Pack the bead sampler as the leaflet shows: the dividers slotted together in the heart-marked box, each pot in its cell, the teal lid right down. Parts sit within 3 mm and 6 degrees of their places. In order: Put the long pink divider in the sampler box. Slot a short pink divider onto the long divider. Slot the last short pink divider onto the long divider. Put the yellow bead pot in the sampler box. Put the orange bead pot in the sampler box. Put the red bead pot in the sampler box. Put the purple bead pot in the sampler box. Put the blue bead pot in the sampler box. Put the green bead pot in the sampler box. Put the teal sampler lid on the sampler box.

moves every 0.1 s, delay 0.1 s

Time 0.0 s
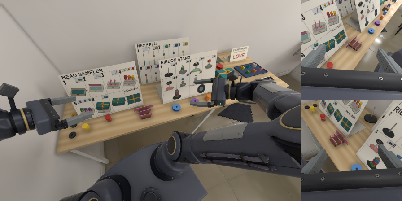C555 R549602333421548538533481592110e555535257 L436585305560550562575491435110e422538196

hold
R500498500 L500498500
R500493500e500493500 L500493500e500493500
R500486499e500485500 L500486500e500485500
R500479499e500479500 L500479499e500479500
R500474500e499478498 L500474499e500478499
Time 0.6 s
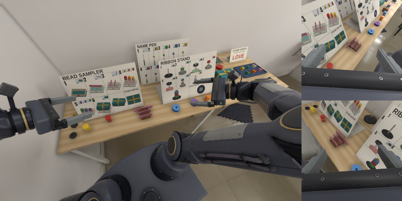C555 R549602333421548538533481592110e555535257 L436585305560550562575491435110e422538196

R500472500e499478497 L500472500e500478499
R500475500e500478498 L499475500e500478500
R500478500e500479500 L499479500e500478500
R500479500e500479500 L500479500e500479500
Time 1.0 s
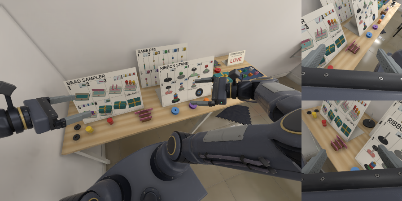C555 R549600333421548538533481592110e555535256 L436584305560550562575491435110e422539195

R500478499e500479500 L500478500e500479500
R500479499e500479500 L500479499e500479500
R499478500e500479500 L500478499e500479500
R499479500e500478501 L500479500e500478500
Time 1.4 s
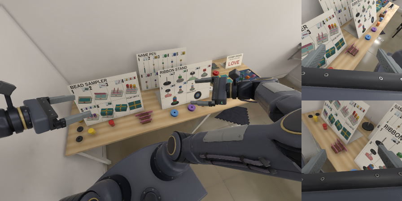C555 R549600333421548538533481592110e555535256 L436584305560550562575491435110e422539195

R500478500e500478500 L500478500e500478500
R500479500e500478500 L500479500e500478500
R500481500e501478501 L500481499e500478500
R500485499e501478505 L500485500e500478502
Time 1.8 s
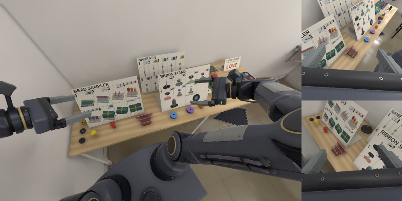C555 R549600333421548538533481592110e555535256 L436584305560550562575491435110e422539195

R500493499e500487504 L500493500e500487502
R500498500
hold
hold
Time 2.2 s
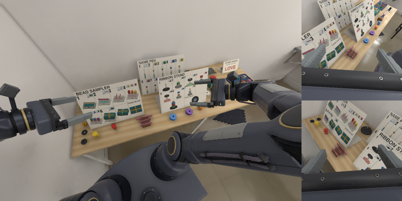C555 R549602333421548538533481592110e555535257 L436586305560550562575491435110e422538196

hold
L499500511500497501500
L497501524499494502500
L496503539497490503500
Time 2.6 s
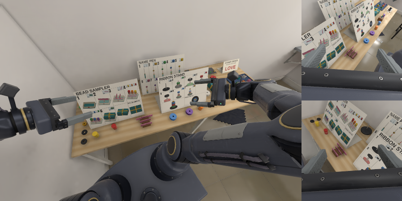C555 R549602333421548538533481592110e555535257 L436585307559550563576491436110e422538197

L495503549497487504500
L494504552496485505500
L493504553496483506500
L493504553495482505500
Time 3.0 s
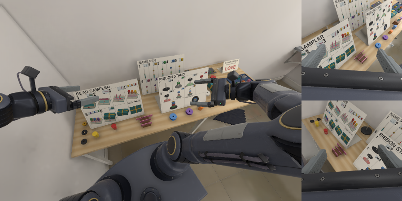C555 R549602333421548538533481592110e555535257 L434587325545557569586493449110e418535209

L494503552496482505500
L494503552495482505500
L494503553495483504500
L494503552495483503500e522497554
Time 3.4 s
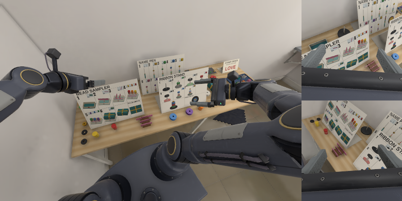C555 R549602333421548538533481592110e555535257 L432589346524564573596497472110e415534227

L494504550495484503500e535498553
L496502540496488503500e537500544
L496501529498492502500e530502532
L497499514
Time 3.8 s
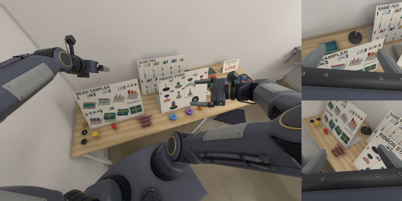C555 R549602333421548538533481592110e555535256 L431591366506570571600499492110e426534248

L498498504500498501500
hold
L500499498
hold
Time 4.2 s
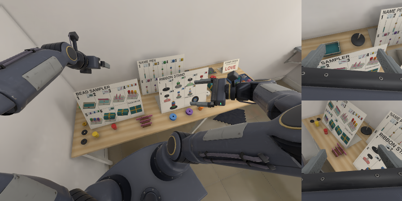C555 R549602333421548538533481592110e555535257 L430591370503571570600500496110e431534252

B501500494
B503501483
B506501470
B509502458
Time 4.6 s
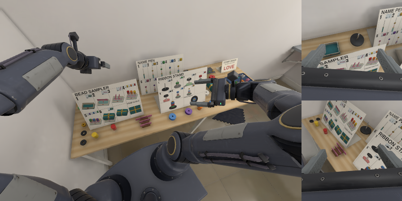C555 R549602333421548538533481592110e555535257 L430591370503571571600500496110e431534252

B511502448
B513502438
B515502429
B516502424
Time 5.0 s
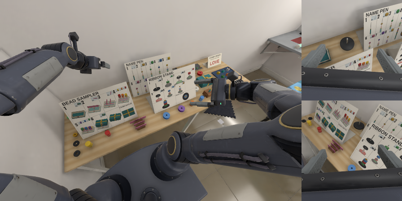C555 R549602333421548538533481592110e555535257 L430591370503571571600500496110e431534252

B517502419
B516502419
B517503417
B516503420
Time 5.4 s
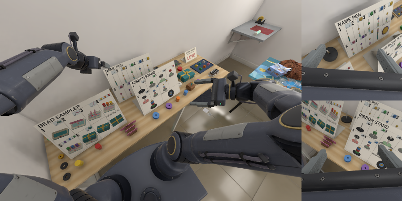C555 R549602333421548538533481592110e555535257 L430591370503571570600500496110e431534252

B516502424
B514502432
B513502438
B510502447
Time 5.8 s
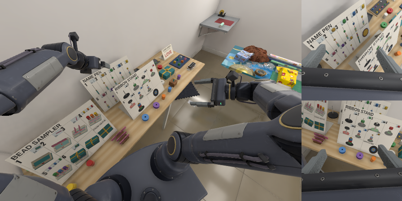C555 R549602333421548538533481592110e555535256 L430591370503571570600500496110e431534252

B508501460
B506501472
B504500484
hold
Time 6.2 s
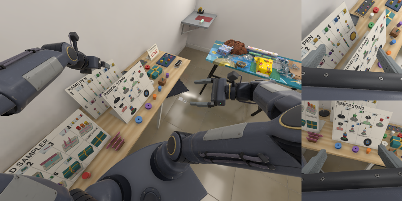C555 R549602333421548538533481592110e555535257 L430591370503571570600500496110e431534252

hold
hold
hold
hold
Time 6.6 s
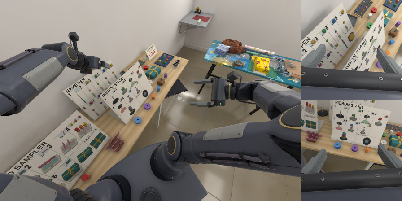C555 R549602333421548538533481592110e555535257 L430591370503571570600500496110e431534252

L500509491498501500460e503499497
L501521482496503500460e505498494
L502533472494505500460e506497492
L502541466492507501460e502497491
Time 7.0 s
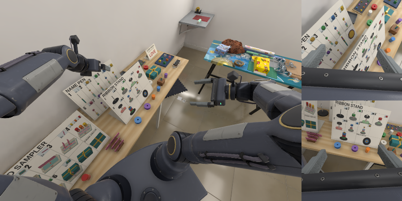C555 R549602333421548538533481592110e555535256 L430595367504573568600500494106e432533251

L502545462490507501460
L501546461489508501460
L501546462489508502460
L501546462489509502471
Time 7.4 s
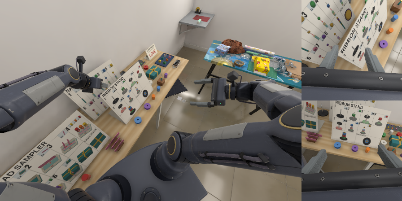C555 R549602333421548538533481592110e555535257 L431610355508580560599500486056e431533248

L502546462488509502500
L502545462488509502500
L502546461488509503500
L501545462489508504500
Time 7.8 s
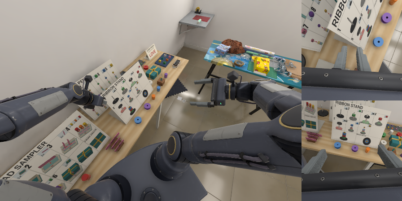C555 R549602333421548538533481592110e555535257 L431632338512589543596500472020e428534249

L500545462489508504500
L500546461489509504500
L500544462490508504500
L501544462490508504500
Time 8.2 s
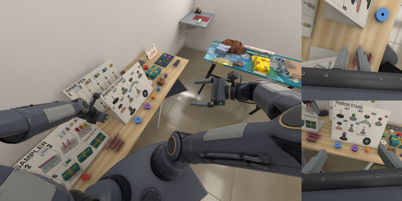C555 R549602333421548538533481592110e555535257 L431651322511596527592500461020e428536255

L501545462490508504500
L500543464491507504500
L500534471494505504500
L500524479496503503500
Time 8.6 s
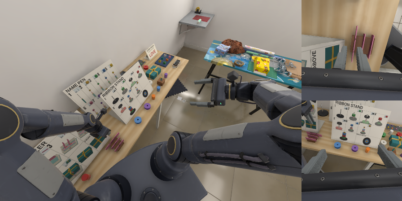C555 R549602333421548538533481592110e555535257 L431669307508599513587500451020e429540267

L500513487498502501500
hold
L499500499500500500500
hold
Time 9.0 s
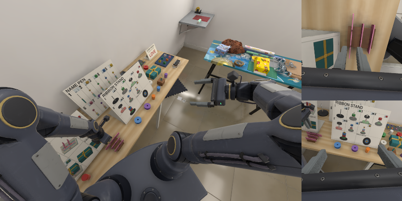C555 R549602333421548538533481592110e555535257 L431676302506599509585500448020e429543272

hold
L500512501
L501525503
L502536504500501500500
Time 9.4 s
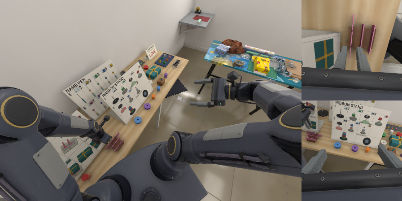C555 R549602333421548538533481592110e555535257 L431677302505599509585500448020e429545274

L502539504
L501532502
L501522501
L500509500
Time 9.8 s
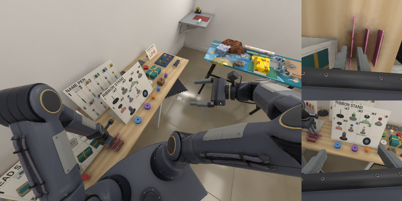C555 R549602333421548538533481592110e555535256 L432692304505600508585500447020e427557287

L500503499
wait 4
L500499498
hold
hold
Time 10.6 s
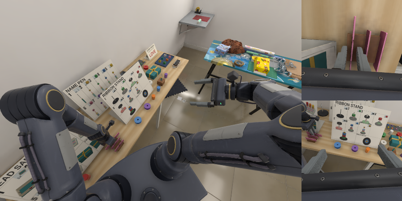C555 R549602333421548538533481592110e555535257 L432695304505599509585500447020e426559289

hold
L500499499500500500480
hold
hold
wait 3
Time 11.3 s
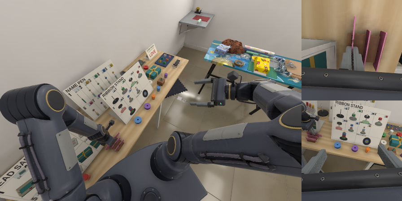C555 R549602333421548538533481592110e555535257 L432695304505599509585500447002e426559289

L500494499
L499483499
L495468498
L489456495e499465459
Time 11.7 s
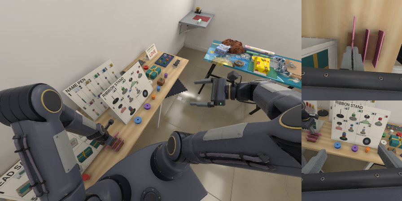C555 R549602333421548538533481592110e555535256 L432690304505599509585500447001e427556287

L482450492e494463449
L474449489e493465443
L471451488
L468452488500501500500
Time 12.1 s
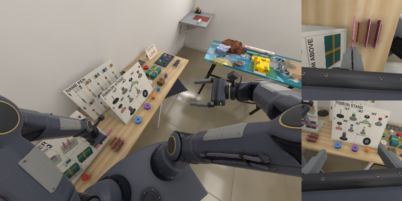C555 R549602333421548538533481592110e555535257 L424670301505599509585500447001e425542268

L465453489
L464455489
L462456490
L460458490
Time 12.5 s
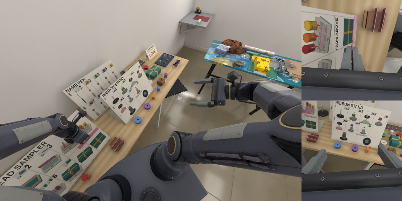C555 R549602333421548538533481592110e555535257 L410651297506599510585500447001e421534244

L457459491
L455462491
L453466493
L451470494
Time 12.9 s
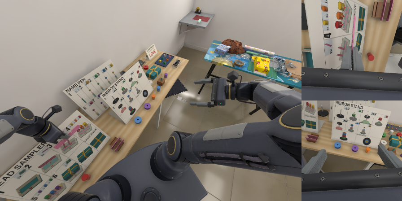C555 R549602333421548538533481592110e555535257 L393635293506599509585500447001e418533230

L448477495499501500500
L446486496
L443497498
L446510500
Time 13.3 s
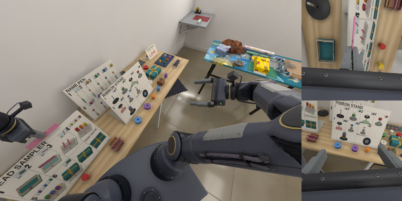C555 R549602333421548538533481592110e555535257 L371627292506599509584499446001e415534233

L448523499
L452533499
L458540498
L463543497
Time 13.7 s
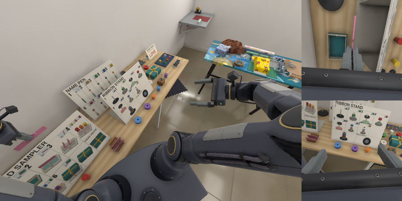C555 R549602333421548538533481592110e555535257 L351637292506599508584499446001e406541248

L465547495501500501500
L468548494
L470548492
L472549491
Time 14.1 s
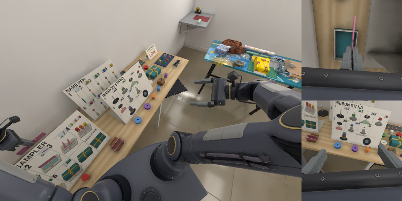C555 R549602333421548538533481592110e555535257 L337656291506599508584499446001e394552258

L473551491
L475551490
L481545491
L488537493
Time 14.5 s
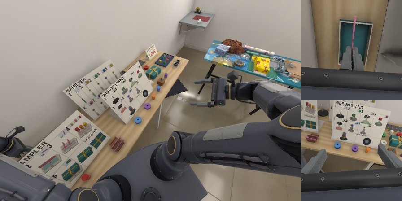C555 R549602333421548538533481592110e555535257 L326677287506599509584499446001e381568262

L494523497
L498510498
hold
hold
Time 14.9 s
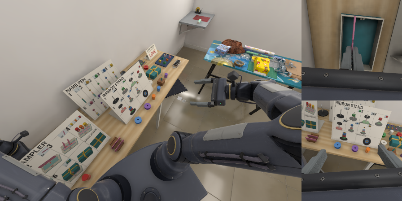C555 R549602333421548538533481592110e555535257 L323685286506599509584500446001e376576263

hold
L501499500
hold
L502499501
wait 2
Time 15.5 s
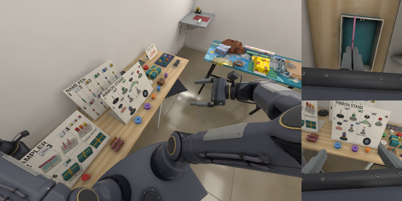C555 R549602333421548538533481592110e555535257 L323685286506599509584500446001e376576263

hold
L504500496502500503500
L506501494504500506500
L508500493504501507500
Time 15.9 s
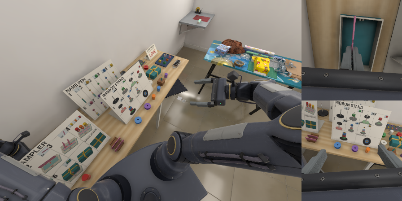C555 R549602333421548538533481592110e555535256 L324686285503599510584503446001e377575263

L507500493503501506500
L506501495503500505500
L504502496503500504500
L503505497503500504500
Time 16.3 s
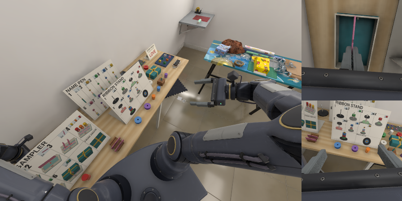C555 R549602333421548538533481592110e555535257 L327686283495599515583512446001e378570259

L502507498503500505500
L501507499502500504500
L500505500
L501503498
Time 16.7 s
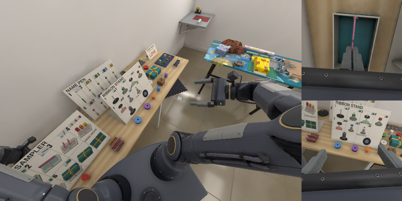C555 R549602333421548538533481592110e555535257 L327689283490598519582519446001e377569257

L502502498
hold
L503502498500500498500
L501504499496500493500
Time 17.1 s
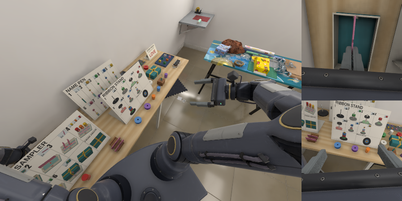C555 R549602333421548538533481592110e555535257 L327689283489598519582520446001e377569257

L500505500493500488500
L500505500494500490500
L501503499
hold
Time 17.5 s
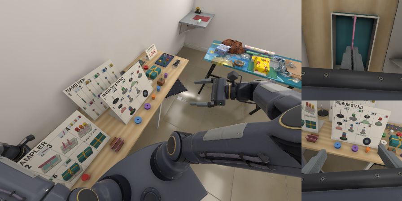C555 R549602333421548538533481592110e555535256 L327690283500599511583506445001e377573261

hold
L501500499499499496500
L500496499497499494500
L500492499498500495500
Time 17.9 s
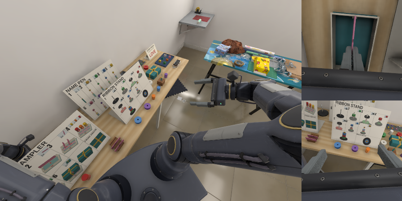C555 R549602333421548538533481592110e555535257 L327690283503599510584503445001e377574262

L500489499
L501492499
hold
hold
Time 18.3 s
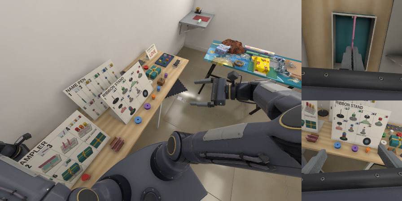C555 R549602333421548538533481592110e555535257 L327687283506599509584500445001e377574262

hold
L501499499504500506500
L501499499508499512500
L501502498508499512500
L501506498505500509500
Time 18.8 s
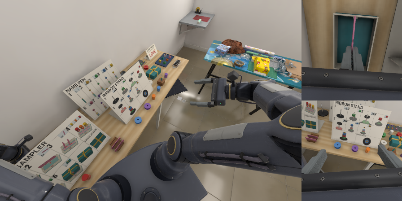C555 R549602333421548538533481592110e555535257 L327687283495599516583513446001e378570260

L501508499502500505500
L501505500
L501504499
hold
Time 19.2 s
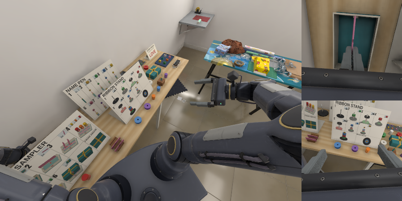C555 R549602333421548538533481592110e555535257 L327689283489598519582520447001e377569257

L502504499
L502504498499500498500
L501505499496500493500
L500506500492500488500
L500505500493500491500
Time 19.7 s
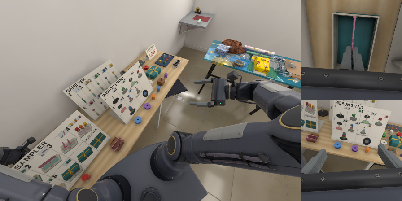C555 R549602333421548538533481592110e555535257 L327689283493598518583516446001e377570257

L501504500496500496500
hold
hold
L501500499497500498500
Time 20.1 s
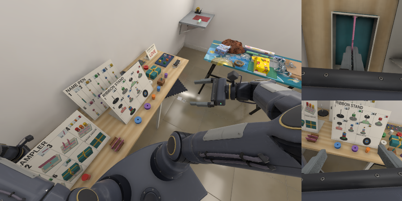C555 R549602333421548538533481592110e555535257 L326690283501599513584506446001e376574261

L501496500496500495500
L501492500496500496500
L500490499
L501492499
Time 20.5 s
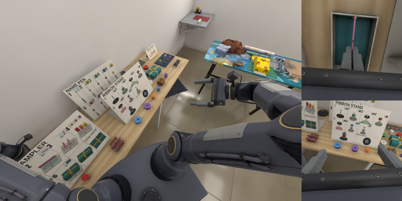C555 R549602333421548538533481592110e555535257 L327689283506599509584500446001e377575262

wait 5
L500499499
hold
hold
hold
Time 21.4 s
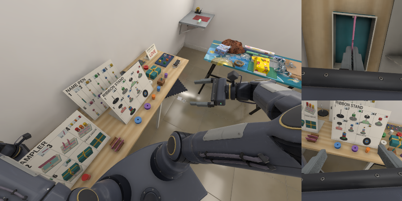C555 R549602333421548538533481592110e555535257 L326687283506599509584500446001e377574263

L501499499504500506500
L501500498508500512500
L502502498508500513500
L501506498505500509500
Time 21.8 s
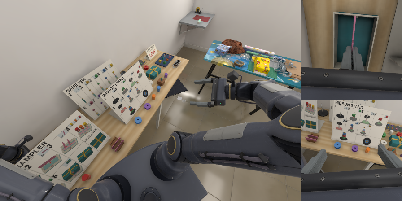C555 R549602333421548538533481592110e555535257 L327687282495599516583512446001e378570260

L501507500
L501506499501500501500
hold
L501502498
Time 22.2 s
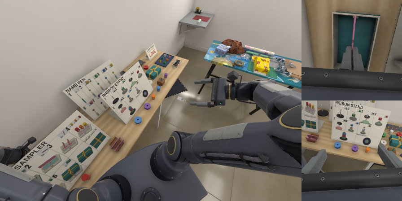C555 R549602333421548538533481592110e555535257 L327689282490598519582519447001e377569257

L501502498
L501502498500500499500
L500504499497500493500
L499504500493500488500
L499502501494500490500
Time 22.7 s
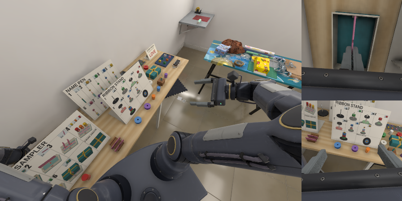C555 R549602333421548538533481592110e555535257 L327690282492598517583516446001e377570258

hold
hold
hold
L500503499499500497500
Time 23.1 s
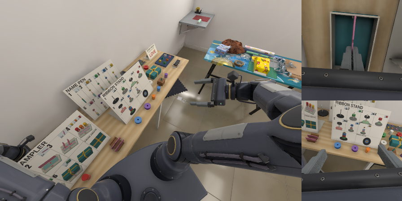C555 R549602333421548538533481592110e555535257 L327691283501599512584506446001e376574262

L500507500497500495500
L500510500
L501510500499500499500
L501508499
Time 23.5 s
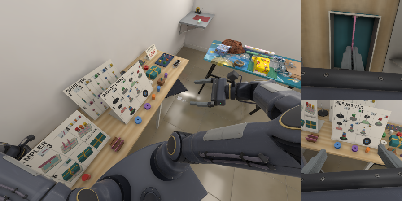C555 R549602333421548538533481592110e555535257 L326693283505599509584500446001e375578263

L501505499
hold
hold
L501500499500500500519
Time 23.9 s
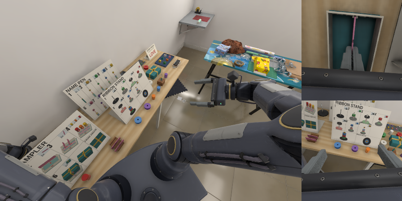C555 R549602333421548538533481592110e555535257 L326696283505599509584500446001e374580264

hold
hold
hold
L500500500
hold
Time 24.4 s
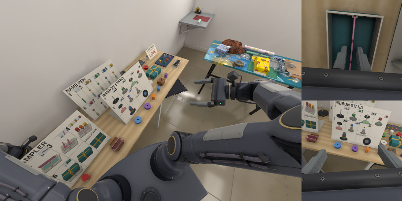C555 R549602333421548538533481592110e555535257 L327696282505599509584500446020e375580264

L501492500
L501479499
L503463501
L506450504
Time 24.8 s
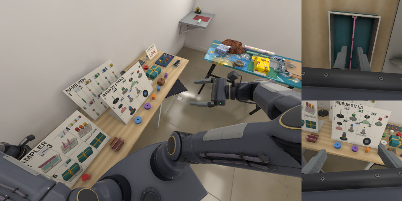C555 R549602333421548538533481592110e555535257 L327691283505599509584500446020e376577263

L511444508
L516442511
L521445513
L524446514
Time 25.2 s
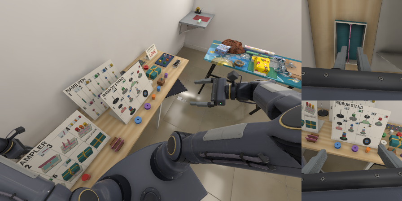C555 R549602333421548538533481592110e555535257 L331669286505599509584501446020e384563261

L526448513
L530449512
L533452510
L538453508
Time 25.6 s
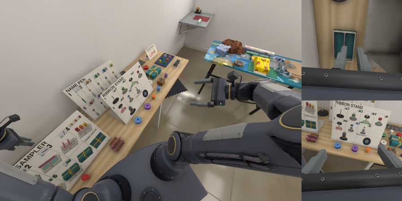C555 R549602333421548538533481592110e555535257 L343648292505599509584501446020e397549257

L542458504
L547464500500499499500
L552474497
L555487495
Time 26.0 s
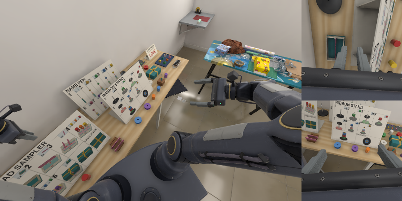C555 R549602333421548538533481592110e555535257 L360631293505599509585500447020e410538246

L557500494
L557511494
L556520496
L553527497
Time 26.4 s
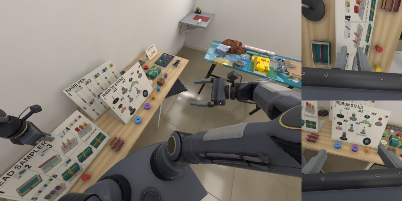C555 R549602333421548538533481592110e555535257 L383633291505599509585500447020e417533231

L551532498
L549534500
L548537502
L544538503
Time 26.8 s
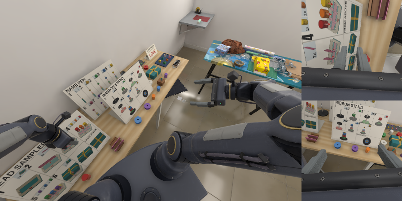C555 R549602333421548538533481592110e555535257 L404646290505599509585500447020e419533231

L543540504500499500500
L542540505
L541541506
L540542507
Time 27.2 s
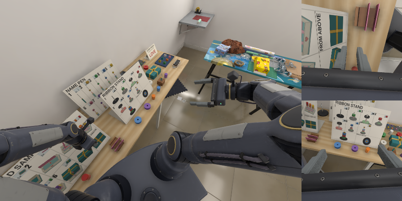C555 R549602333421548538533481592110e555535257 L421663292505600508585500447020e424534248

L535538507
L528531506
L517519504
L507509502
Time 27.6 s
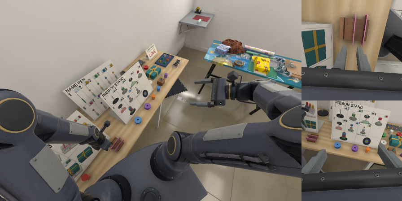C555 R549602333421548538533481592110e555535256 L435677294505600508585500447020e431542269

L501502501
hold
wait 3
L499499499
hold
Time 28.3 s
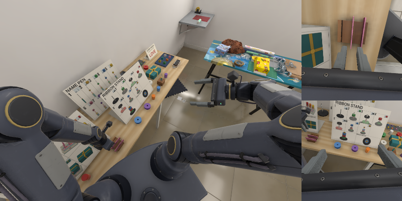C555 R549602333421548538533481592110e555535257 L436678295505599509585500447020e431544273

L499500499
hold
hold
L500510501
L501521501
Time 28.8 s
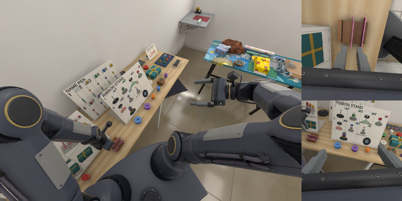C555 R549602333421548538533481592110e555535257 L435678295505599509585500447020e431544273

L501531502
L501533502
L501527502
L501518501
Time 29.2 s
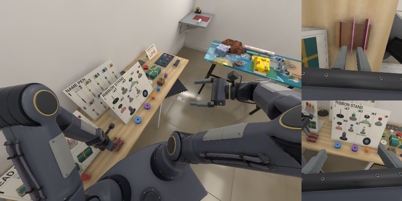C555 R549602333421548538533481592110e555535256 L436689296505600508585500447020e429553284

L501509500
hold
hold
hold
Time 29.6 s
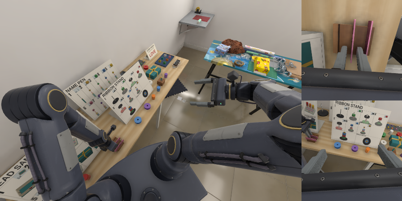C555 R549602333421548538533481592110e555535256 L436695296505599509585500447020e427558289

hold
L500499499500500500480
hold
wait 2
L499500499
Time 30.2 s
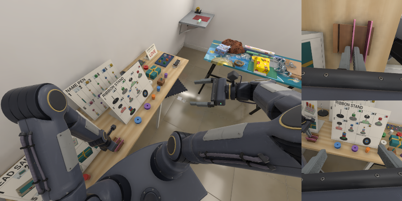C555 R549602333421548538533481592110e555535256 L436694296505599509585500447002e428558289

hold
L499498499
L500489499
L499477498
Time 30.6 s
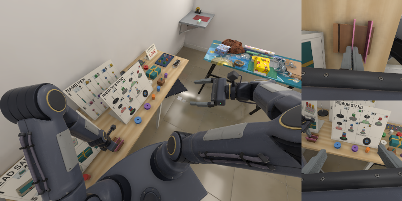C555 R549602333421548538533481592110e555535256 L436694296505599508585500447001e427558289

L492463496
L484454493
L476450491
L472452490e491468438
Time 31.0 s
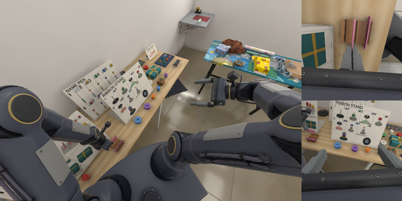C555 R549602333421548538533481592110e555535257 L432678295505599509585500447001e428545275

L469453491500500500500e489474437
L466454492500499500500
L464454494500494500500
L464456495499489500500
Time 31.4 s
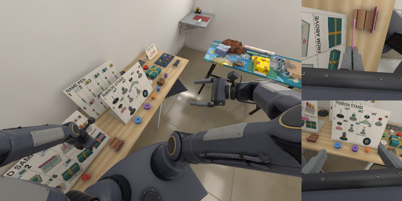C555 R549602333421548538533481592110e555535257 L419659292506599510586500448001e424534249

L462457496499486501500
L461458497500485501500
L459460499500484501500
L456461500499482500500
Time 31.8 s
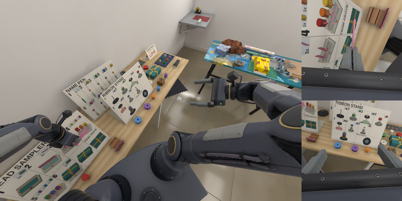C555 R549602333421548538533481592110e555535257 L404641291504599511594500466001e421532229

L454464501499482500500
L452467501500482500500
L449472501500481501500
L448479501499481501500
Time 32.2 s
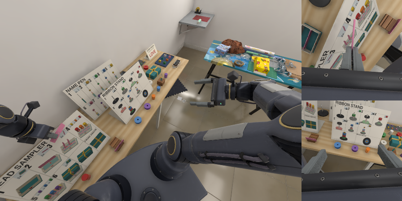C555 R549602333421548538533481592110e555535257 L385627291502599511600499491001e419533224

L444489501500480500500
L444500500500481500500
L447513497500481501500
L450523494500481501500
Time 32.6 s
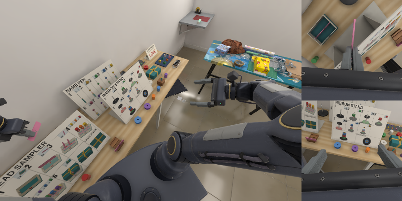C555 R549602333421548538533481592110e555535257 L362624292499599510598499519001e418534237

L455533490500480501500
L461539488500481500500
L467544487500481501500
L471547486500481501500
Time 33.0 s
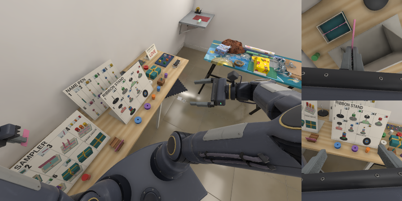C555 R549602333421548538533481592110e555535257 L345637288496600509589499545001e410540253

L475549485501481501500
L478549484501482500500
L481550483500483500500
L482552484500484501500
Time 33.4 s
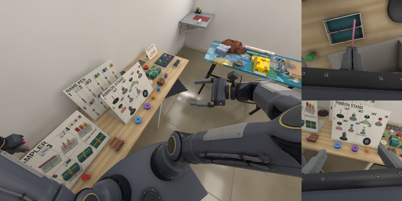C555 R549602333421548538533481592110e555535257 L334658283494600508574499567001e399550262

L485552484500485501500
L488550485500485501500
L492542488500488501500
L496531493501492501500
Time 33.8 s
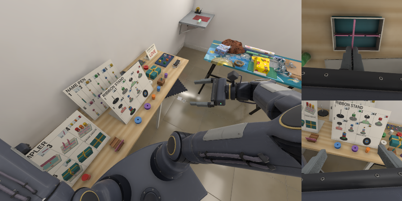C555 R549602333421548538533481592110e555535257 L329677277492600506560500580001e389563268

L499516497501496500500
L501505499500498500500
hold
hold
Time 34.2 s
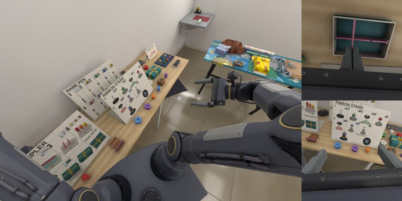C555 R549602333421548538533481592110e555535257 L327685276492600506554500584001e385569270

hold
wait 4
L502505499
L502510499
L501513499
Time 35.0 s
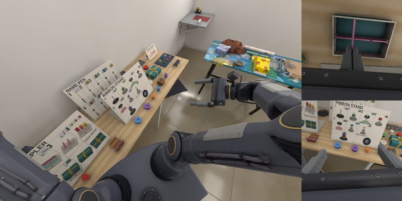C555 R549602333421548538533481592110e555535257 L328687276492600505554500584001e385569270

L500513499
L501513500
L501514500
L500512499
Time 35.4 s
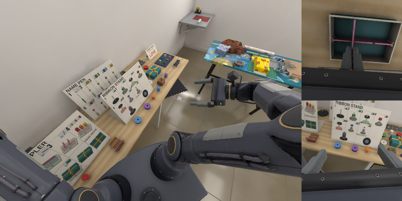C555 R549602333421548538533481592110e555535257 L328692276492600505554500584001e383573271

L500509499
L501505499
hold
hold
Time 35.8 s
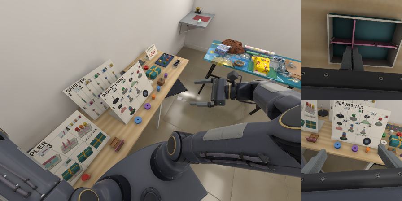C555 R549602333421548538533481592110e555535257 L328695275491599505554500584001e381576271

L501501499500500500519
hold
hold
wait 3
L500496500
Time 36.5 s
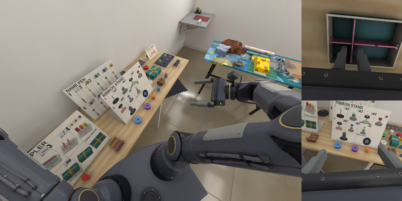C555 R549602333421548538533481592110e555535257 L328696275492600505554500584020e381576271

L500486500501501500500
L501473500501502500500
L504458503500506500500
L507449508500510500500
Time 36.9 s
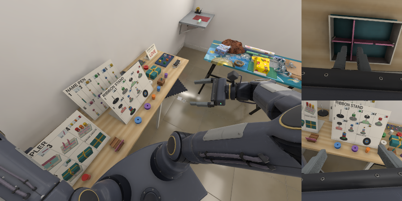C555 R549602333421548538533481592110e555535257 L328691275492599506555499584020e383572270

L510445511500512500500
L512446512500513500500
L515446513499514500500
L518446514499514500500
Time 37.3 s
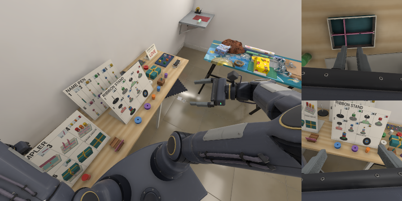C555 R549602333421548538533481592110e555535257 L331669280492599508567500574020e393558267

L522448513500514500500
L526450511500515499500
L530453510500516499500
L536455509500516499500e528474469
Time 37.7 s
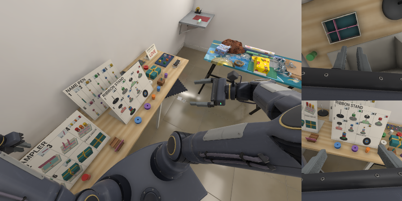C555 R549602333421548538533481592110e555535257 L340648285494599509581500559020e405546260

L542461507500516500500e527476464
L548468504500517500500e526479460
L553479502499517500500e522484458
L555490500499516499500
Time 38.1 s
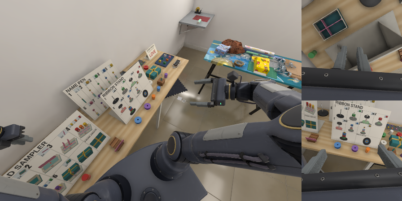C555 R549602333421548538533481592110e555535257 L356632288496599510593500538020e416536245

L558501499500517499500
L557510499500517500500
L555517499500517500500
L554522499500516499500
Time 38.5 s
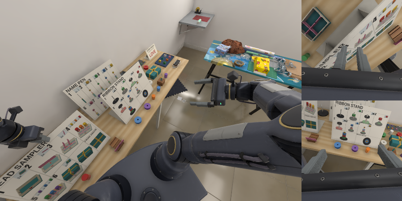C555 R549602333421548538533481592110e555535257 L379631288498599510599501515020e420532228

L552526499500516499500
L551529500500516500500
L548531500500516500500
L548534501500516499500
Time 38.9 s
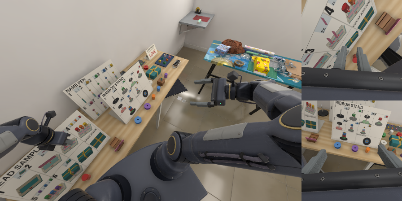C555 R549602333421548538533481592110e555535257 L400641287500599510600501492020e421532226

L545535502500515499500
L545537503500515499500
L543537504501515500500
L542538504501514500500
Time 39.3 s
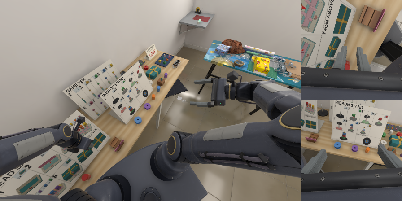C555 R549602333421548538533481592110e555535257 L419656288503600509596500470020e427532241

L541538505501513499500
L539538506500512499500
L532532506501510499500
L523524504501507499500
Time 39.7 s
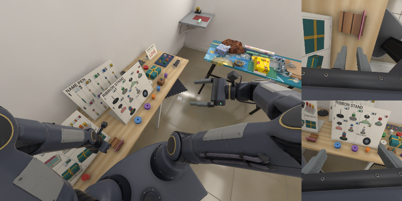C555 R549602333421548538533481592110e555535257 L436672290504600509588500453020e433538263

L512513502
L504504501
hold
hold
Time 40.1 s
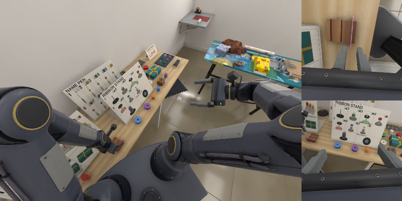C555 R549602333421548538533481592110e555535257 L442678290505599509585500447020e436543273

hold
hold
L499500500
L498500500
hold
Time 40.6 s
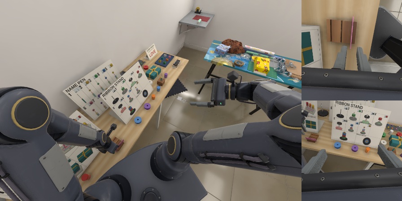C555 R549602333421548538533481592110e555535257 L442678291506599509585500447020e435543273

hold
hold
L500510500
L501522501
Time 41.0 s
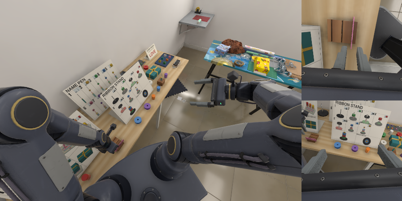C555 R549602333421548538533481592110e555535257 L442679291506599509585500447020e435543273

L501531502
L502532502
L501527501
L501519500
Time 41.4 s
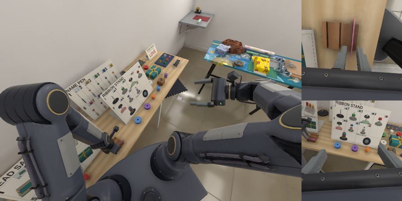C555 R549602333421548538533481592110e555535256 L443691292505599509585500447020e434553285

L500509500
hold
hold
L500499499
hold
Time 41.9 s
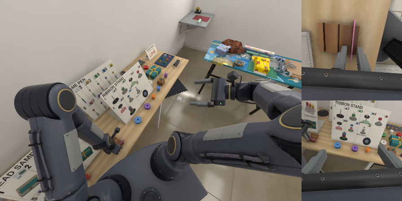C555 R549602333421548538533481592110e555535257 L443695292506599509585500447020e433558290

hold
hold
hold
hold
L500500498500500500480
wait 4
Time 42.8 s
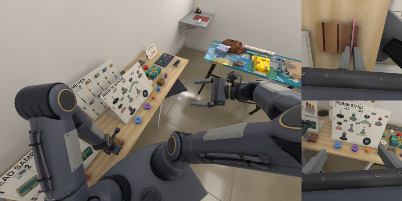C555 R549602333421548538533481592110e555535257 L443695292505599509585500447002e433558290

hold
L500493499
L500482499
L494469499
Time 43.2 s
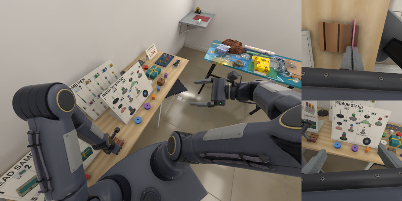C555 R549602333421548538533481592110e555535256 L443693292505599509585500448001e434558289

L484459498
L474453498
L467452497e483465438
L464454497e482472437
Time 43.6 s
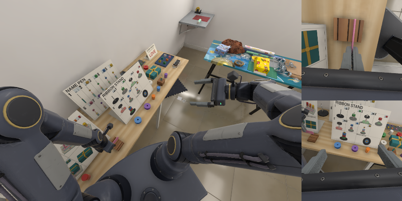C555 R549602333421548538533481592110e555535257 L436676292506599509585500447001e431543272

L461456498e483480440
L461458499500503501500
L460458499500508501500
L458458500499513500500
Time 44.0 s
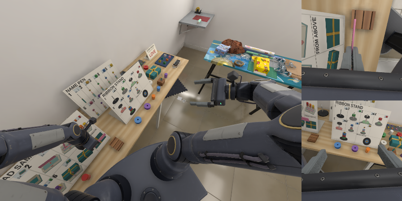C555 R549602333421548538533481592110e555535257 L420658292506599510583500445001e423534247

L457460501499515500500
L456461501500516501500
L457463501500517501500
L456464502500518500500
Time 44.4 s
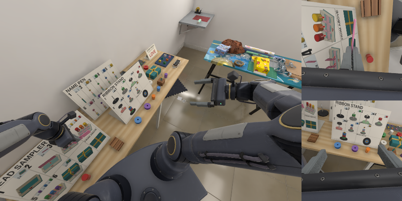C555 R549602333421548538533481592110e555535257 L403642292508599508570501429001e418533231

L454465503499519500500
L451468504499519501500
L451473504500519500500
L447479505500520500500
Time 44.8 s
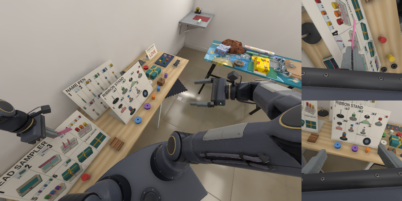C555 R549602333421548538533481592110e555535257 L384628294509599505549500413001e416534231

L445488504500520500500
L446501504500520501500
L446513502500520501500
L451525500500520500500
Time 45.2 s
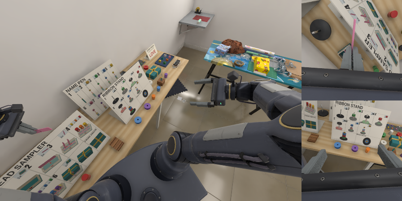C555 R549602333421548538533481592110e555535257 L362625296511599502523500403001e410537242

L455535497500520500500
L460541495500520501500
L464545494501520501500
L468546493501519501500
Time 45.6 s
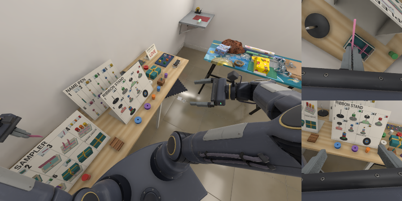C555 R549602333421548538533481592110e555535257 L344639295511599499494499400001e398548254

L470549492501519501500
L474550492500518501500
L477551492500518501500
L480552493500517501500
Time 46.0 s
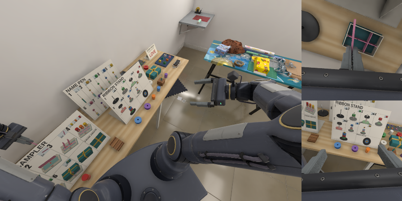C555 R549602333421548538533481592110e555535257 L332660293511599496468500405001e386560260

L483554493500516500500
L489548495501513500500
L495537497501510501500
L498523499501506501500
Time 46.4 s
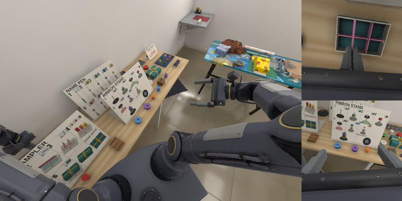C555 R549602333421548538533481592110e555535257 L326681290510599495449500414001e377575263

L500511499500503501500
hold
hold
hold
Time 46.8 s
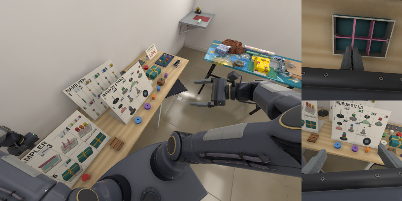C555 R549602333421548538533481592110e555535257 L326685290509599494445500416001e375579264

hold
hold
L501498500
hold
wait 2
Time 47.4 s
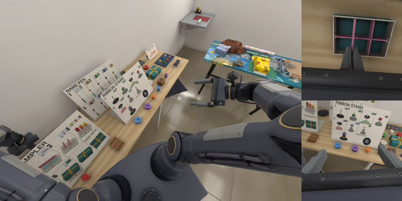C555 R549602333421548538533481592110e555535257 L326685290509599494446500416001e375579264

L501505499
L501511499
L501514499
L501514499
L501514499
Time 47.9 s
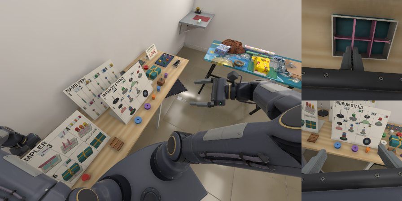C555 R549602333421548538533481592110e555535257 L326689290509599494446500416001e374581264

L501513499
L501511500
L501510500
hold
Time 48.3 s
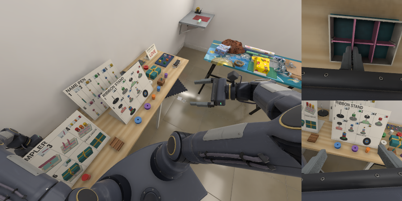C555 R549602333421548538533481592110e555535257 L326694290509599494446500416001e373585265

hold
hold
L501500499500499500540
L501500499500499500540
L501500499500500500540
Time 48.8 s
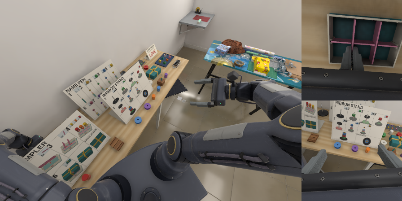C555 R549602333421548538533481592110e555535257 L326696290509599494446500416001e373586266

L500500499500500500540
L500499500500500500529
hold
hold
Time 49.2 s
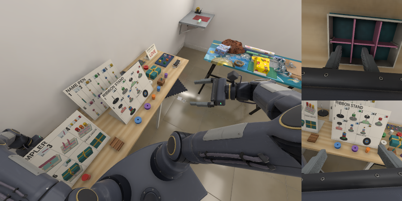C555 R549602333421548538533481592110e555535257 L326696290509599494446500416041e373586266

hold
hold
hold
L501492499
L501480499500501500500
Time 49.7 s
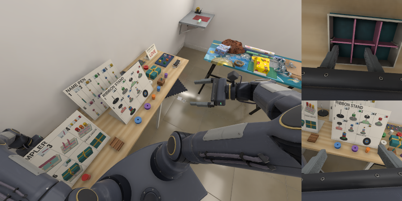C555 R549602333421548538533481592110e555535257 L326696291509599494446500416054e373586266

L501465495499504499500
L502453489498508497500
L503446483497512496500
L504444480497514495500
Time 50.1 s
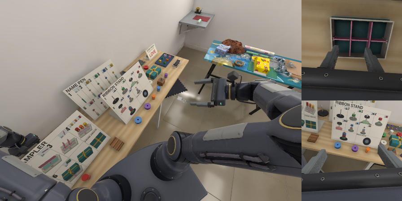C555 R549602333421548538533481592110e555535256 L326684288510599492442500419054e375578263

L505445477496515495500
L505446475495516495500
L506448473495516495500
L506448470495517495500
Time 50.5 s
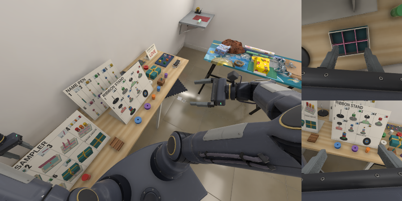C555 R549602333421548538533481592110e555535257 L328661280514598484426500433054e380566257

L508451467494517496500
L511453464494517496500
L514456461494516497500
L516460458494516497500
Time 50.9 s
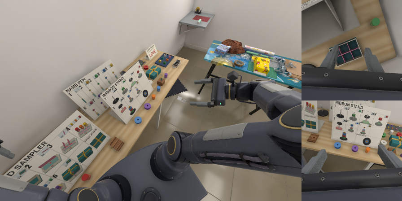C555 R549602333421548538533481592110e555535257 L330641267515595474412500452054e386555249

L520466457493515497500
L524470455493515498500
L527475453494514499500
L529479452495513499500
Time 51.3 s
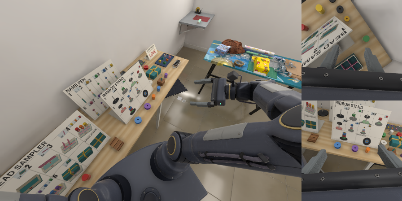C555 R549602333421548538533481592110e555535257 L338627249511592463404500473054e396544238

L527485458496509499500
L522490468498505499500
L515494480
L507498492
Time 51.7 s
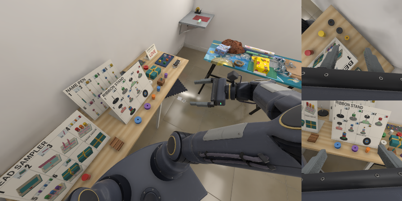C555 R549602333421548538533481592110e555535257 L348620233506590457401500487054e408537224

hold
L500500500
hold
hold
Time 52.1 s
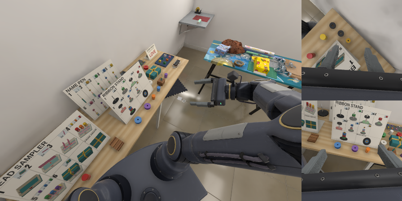C555 R549602333421548538533481592110e555535257 L350620230506590457401500487054e410536222

B501499500
B504495500
B511486500
B520475500
B528465501
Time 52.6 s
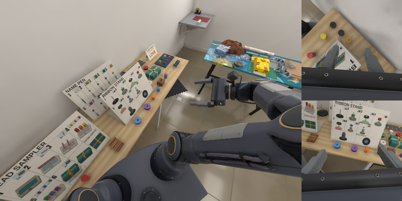C555 R550601334421548538533480592110e556535258 L350620231506590457401500487054e410536223

B534458501
B538453501
B542449501
B542448501
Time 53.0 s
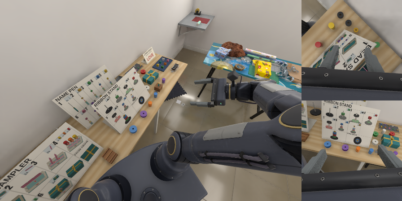C555 R549602334421548538533480592110e555535257 L350620231506590457401500487054e410536222

B540450501
B537454501
B532460501
B527466501
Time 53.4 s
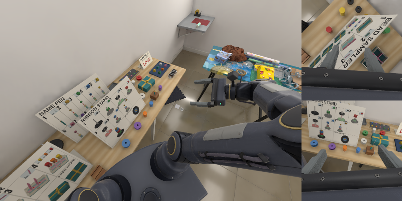C555 R549602333421548538533481592110e554535256 L349619230506590456401500487054e409536221

B519477501
B510488500
hold
hold
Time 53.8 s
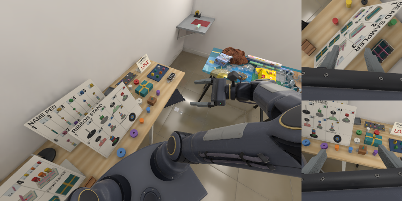C555 R549602333421548538533481593110e554535255 L349619230506590456401500487054e409536221

hold
hold
hold
hold
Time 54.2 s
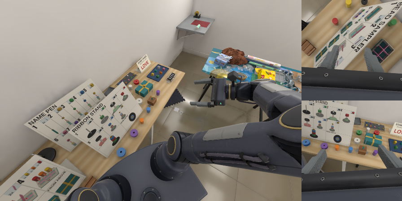C555 R549602333421548538533481592110e555535257 L350620230506590457401500487054e410536222

hold
L506505492499502500500
L512512483498505500500
L519520473497508500500
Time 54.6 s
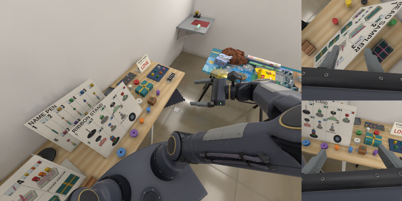C555 R549602333421548538533481592110e555535257 L350620230506590456401500488054e410536221

L522526467496510500500
L522530464495511500500
L520532463495512500500
L518533464494513500500
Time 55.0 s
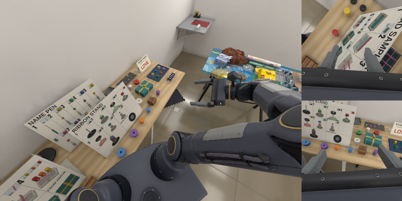C555 R549602333421548538533481592110e555535257 L358631217499587451400500501054e415535216

L517535463494514500500
L515536464494514501500
L512536465494514502500
L511537465494514502500
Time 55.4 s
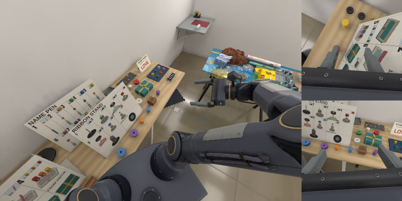C555 R549602333421548538533481592110e555535257 L364645202489583445402500520054e415535215

L509537466495514502500
L508534469496512502500
L507532472496511501500e459521514
L506531473496510501500e457527500
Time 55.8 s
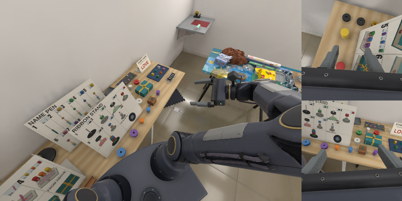C555 R549602333421548538533481592110e555535257 L368660188476578442408500538054e404539223

L506532471496510502500e455533485
L505531472497510502500e458536478
L505527477499508502500
L503518485500505502500
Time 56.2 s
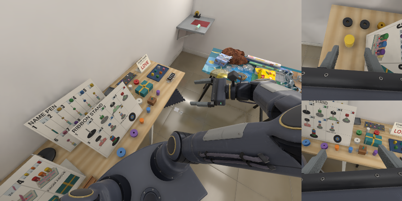C555 R549602333421548538533481592110e555535257 L371673176467575442414501550054e386552219

L502508493
L500502498
hold
hold
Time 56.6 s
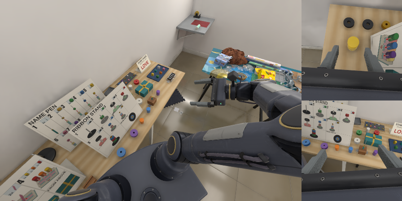C555 R549602333421548538533481592110e555535257 L372678172463574444416499554054e380558215

hold
L496507495
L491516489499500500500
L487523484
L487523482
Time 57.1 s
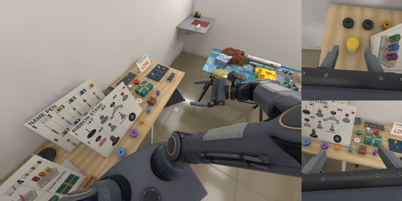C555 R549602333421548538533481592110e555535257 L370681170463574443416500554054e377562214

L490519484
L494513489
L497507495
hold
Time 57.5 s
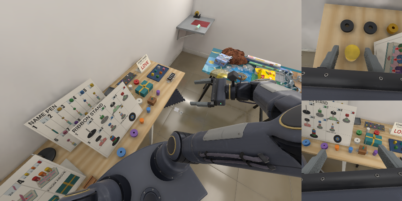C555 R549602333421548538533481592110e555535257 L366689164464574443416500554054e372571210

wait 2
L501499500500500500460
L501499500500500500460
L501499500500500500460
hold
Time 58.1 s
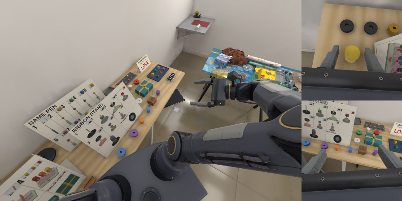C555 R549602333421548538533481592110e555535257 L365690164463574443416500554054e372571210

L500500500
L500500500500500500460
L500500500500500500490
L500500500500500500490
L500494501500500500490
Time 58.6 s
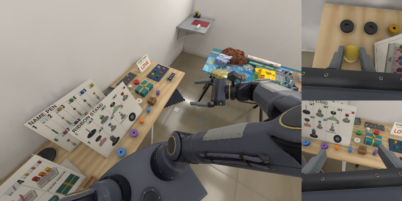C555 R549602333421548538533481592110e555535257 L365690164463574443416500554032e372571210

L500483501
L497470506
L492458513
L487451521499500500500
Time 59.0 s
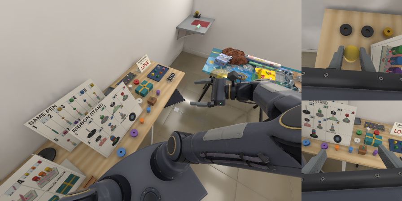C555 R549602333421548538533480592110e555535257 L364682165463574443416500554032e376564212

L483452526498500501500
L480452528498500501500
L478452527498500501500
L478452526498500501500
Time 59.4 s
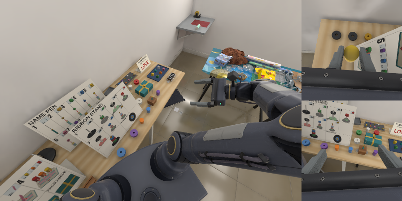C555 R549602333421548538533481592110e555535257 L357661176463572442416500554032e393546222

L478453524498500501500
L478453523498500501500
L477452524
L476454525499500501500
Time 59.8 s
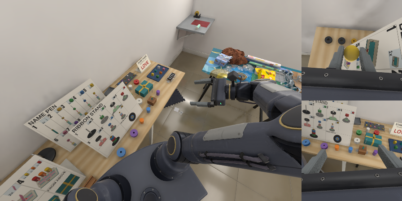C555 R549602333421548538533481592110e555535257 L348642186461570440416500554032e411536218

L474456526499500501500
L470460529
L466466532499500500500
L463478535
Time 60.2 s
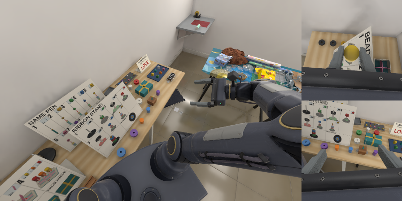C555 R549602333421548538533481592110e555535257 L337624198461569439416500554032e418534213

L461491538
L462506539500500500500
L464520538501500500500
L468532534502500499500
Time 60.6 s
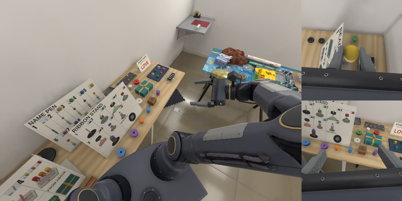C555 R549602333421548538533481592110e555535257 L322623213462569439416501554032e407537224

L471540531
L475544528502501499500
L479547525502501499500
L482550523503501500500
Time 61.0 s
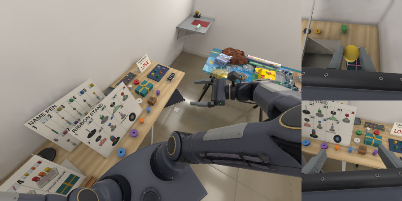C555 R549602333421548538533481592110e555535257 L310639226463571441416501554032e392547239

L484553520502500500500
L487553517502500500500
L490553514
L493547510501501500500
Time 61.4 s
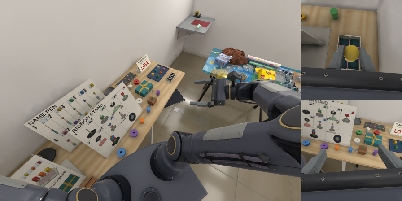C555 R549602333421548538533481592110e555535257 L304661234463573442416500554032e380562250

L496539506
L498524503
hold
L501501499
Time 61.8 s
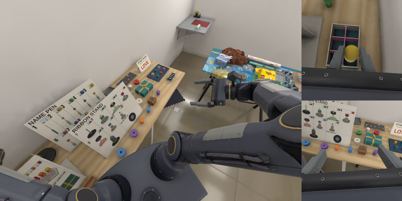C555 R549602333421548538533481592110e555535257 L302676237463573443416500554032e374574256

hold
hold
hold
L501506501
L501512503
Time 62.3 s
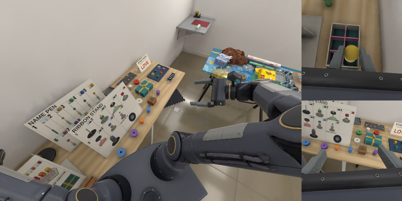C555 R549602333421548538533481592110e555535257 L302676237463573443416500554032e374574256

L501514502
L501512500
L501513499
L501516500
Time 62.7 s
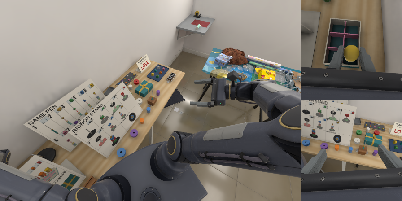C555 R549602333421548538533481592110e555535257 L302681237463573443416500554032e373578258

L501516500
L501514500
L501510499
L501506499
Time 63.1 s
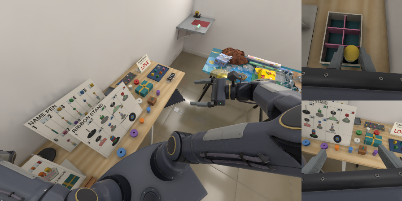C555 R549602333421548538533481592110e555535257 L302688238463573443416500554032e371583259

hold
hold
L501500500501500500522
hold
hold
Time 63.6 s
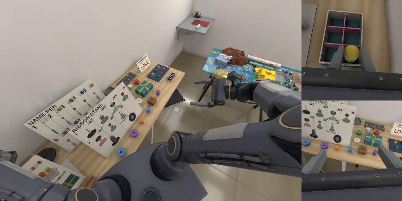C555 R549602333421548538533481592110e555535257 L302689238463573443416500554032e370584260

hold
hold
hold
L500497499
L500486500500501500500
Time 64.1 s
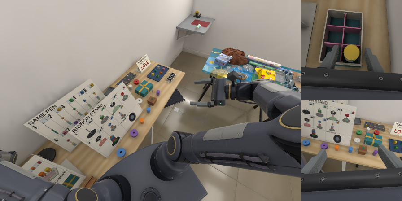C555 R549602333421548538533481592110e555535257 L303689238463574443416500554054e370584259

L500472503500504500500
L502458509500509500500
L505447515500513500500
L509443518500516500500
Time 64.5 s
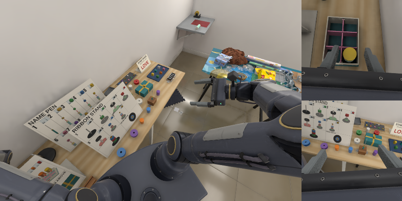C555 R549602333421548538533481592110e555535257 L303680239460574446420500559054e374576258

L513445519499517500500
L519448520499518500500
L523450522500519500500
L528452522500519500500
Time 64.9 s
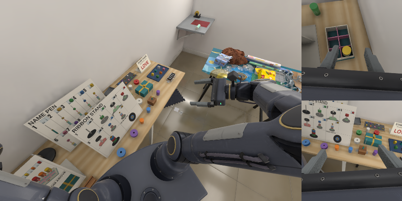C555 R549602333421548538533481592110e555535257 L308657247448573456436500577054e386556252

L531456521500519500500
L536460522500520500500
L540463523500520500500
L542469522500520500500
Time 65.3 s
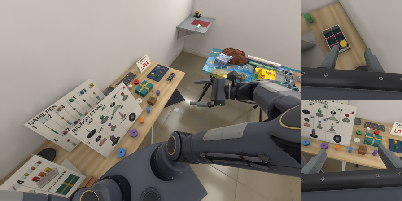C555 R549602333421548538533481592110e555535257 L320639257438573473460500592054e401541238

L544472523500520500500
L545478522500520500500
L547481523500520500500
L549486523500520500500
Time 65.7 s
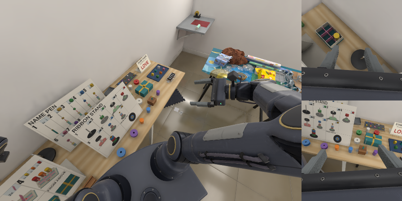C555 R549602333421548538533481592110e555535257 L338627266432573492488500599054e413535221

L549490523500520500500
L549494523500520500500
L550496522500520500500
L550499522500520499500
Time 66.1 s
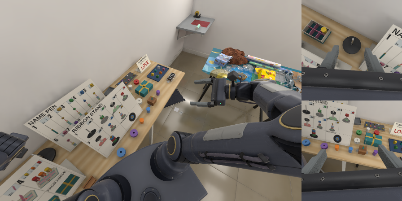C555 R549602333421548538533481592110e555535257 L358622275432573512517500599054e419535207

L550502523500521499500
L549506523500520500500
L550508523500520500500
L551510523500521499500
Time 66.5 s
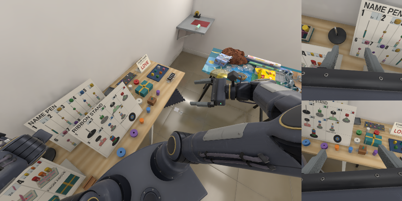C555 R549602333421548538533481592110e555535257 L379623284438572531544500590054e420537201

L551512523500521499500
L549514523500520499500
L550516523500521499500
L550518523500521499500
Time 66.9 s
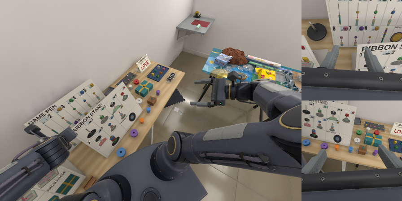C555 R549602333421548538533481592110e555535257 L400627293449572547568500573054e418536205

L550520523500521500500
L549522523500520499500
L549524523500521499500
L549525523500521499500
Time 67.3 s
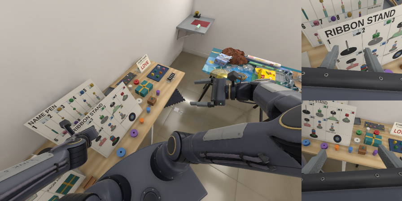C555 R549602333421548538533481592110e555535257 L420635302465572559586501550054e416534222

L549526523501521500500
L549529524501521499500
L549530524500520499500
L547532524500519499500
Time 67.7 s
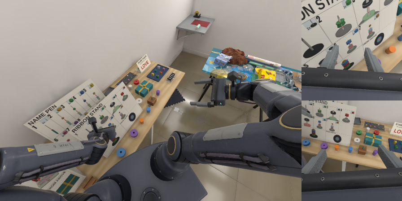C555 R549602333421548538533481592110e555535257 L440646311484572567597500523054e418536249

L547533524501520500500
L544534524501519500500
L543534524501518500500
L542537524501518499500
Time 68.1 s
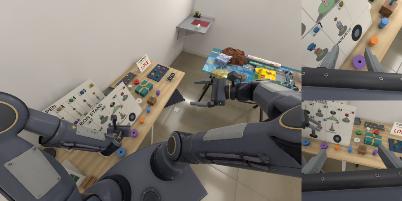C555 R549602333421548538533481592110e555535256 L460660320503573569600500496054e423548276

L539537523500517499500
L529531518500513500500
L520523513501509500500
L510512507501505500500
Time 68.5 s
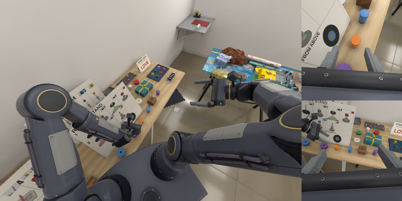C555 R549602333421548538533481592110e555535256 L476674329519573566596500473054e427563293

L502504503
hold
hold
hold
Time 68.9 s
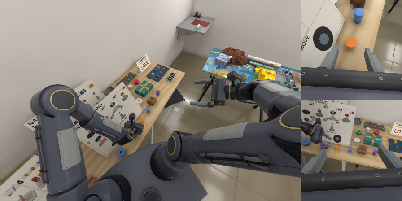C555 R549602333421548538533481592110e555535256 L479678331521572566595500469054e428567296

hold
hold
L499499498
hold
L499499499
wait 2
L502508506
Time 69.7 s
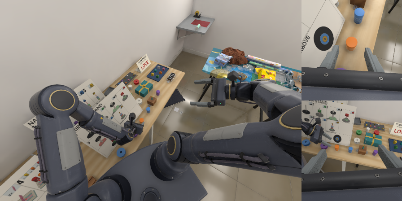C555 R549602333421548538533481592110e555535256 L479678331521572566595500469054e428567296

L504517514
L506524520
L507524521
L506520517
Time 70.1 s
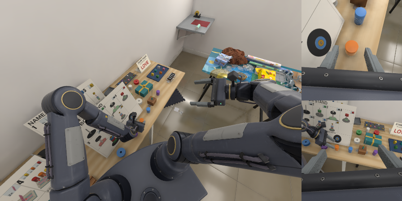C555 R549602333421548538533481592110e555535256 L481685337521572566595500469054e429573300

L504513511
L501506505
hold
hold
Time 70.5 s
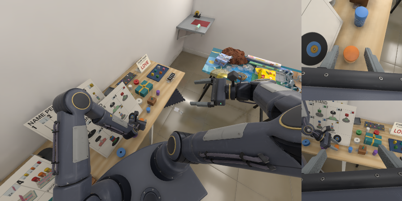C555 R549602333421548538533481592110e555535256 L482690342521572566595500469054e431580303

hold
L500499499500500500460
L500499499500500500460
L500499499500500500460
hold
L499499499500500500460
L499499499500500500467
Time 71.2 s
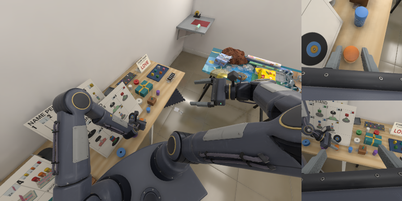C555 R549602333421548538533481592110e555535256 L482690342521572566595500469041e431579303

L499498499
L498488497500498500500
L496476495500496500500
L488463488500492500500
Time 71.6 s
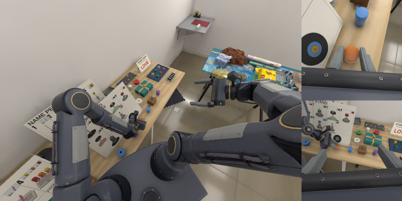C555 R549602333421548538533481592110e555535256 L482689341521572566595500470032e431578303

L480456480500488500500
L473455475501485500500
L468455472500484500500
L465458472500483500500
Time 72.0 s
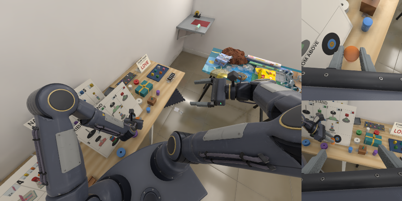C555 R549602333421548538533481592110e555535256 L475672335511572568599500485032e430561292

L463459471500483500500
L461461471500482501500
L460463472500482501500
L456463472500481500500
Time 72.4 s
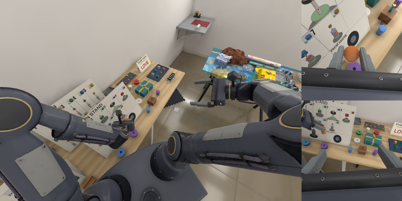C555 R549602333421548538533481592110e555535257 L460656324495572569600500508032e427545273

L455465472500480500500
L454467472500480500500
L453468472500480500500
L451469472499480500500
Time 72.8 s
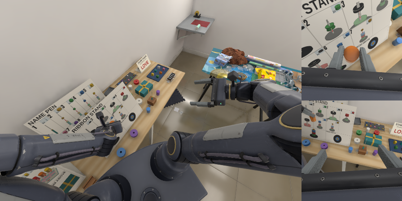C555 R549602333421548538533481592110e555535257 L442641314476572565594500534032e421535248

L450471473499480501500
L450473474500479501500
L448474473500479500500
L447476473500479500500
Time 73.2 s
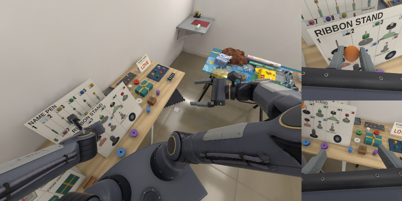C555 R549602333421548538533481592110e555535257 L422629303459572556581500559032e417534221

L447479474500479500500
L447482475499479501500
L446484475499479501500
L446486475500479501500
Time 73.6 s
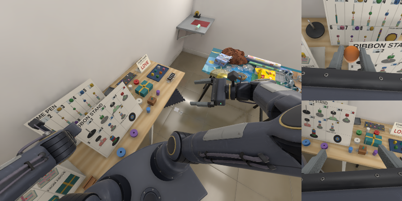C555 R549602333421548538533481592110e555535257 L401621293445572542560499580032e418537204

L444488475500479501500
L444491475500479501500
L444494474500479500500
L445498475500479500500
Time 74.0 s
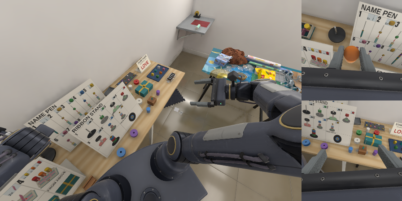C555 R549602333421548538533481592110e555535257 L378616283435572524535500594032e420537200

L444501474499479501500
L445505475499480501500
L445508474500479501500
L446512474500479501500
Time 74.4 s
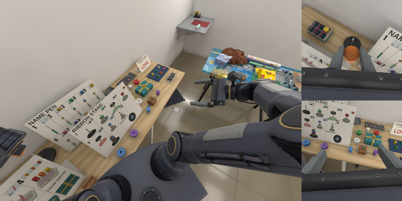C555 R549602333421548538533481592110e555535257 L356617273431573504506500600032e420535207

L448516474500480501500
L449521473500480501500
L453524474500481501500
L455528473500481500500
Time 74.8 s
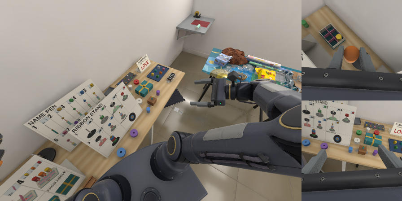C555 R549602333421548538533481592110e555535257 L335623263433572485478500597032e413535221

L457532473500481500500
L459535473500481500500e467521544
L462538472500481501500e465527542
L465540472499482501500e463532535
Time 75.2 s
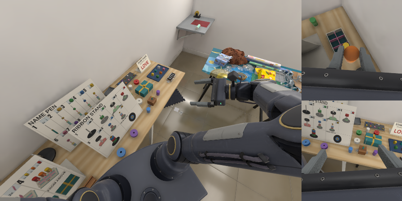C555 R549602333421548538533481592110e555535257 L317636252440573467452500588032e401541238

L469543472499483501500e462537528
L472545472500483500500
L476546472500484500500
L479547472500484500500
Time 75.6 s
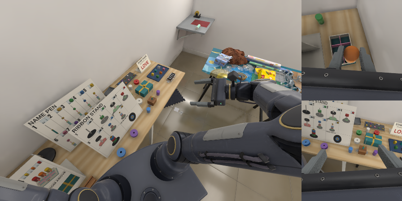C555 R549602333421548538533481592110e555535257 L304653241450572452432501573032e386555250

L483546473500486501500
L488541477501488501500
L493531484501492500500
L498515492500496500500
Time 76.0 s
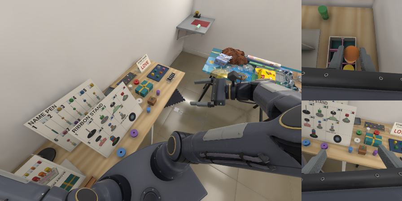C555 R549602333421548538533481592110e555535257 L296671230460572443418500557032e374573254

L501504497
hold
hold
hold
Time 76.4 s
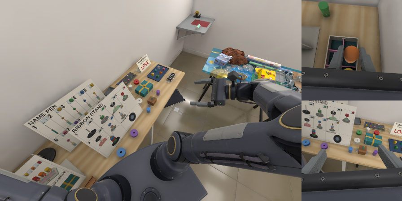C555 R549602333421548538533481592110e555535257 L296675228462572442416500554032e372577254

hold
hold
L502499500
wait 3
L501506498
L501513497
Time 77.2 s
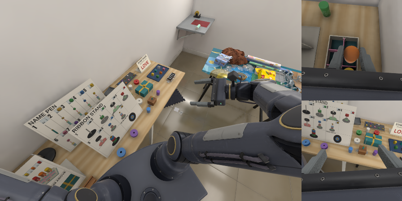C555 R549602333421548538533481592110e555535257 L296675228462572442416500554032e372577254

L501515498
L501512499
L501513499
L501515499
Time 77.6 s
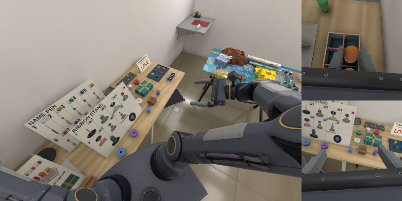C555 R549602333421548538533481592110e555535257 L296681228462572441416501554032e370580255

L501516500
L501513500
L501510500
L501506500
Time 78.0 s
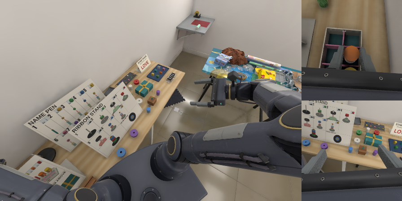C555 R549602333421548538533481592110e555535257 L296688228463572441416501554032e369585256

hold
hold
hold
L501500499501500500522
hold
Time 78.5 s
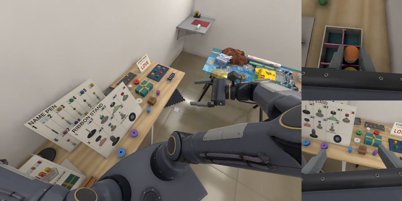C555 R549602333421548538533481592110e555535257 L296689228462572442416500554032e368587257

hold
hold
hold
hold
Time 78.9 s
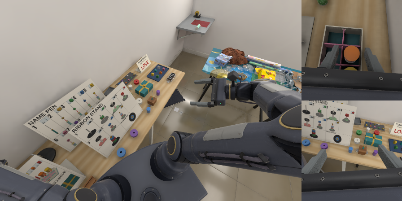C555 R549602333421548538533481592110e555535257 L296689228462572442416500554054e368586256

L500492500
L500480500
L503465499500499500500
L506452498501499499500
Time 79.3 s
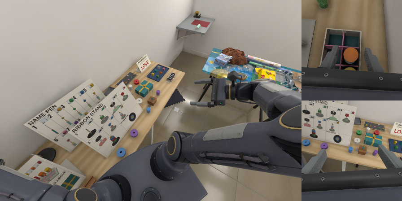C555 R549602333421548538533481592110e555535257 L296684228462572442416500554054e369584256

L509445498502498499500
L513443497503497498500
L517446496504497498500
L521447495504497498500
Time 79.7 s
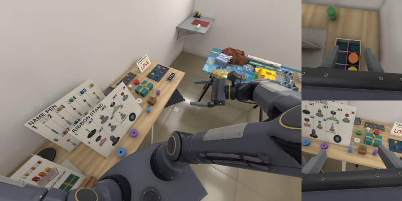C555 R549602333421548538533481592110e555535257 L300662227466575443415500552054e376568250

L525449494504497497500
L528449493504497497500
L532452490505497497500
L536457489505496497500
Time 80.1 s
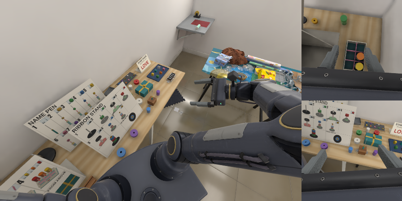C555 R549602333421548538533481592110e555535257 L310642224470579447413500549054e387551240

L542462487505496497500
L547470486504496498500
L551481484504496498500
L554493483505496497500
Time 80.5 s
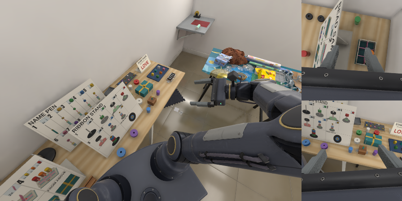C555 R549602333421548538533481592110e555535257 L327628219475584451410499545054e403539227

L553507482505496497500
L551519482505496497500
L547528484504496497500
L545534485504496498500
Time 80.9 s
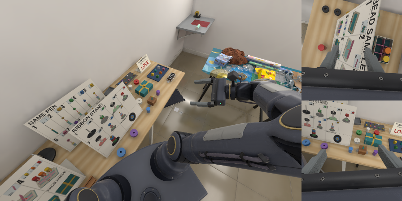C555 R549602333421548538533481592110e555535257 L348632212480588456408500540054e417535214

L541538487505497498500
L538541487505497498500
L535544488505497498500
L532546489504497498500
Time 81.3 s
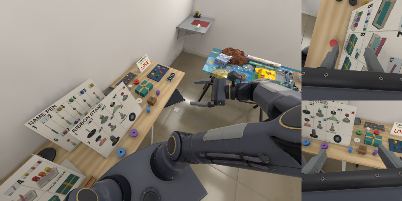C555 R549602333421548538533481592110e555535257 L365648206485591461407500536054e420534211

L530547490504497498500
L529548491504497499500
L526543493504498499500
L520534495503498499500
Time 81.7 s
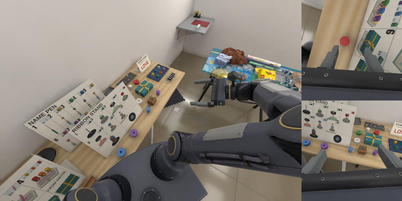C555 R549602333421548538533481592110e555535257 L377667202488593465405500532054e408537220

L513522497502499499500
L506510499
hold
hold
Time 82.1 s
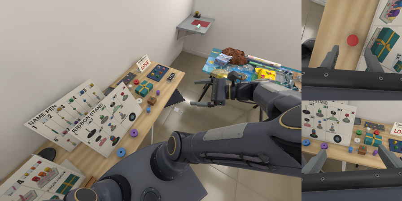C555 R549602333421548538533481592110e555535257 L381675201490594467405500531054e397543227

hold
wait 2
L499500500
hold
hold
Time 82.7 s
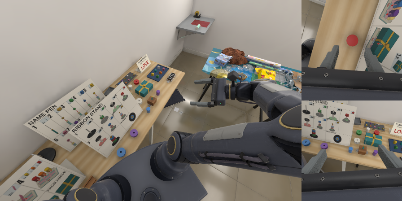C555 R549602333421548538533481592110e555535257 L381675201489594467405500531054e397543227

hold
L499510496
L498521492
L497530489
L496532488
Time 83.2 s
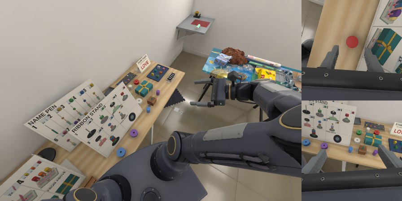C555 R549602333421548538533481592110e555535257 L380679199489594467405500531054e391547228

L496526490
L498518494
L499508498
L500502499
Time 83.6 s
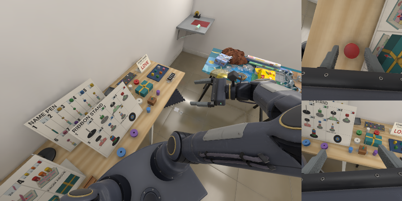C555 R549602333421548538533481592110e555535257 L379690196490594467405500531054e380557220

hold
hold
L500500500500500500460
L500500500500499500460
L500500500500500500460
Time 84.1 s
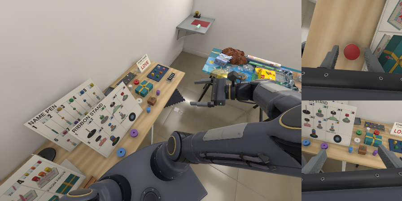C555 R549602333421548538533481592110e555535257 L379691195489594467405500531054e380558219

L501499500500500500500
L501499500500500500460
L500499500500500500464
L500498500
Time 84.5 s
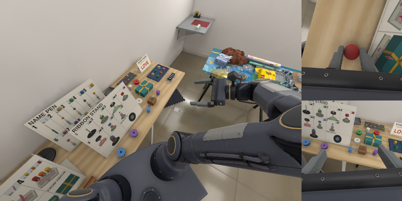C555 R549602333421548538533481592110e555535257 L379691195490594467405500531033e380558219

L500488501500501500500
L501477504499502500500
L500465513498505501500e533468519
L499458521496508502500e544463517
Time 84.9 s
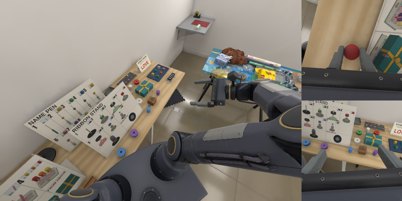C555 R549602333421548538533481592110e555535257 L379686196489594467405500532032e384553222

L496453526493510503500e554462505
L494452528491511504500e556468487
L491450530491512504500e555475471
L488449529493512503500e548484465
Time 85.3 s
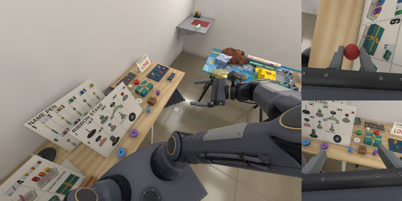C555 R549602333421548538533481592110e555535257 L377668206480590461410499544032e405539223

L485448529495513502500e542491462
L483450529497512501500e534497465
L481451529500512499500e527502468
L478451530503511497500
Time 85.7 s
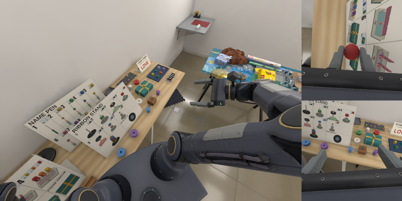C555 R549602333421548538533481592110e555535257 L372648218470587460419500559032e422534208

L477453529506509496500
L475454529507506495500
L473454529507504494500
L472457528505501494500
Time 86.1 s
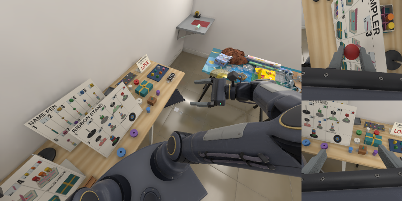C555 R549602333421548538533481592110e555535257 L363628230471591470428500569032e428536200

L474465524504500496500
L478474518
L487486509
L495494504
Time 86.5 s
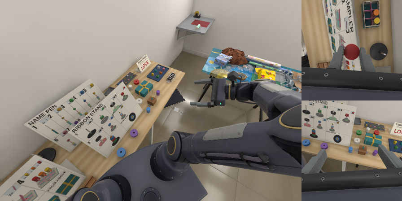C555 R549602333421548538533481592110e555535257 L353614240476594476428500570032e423535205

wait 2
L500500499
hold
L500500499
L500500499
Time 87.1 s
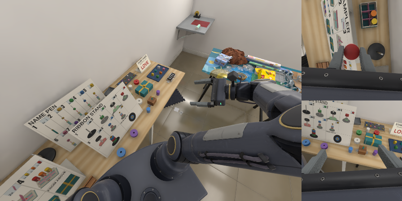C555 R549602333421548538533481592110e555535257 L352612241476594476428500570032e422535206

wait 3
B499505500
B497515500
B494528500
B491540501
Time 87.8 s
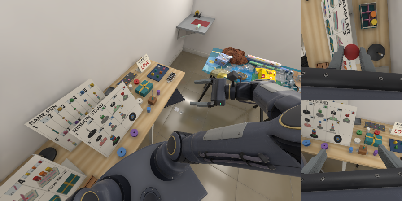C555 R549602333421548538533481592110e554535256 L351612241476594475428500570032e421535205

L498501497 B489551501
B488558501
B487564501
B486566502
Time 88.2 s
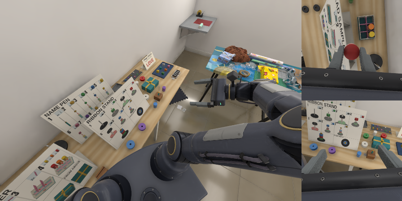C555 R549602333421548538533481592110e554535257 L352612241476594475428500570032e422535206

B486564501
B486562501
B488556501
B490545501
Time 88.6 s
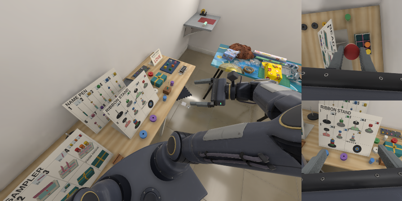C555 R549602333421548538533481592110e555535257 L352612241476594476428500570032e422535206

B493536501
B495524500
hold
hold
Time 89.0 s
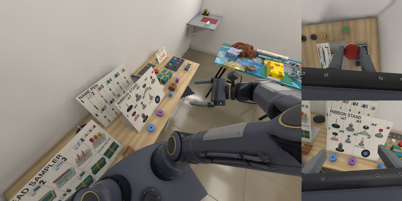C555 R550602334421548538533480592110e556535258 L352613241476594476428500570032e423535206

hold
hold
hold
hold
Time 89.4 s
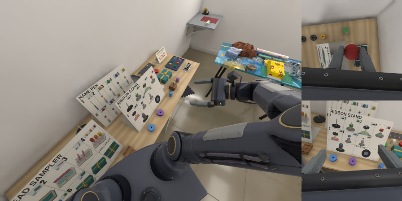C555 R549602333421548538533481592110e555535257 L352612241476594475429500570032e422535206

hold
hold
L498510504500501500500
L494522509500503500500
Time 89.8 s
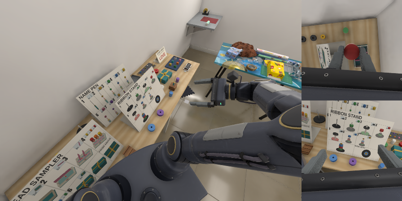C555 R549602333421548538533481592110e555535257 L352612241476594476428500570032e422535206

L490537515500505500500
L488544518500507500500
L488549520500508500500
L489549520500508500500
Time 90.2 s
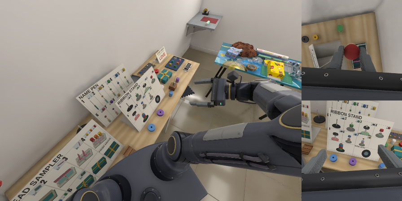C555 R549602333421548538533481592110e555535257 L348628247475594477434501575032e416535215

L491550520501509500500
L493551519501509501500
L495551518501509501500
L498553517500509500500
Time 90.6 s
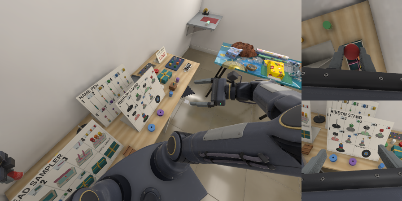C555 R549602333421548538533481592110e555535257 L344649255472594481444500583032e405538230

L501552514500508500500
L504551511500507500500
L505543506501506500500
L504529503501504500500
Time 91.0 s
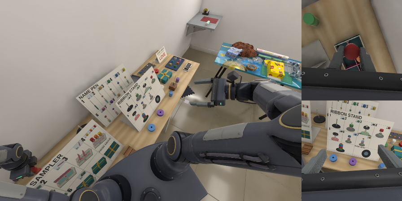C555 R549602333421548538533481592110e555535257 L345671261470594483453501588032e395547246

L503515500
L501505500500501500500
hold
hold
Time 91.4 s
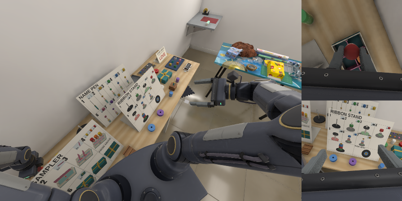C555 R549602333421548538533481592110e555535257 L345676261470594485455500590032e392551252

L494501501
L488504502500500501500
L488506502
L490506502
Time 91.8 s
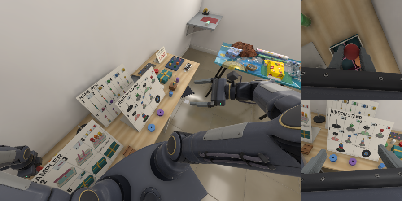C555 R549602333421548538533481592110e555535257 L343677262470594484455500589032e390552252

L495509501
L498514500
L500517500
L501518500
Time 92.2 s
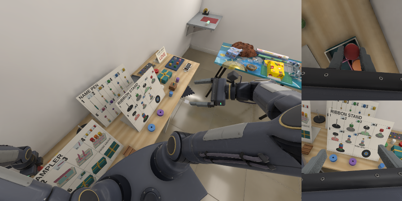C555 R549602333421548538533481592110e555535257 L340682262469594484455500589032e388556255

L501516500
L500514499
L500509499
L501506499
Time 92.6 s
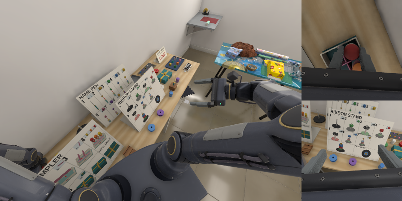C555 R549602333421548538533481592110e555535257 L340689262469594485455500590032e386561260

hold
hold
L500500499
hold
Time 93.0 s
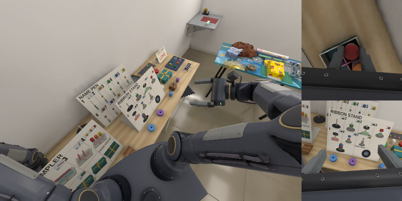C555 R549602333421548538533481592110e555535257 L340690263469594485455500590032e385562262

L500500499500500500522
hold
hold
hold
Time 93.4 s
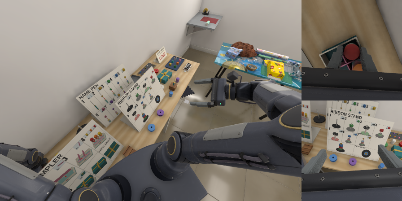C555 R549602333421548538533481592110e555535257 L340690262469594485455500590043e385562262

hold
hold
L501498500
L501488500
L503475503500501500500
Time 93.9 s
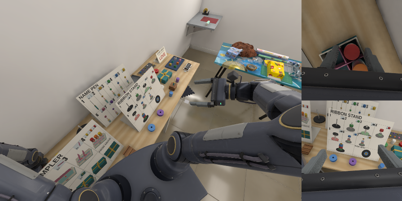C555 R549602333421548538533481592110e555535257 L340690263469594485456500590054e385562262

L508463511500504501500
L515456521499506502500
L520455527499507502500
L522458530499507502500
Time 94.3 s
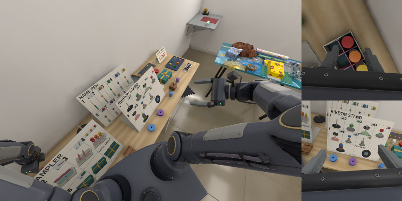C555 R549602333421548538533481592110e555535257 L344674268467593486461500592054e392552255

L523459532499507502500
L524461532499508502500
L526462534499508502500
L528464532499508502500
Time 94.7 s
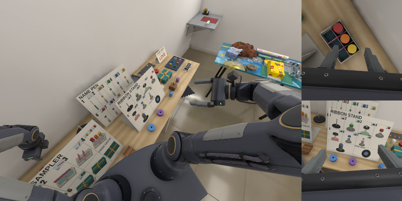C555 R549602333421548538533481592110e555535257 L354658281462592489471500596054e402543249

L530464533500508502500
L532465531500508502500
L534466529499508502500
L536466528499508502500
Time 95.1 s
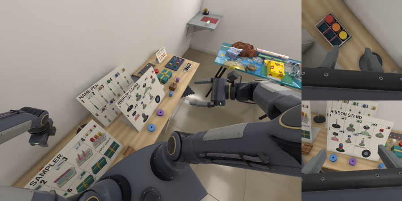C555 R549602333421548538533481592110e555535257 L367643295458591493482500598054e409538244

L536467527500507502500
L536467527500507502500
L536467527500505501500
L535469525500503500500
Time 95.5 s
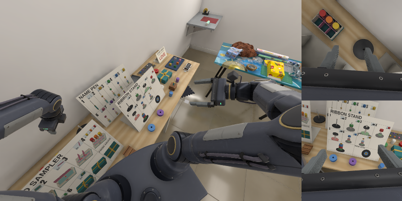C555 R549602333421548538533481592110e555535257 L382630306455589497493500600054e414536242

L529474521
L520482514
L510490507
L504496502500500500500
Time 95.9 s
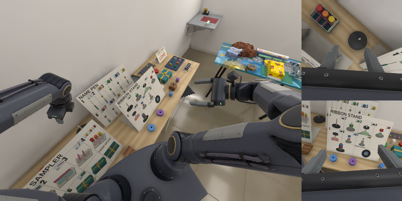C555 R549602333421548538533481592110e555535257 L393620314455589497494500600054e417535244

hold
L499500499
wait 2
B501498499
B502493498
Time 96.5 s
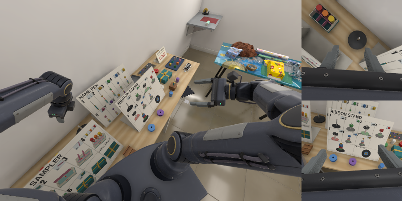C555 R549602333421548538533481592110e555535257 L393620314455589497494500600054e418535244

B505484495
B508475492
B511466489
B512459486
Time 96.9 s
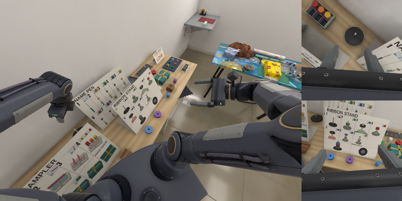C555 R549602333421548538533480592110e554535256 L393620314455589497494500600054e417535243

B514452484
B516446482
B518440481
B520434479
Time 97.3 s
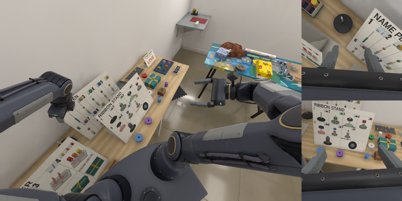C555 R549602333421548538533481592110e553535255 L393620314455589497494500600054e416535242

B521431477
B521429476
B521429476
B521427476
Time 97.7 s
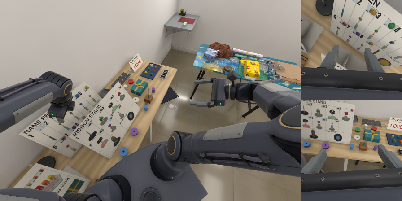C555 R549602333421548538533481592110e552535254 L393620314455589497494500600054e415535241

B521429477
B520432478
B519437479
B517441481
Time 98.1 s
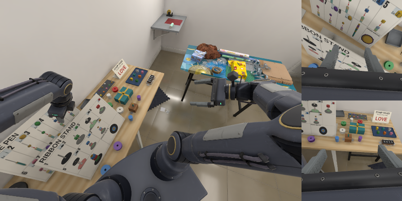C555 R549602333421548538533481592110e552535254 L393620314455589497494500600054e415535241

B516446482
B515452484
B513459486
B510468490
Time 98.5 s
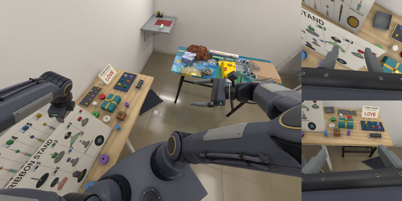C555 R549602333421548538533481592110e553535255 L393620314455589497494500600054e415535242

B507476492
B505485495
hold
hold
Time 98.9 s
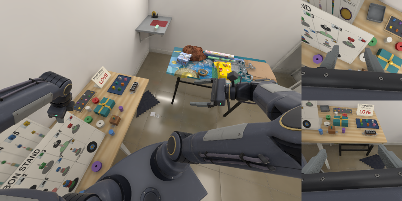C555 R549602333421548538533481592110e554535256 L393620313455589497494500600054e417535243

hold
hold
hold
hold
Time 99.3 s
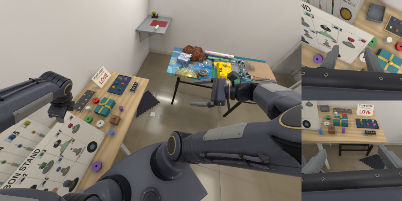C555 R549602333421548538533481592110e555535257 L393620314455589497494500600054e418535244

hold
hold
L508506507500501500500
L517513517500503501500
L527519528500504501500
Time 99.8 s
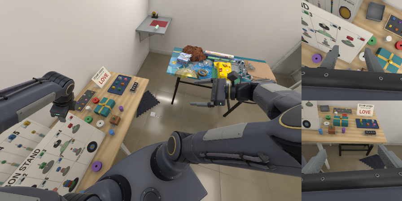C555 R549602333421548538533481592110e555535257 L395621316455589498495500600054e418535246

L533522534500505502500
L536523538500506502500
L537524539500507502500
L536523539501508501500
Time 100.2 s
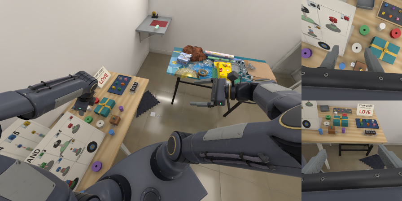C555 R549602333421548538533481592110e555535256 L408630330452588501503501600054e423539261

L537524539501508502500
L537526539501508502500
L536528537501507502500
L534530535501507502500
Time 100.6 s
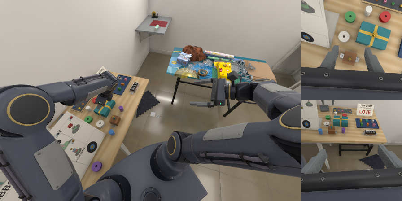C555 R549602333421548538533481592110e555535256 L424641346450587506513501599054e432547277

L533534533501508502500
L531538529501508501500
L529541526501507501500
L525545521501507502500
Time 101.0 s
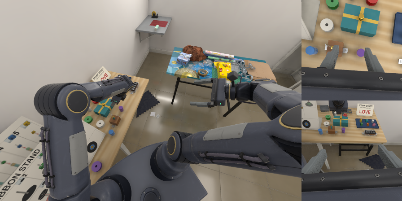C555 R549602333421548538533481592110e555535256 L438656359449585512523501597054e442559291

L522548517501506502500
L514541510501505501500
L508531504501504500500
L503516501
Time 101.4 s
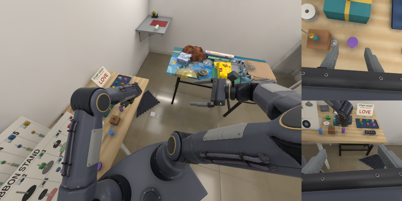C555 R549602333421548538533481592110e554535256 L446674365448584516531501595054e450574301

hold
L500499499
hold
L499501499
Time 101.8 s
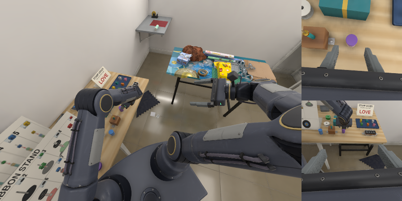C555 R549602333421548538533481592110e554535256 L446677366449584517532500595054e452576302

L493508501
L487517503
L482525504
L481528504
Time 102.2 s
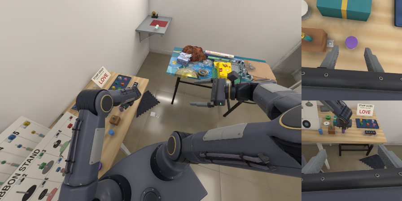C555 R549602333421548538533481592110e554535256 L443682367449584517532500595054e451578303

L484522504
L489515502
L495507501501500500500
hold
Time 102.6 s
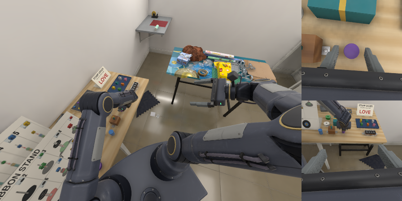C555 R549602333421548538533481592110e555535256 L438690369449584517532500595054e449585306

hold
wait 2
L500499498500500500460
L500499498500500500460
L500499499500500500460
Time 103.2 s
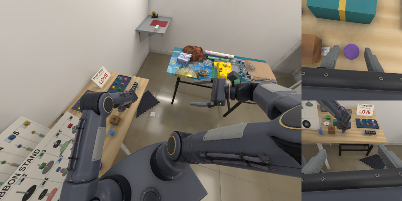C555 R549602333421548538533481592110e555535256 L437690369449584517532500595054e449586306

L499499499500500500460
L499500499500500500466
hold
L499498499
L499488499500498500500
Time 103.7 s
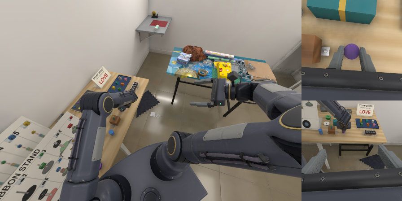C555 R549602333421548538533481592110e555535256 L437690369448584517532500595032e449586306

L497476498500496500500
L490462497500493500500
L482452494500490500500
L474448489500488500500
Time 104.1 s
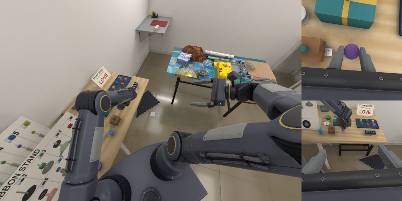C555 R549602333421548538533481592110e554535256 L436682368448584515527500596032e447581304

L471452483500487500500
L470457476500486500500
L470458469500485500500
L472463462500484501500
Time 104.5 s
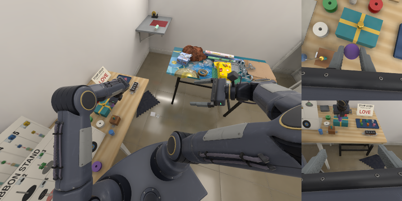C555 R549602333421548538533481592110e555535256 L425662363446584505509500600032e440568298

L474467457500484501500
L476469453500484500500
L479472451499484500500
L480474449499483500500
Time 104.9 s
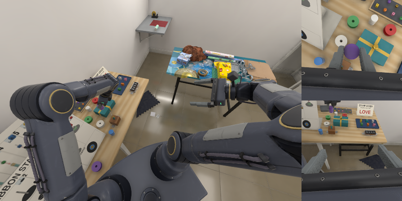C555 R549602333421548538533481592110e555535256 L414648346446584494487499599032e433555287

L482475447499483500500
L483475445500483500500
L485476447500484500500
L486476447500484500500
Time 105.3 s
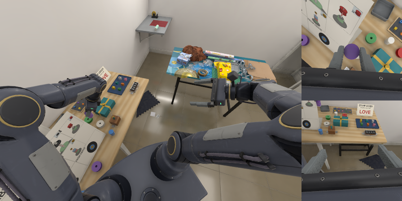C555 R549602333421548538533481592110e555535257 L406638326449584481465500594032e428544273

L487476446499484500500
L487476446499484500500
L487476446499484500500
L488476447500485500500
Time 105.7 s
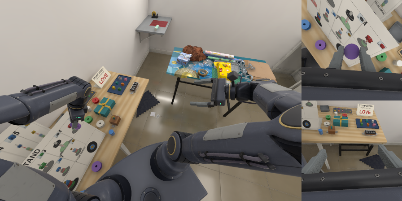C555 R549602333421548538533481592110e555535257 L400628304455584470445500583032e423537256

L488475448500486501500
L488474447499486501500
L489474450499487500500
L491478459499490500500
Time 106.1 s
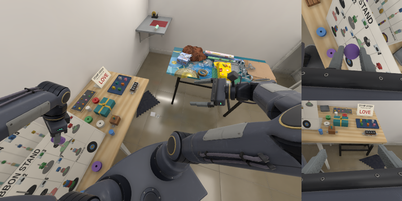C555 R549602333421548538533481592110e555535257 L395619283461584462429499571032e419533236

L493484470500493500500
L496491484
L498496494
hold
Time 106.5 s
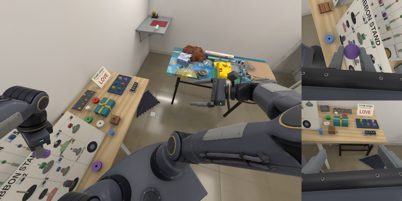C555 R549602333421548538533481592110e555535257 L392612271466584458422500562032e417533223

hold
hold
L500500499
B500510500
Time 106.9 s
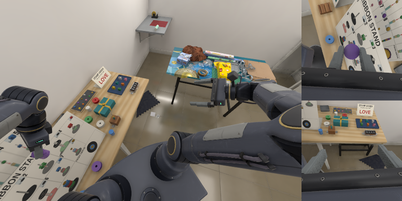C555 R549602333421548538533481592110e555535257 L392612271466584458422500563032e417533223

B501525499
B501540498
B501547498
B501547499
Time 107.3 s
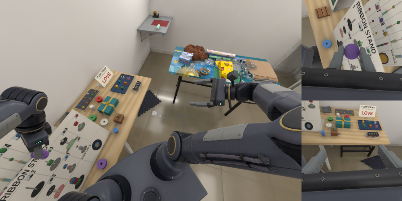C555 R549602333421548538533481593110e556535257 L391612270466584458422500563032e419533223

B501536499
B501518500
B500505500
L505498502499500501500 B500501500
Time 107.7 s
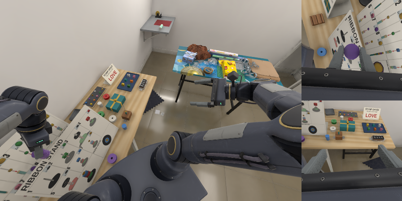C555 R550602334421548538533480592110e557535258 L393612271466584458422500562032e419533224

L501499500 B500502500
B500503500
B500505500
B500506500
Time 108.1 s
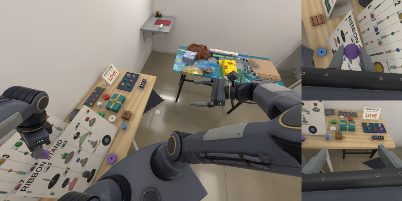C555 R549602333421548538533481592110e555535257 L392612270466584457422500562032e418533223

B500506500
B500507499
B501508499
B501509500
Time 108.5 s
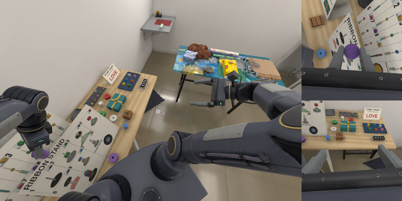C555 R549602333421548538533481592110e555535257 L392612270466584457422500562032e418533223

B500510500
B500510500
B500511500
B500511500
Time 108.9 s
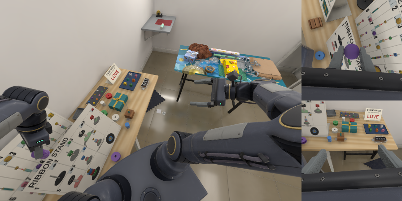C555 R549602333421548538533481592110e555535257 L392612271466584457422500562032e418533224

B500511499
B501511499
B501511500
B500512500
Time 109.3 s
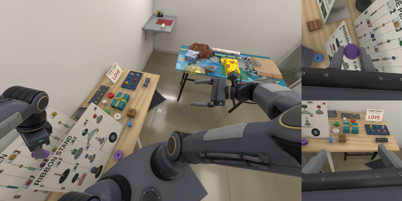C555 R549602333421548538533481592110e555535257 L392612270466584457422500562032e418533223

B500511500
B500511499
B500510500
B500510500
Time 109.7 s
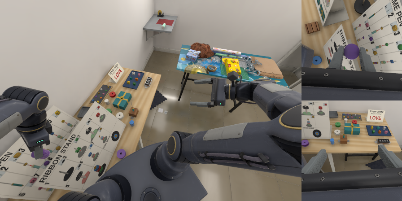C555 R549602333421548538533481592110e555535257 L392612270466584457422500562032e418533223

B501510500
B501509499
B500508499
B500507500
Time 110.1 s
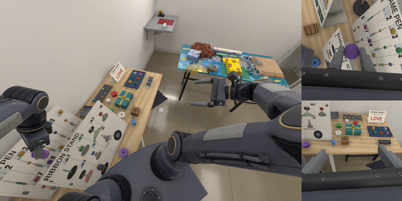C555 R549602333421548538533481592110e555535257 L392612270466584457422500562032e418533223

B500506500
B500505500
B500504500
hold
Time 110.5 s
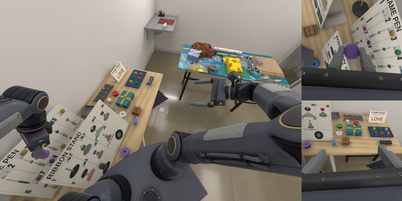C555 R549602333421548538533481592110e555535257 L392612270466584457422500562032e418533223

B500502500
hold
hold
hold
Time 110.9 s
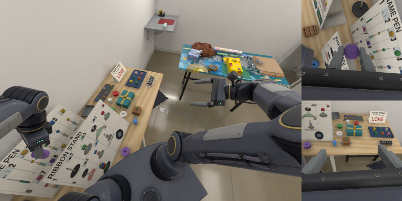C555 R549602333421548538533481592110e555535257 L392612270466584457422500562032e417533223

hold
B500501500
B500502500
B500503500
B500503500
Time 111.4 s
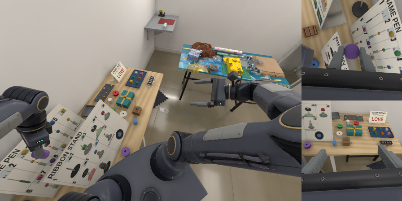C555 R549602333421548538533481592110e555535257 L392612270466584457422500562032e417533223

B500503500
B500503500
B500503500
B500504500
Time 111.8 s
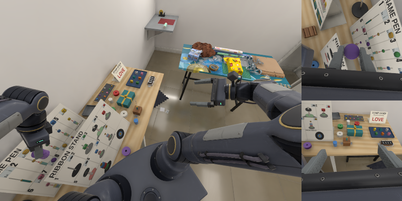C555 R549602333421548538533481592110e555535257 L392612270466584457422500562032e417533223

B500504500
B500504499
B501504499
B501505500
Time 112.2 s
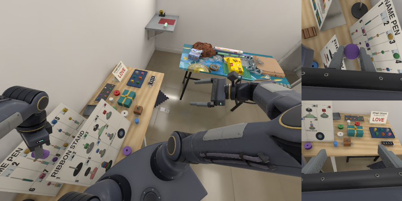C555 R549602333421548538533481592110e555535257 L392612270466584457422500562032e418533223

B500506500
B500506500
B500505500
B500505500
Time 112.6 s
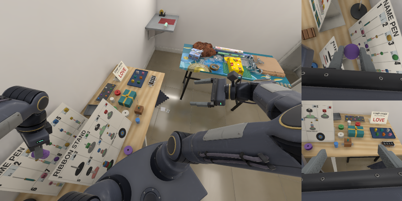C555 R549602333421548538533481592110e555535257 L392612270466584457422500562032e417533223

B500506500
B500506500
B500498500
hold
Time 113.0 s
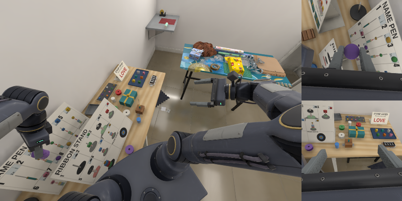C555 R549602333421548538533481592110e555535257 L392612270466584457422500562032e417533223

hold
hold
hold
hold
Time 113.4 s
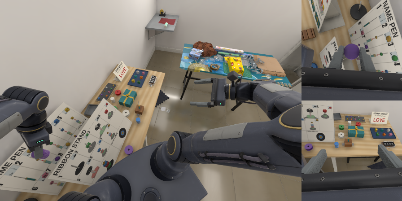C555 R549602333421548538533481592110e554535257 L392612270466584457422500562032e417533223

hold
hold
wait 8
B500498500
B500495500
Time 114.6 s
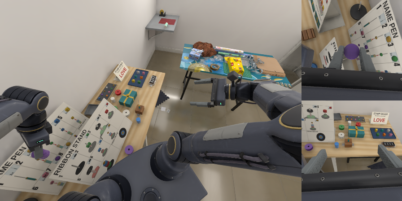C555 R549602333421548538533481592110e555535257 L392612270466584457422500562032e417533223

B500494500
B500495500
L497502495500499500500 B500502500
L490507487500498500500
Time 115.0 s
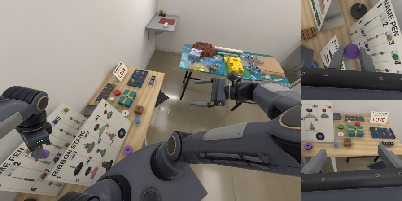C555 R549602333421548538533481592110e554535257 L392612270466584457422500562032e417533223

L481514476500495500500
L475519467500491500500
L474521462500489500500
L472522459500488500500
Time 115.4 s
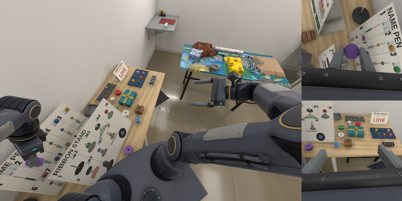C555 R549602333421548538533481592110e555535257 L385617262469584455418500557032e417534220

L471523459500487500500
L471522459500487501500
L473522458500487501500
L474522457500486501500
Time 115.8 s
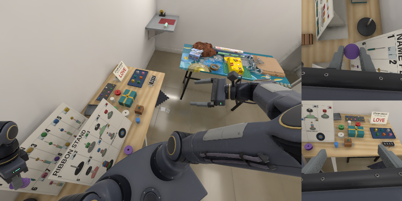C555 R549602333421548538533481592110e555535257 L373626246478584450409500541032e416534217

L474524456500485500500
L475523458500486500500
L476523458500486501500
L477524456500485501500
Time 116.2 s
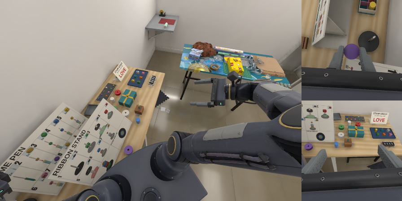C555 R549602333421548538533481592110e555535257 L363636228489584446402501521032e414535223

L479525456500485501500
L480526456500485500500
L480526456501485500500
L481526457501486501500
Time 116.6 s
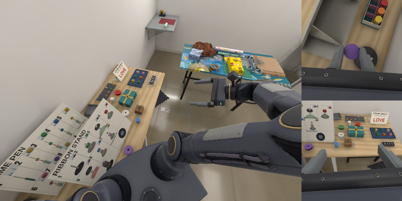C555 R549602333421548538533481592110e555535257 L353647210501583445400500499032e404539234

L482526456500486501500
L482527455500486501500
L482528456500486500500
L483528457500487500500
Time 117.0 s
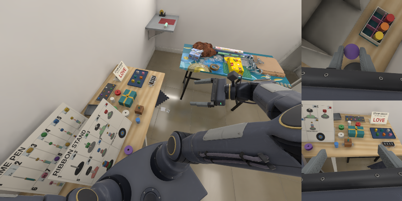C555 R549602333421548538533481592110e555535257 L345658192512584447402500479032e388550238

L484528456500487501500
L484528456500488501500
L487525461500490501500
L490521469501492501500
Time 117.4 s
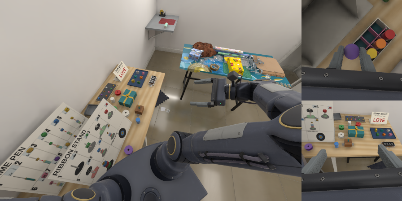C555 R549602333421548538533481592110e555535257 L338669175521584450408500461032e374565232

L494512481500495501500
L497505492
hold
hold
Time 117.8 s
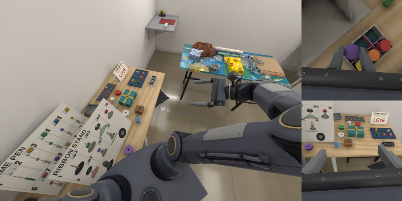C555 R549602333421548538533481592110e555535257 L335676166525584452411500454032e368574227

hold
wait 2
L502498501
hold
hold
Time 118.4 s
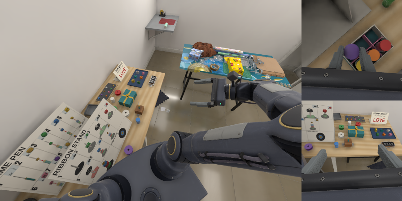C555 R549602333421548538533481592110e555535257 L335676166525584452411500454032e368574227

hold
L499507500
L498514499
L498516499
L500513500
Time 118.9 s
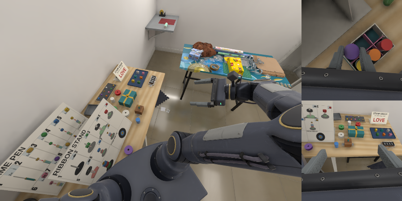C555 R549602333421548538533481592110e555535257 L335678166525584451411500454032e367576227

L500513501
L501516501
L501516500
L501514500
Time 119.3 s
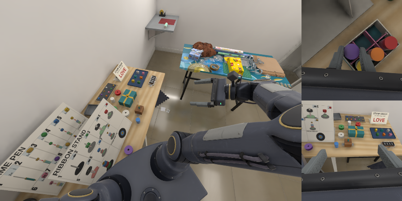C555 R549602333421548538533481592110e555535257 L334685166525584452411500454032e365581226

L501510500
L501506500
hold
hold
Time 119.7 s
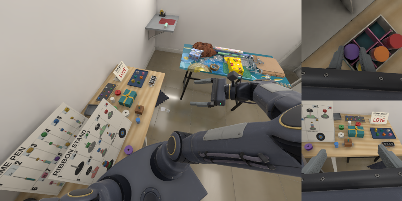C555 R549602333421548538533481592110e555535257 L334689166525584452411500454032e364584226

hold
L501501500500501500522
hold
hold
hold
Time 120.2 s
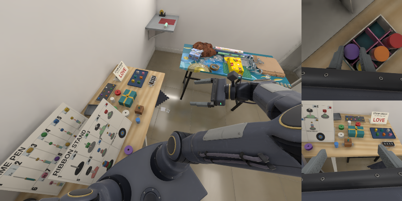C555 R549602333421548538533481592110e555535257 L334690166525584451411500454038e364584226

hold
hold
L501491501
L501479502
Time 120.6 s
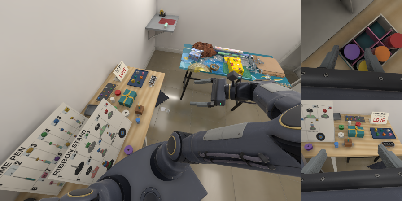C555 R549602333421548538533481592110e555535257 L335690166525584451411500454054e364584226

L504467511
L508460524
L513457535e522461522
L516457539e526460522
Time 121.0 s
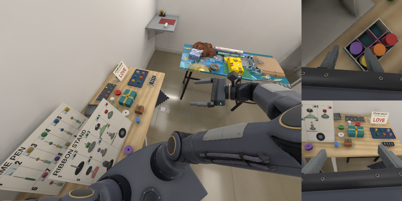C555 R549602333421548538533480592110e555535257 L336676172524584451411499455054e368574229

L519460541501497500500e528463519
L521462541501493499500e528467514
L523463543500488499500
L524464542500486500500
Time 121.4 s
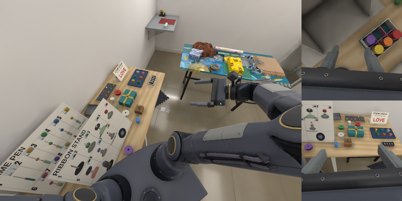C555 R549602333421548538533481592110e555535257 L344660189527584453414500450054e380558237

L527464544500484500500
L528466543500483499500
L529468544500483499500
L531469543501482500500
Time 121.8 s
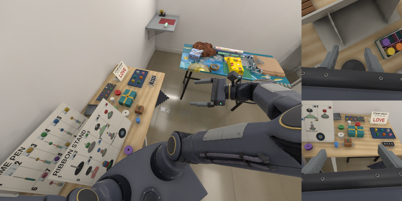C555 R549602333421548538533481592110e555535257 L355646206536584460427499432054e392547238

L533470544501482500500
L534472544500481499500
L534475544500481499500
L535477545500480499500
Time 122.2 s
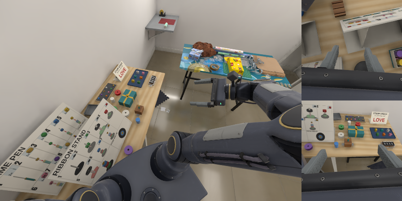C555 R549602333421548538533481592110e555535257 L369634224544585471446499416054e404539233

L537479545500480500500
L539481546501480500500
L540484546501480499500
L541487547501479499500
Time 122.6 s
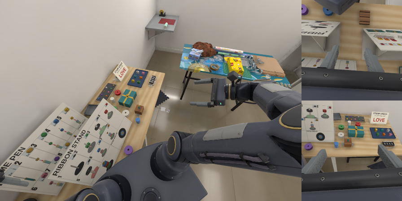C555 R549602333421548538533481592110e555535257 L384626242550585484470500404054e413535223

L541491546500479499500
L542494547500478500500
L542498545500479499500
L542501545501479499500
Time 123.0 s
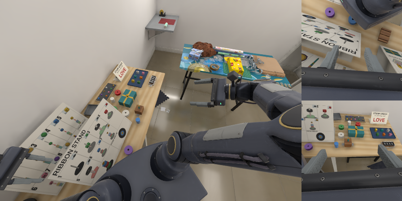C555 R549602333421548538533481592110e555535257 L401623260553585499499499400054e417535213

L541505545501479500500
L541508545501478500500
L541512544501479499500
L541515543501479499500
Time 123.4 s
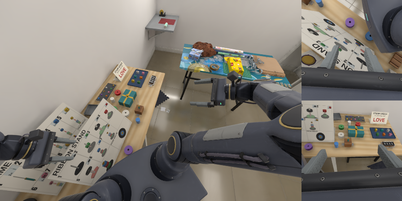C555 R549602333421548538533481592110e555535257 L418626278551585514527500404054e418535209

L540519543501479499500
L539521542501479500500
L537523541501479500500
L537526541501479500500
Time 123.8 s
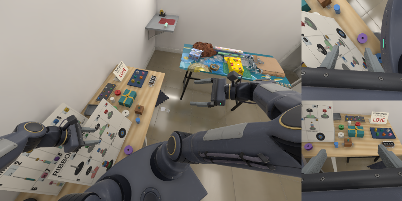C555 R549602333421548538533481592110e555535257 L435634294545585528553500415054e416534217

L536528540501480499500
L534530538501481499500
L533533536501481500500
L531535535501482500500
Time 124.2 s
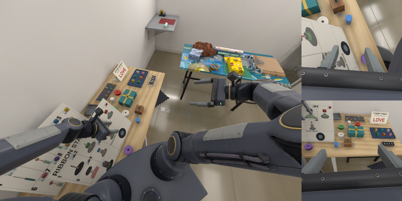C555 R549602333421548538533481592110e555535257 L450646310537584540574499432054e418534237

L530537534501482500500
L529539533501482500500
L528538532501483499500
L528539532501484499500e500550568
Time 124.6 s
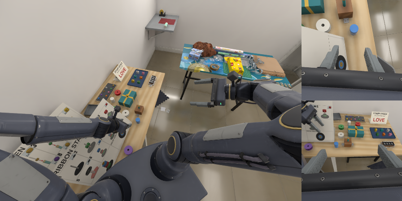C555 R549602333421548538533481592110e555535256 L462661323525584547588501452054e413545266

L525537528501486499500
L519531521501489500500
L511521513501492500500
L504509506
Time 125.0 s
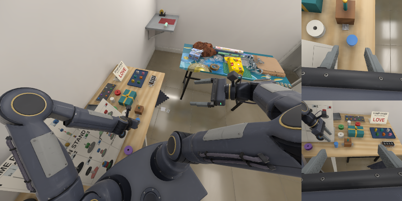C555 R549602333421548538533481592110e555535256 L471675333517584552595500468054e415562288

hold
hold
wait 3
L499500498
hold
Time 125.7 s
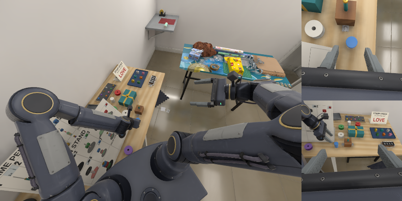C555 R549602333421548538533481592110e555535257 L472677334516584552595500470054e416566291

hold
L499499499
hold
L500501500
L502509504
L503517510
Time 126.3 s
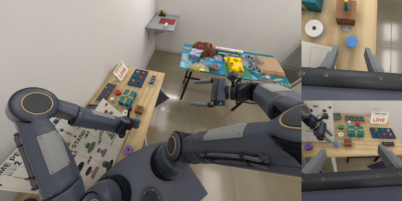C555 R549602333421548538533481592110e555535257 L472677334516584552595500470054e416566292

L504525514
L505527516
L505523512500500499500
L504515508
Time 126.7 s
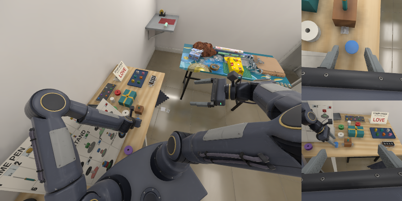C555 R549602333421548538533481592110e555535256 L474686340516584552595500470054e418575298

L502507503
L500502501500500500500
hold
hold
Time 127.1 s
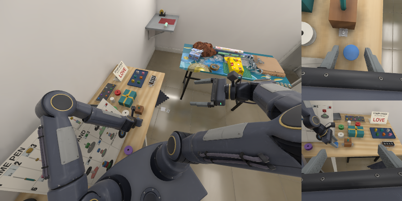C555 R549602333421548538533481592110e555535256 L475690342517584552595500470054e418580300

L500499499500500500460
L500499498500500500460
L500499499500500500460
hold
L500499499500500500460
L499499499500500500465
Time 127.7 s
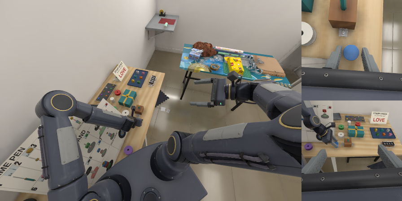C555 R549602333421548538533481592110e555535257 L475690342517584552595500470035e418579300

L499498498
L499489498501501500500
L498477496501503500500
L493463490500507500500
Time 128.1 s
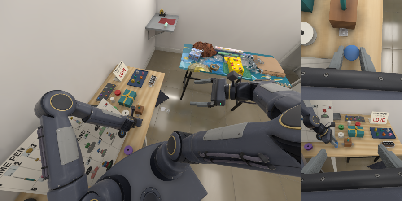C555 R549602333421548538533481592110e555535256 L475689342517584552595500470032e418578300

L487454484500509500500
L481451477500511500500
L478454473500512500500
L475456471499513500500
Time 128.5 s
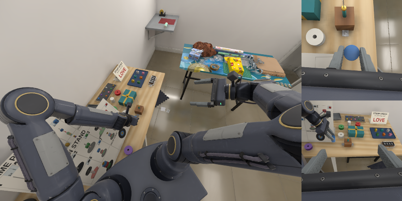C555 R549602333421548538533481592110e555535257 L470672337522584550591500459032e415560286

L473459470499513500500
L472459469500513500500
L471460467500513500500
L471463466499513500500
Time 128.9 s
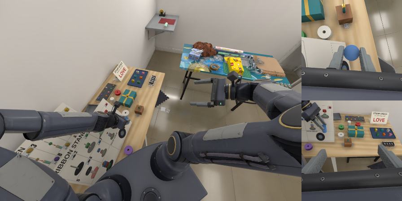C555 R549602333421548538533481592110e555535257 L459655325531584545582500443032e420540262

L469465465499514501500
L468467464499514501500
L466468462499514501500
L466471462499514501500
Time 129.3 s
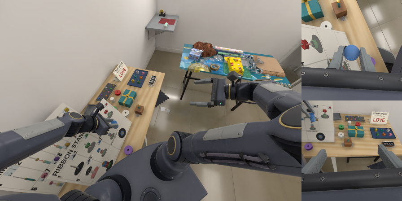C555 R549602333421548538533481592110e555535257 L447640312539584538570500428032e423532237

L464471461499515501500
L464473461499515501500
L463475461499515501500
L463478460499516501500
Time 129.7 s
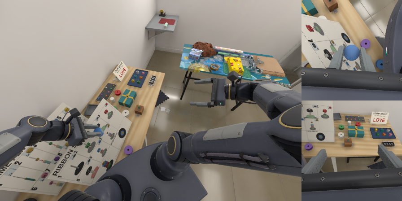C555 R549602333421548538533481592110e555535257 L433628296545584529554501416032e417534215

L463480458499516501500
L462481457499516501500
L462484457498515501500
L462487456498516501500
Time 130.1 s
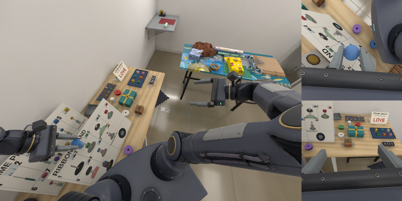C555 R549602333421548538533481592110e555535257 L418619280550585519534501406032e416538203

L461489455499516500500
L461492454499516500500
L461495453499516501500
L462499454499516501500
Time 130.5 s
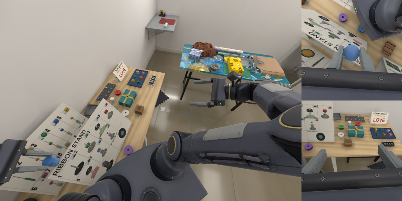C555 R549602333421548538533481592110e555535257 L403615262553585508513501401032e417538200

L462502453499516500500
L463505453499516500500
L464508453499516501500
L464511451499517501500
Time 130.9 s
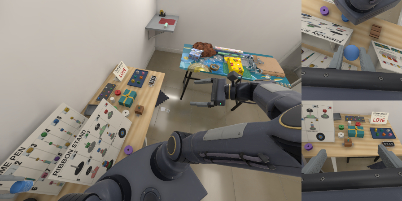C555 R549602333421548538533481592110e555535257 L388615244553584496491501400032e417536207

L465514452498516501500
L465517453498516501500
L466519452499516501500
L467522452499516501500
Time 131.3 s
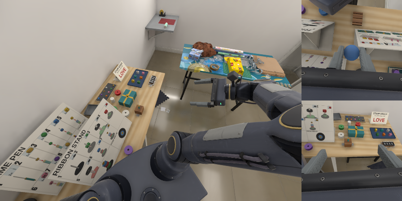C555 R549602333421548538533481592110e555535257 L373621225551585484469501405032e412535228

L468524452499516501500
L470526454498515500500
L471528454499515500500
L472530454499515501500
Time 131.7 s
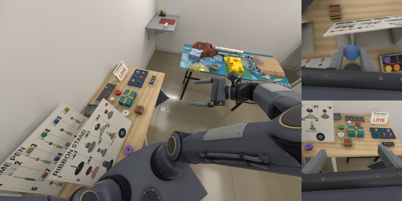C555 R549602333421548538533481592110e555535257 L361630206547584474450501413032e399542239

L473531455499515501500
L474532456499515501500e467529500
L474534456499515501500
L475536456499514501500
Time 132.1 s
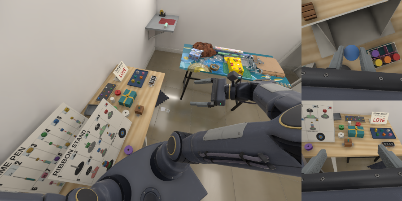C555 R549602333421548538533481592110e555535257 L350643188541584465434501425032e385553240

L476537457499514501500
L477538457499513500500
L478538459499513501500
L480539460499513501500
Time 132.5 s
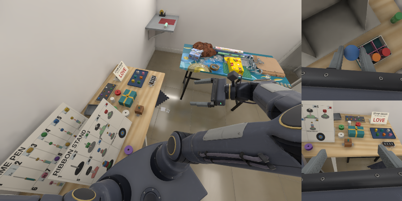C555 R549602333421548538533481592110e555535257 L340657171534584457421501438032e373566235

L482539462500512501500
L485533468500510501500
L489525476500507501500
L494514488
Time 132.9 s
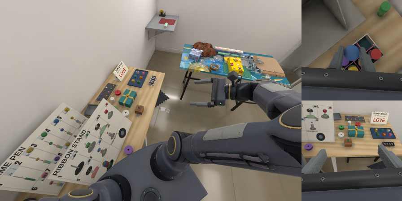C555 R549602333421548538533481592110e555535257 L333672157527584453413500451032e366579227

L499505496499502500500
hold
L501499500
hold
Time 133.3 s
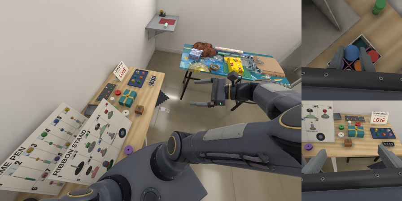C555 R549602333421548538533481592110e555535257 L331676154525584451411500454032e364582225

hold
hold
L501499501
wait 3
L502507500
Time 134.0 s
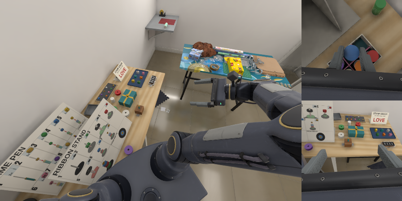C555 R549602333421548538533481592110e555535257 L331676154525584451411500454032e364582225

L502514501
L502515501
L500512500
L501513499
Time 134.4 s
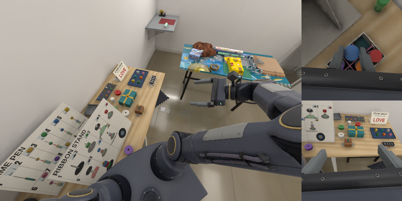C555 R549602333421548538533481592110e555535257 L331681154525584451411500454032e363585225

L501515500
L501516500
L501514501
L501510500
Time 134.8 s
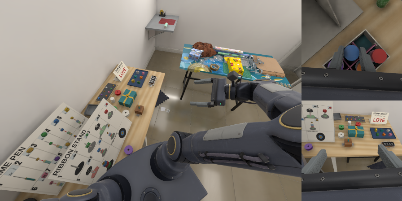C555 R549602333421548538533481592110e555535257 L331687154525584451411500454032e362589224

L501506500
L500502500
hold
hold
L501501501500500501522
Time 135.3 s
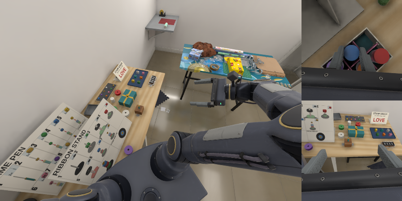C555 R549602333421548538533481592110e555535257 L331689154525584451411500454032e361591224

hold
hold
hold
hold
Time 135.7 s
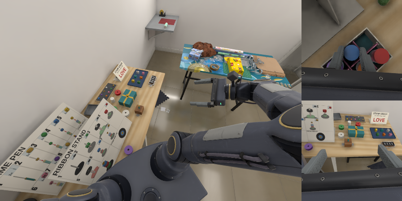C555 R549602333421548538533481592110e555535257 L331690154524584451411499454040e361591224

hold
L501497500
L500487499
L500475496500501500500e504486503
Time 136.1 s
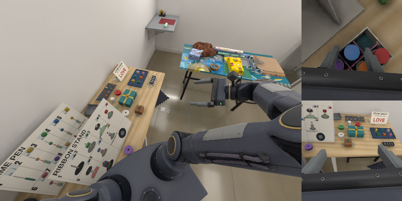C555 R549602333421548538533481592110e555535257 L331689154524584451411499454054e361591224

L500464486500503500500
L500460475500506499500
L498462462500508500500
L496467455500509500500
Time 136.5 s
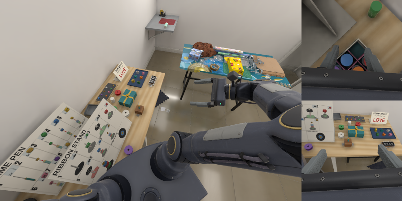C555 R549602333421548538533481592110e555535257 L331675147522584450408500460054e364584223

L496476450500509500500
L496486449500508500500
L499502450500508500500
L503516456500508500500
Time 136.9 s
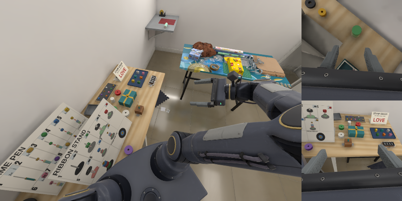C555 R549602333421548538533481592110e555535257 L328667127516584448404500471054e366582210

L504524471500506501500
L503524486500504501500
L501515497
hold
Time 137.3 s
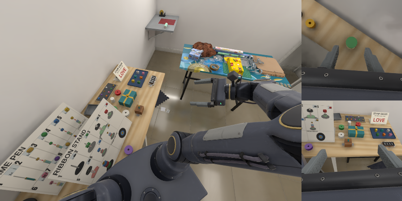C555 R549602334421548538533481592110e555535257 L329676116512584447402500478054e367589200

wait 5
L501499501
hold
hold
hold
L502508496
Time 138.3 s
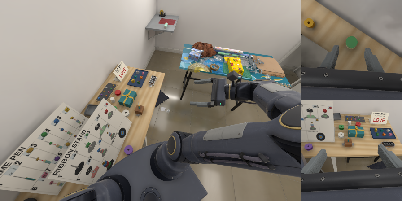C555 R549602333421548538533481592110e555535257 L329677116512584447402500479054e366590200

L504518491
L505526486
L504526484
L504521486
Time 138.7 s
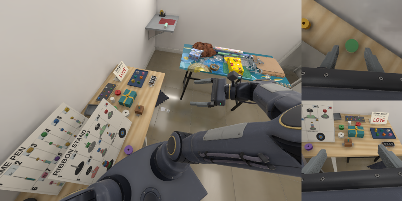C555 R549602333421548538533481592110e555535257 L330685112512584447402500478054e366595197

L504515491
L502507496
hold
hold
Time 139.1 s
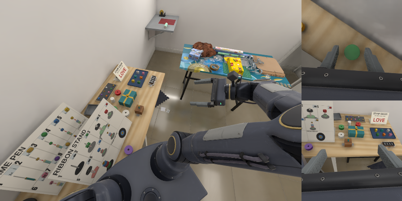C555 R549602334421548538533480592110e555535257 L331690108512584447402500479054e367602193

hold
L501499501500500500460
L501499501500500500460
L501499500500500500460
hold
L501499500500500500460
L501499501500500500463
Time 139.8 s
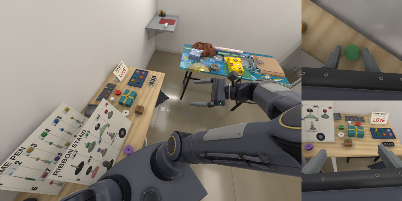C555 R549602333421548538533480592110e555535257 L331690108512584447402500479037e367602193

hold
hold
L500494501
L500485502
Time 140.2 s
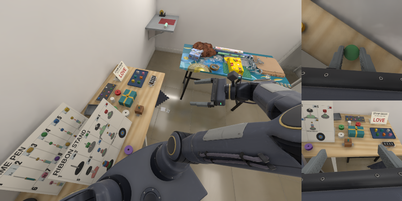C555 R549602333421548538533480592110e555535257 L331690108512584447402500479032e367602193

L500474508499498500500
L499465518499495500500
L498462529499493500500
L496464538500491500500e496473532
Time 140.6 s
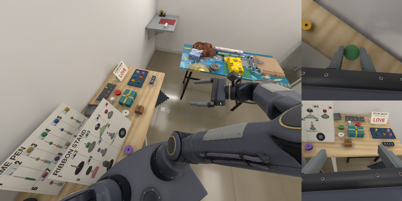C555 R549602334421548538533480592110e555535257 L331680113514584447403500475032e367595196

L497474545500491499500
L496484550500491499500
L497496552500491500500
L498505552501491500500
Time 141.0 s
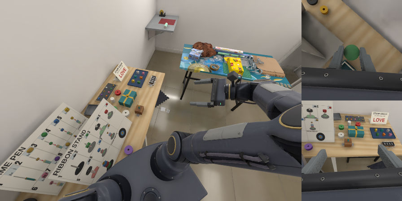C555 R549602333421548538533481592110e555535257 L329671131520583449407500463032e365585210

L499510544501493500500
L499512533500495500500
L500509519500497500500
L500505509
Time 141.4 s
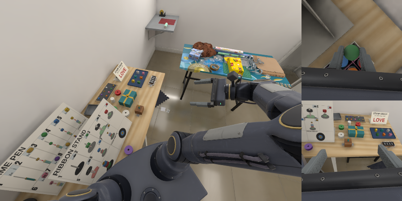C555 R549602333421548538533481592110e555535257 L329675148525584451411500455032e364584220

hold
hold
hold
L500501494
L498504489
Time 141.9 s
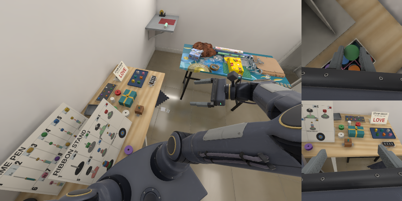C555 R549602333421548538533481592110e555535257 L329676149525584452411500454032e364585221

L498506487
L498506490
L500509494
L500513498
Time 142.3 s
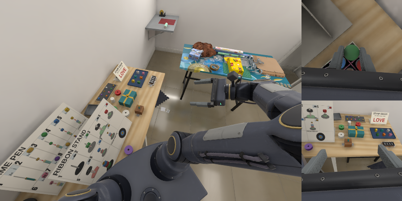C555 R549602333421548538533481592110e555535257 L328678144525584452411500454032e363588218

L501517500
L501517500
L501517500
L501514501
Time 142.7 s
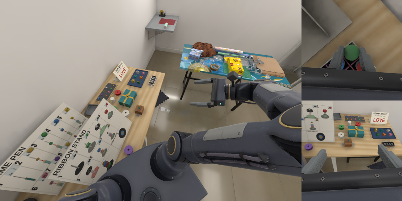C555 R549602333421548538533481592110e555535257 L328685143525584452411500454032e362593217

L501510501
L501506501
hold
L500500500
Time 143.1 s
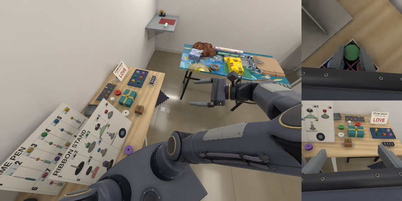C555 R549602333421548538533481592110e555535257 L328689144525584452411500454032e361596216

hold
hold
L501500500500500500522
hold
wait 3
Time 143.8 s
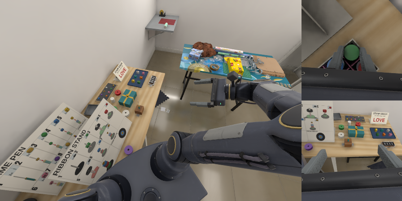C555 R549602333421548538533481592110e555535257 L328690144525584452411500454041e361597216

hold
L501497501
L501486502
L503475505
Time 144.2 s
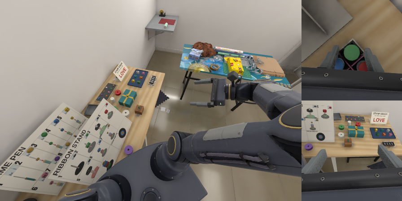C555 R549602333421548538533481592110e555535257 L328690144525584452411500454054e361597216

L510467519
L517467534e511459530
L521468543e514458537
L523471546
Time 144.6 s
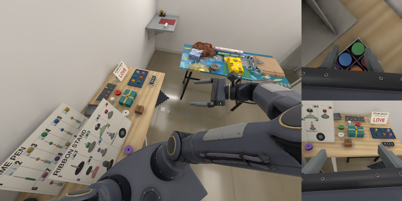C555 R549602333421548538533480592110e555535257 L331678151525584452411500454054e364584223

L523474547
L523476548500499500500
L524477548500497500500
L525476549500493499500
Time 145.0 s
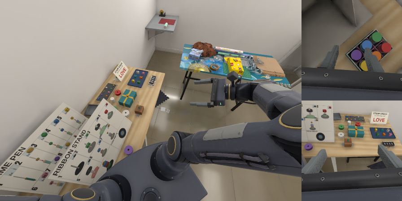C555 R549602333421548538533481592110e555535257 L340668169524584452411500454054e372568236

L525476550500490499500
L524477549500487499500
L524478549500486500500e525480518
L525478550500485500500e526481516
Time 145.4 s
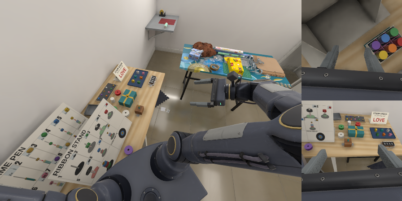C555 R549602333421548538533481592110e555535257 L350658189530584455417500444054e383556245

L525478551500485499500e526482512
L525479551500485499500e525483509
L525479551500484499500e525484507
L525479551500483500500e524485505
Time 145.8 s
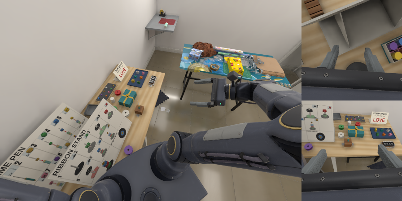C555 R549602333421548538533481592110e555535257 L361649210539584462430499428054e394548250

L524480552500483500500e523487503
L524481551501483499500e522488502
L525481552501483499500
L524481552500483499500
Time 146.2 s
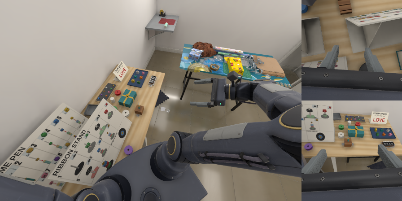C555 R549602333421548538533481592110e555535257 L371641231546584472449500414054e404542251

L525482553500482499500
L525483553500482500500
L524484552501482500500
L524484553501482499500e518494503
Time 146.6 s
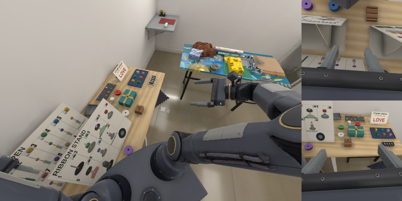C555 R549602333421548538533481592110e555535257 L381634252552584484471499404054e413538250

L524485554500482499500
L524487554500482500500
L525488554501481500500
L525488554501481500500
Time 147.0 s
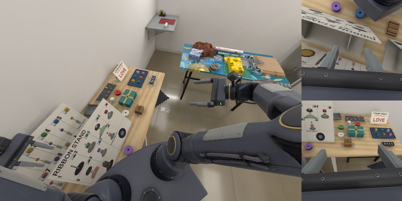C555 R549602333421548538533481592110e555535257 L391628273554584497495499400054e420536251

L524489554501481500500e519499509
L524491555501481500500
L524493555501481500500
L524494553500482500500
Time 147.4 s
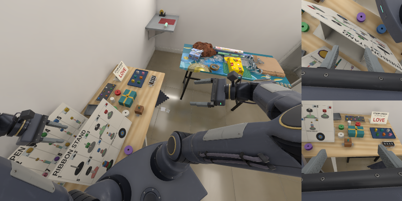C555 R549602333421548538533481592110e555535257 L401624293553584510518500402054e428535254

L524496554500482500500
L525498555501482500500e523505518
L525500554501482500500e525506519
L524501553501482500500e525508520
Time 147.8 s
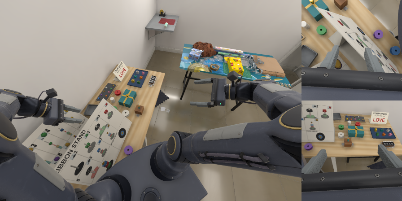C555 R549602333421548538533481592110e555535257 L412623317548584524545499411054e437536259

L524504553501482500500
L525507554501482500500
L524510553501482500500
L523513551501483500500
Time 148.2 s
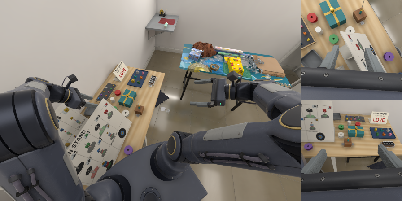C555 R549602333421548538533481592110e555535257 L423624339541584535566499425054e447540268

L524516550501483500500e528521525
L524519549501483501500e530524526
L523523546501483501500e527526525
L523527545501484500500e525529525
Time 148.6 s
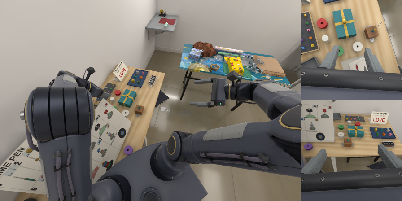C555 R549602333421548538533481592110e555535256 L433630359531584544582499442054e458548277

L520532542501484500500
L520536540501485500500
L517540535501485500500
L515544531501486500500
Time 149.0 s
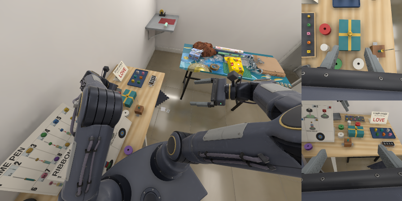C555 R549602333421548538533481592110e555535256 L443643377521584550592499462054e468560287

L512549525501486501500e518541521
L510551520501487501500e517542518
L506543512500489500500e512534513
L502532505500492500500
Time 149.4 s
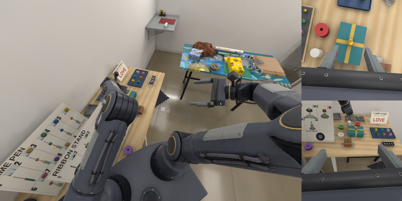C555 R549602333421548538533481592110e554535256 L448662388511584553598500481054e475576295

L499518501
hold
L499500499501500500500
hold
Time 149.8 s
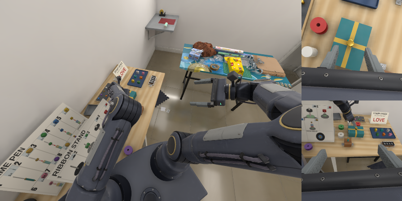C555 R549602333421548538533481592110e554535256 L449671389507584554599500488054e476583298

hold
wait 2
L499499498
L499499497
hold
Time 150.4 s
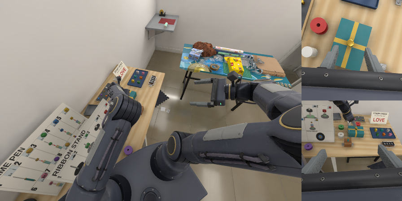C555 R549602333421548538533481592110e554535256 L449671389507584554599500488054e476582297

hold
hold
L499509504500499500500
L500519509500497500500
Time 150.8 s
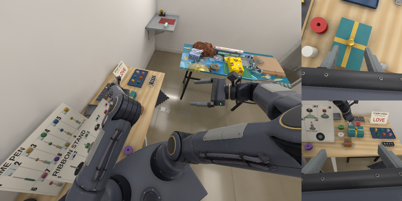C555 R549602333421548538533481592110e554535256 L449671389507584554599500488054e476582297

L500526514500497500500
L501526516500498500500
L500523513
L500514508501499500500
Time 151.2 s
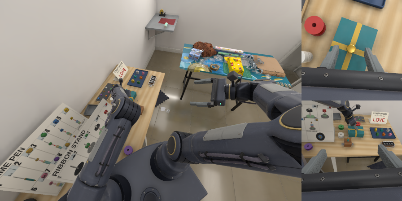C555 R549602333421548538533481592110e554535256 L449682395505584554600500491054e474592302

L500507504
L500501501
hold
hold
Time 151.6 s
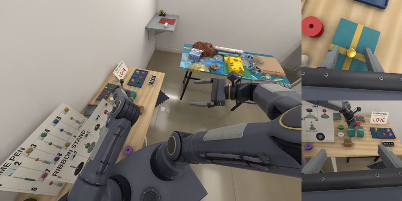C555 R549602333421548538533481592110e554535256 L449685397504584554600500492054e473596303

L500499499500500500460
L500499499500500500460
L499499499500500500460
L499499498
Le502502500
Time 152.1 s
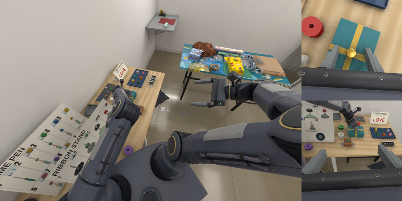C555 R549602333421548538533481592110e554535256 L449685397504584554600500492054e473596303

L500499499500500500461
hold
hold
L500497499
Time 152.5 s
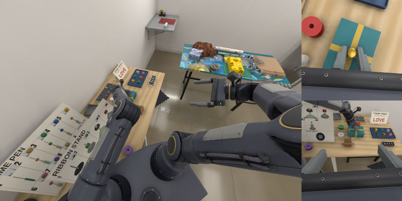C555 R549602333421548538533481592110e554535256 L449685397504584554600500492020e474597303

L500487498500502500500
L500472498500505500500
L500456498500509500500e496474494
L500445497500513500500e493468492
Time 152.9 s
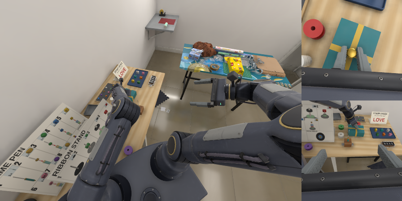C555 R549602333421548538533481592110e555535256 L449680397506584554599500489020e473593302

L500440495500515500500e490465490
L498439492500515500500e487465490
L496440489500516500500e485466489
L495441487500517500500e483468488
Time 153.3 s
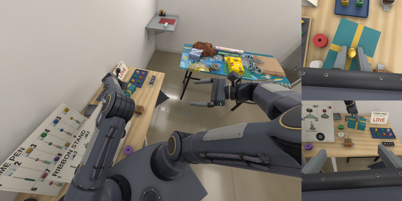C555 R549602333421548538533481592110e554535256 L449657396516584552595500470020e470579299

L492443483500517500500e482469487
L490445478500517499500e481470486
L487448472500518499500e480470484
L484453467500518500500e479472483
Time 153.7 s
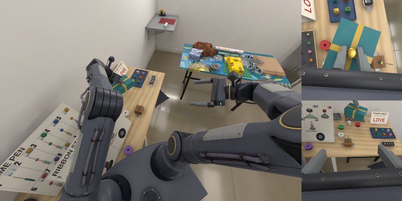C555 R549602333421548538533481592110e555535256 L447634389528584547585500448020e463566293

L481457462500518500500e479473481
L479461458500519500500
L476467453500520500500
L475473451499519500500
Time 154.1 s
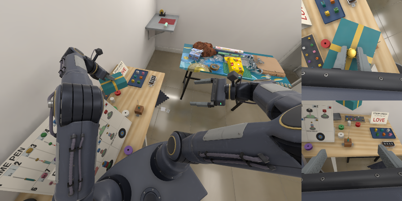C555 R549602333421548538533481592110e555535256 L439616375539584538569501428020e454554285

L474478449499519500500
L473481447499520500500e479484481
L472486445500521500500e480487483
L471488444500521500500
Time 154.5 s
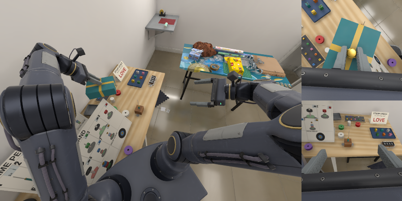C555 R549602333421548538533481592110e555535257 L429606355548584526547500412020e445545276

L471492444499521500500
L470494443499521500500
L471496444499521500500
L471498444500521500500e483494485
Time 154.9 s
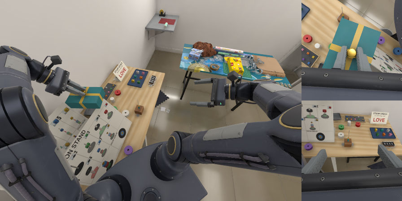C555 R549602333421548538533481592110e555535257 L417603333553584511520500402020e437541269

L470500444500521500500e485495487
L470502443499521500500
L470503444499521500500
L471505445499521500500
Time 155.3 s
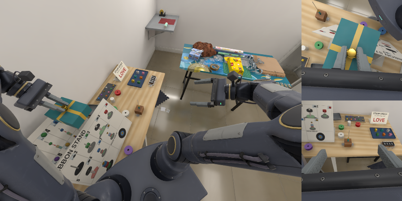C555 R549602333421548538533481592110e555535257 L404602311554584495490501400020e430538262

L470506444500521500500
L469507444500521501500
L469508445500521501500e489498486
L469509445499521501500
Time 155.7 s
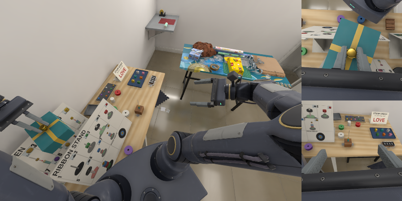C555 R549602333421548538533481592110e555535257 L392605289551584480462501407020e423537255

L469511445499521500500
L469512445500520500500
L469513445500520501500
L469513446499520501500
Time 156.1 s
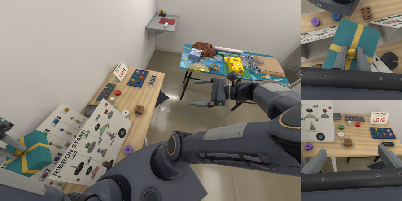C555 R549602333421548538533481592110e555535257 L379609267543584467438501422020e418536249

L469514447499520501500
L469516447500520501500e492501490
L469517448500520501500
L469517449500519501500
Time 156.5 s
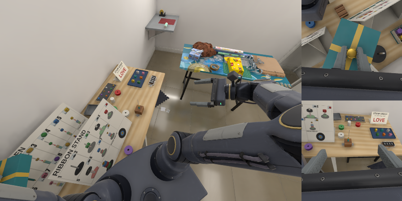C555 R549602333421548538533481592110e555535257 L367614246532584456419501441020e414536243

L469518449500518501500
L469519450499518501500
L469522449499518501500
L469523450500518501500
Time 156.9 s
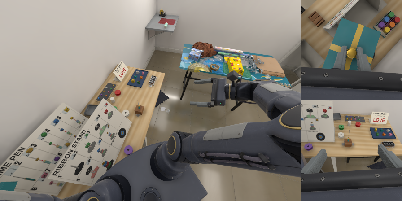C555 R549602333421548538533481592110e555535257 L354622226520584450407501464020e410537240

L470523452500517501500
L471524452500517501500
L471526454500516501500
L471528454500515501500
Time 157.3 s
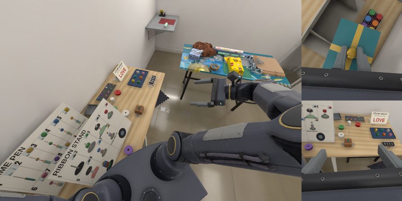C555 R549602333421548538533481592110e555535257 L342631206508584446401501487020e403540240

L472531455500512501500
L473533456500509501500
L474536457
L476538459
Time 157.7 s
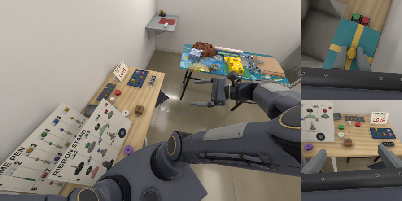C555 R549602333421548538533481592110e555535257 L331643188499584446400501503020e391548239

L479542464
L482546469
L488541480
L493532489
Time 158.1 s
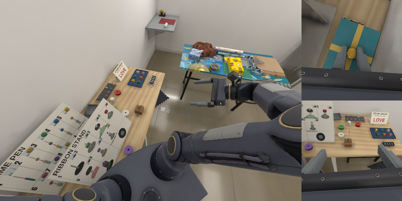C555 R549602333421548538533481592110e555535257 L322660173498584446400501504020e376562235

L497519496
hold
hold
hold
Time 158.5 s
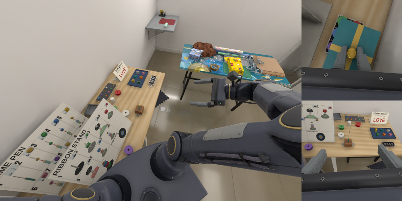C555 R549602333421548538533481592110e555535257 L320669170498584446400500505020e371569234

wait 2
L501499501
L502499501
hold
L501499500
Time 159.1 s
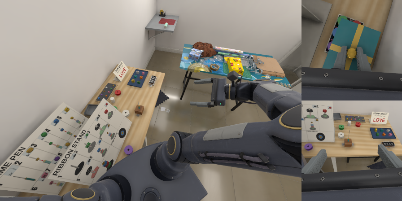C555 R549602333421548538533481592110e555535257 L320669170498584446400500505020e371569234

hold
L501500498
L505501488
L509502477
L512502470e498502487
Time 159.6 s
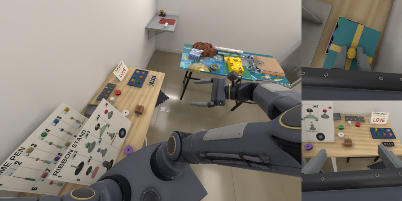C555 R549602333421548538533481592110e555535257 L321670167498584446400500505020e371569233

L511503470
L509503477
L507504484
L504507492
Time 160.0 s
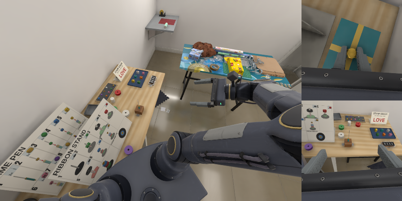C555 R549602333421548538533481592110e555535257 L324671157498584446400500505020e370570228

L502511497
L501511500
L501510500
L501508500500500501500
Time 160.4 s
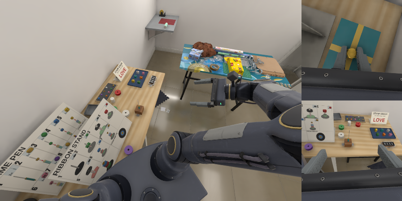C555 R549602333421548538533481592110e555535257 L325676155498584446400500505020e369573226

L501507500
L501504501
hold
hold
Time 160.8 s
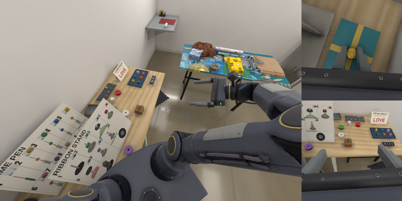C555 R549602333421548538533481592110e555535257 L325679155497584446400500505020e368575226

hold
L501505500
L501511500
L500514500499500499500
L500512500
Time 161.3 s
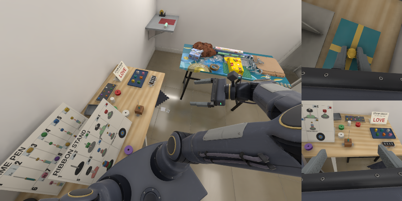C555 R549602333421548538533481592110e555535257 L325682155497584446400500505020e367577226

L501507500
hold
L501501500
hold
L501501500500500500524
hold
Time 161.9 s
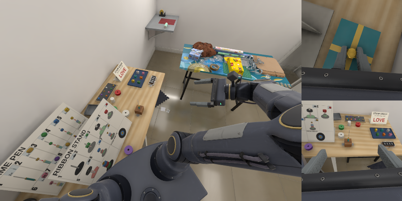C555 R549602333421548538533481592110e555535257 L325684155498583445400501505020e365580227

hold
hold
hold
L501499500
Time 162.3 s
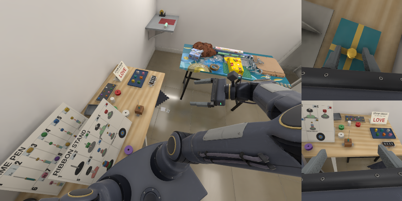C555 R549602333421548538533481592110e555535257 L325684155498583445400501505044e365580227

L501497500
L501489501
L501478502
L501466508
L501457516
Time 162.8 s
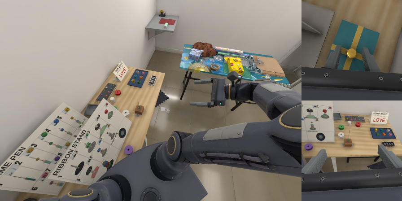C555 R549602333421548538533481592110e555535257 L325681156498583445400501505044e367577227

L501454522
L501457523
L501466519
L502475514500500500500
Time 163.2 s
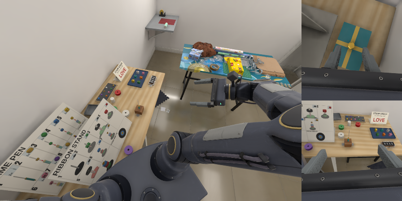C555 R549602333421548538533481592110e555535257 L325663163498583445400500505044e375564231

L502487507
hold
hold
hold
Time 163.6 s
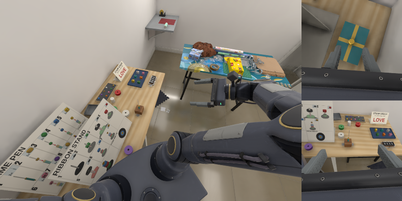C555 R549602333421548538533481592110e555535257 L326656167497583445400500505044e379559233

hold
hold
hold
hold
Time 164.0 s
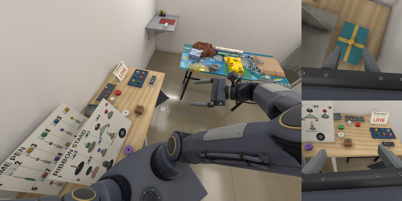C555 R549602333421548538533481592110e555535257 L326657167498583445400500505044e378559233

hold
hold
hold
hold
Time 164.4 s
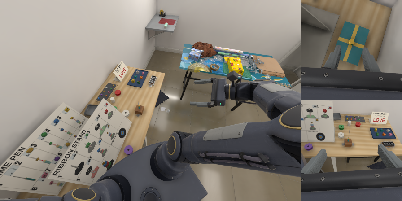C555 R549602333421548538533481592110e555535257 L326657167498583445400500505044e378559233

done
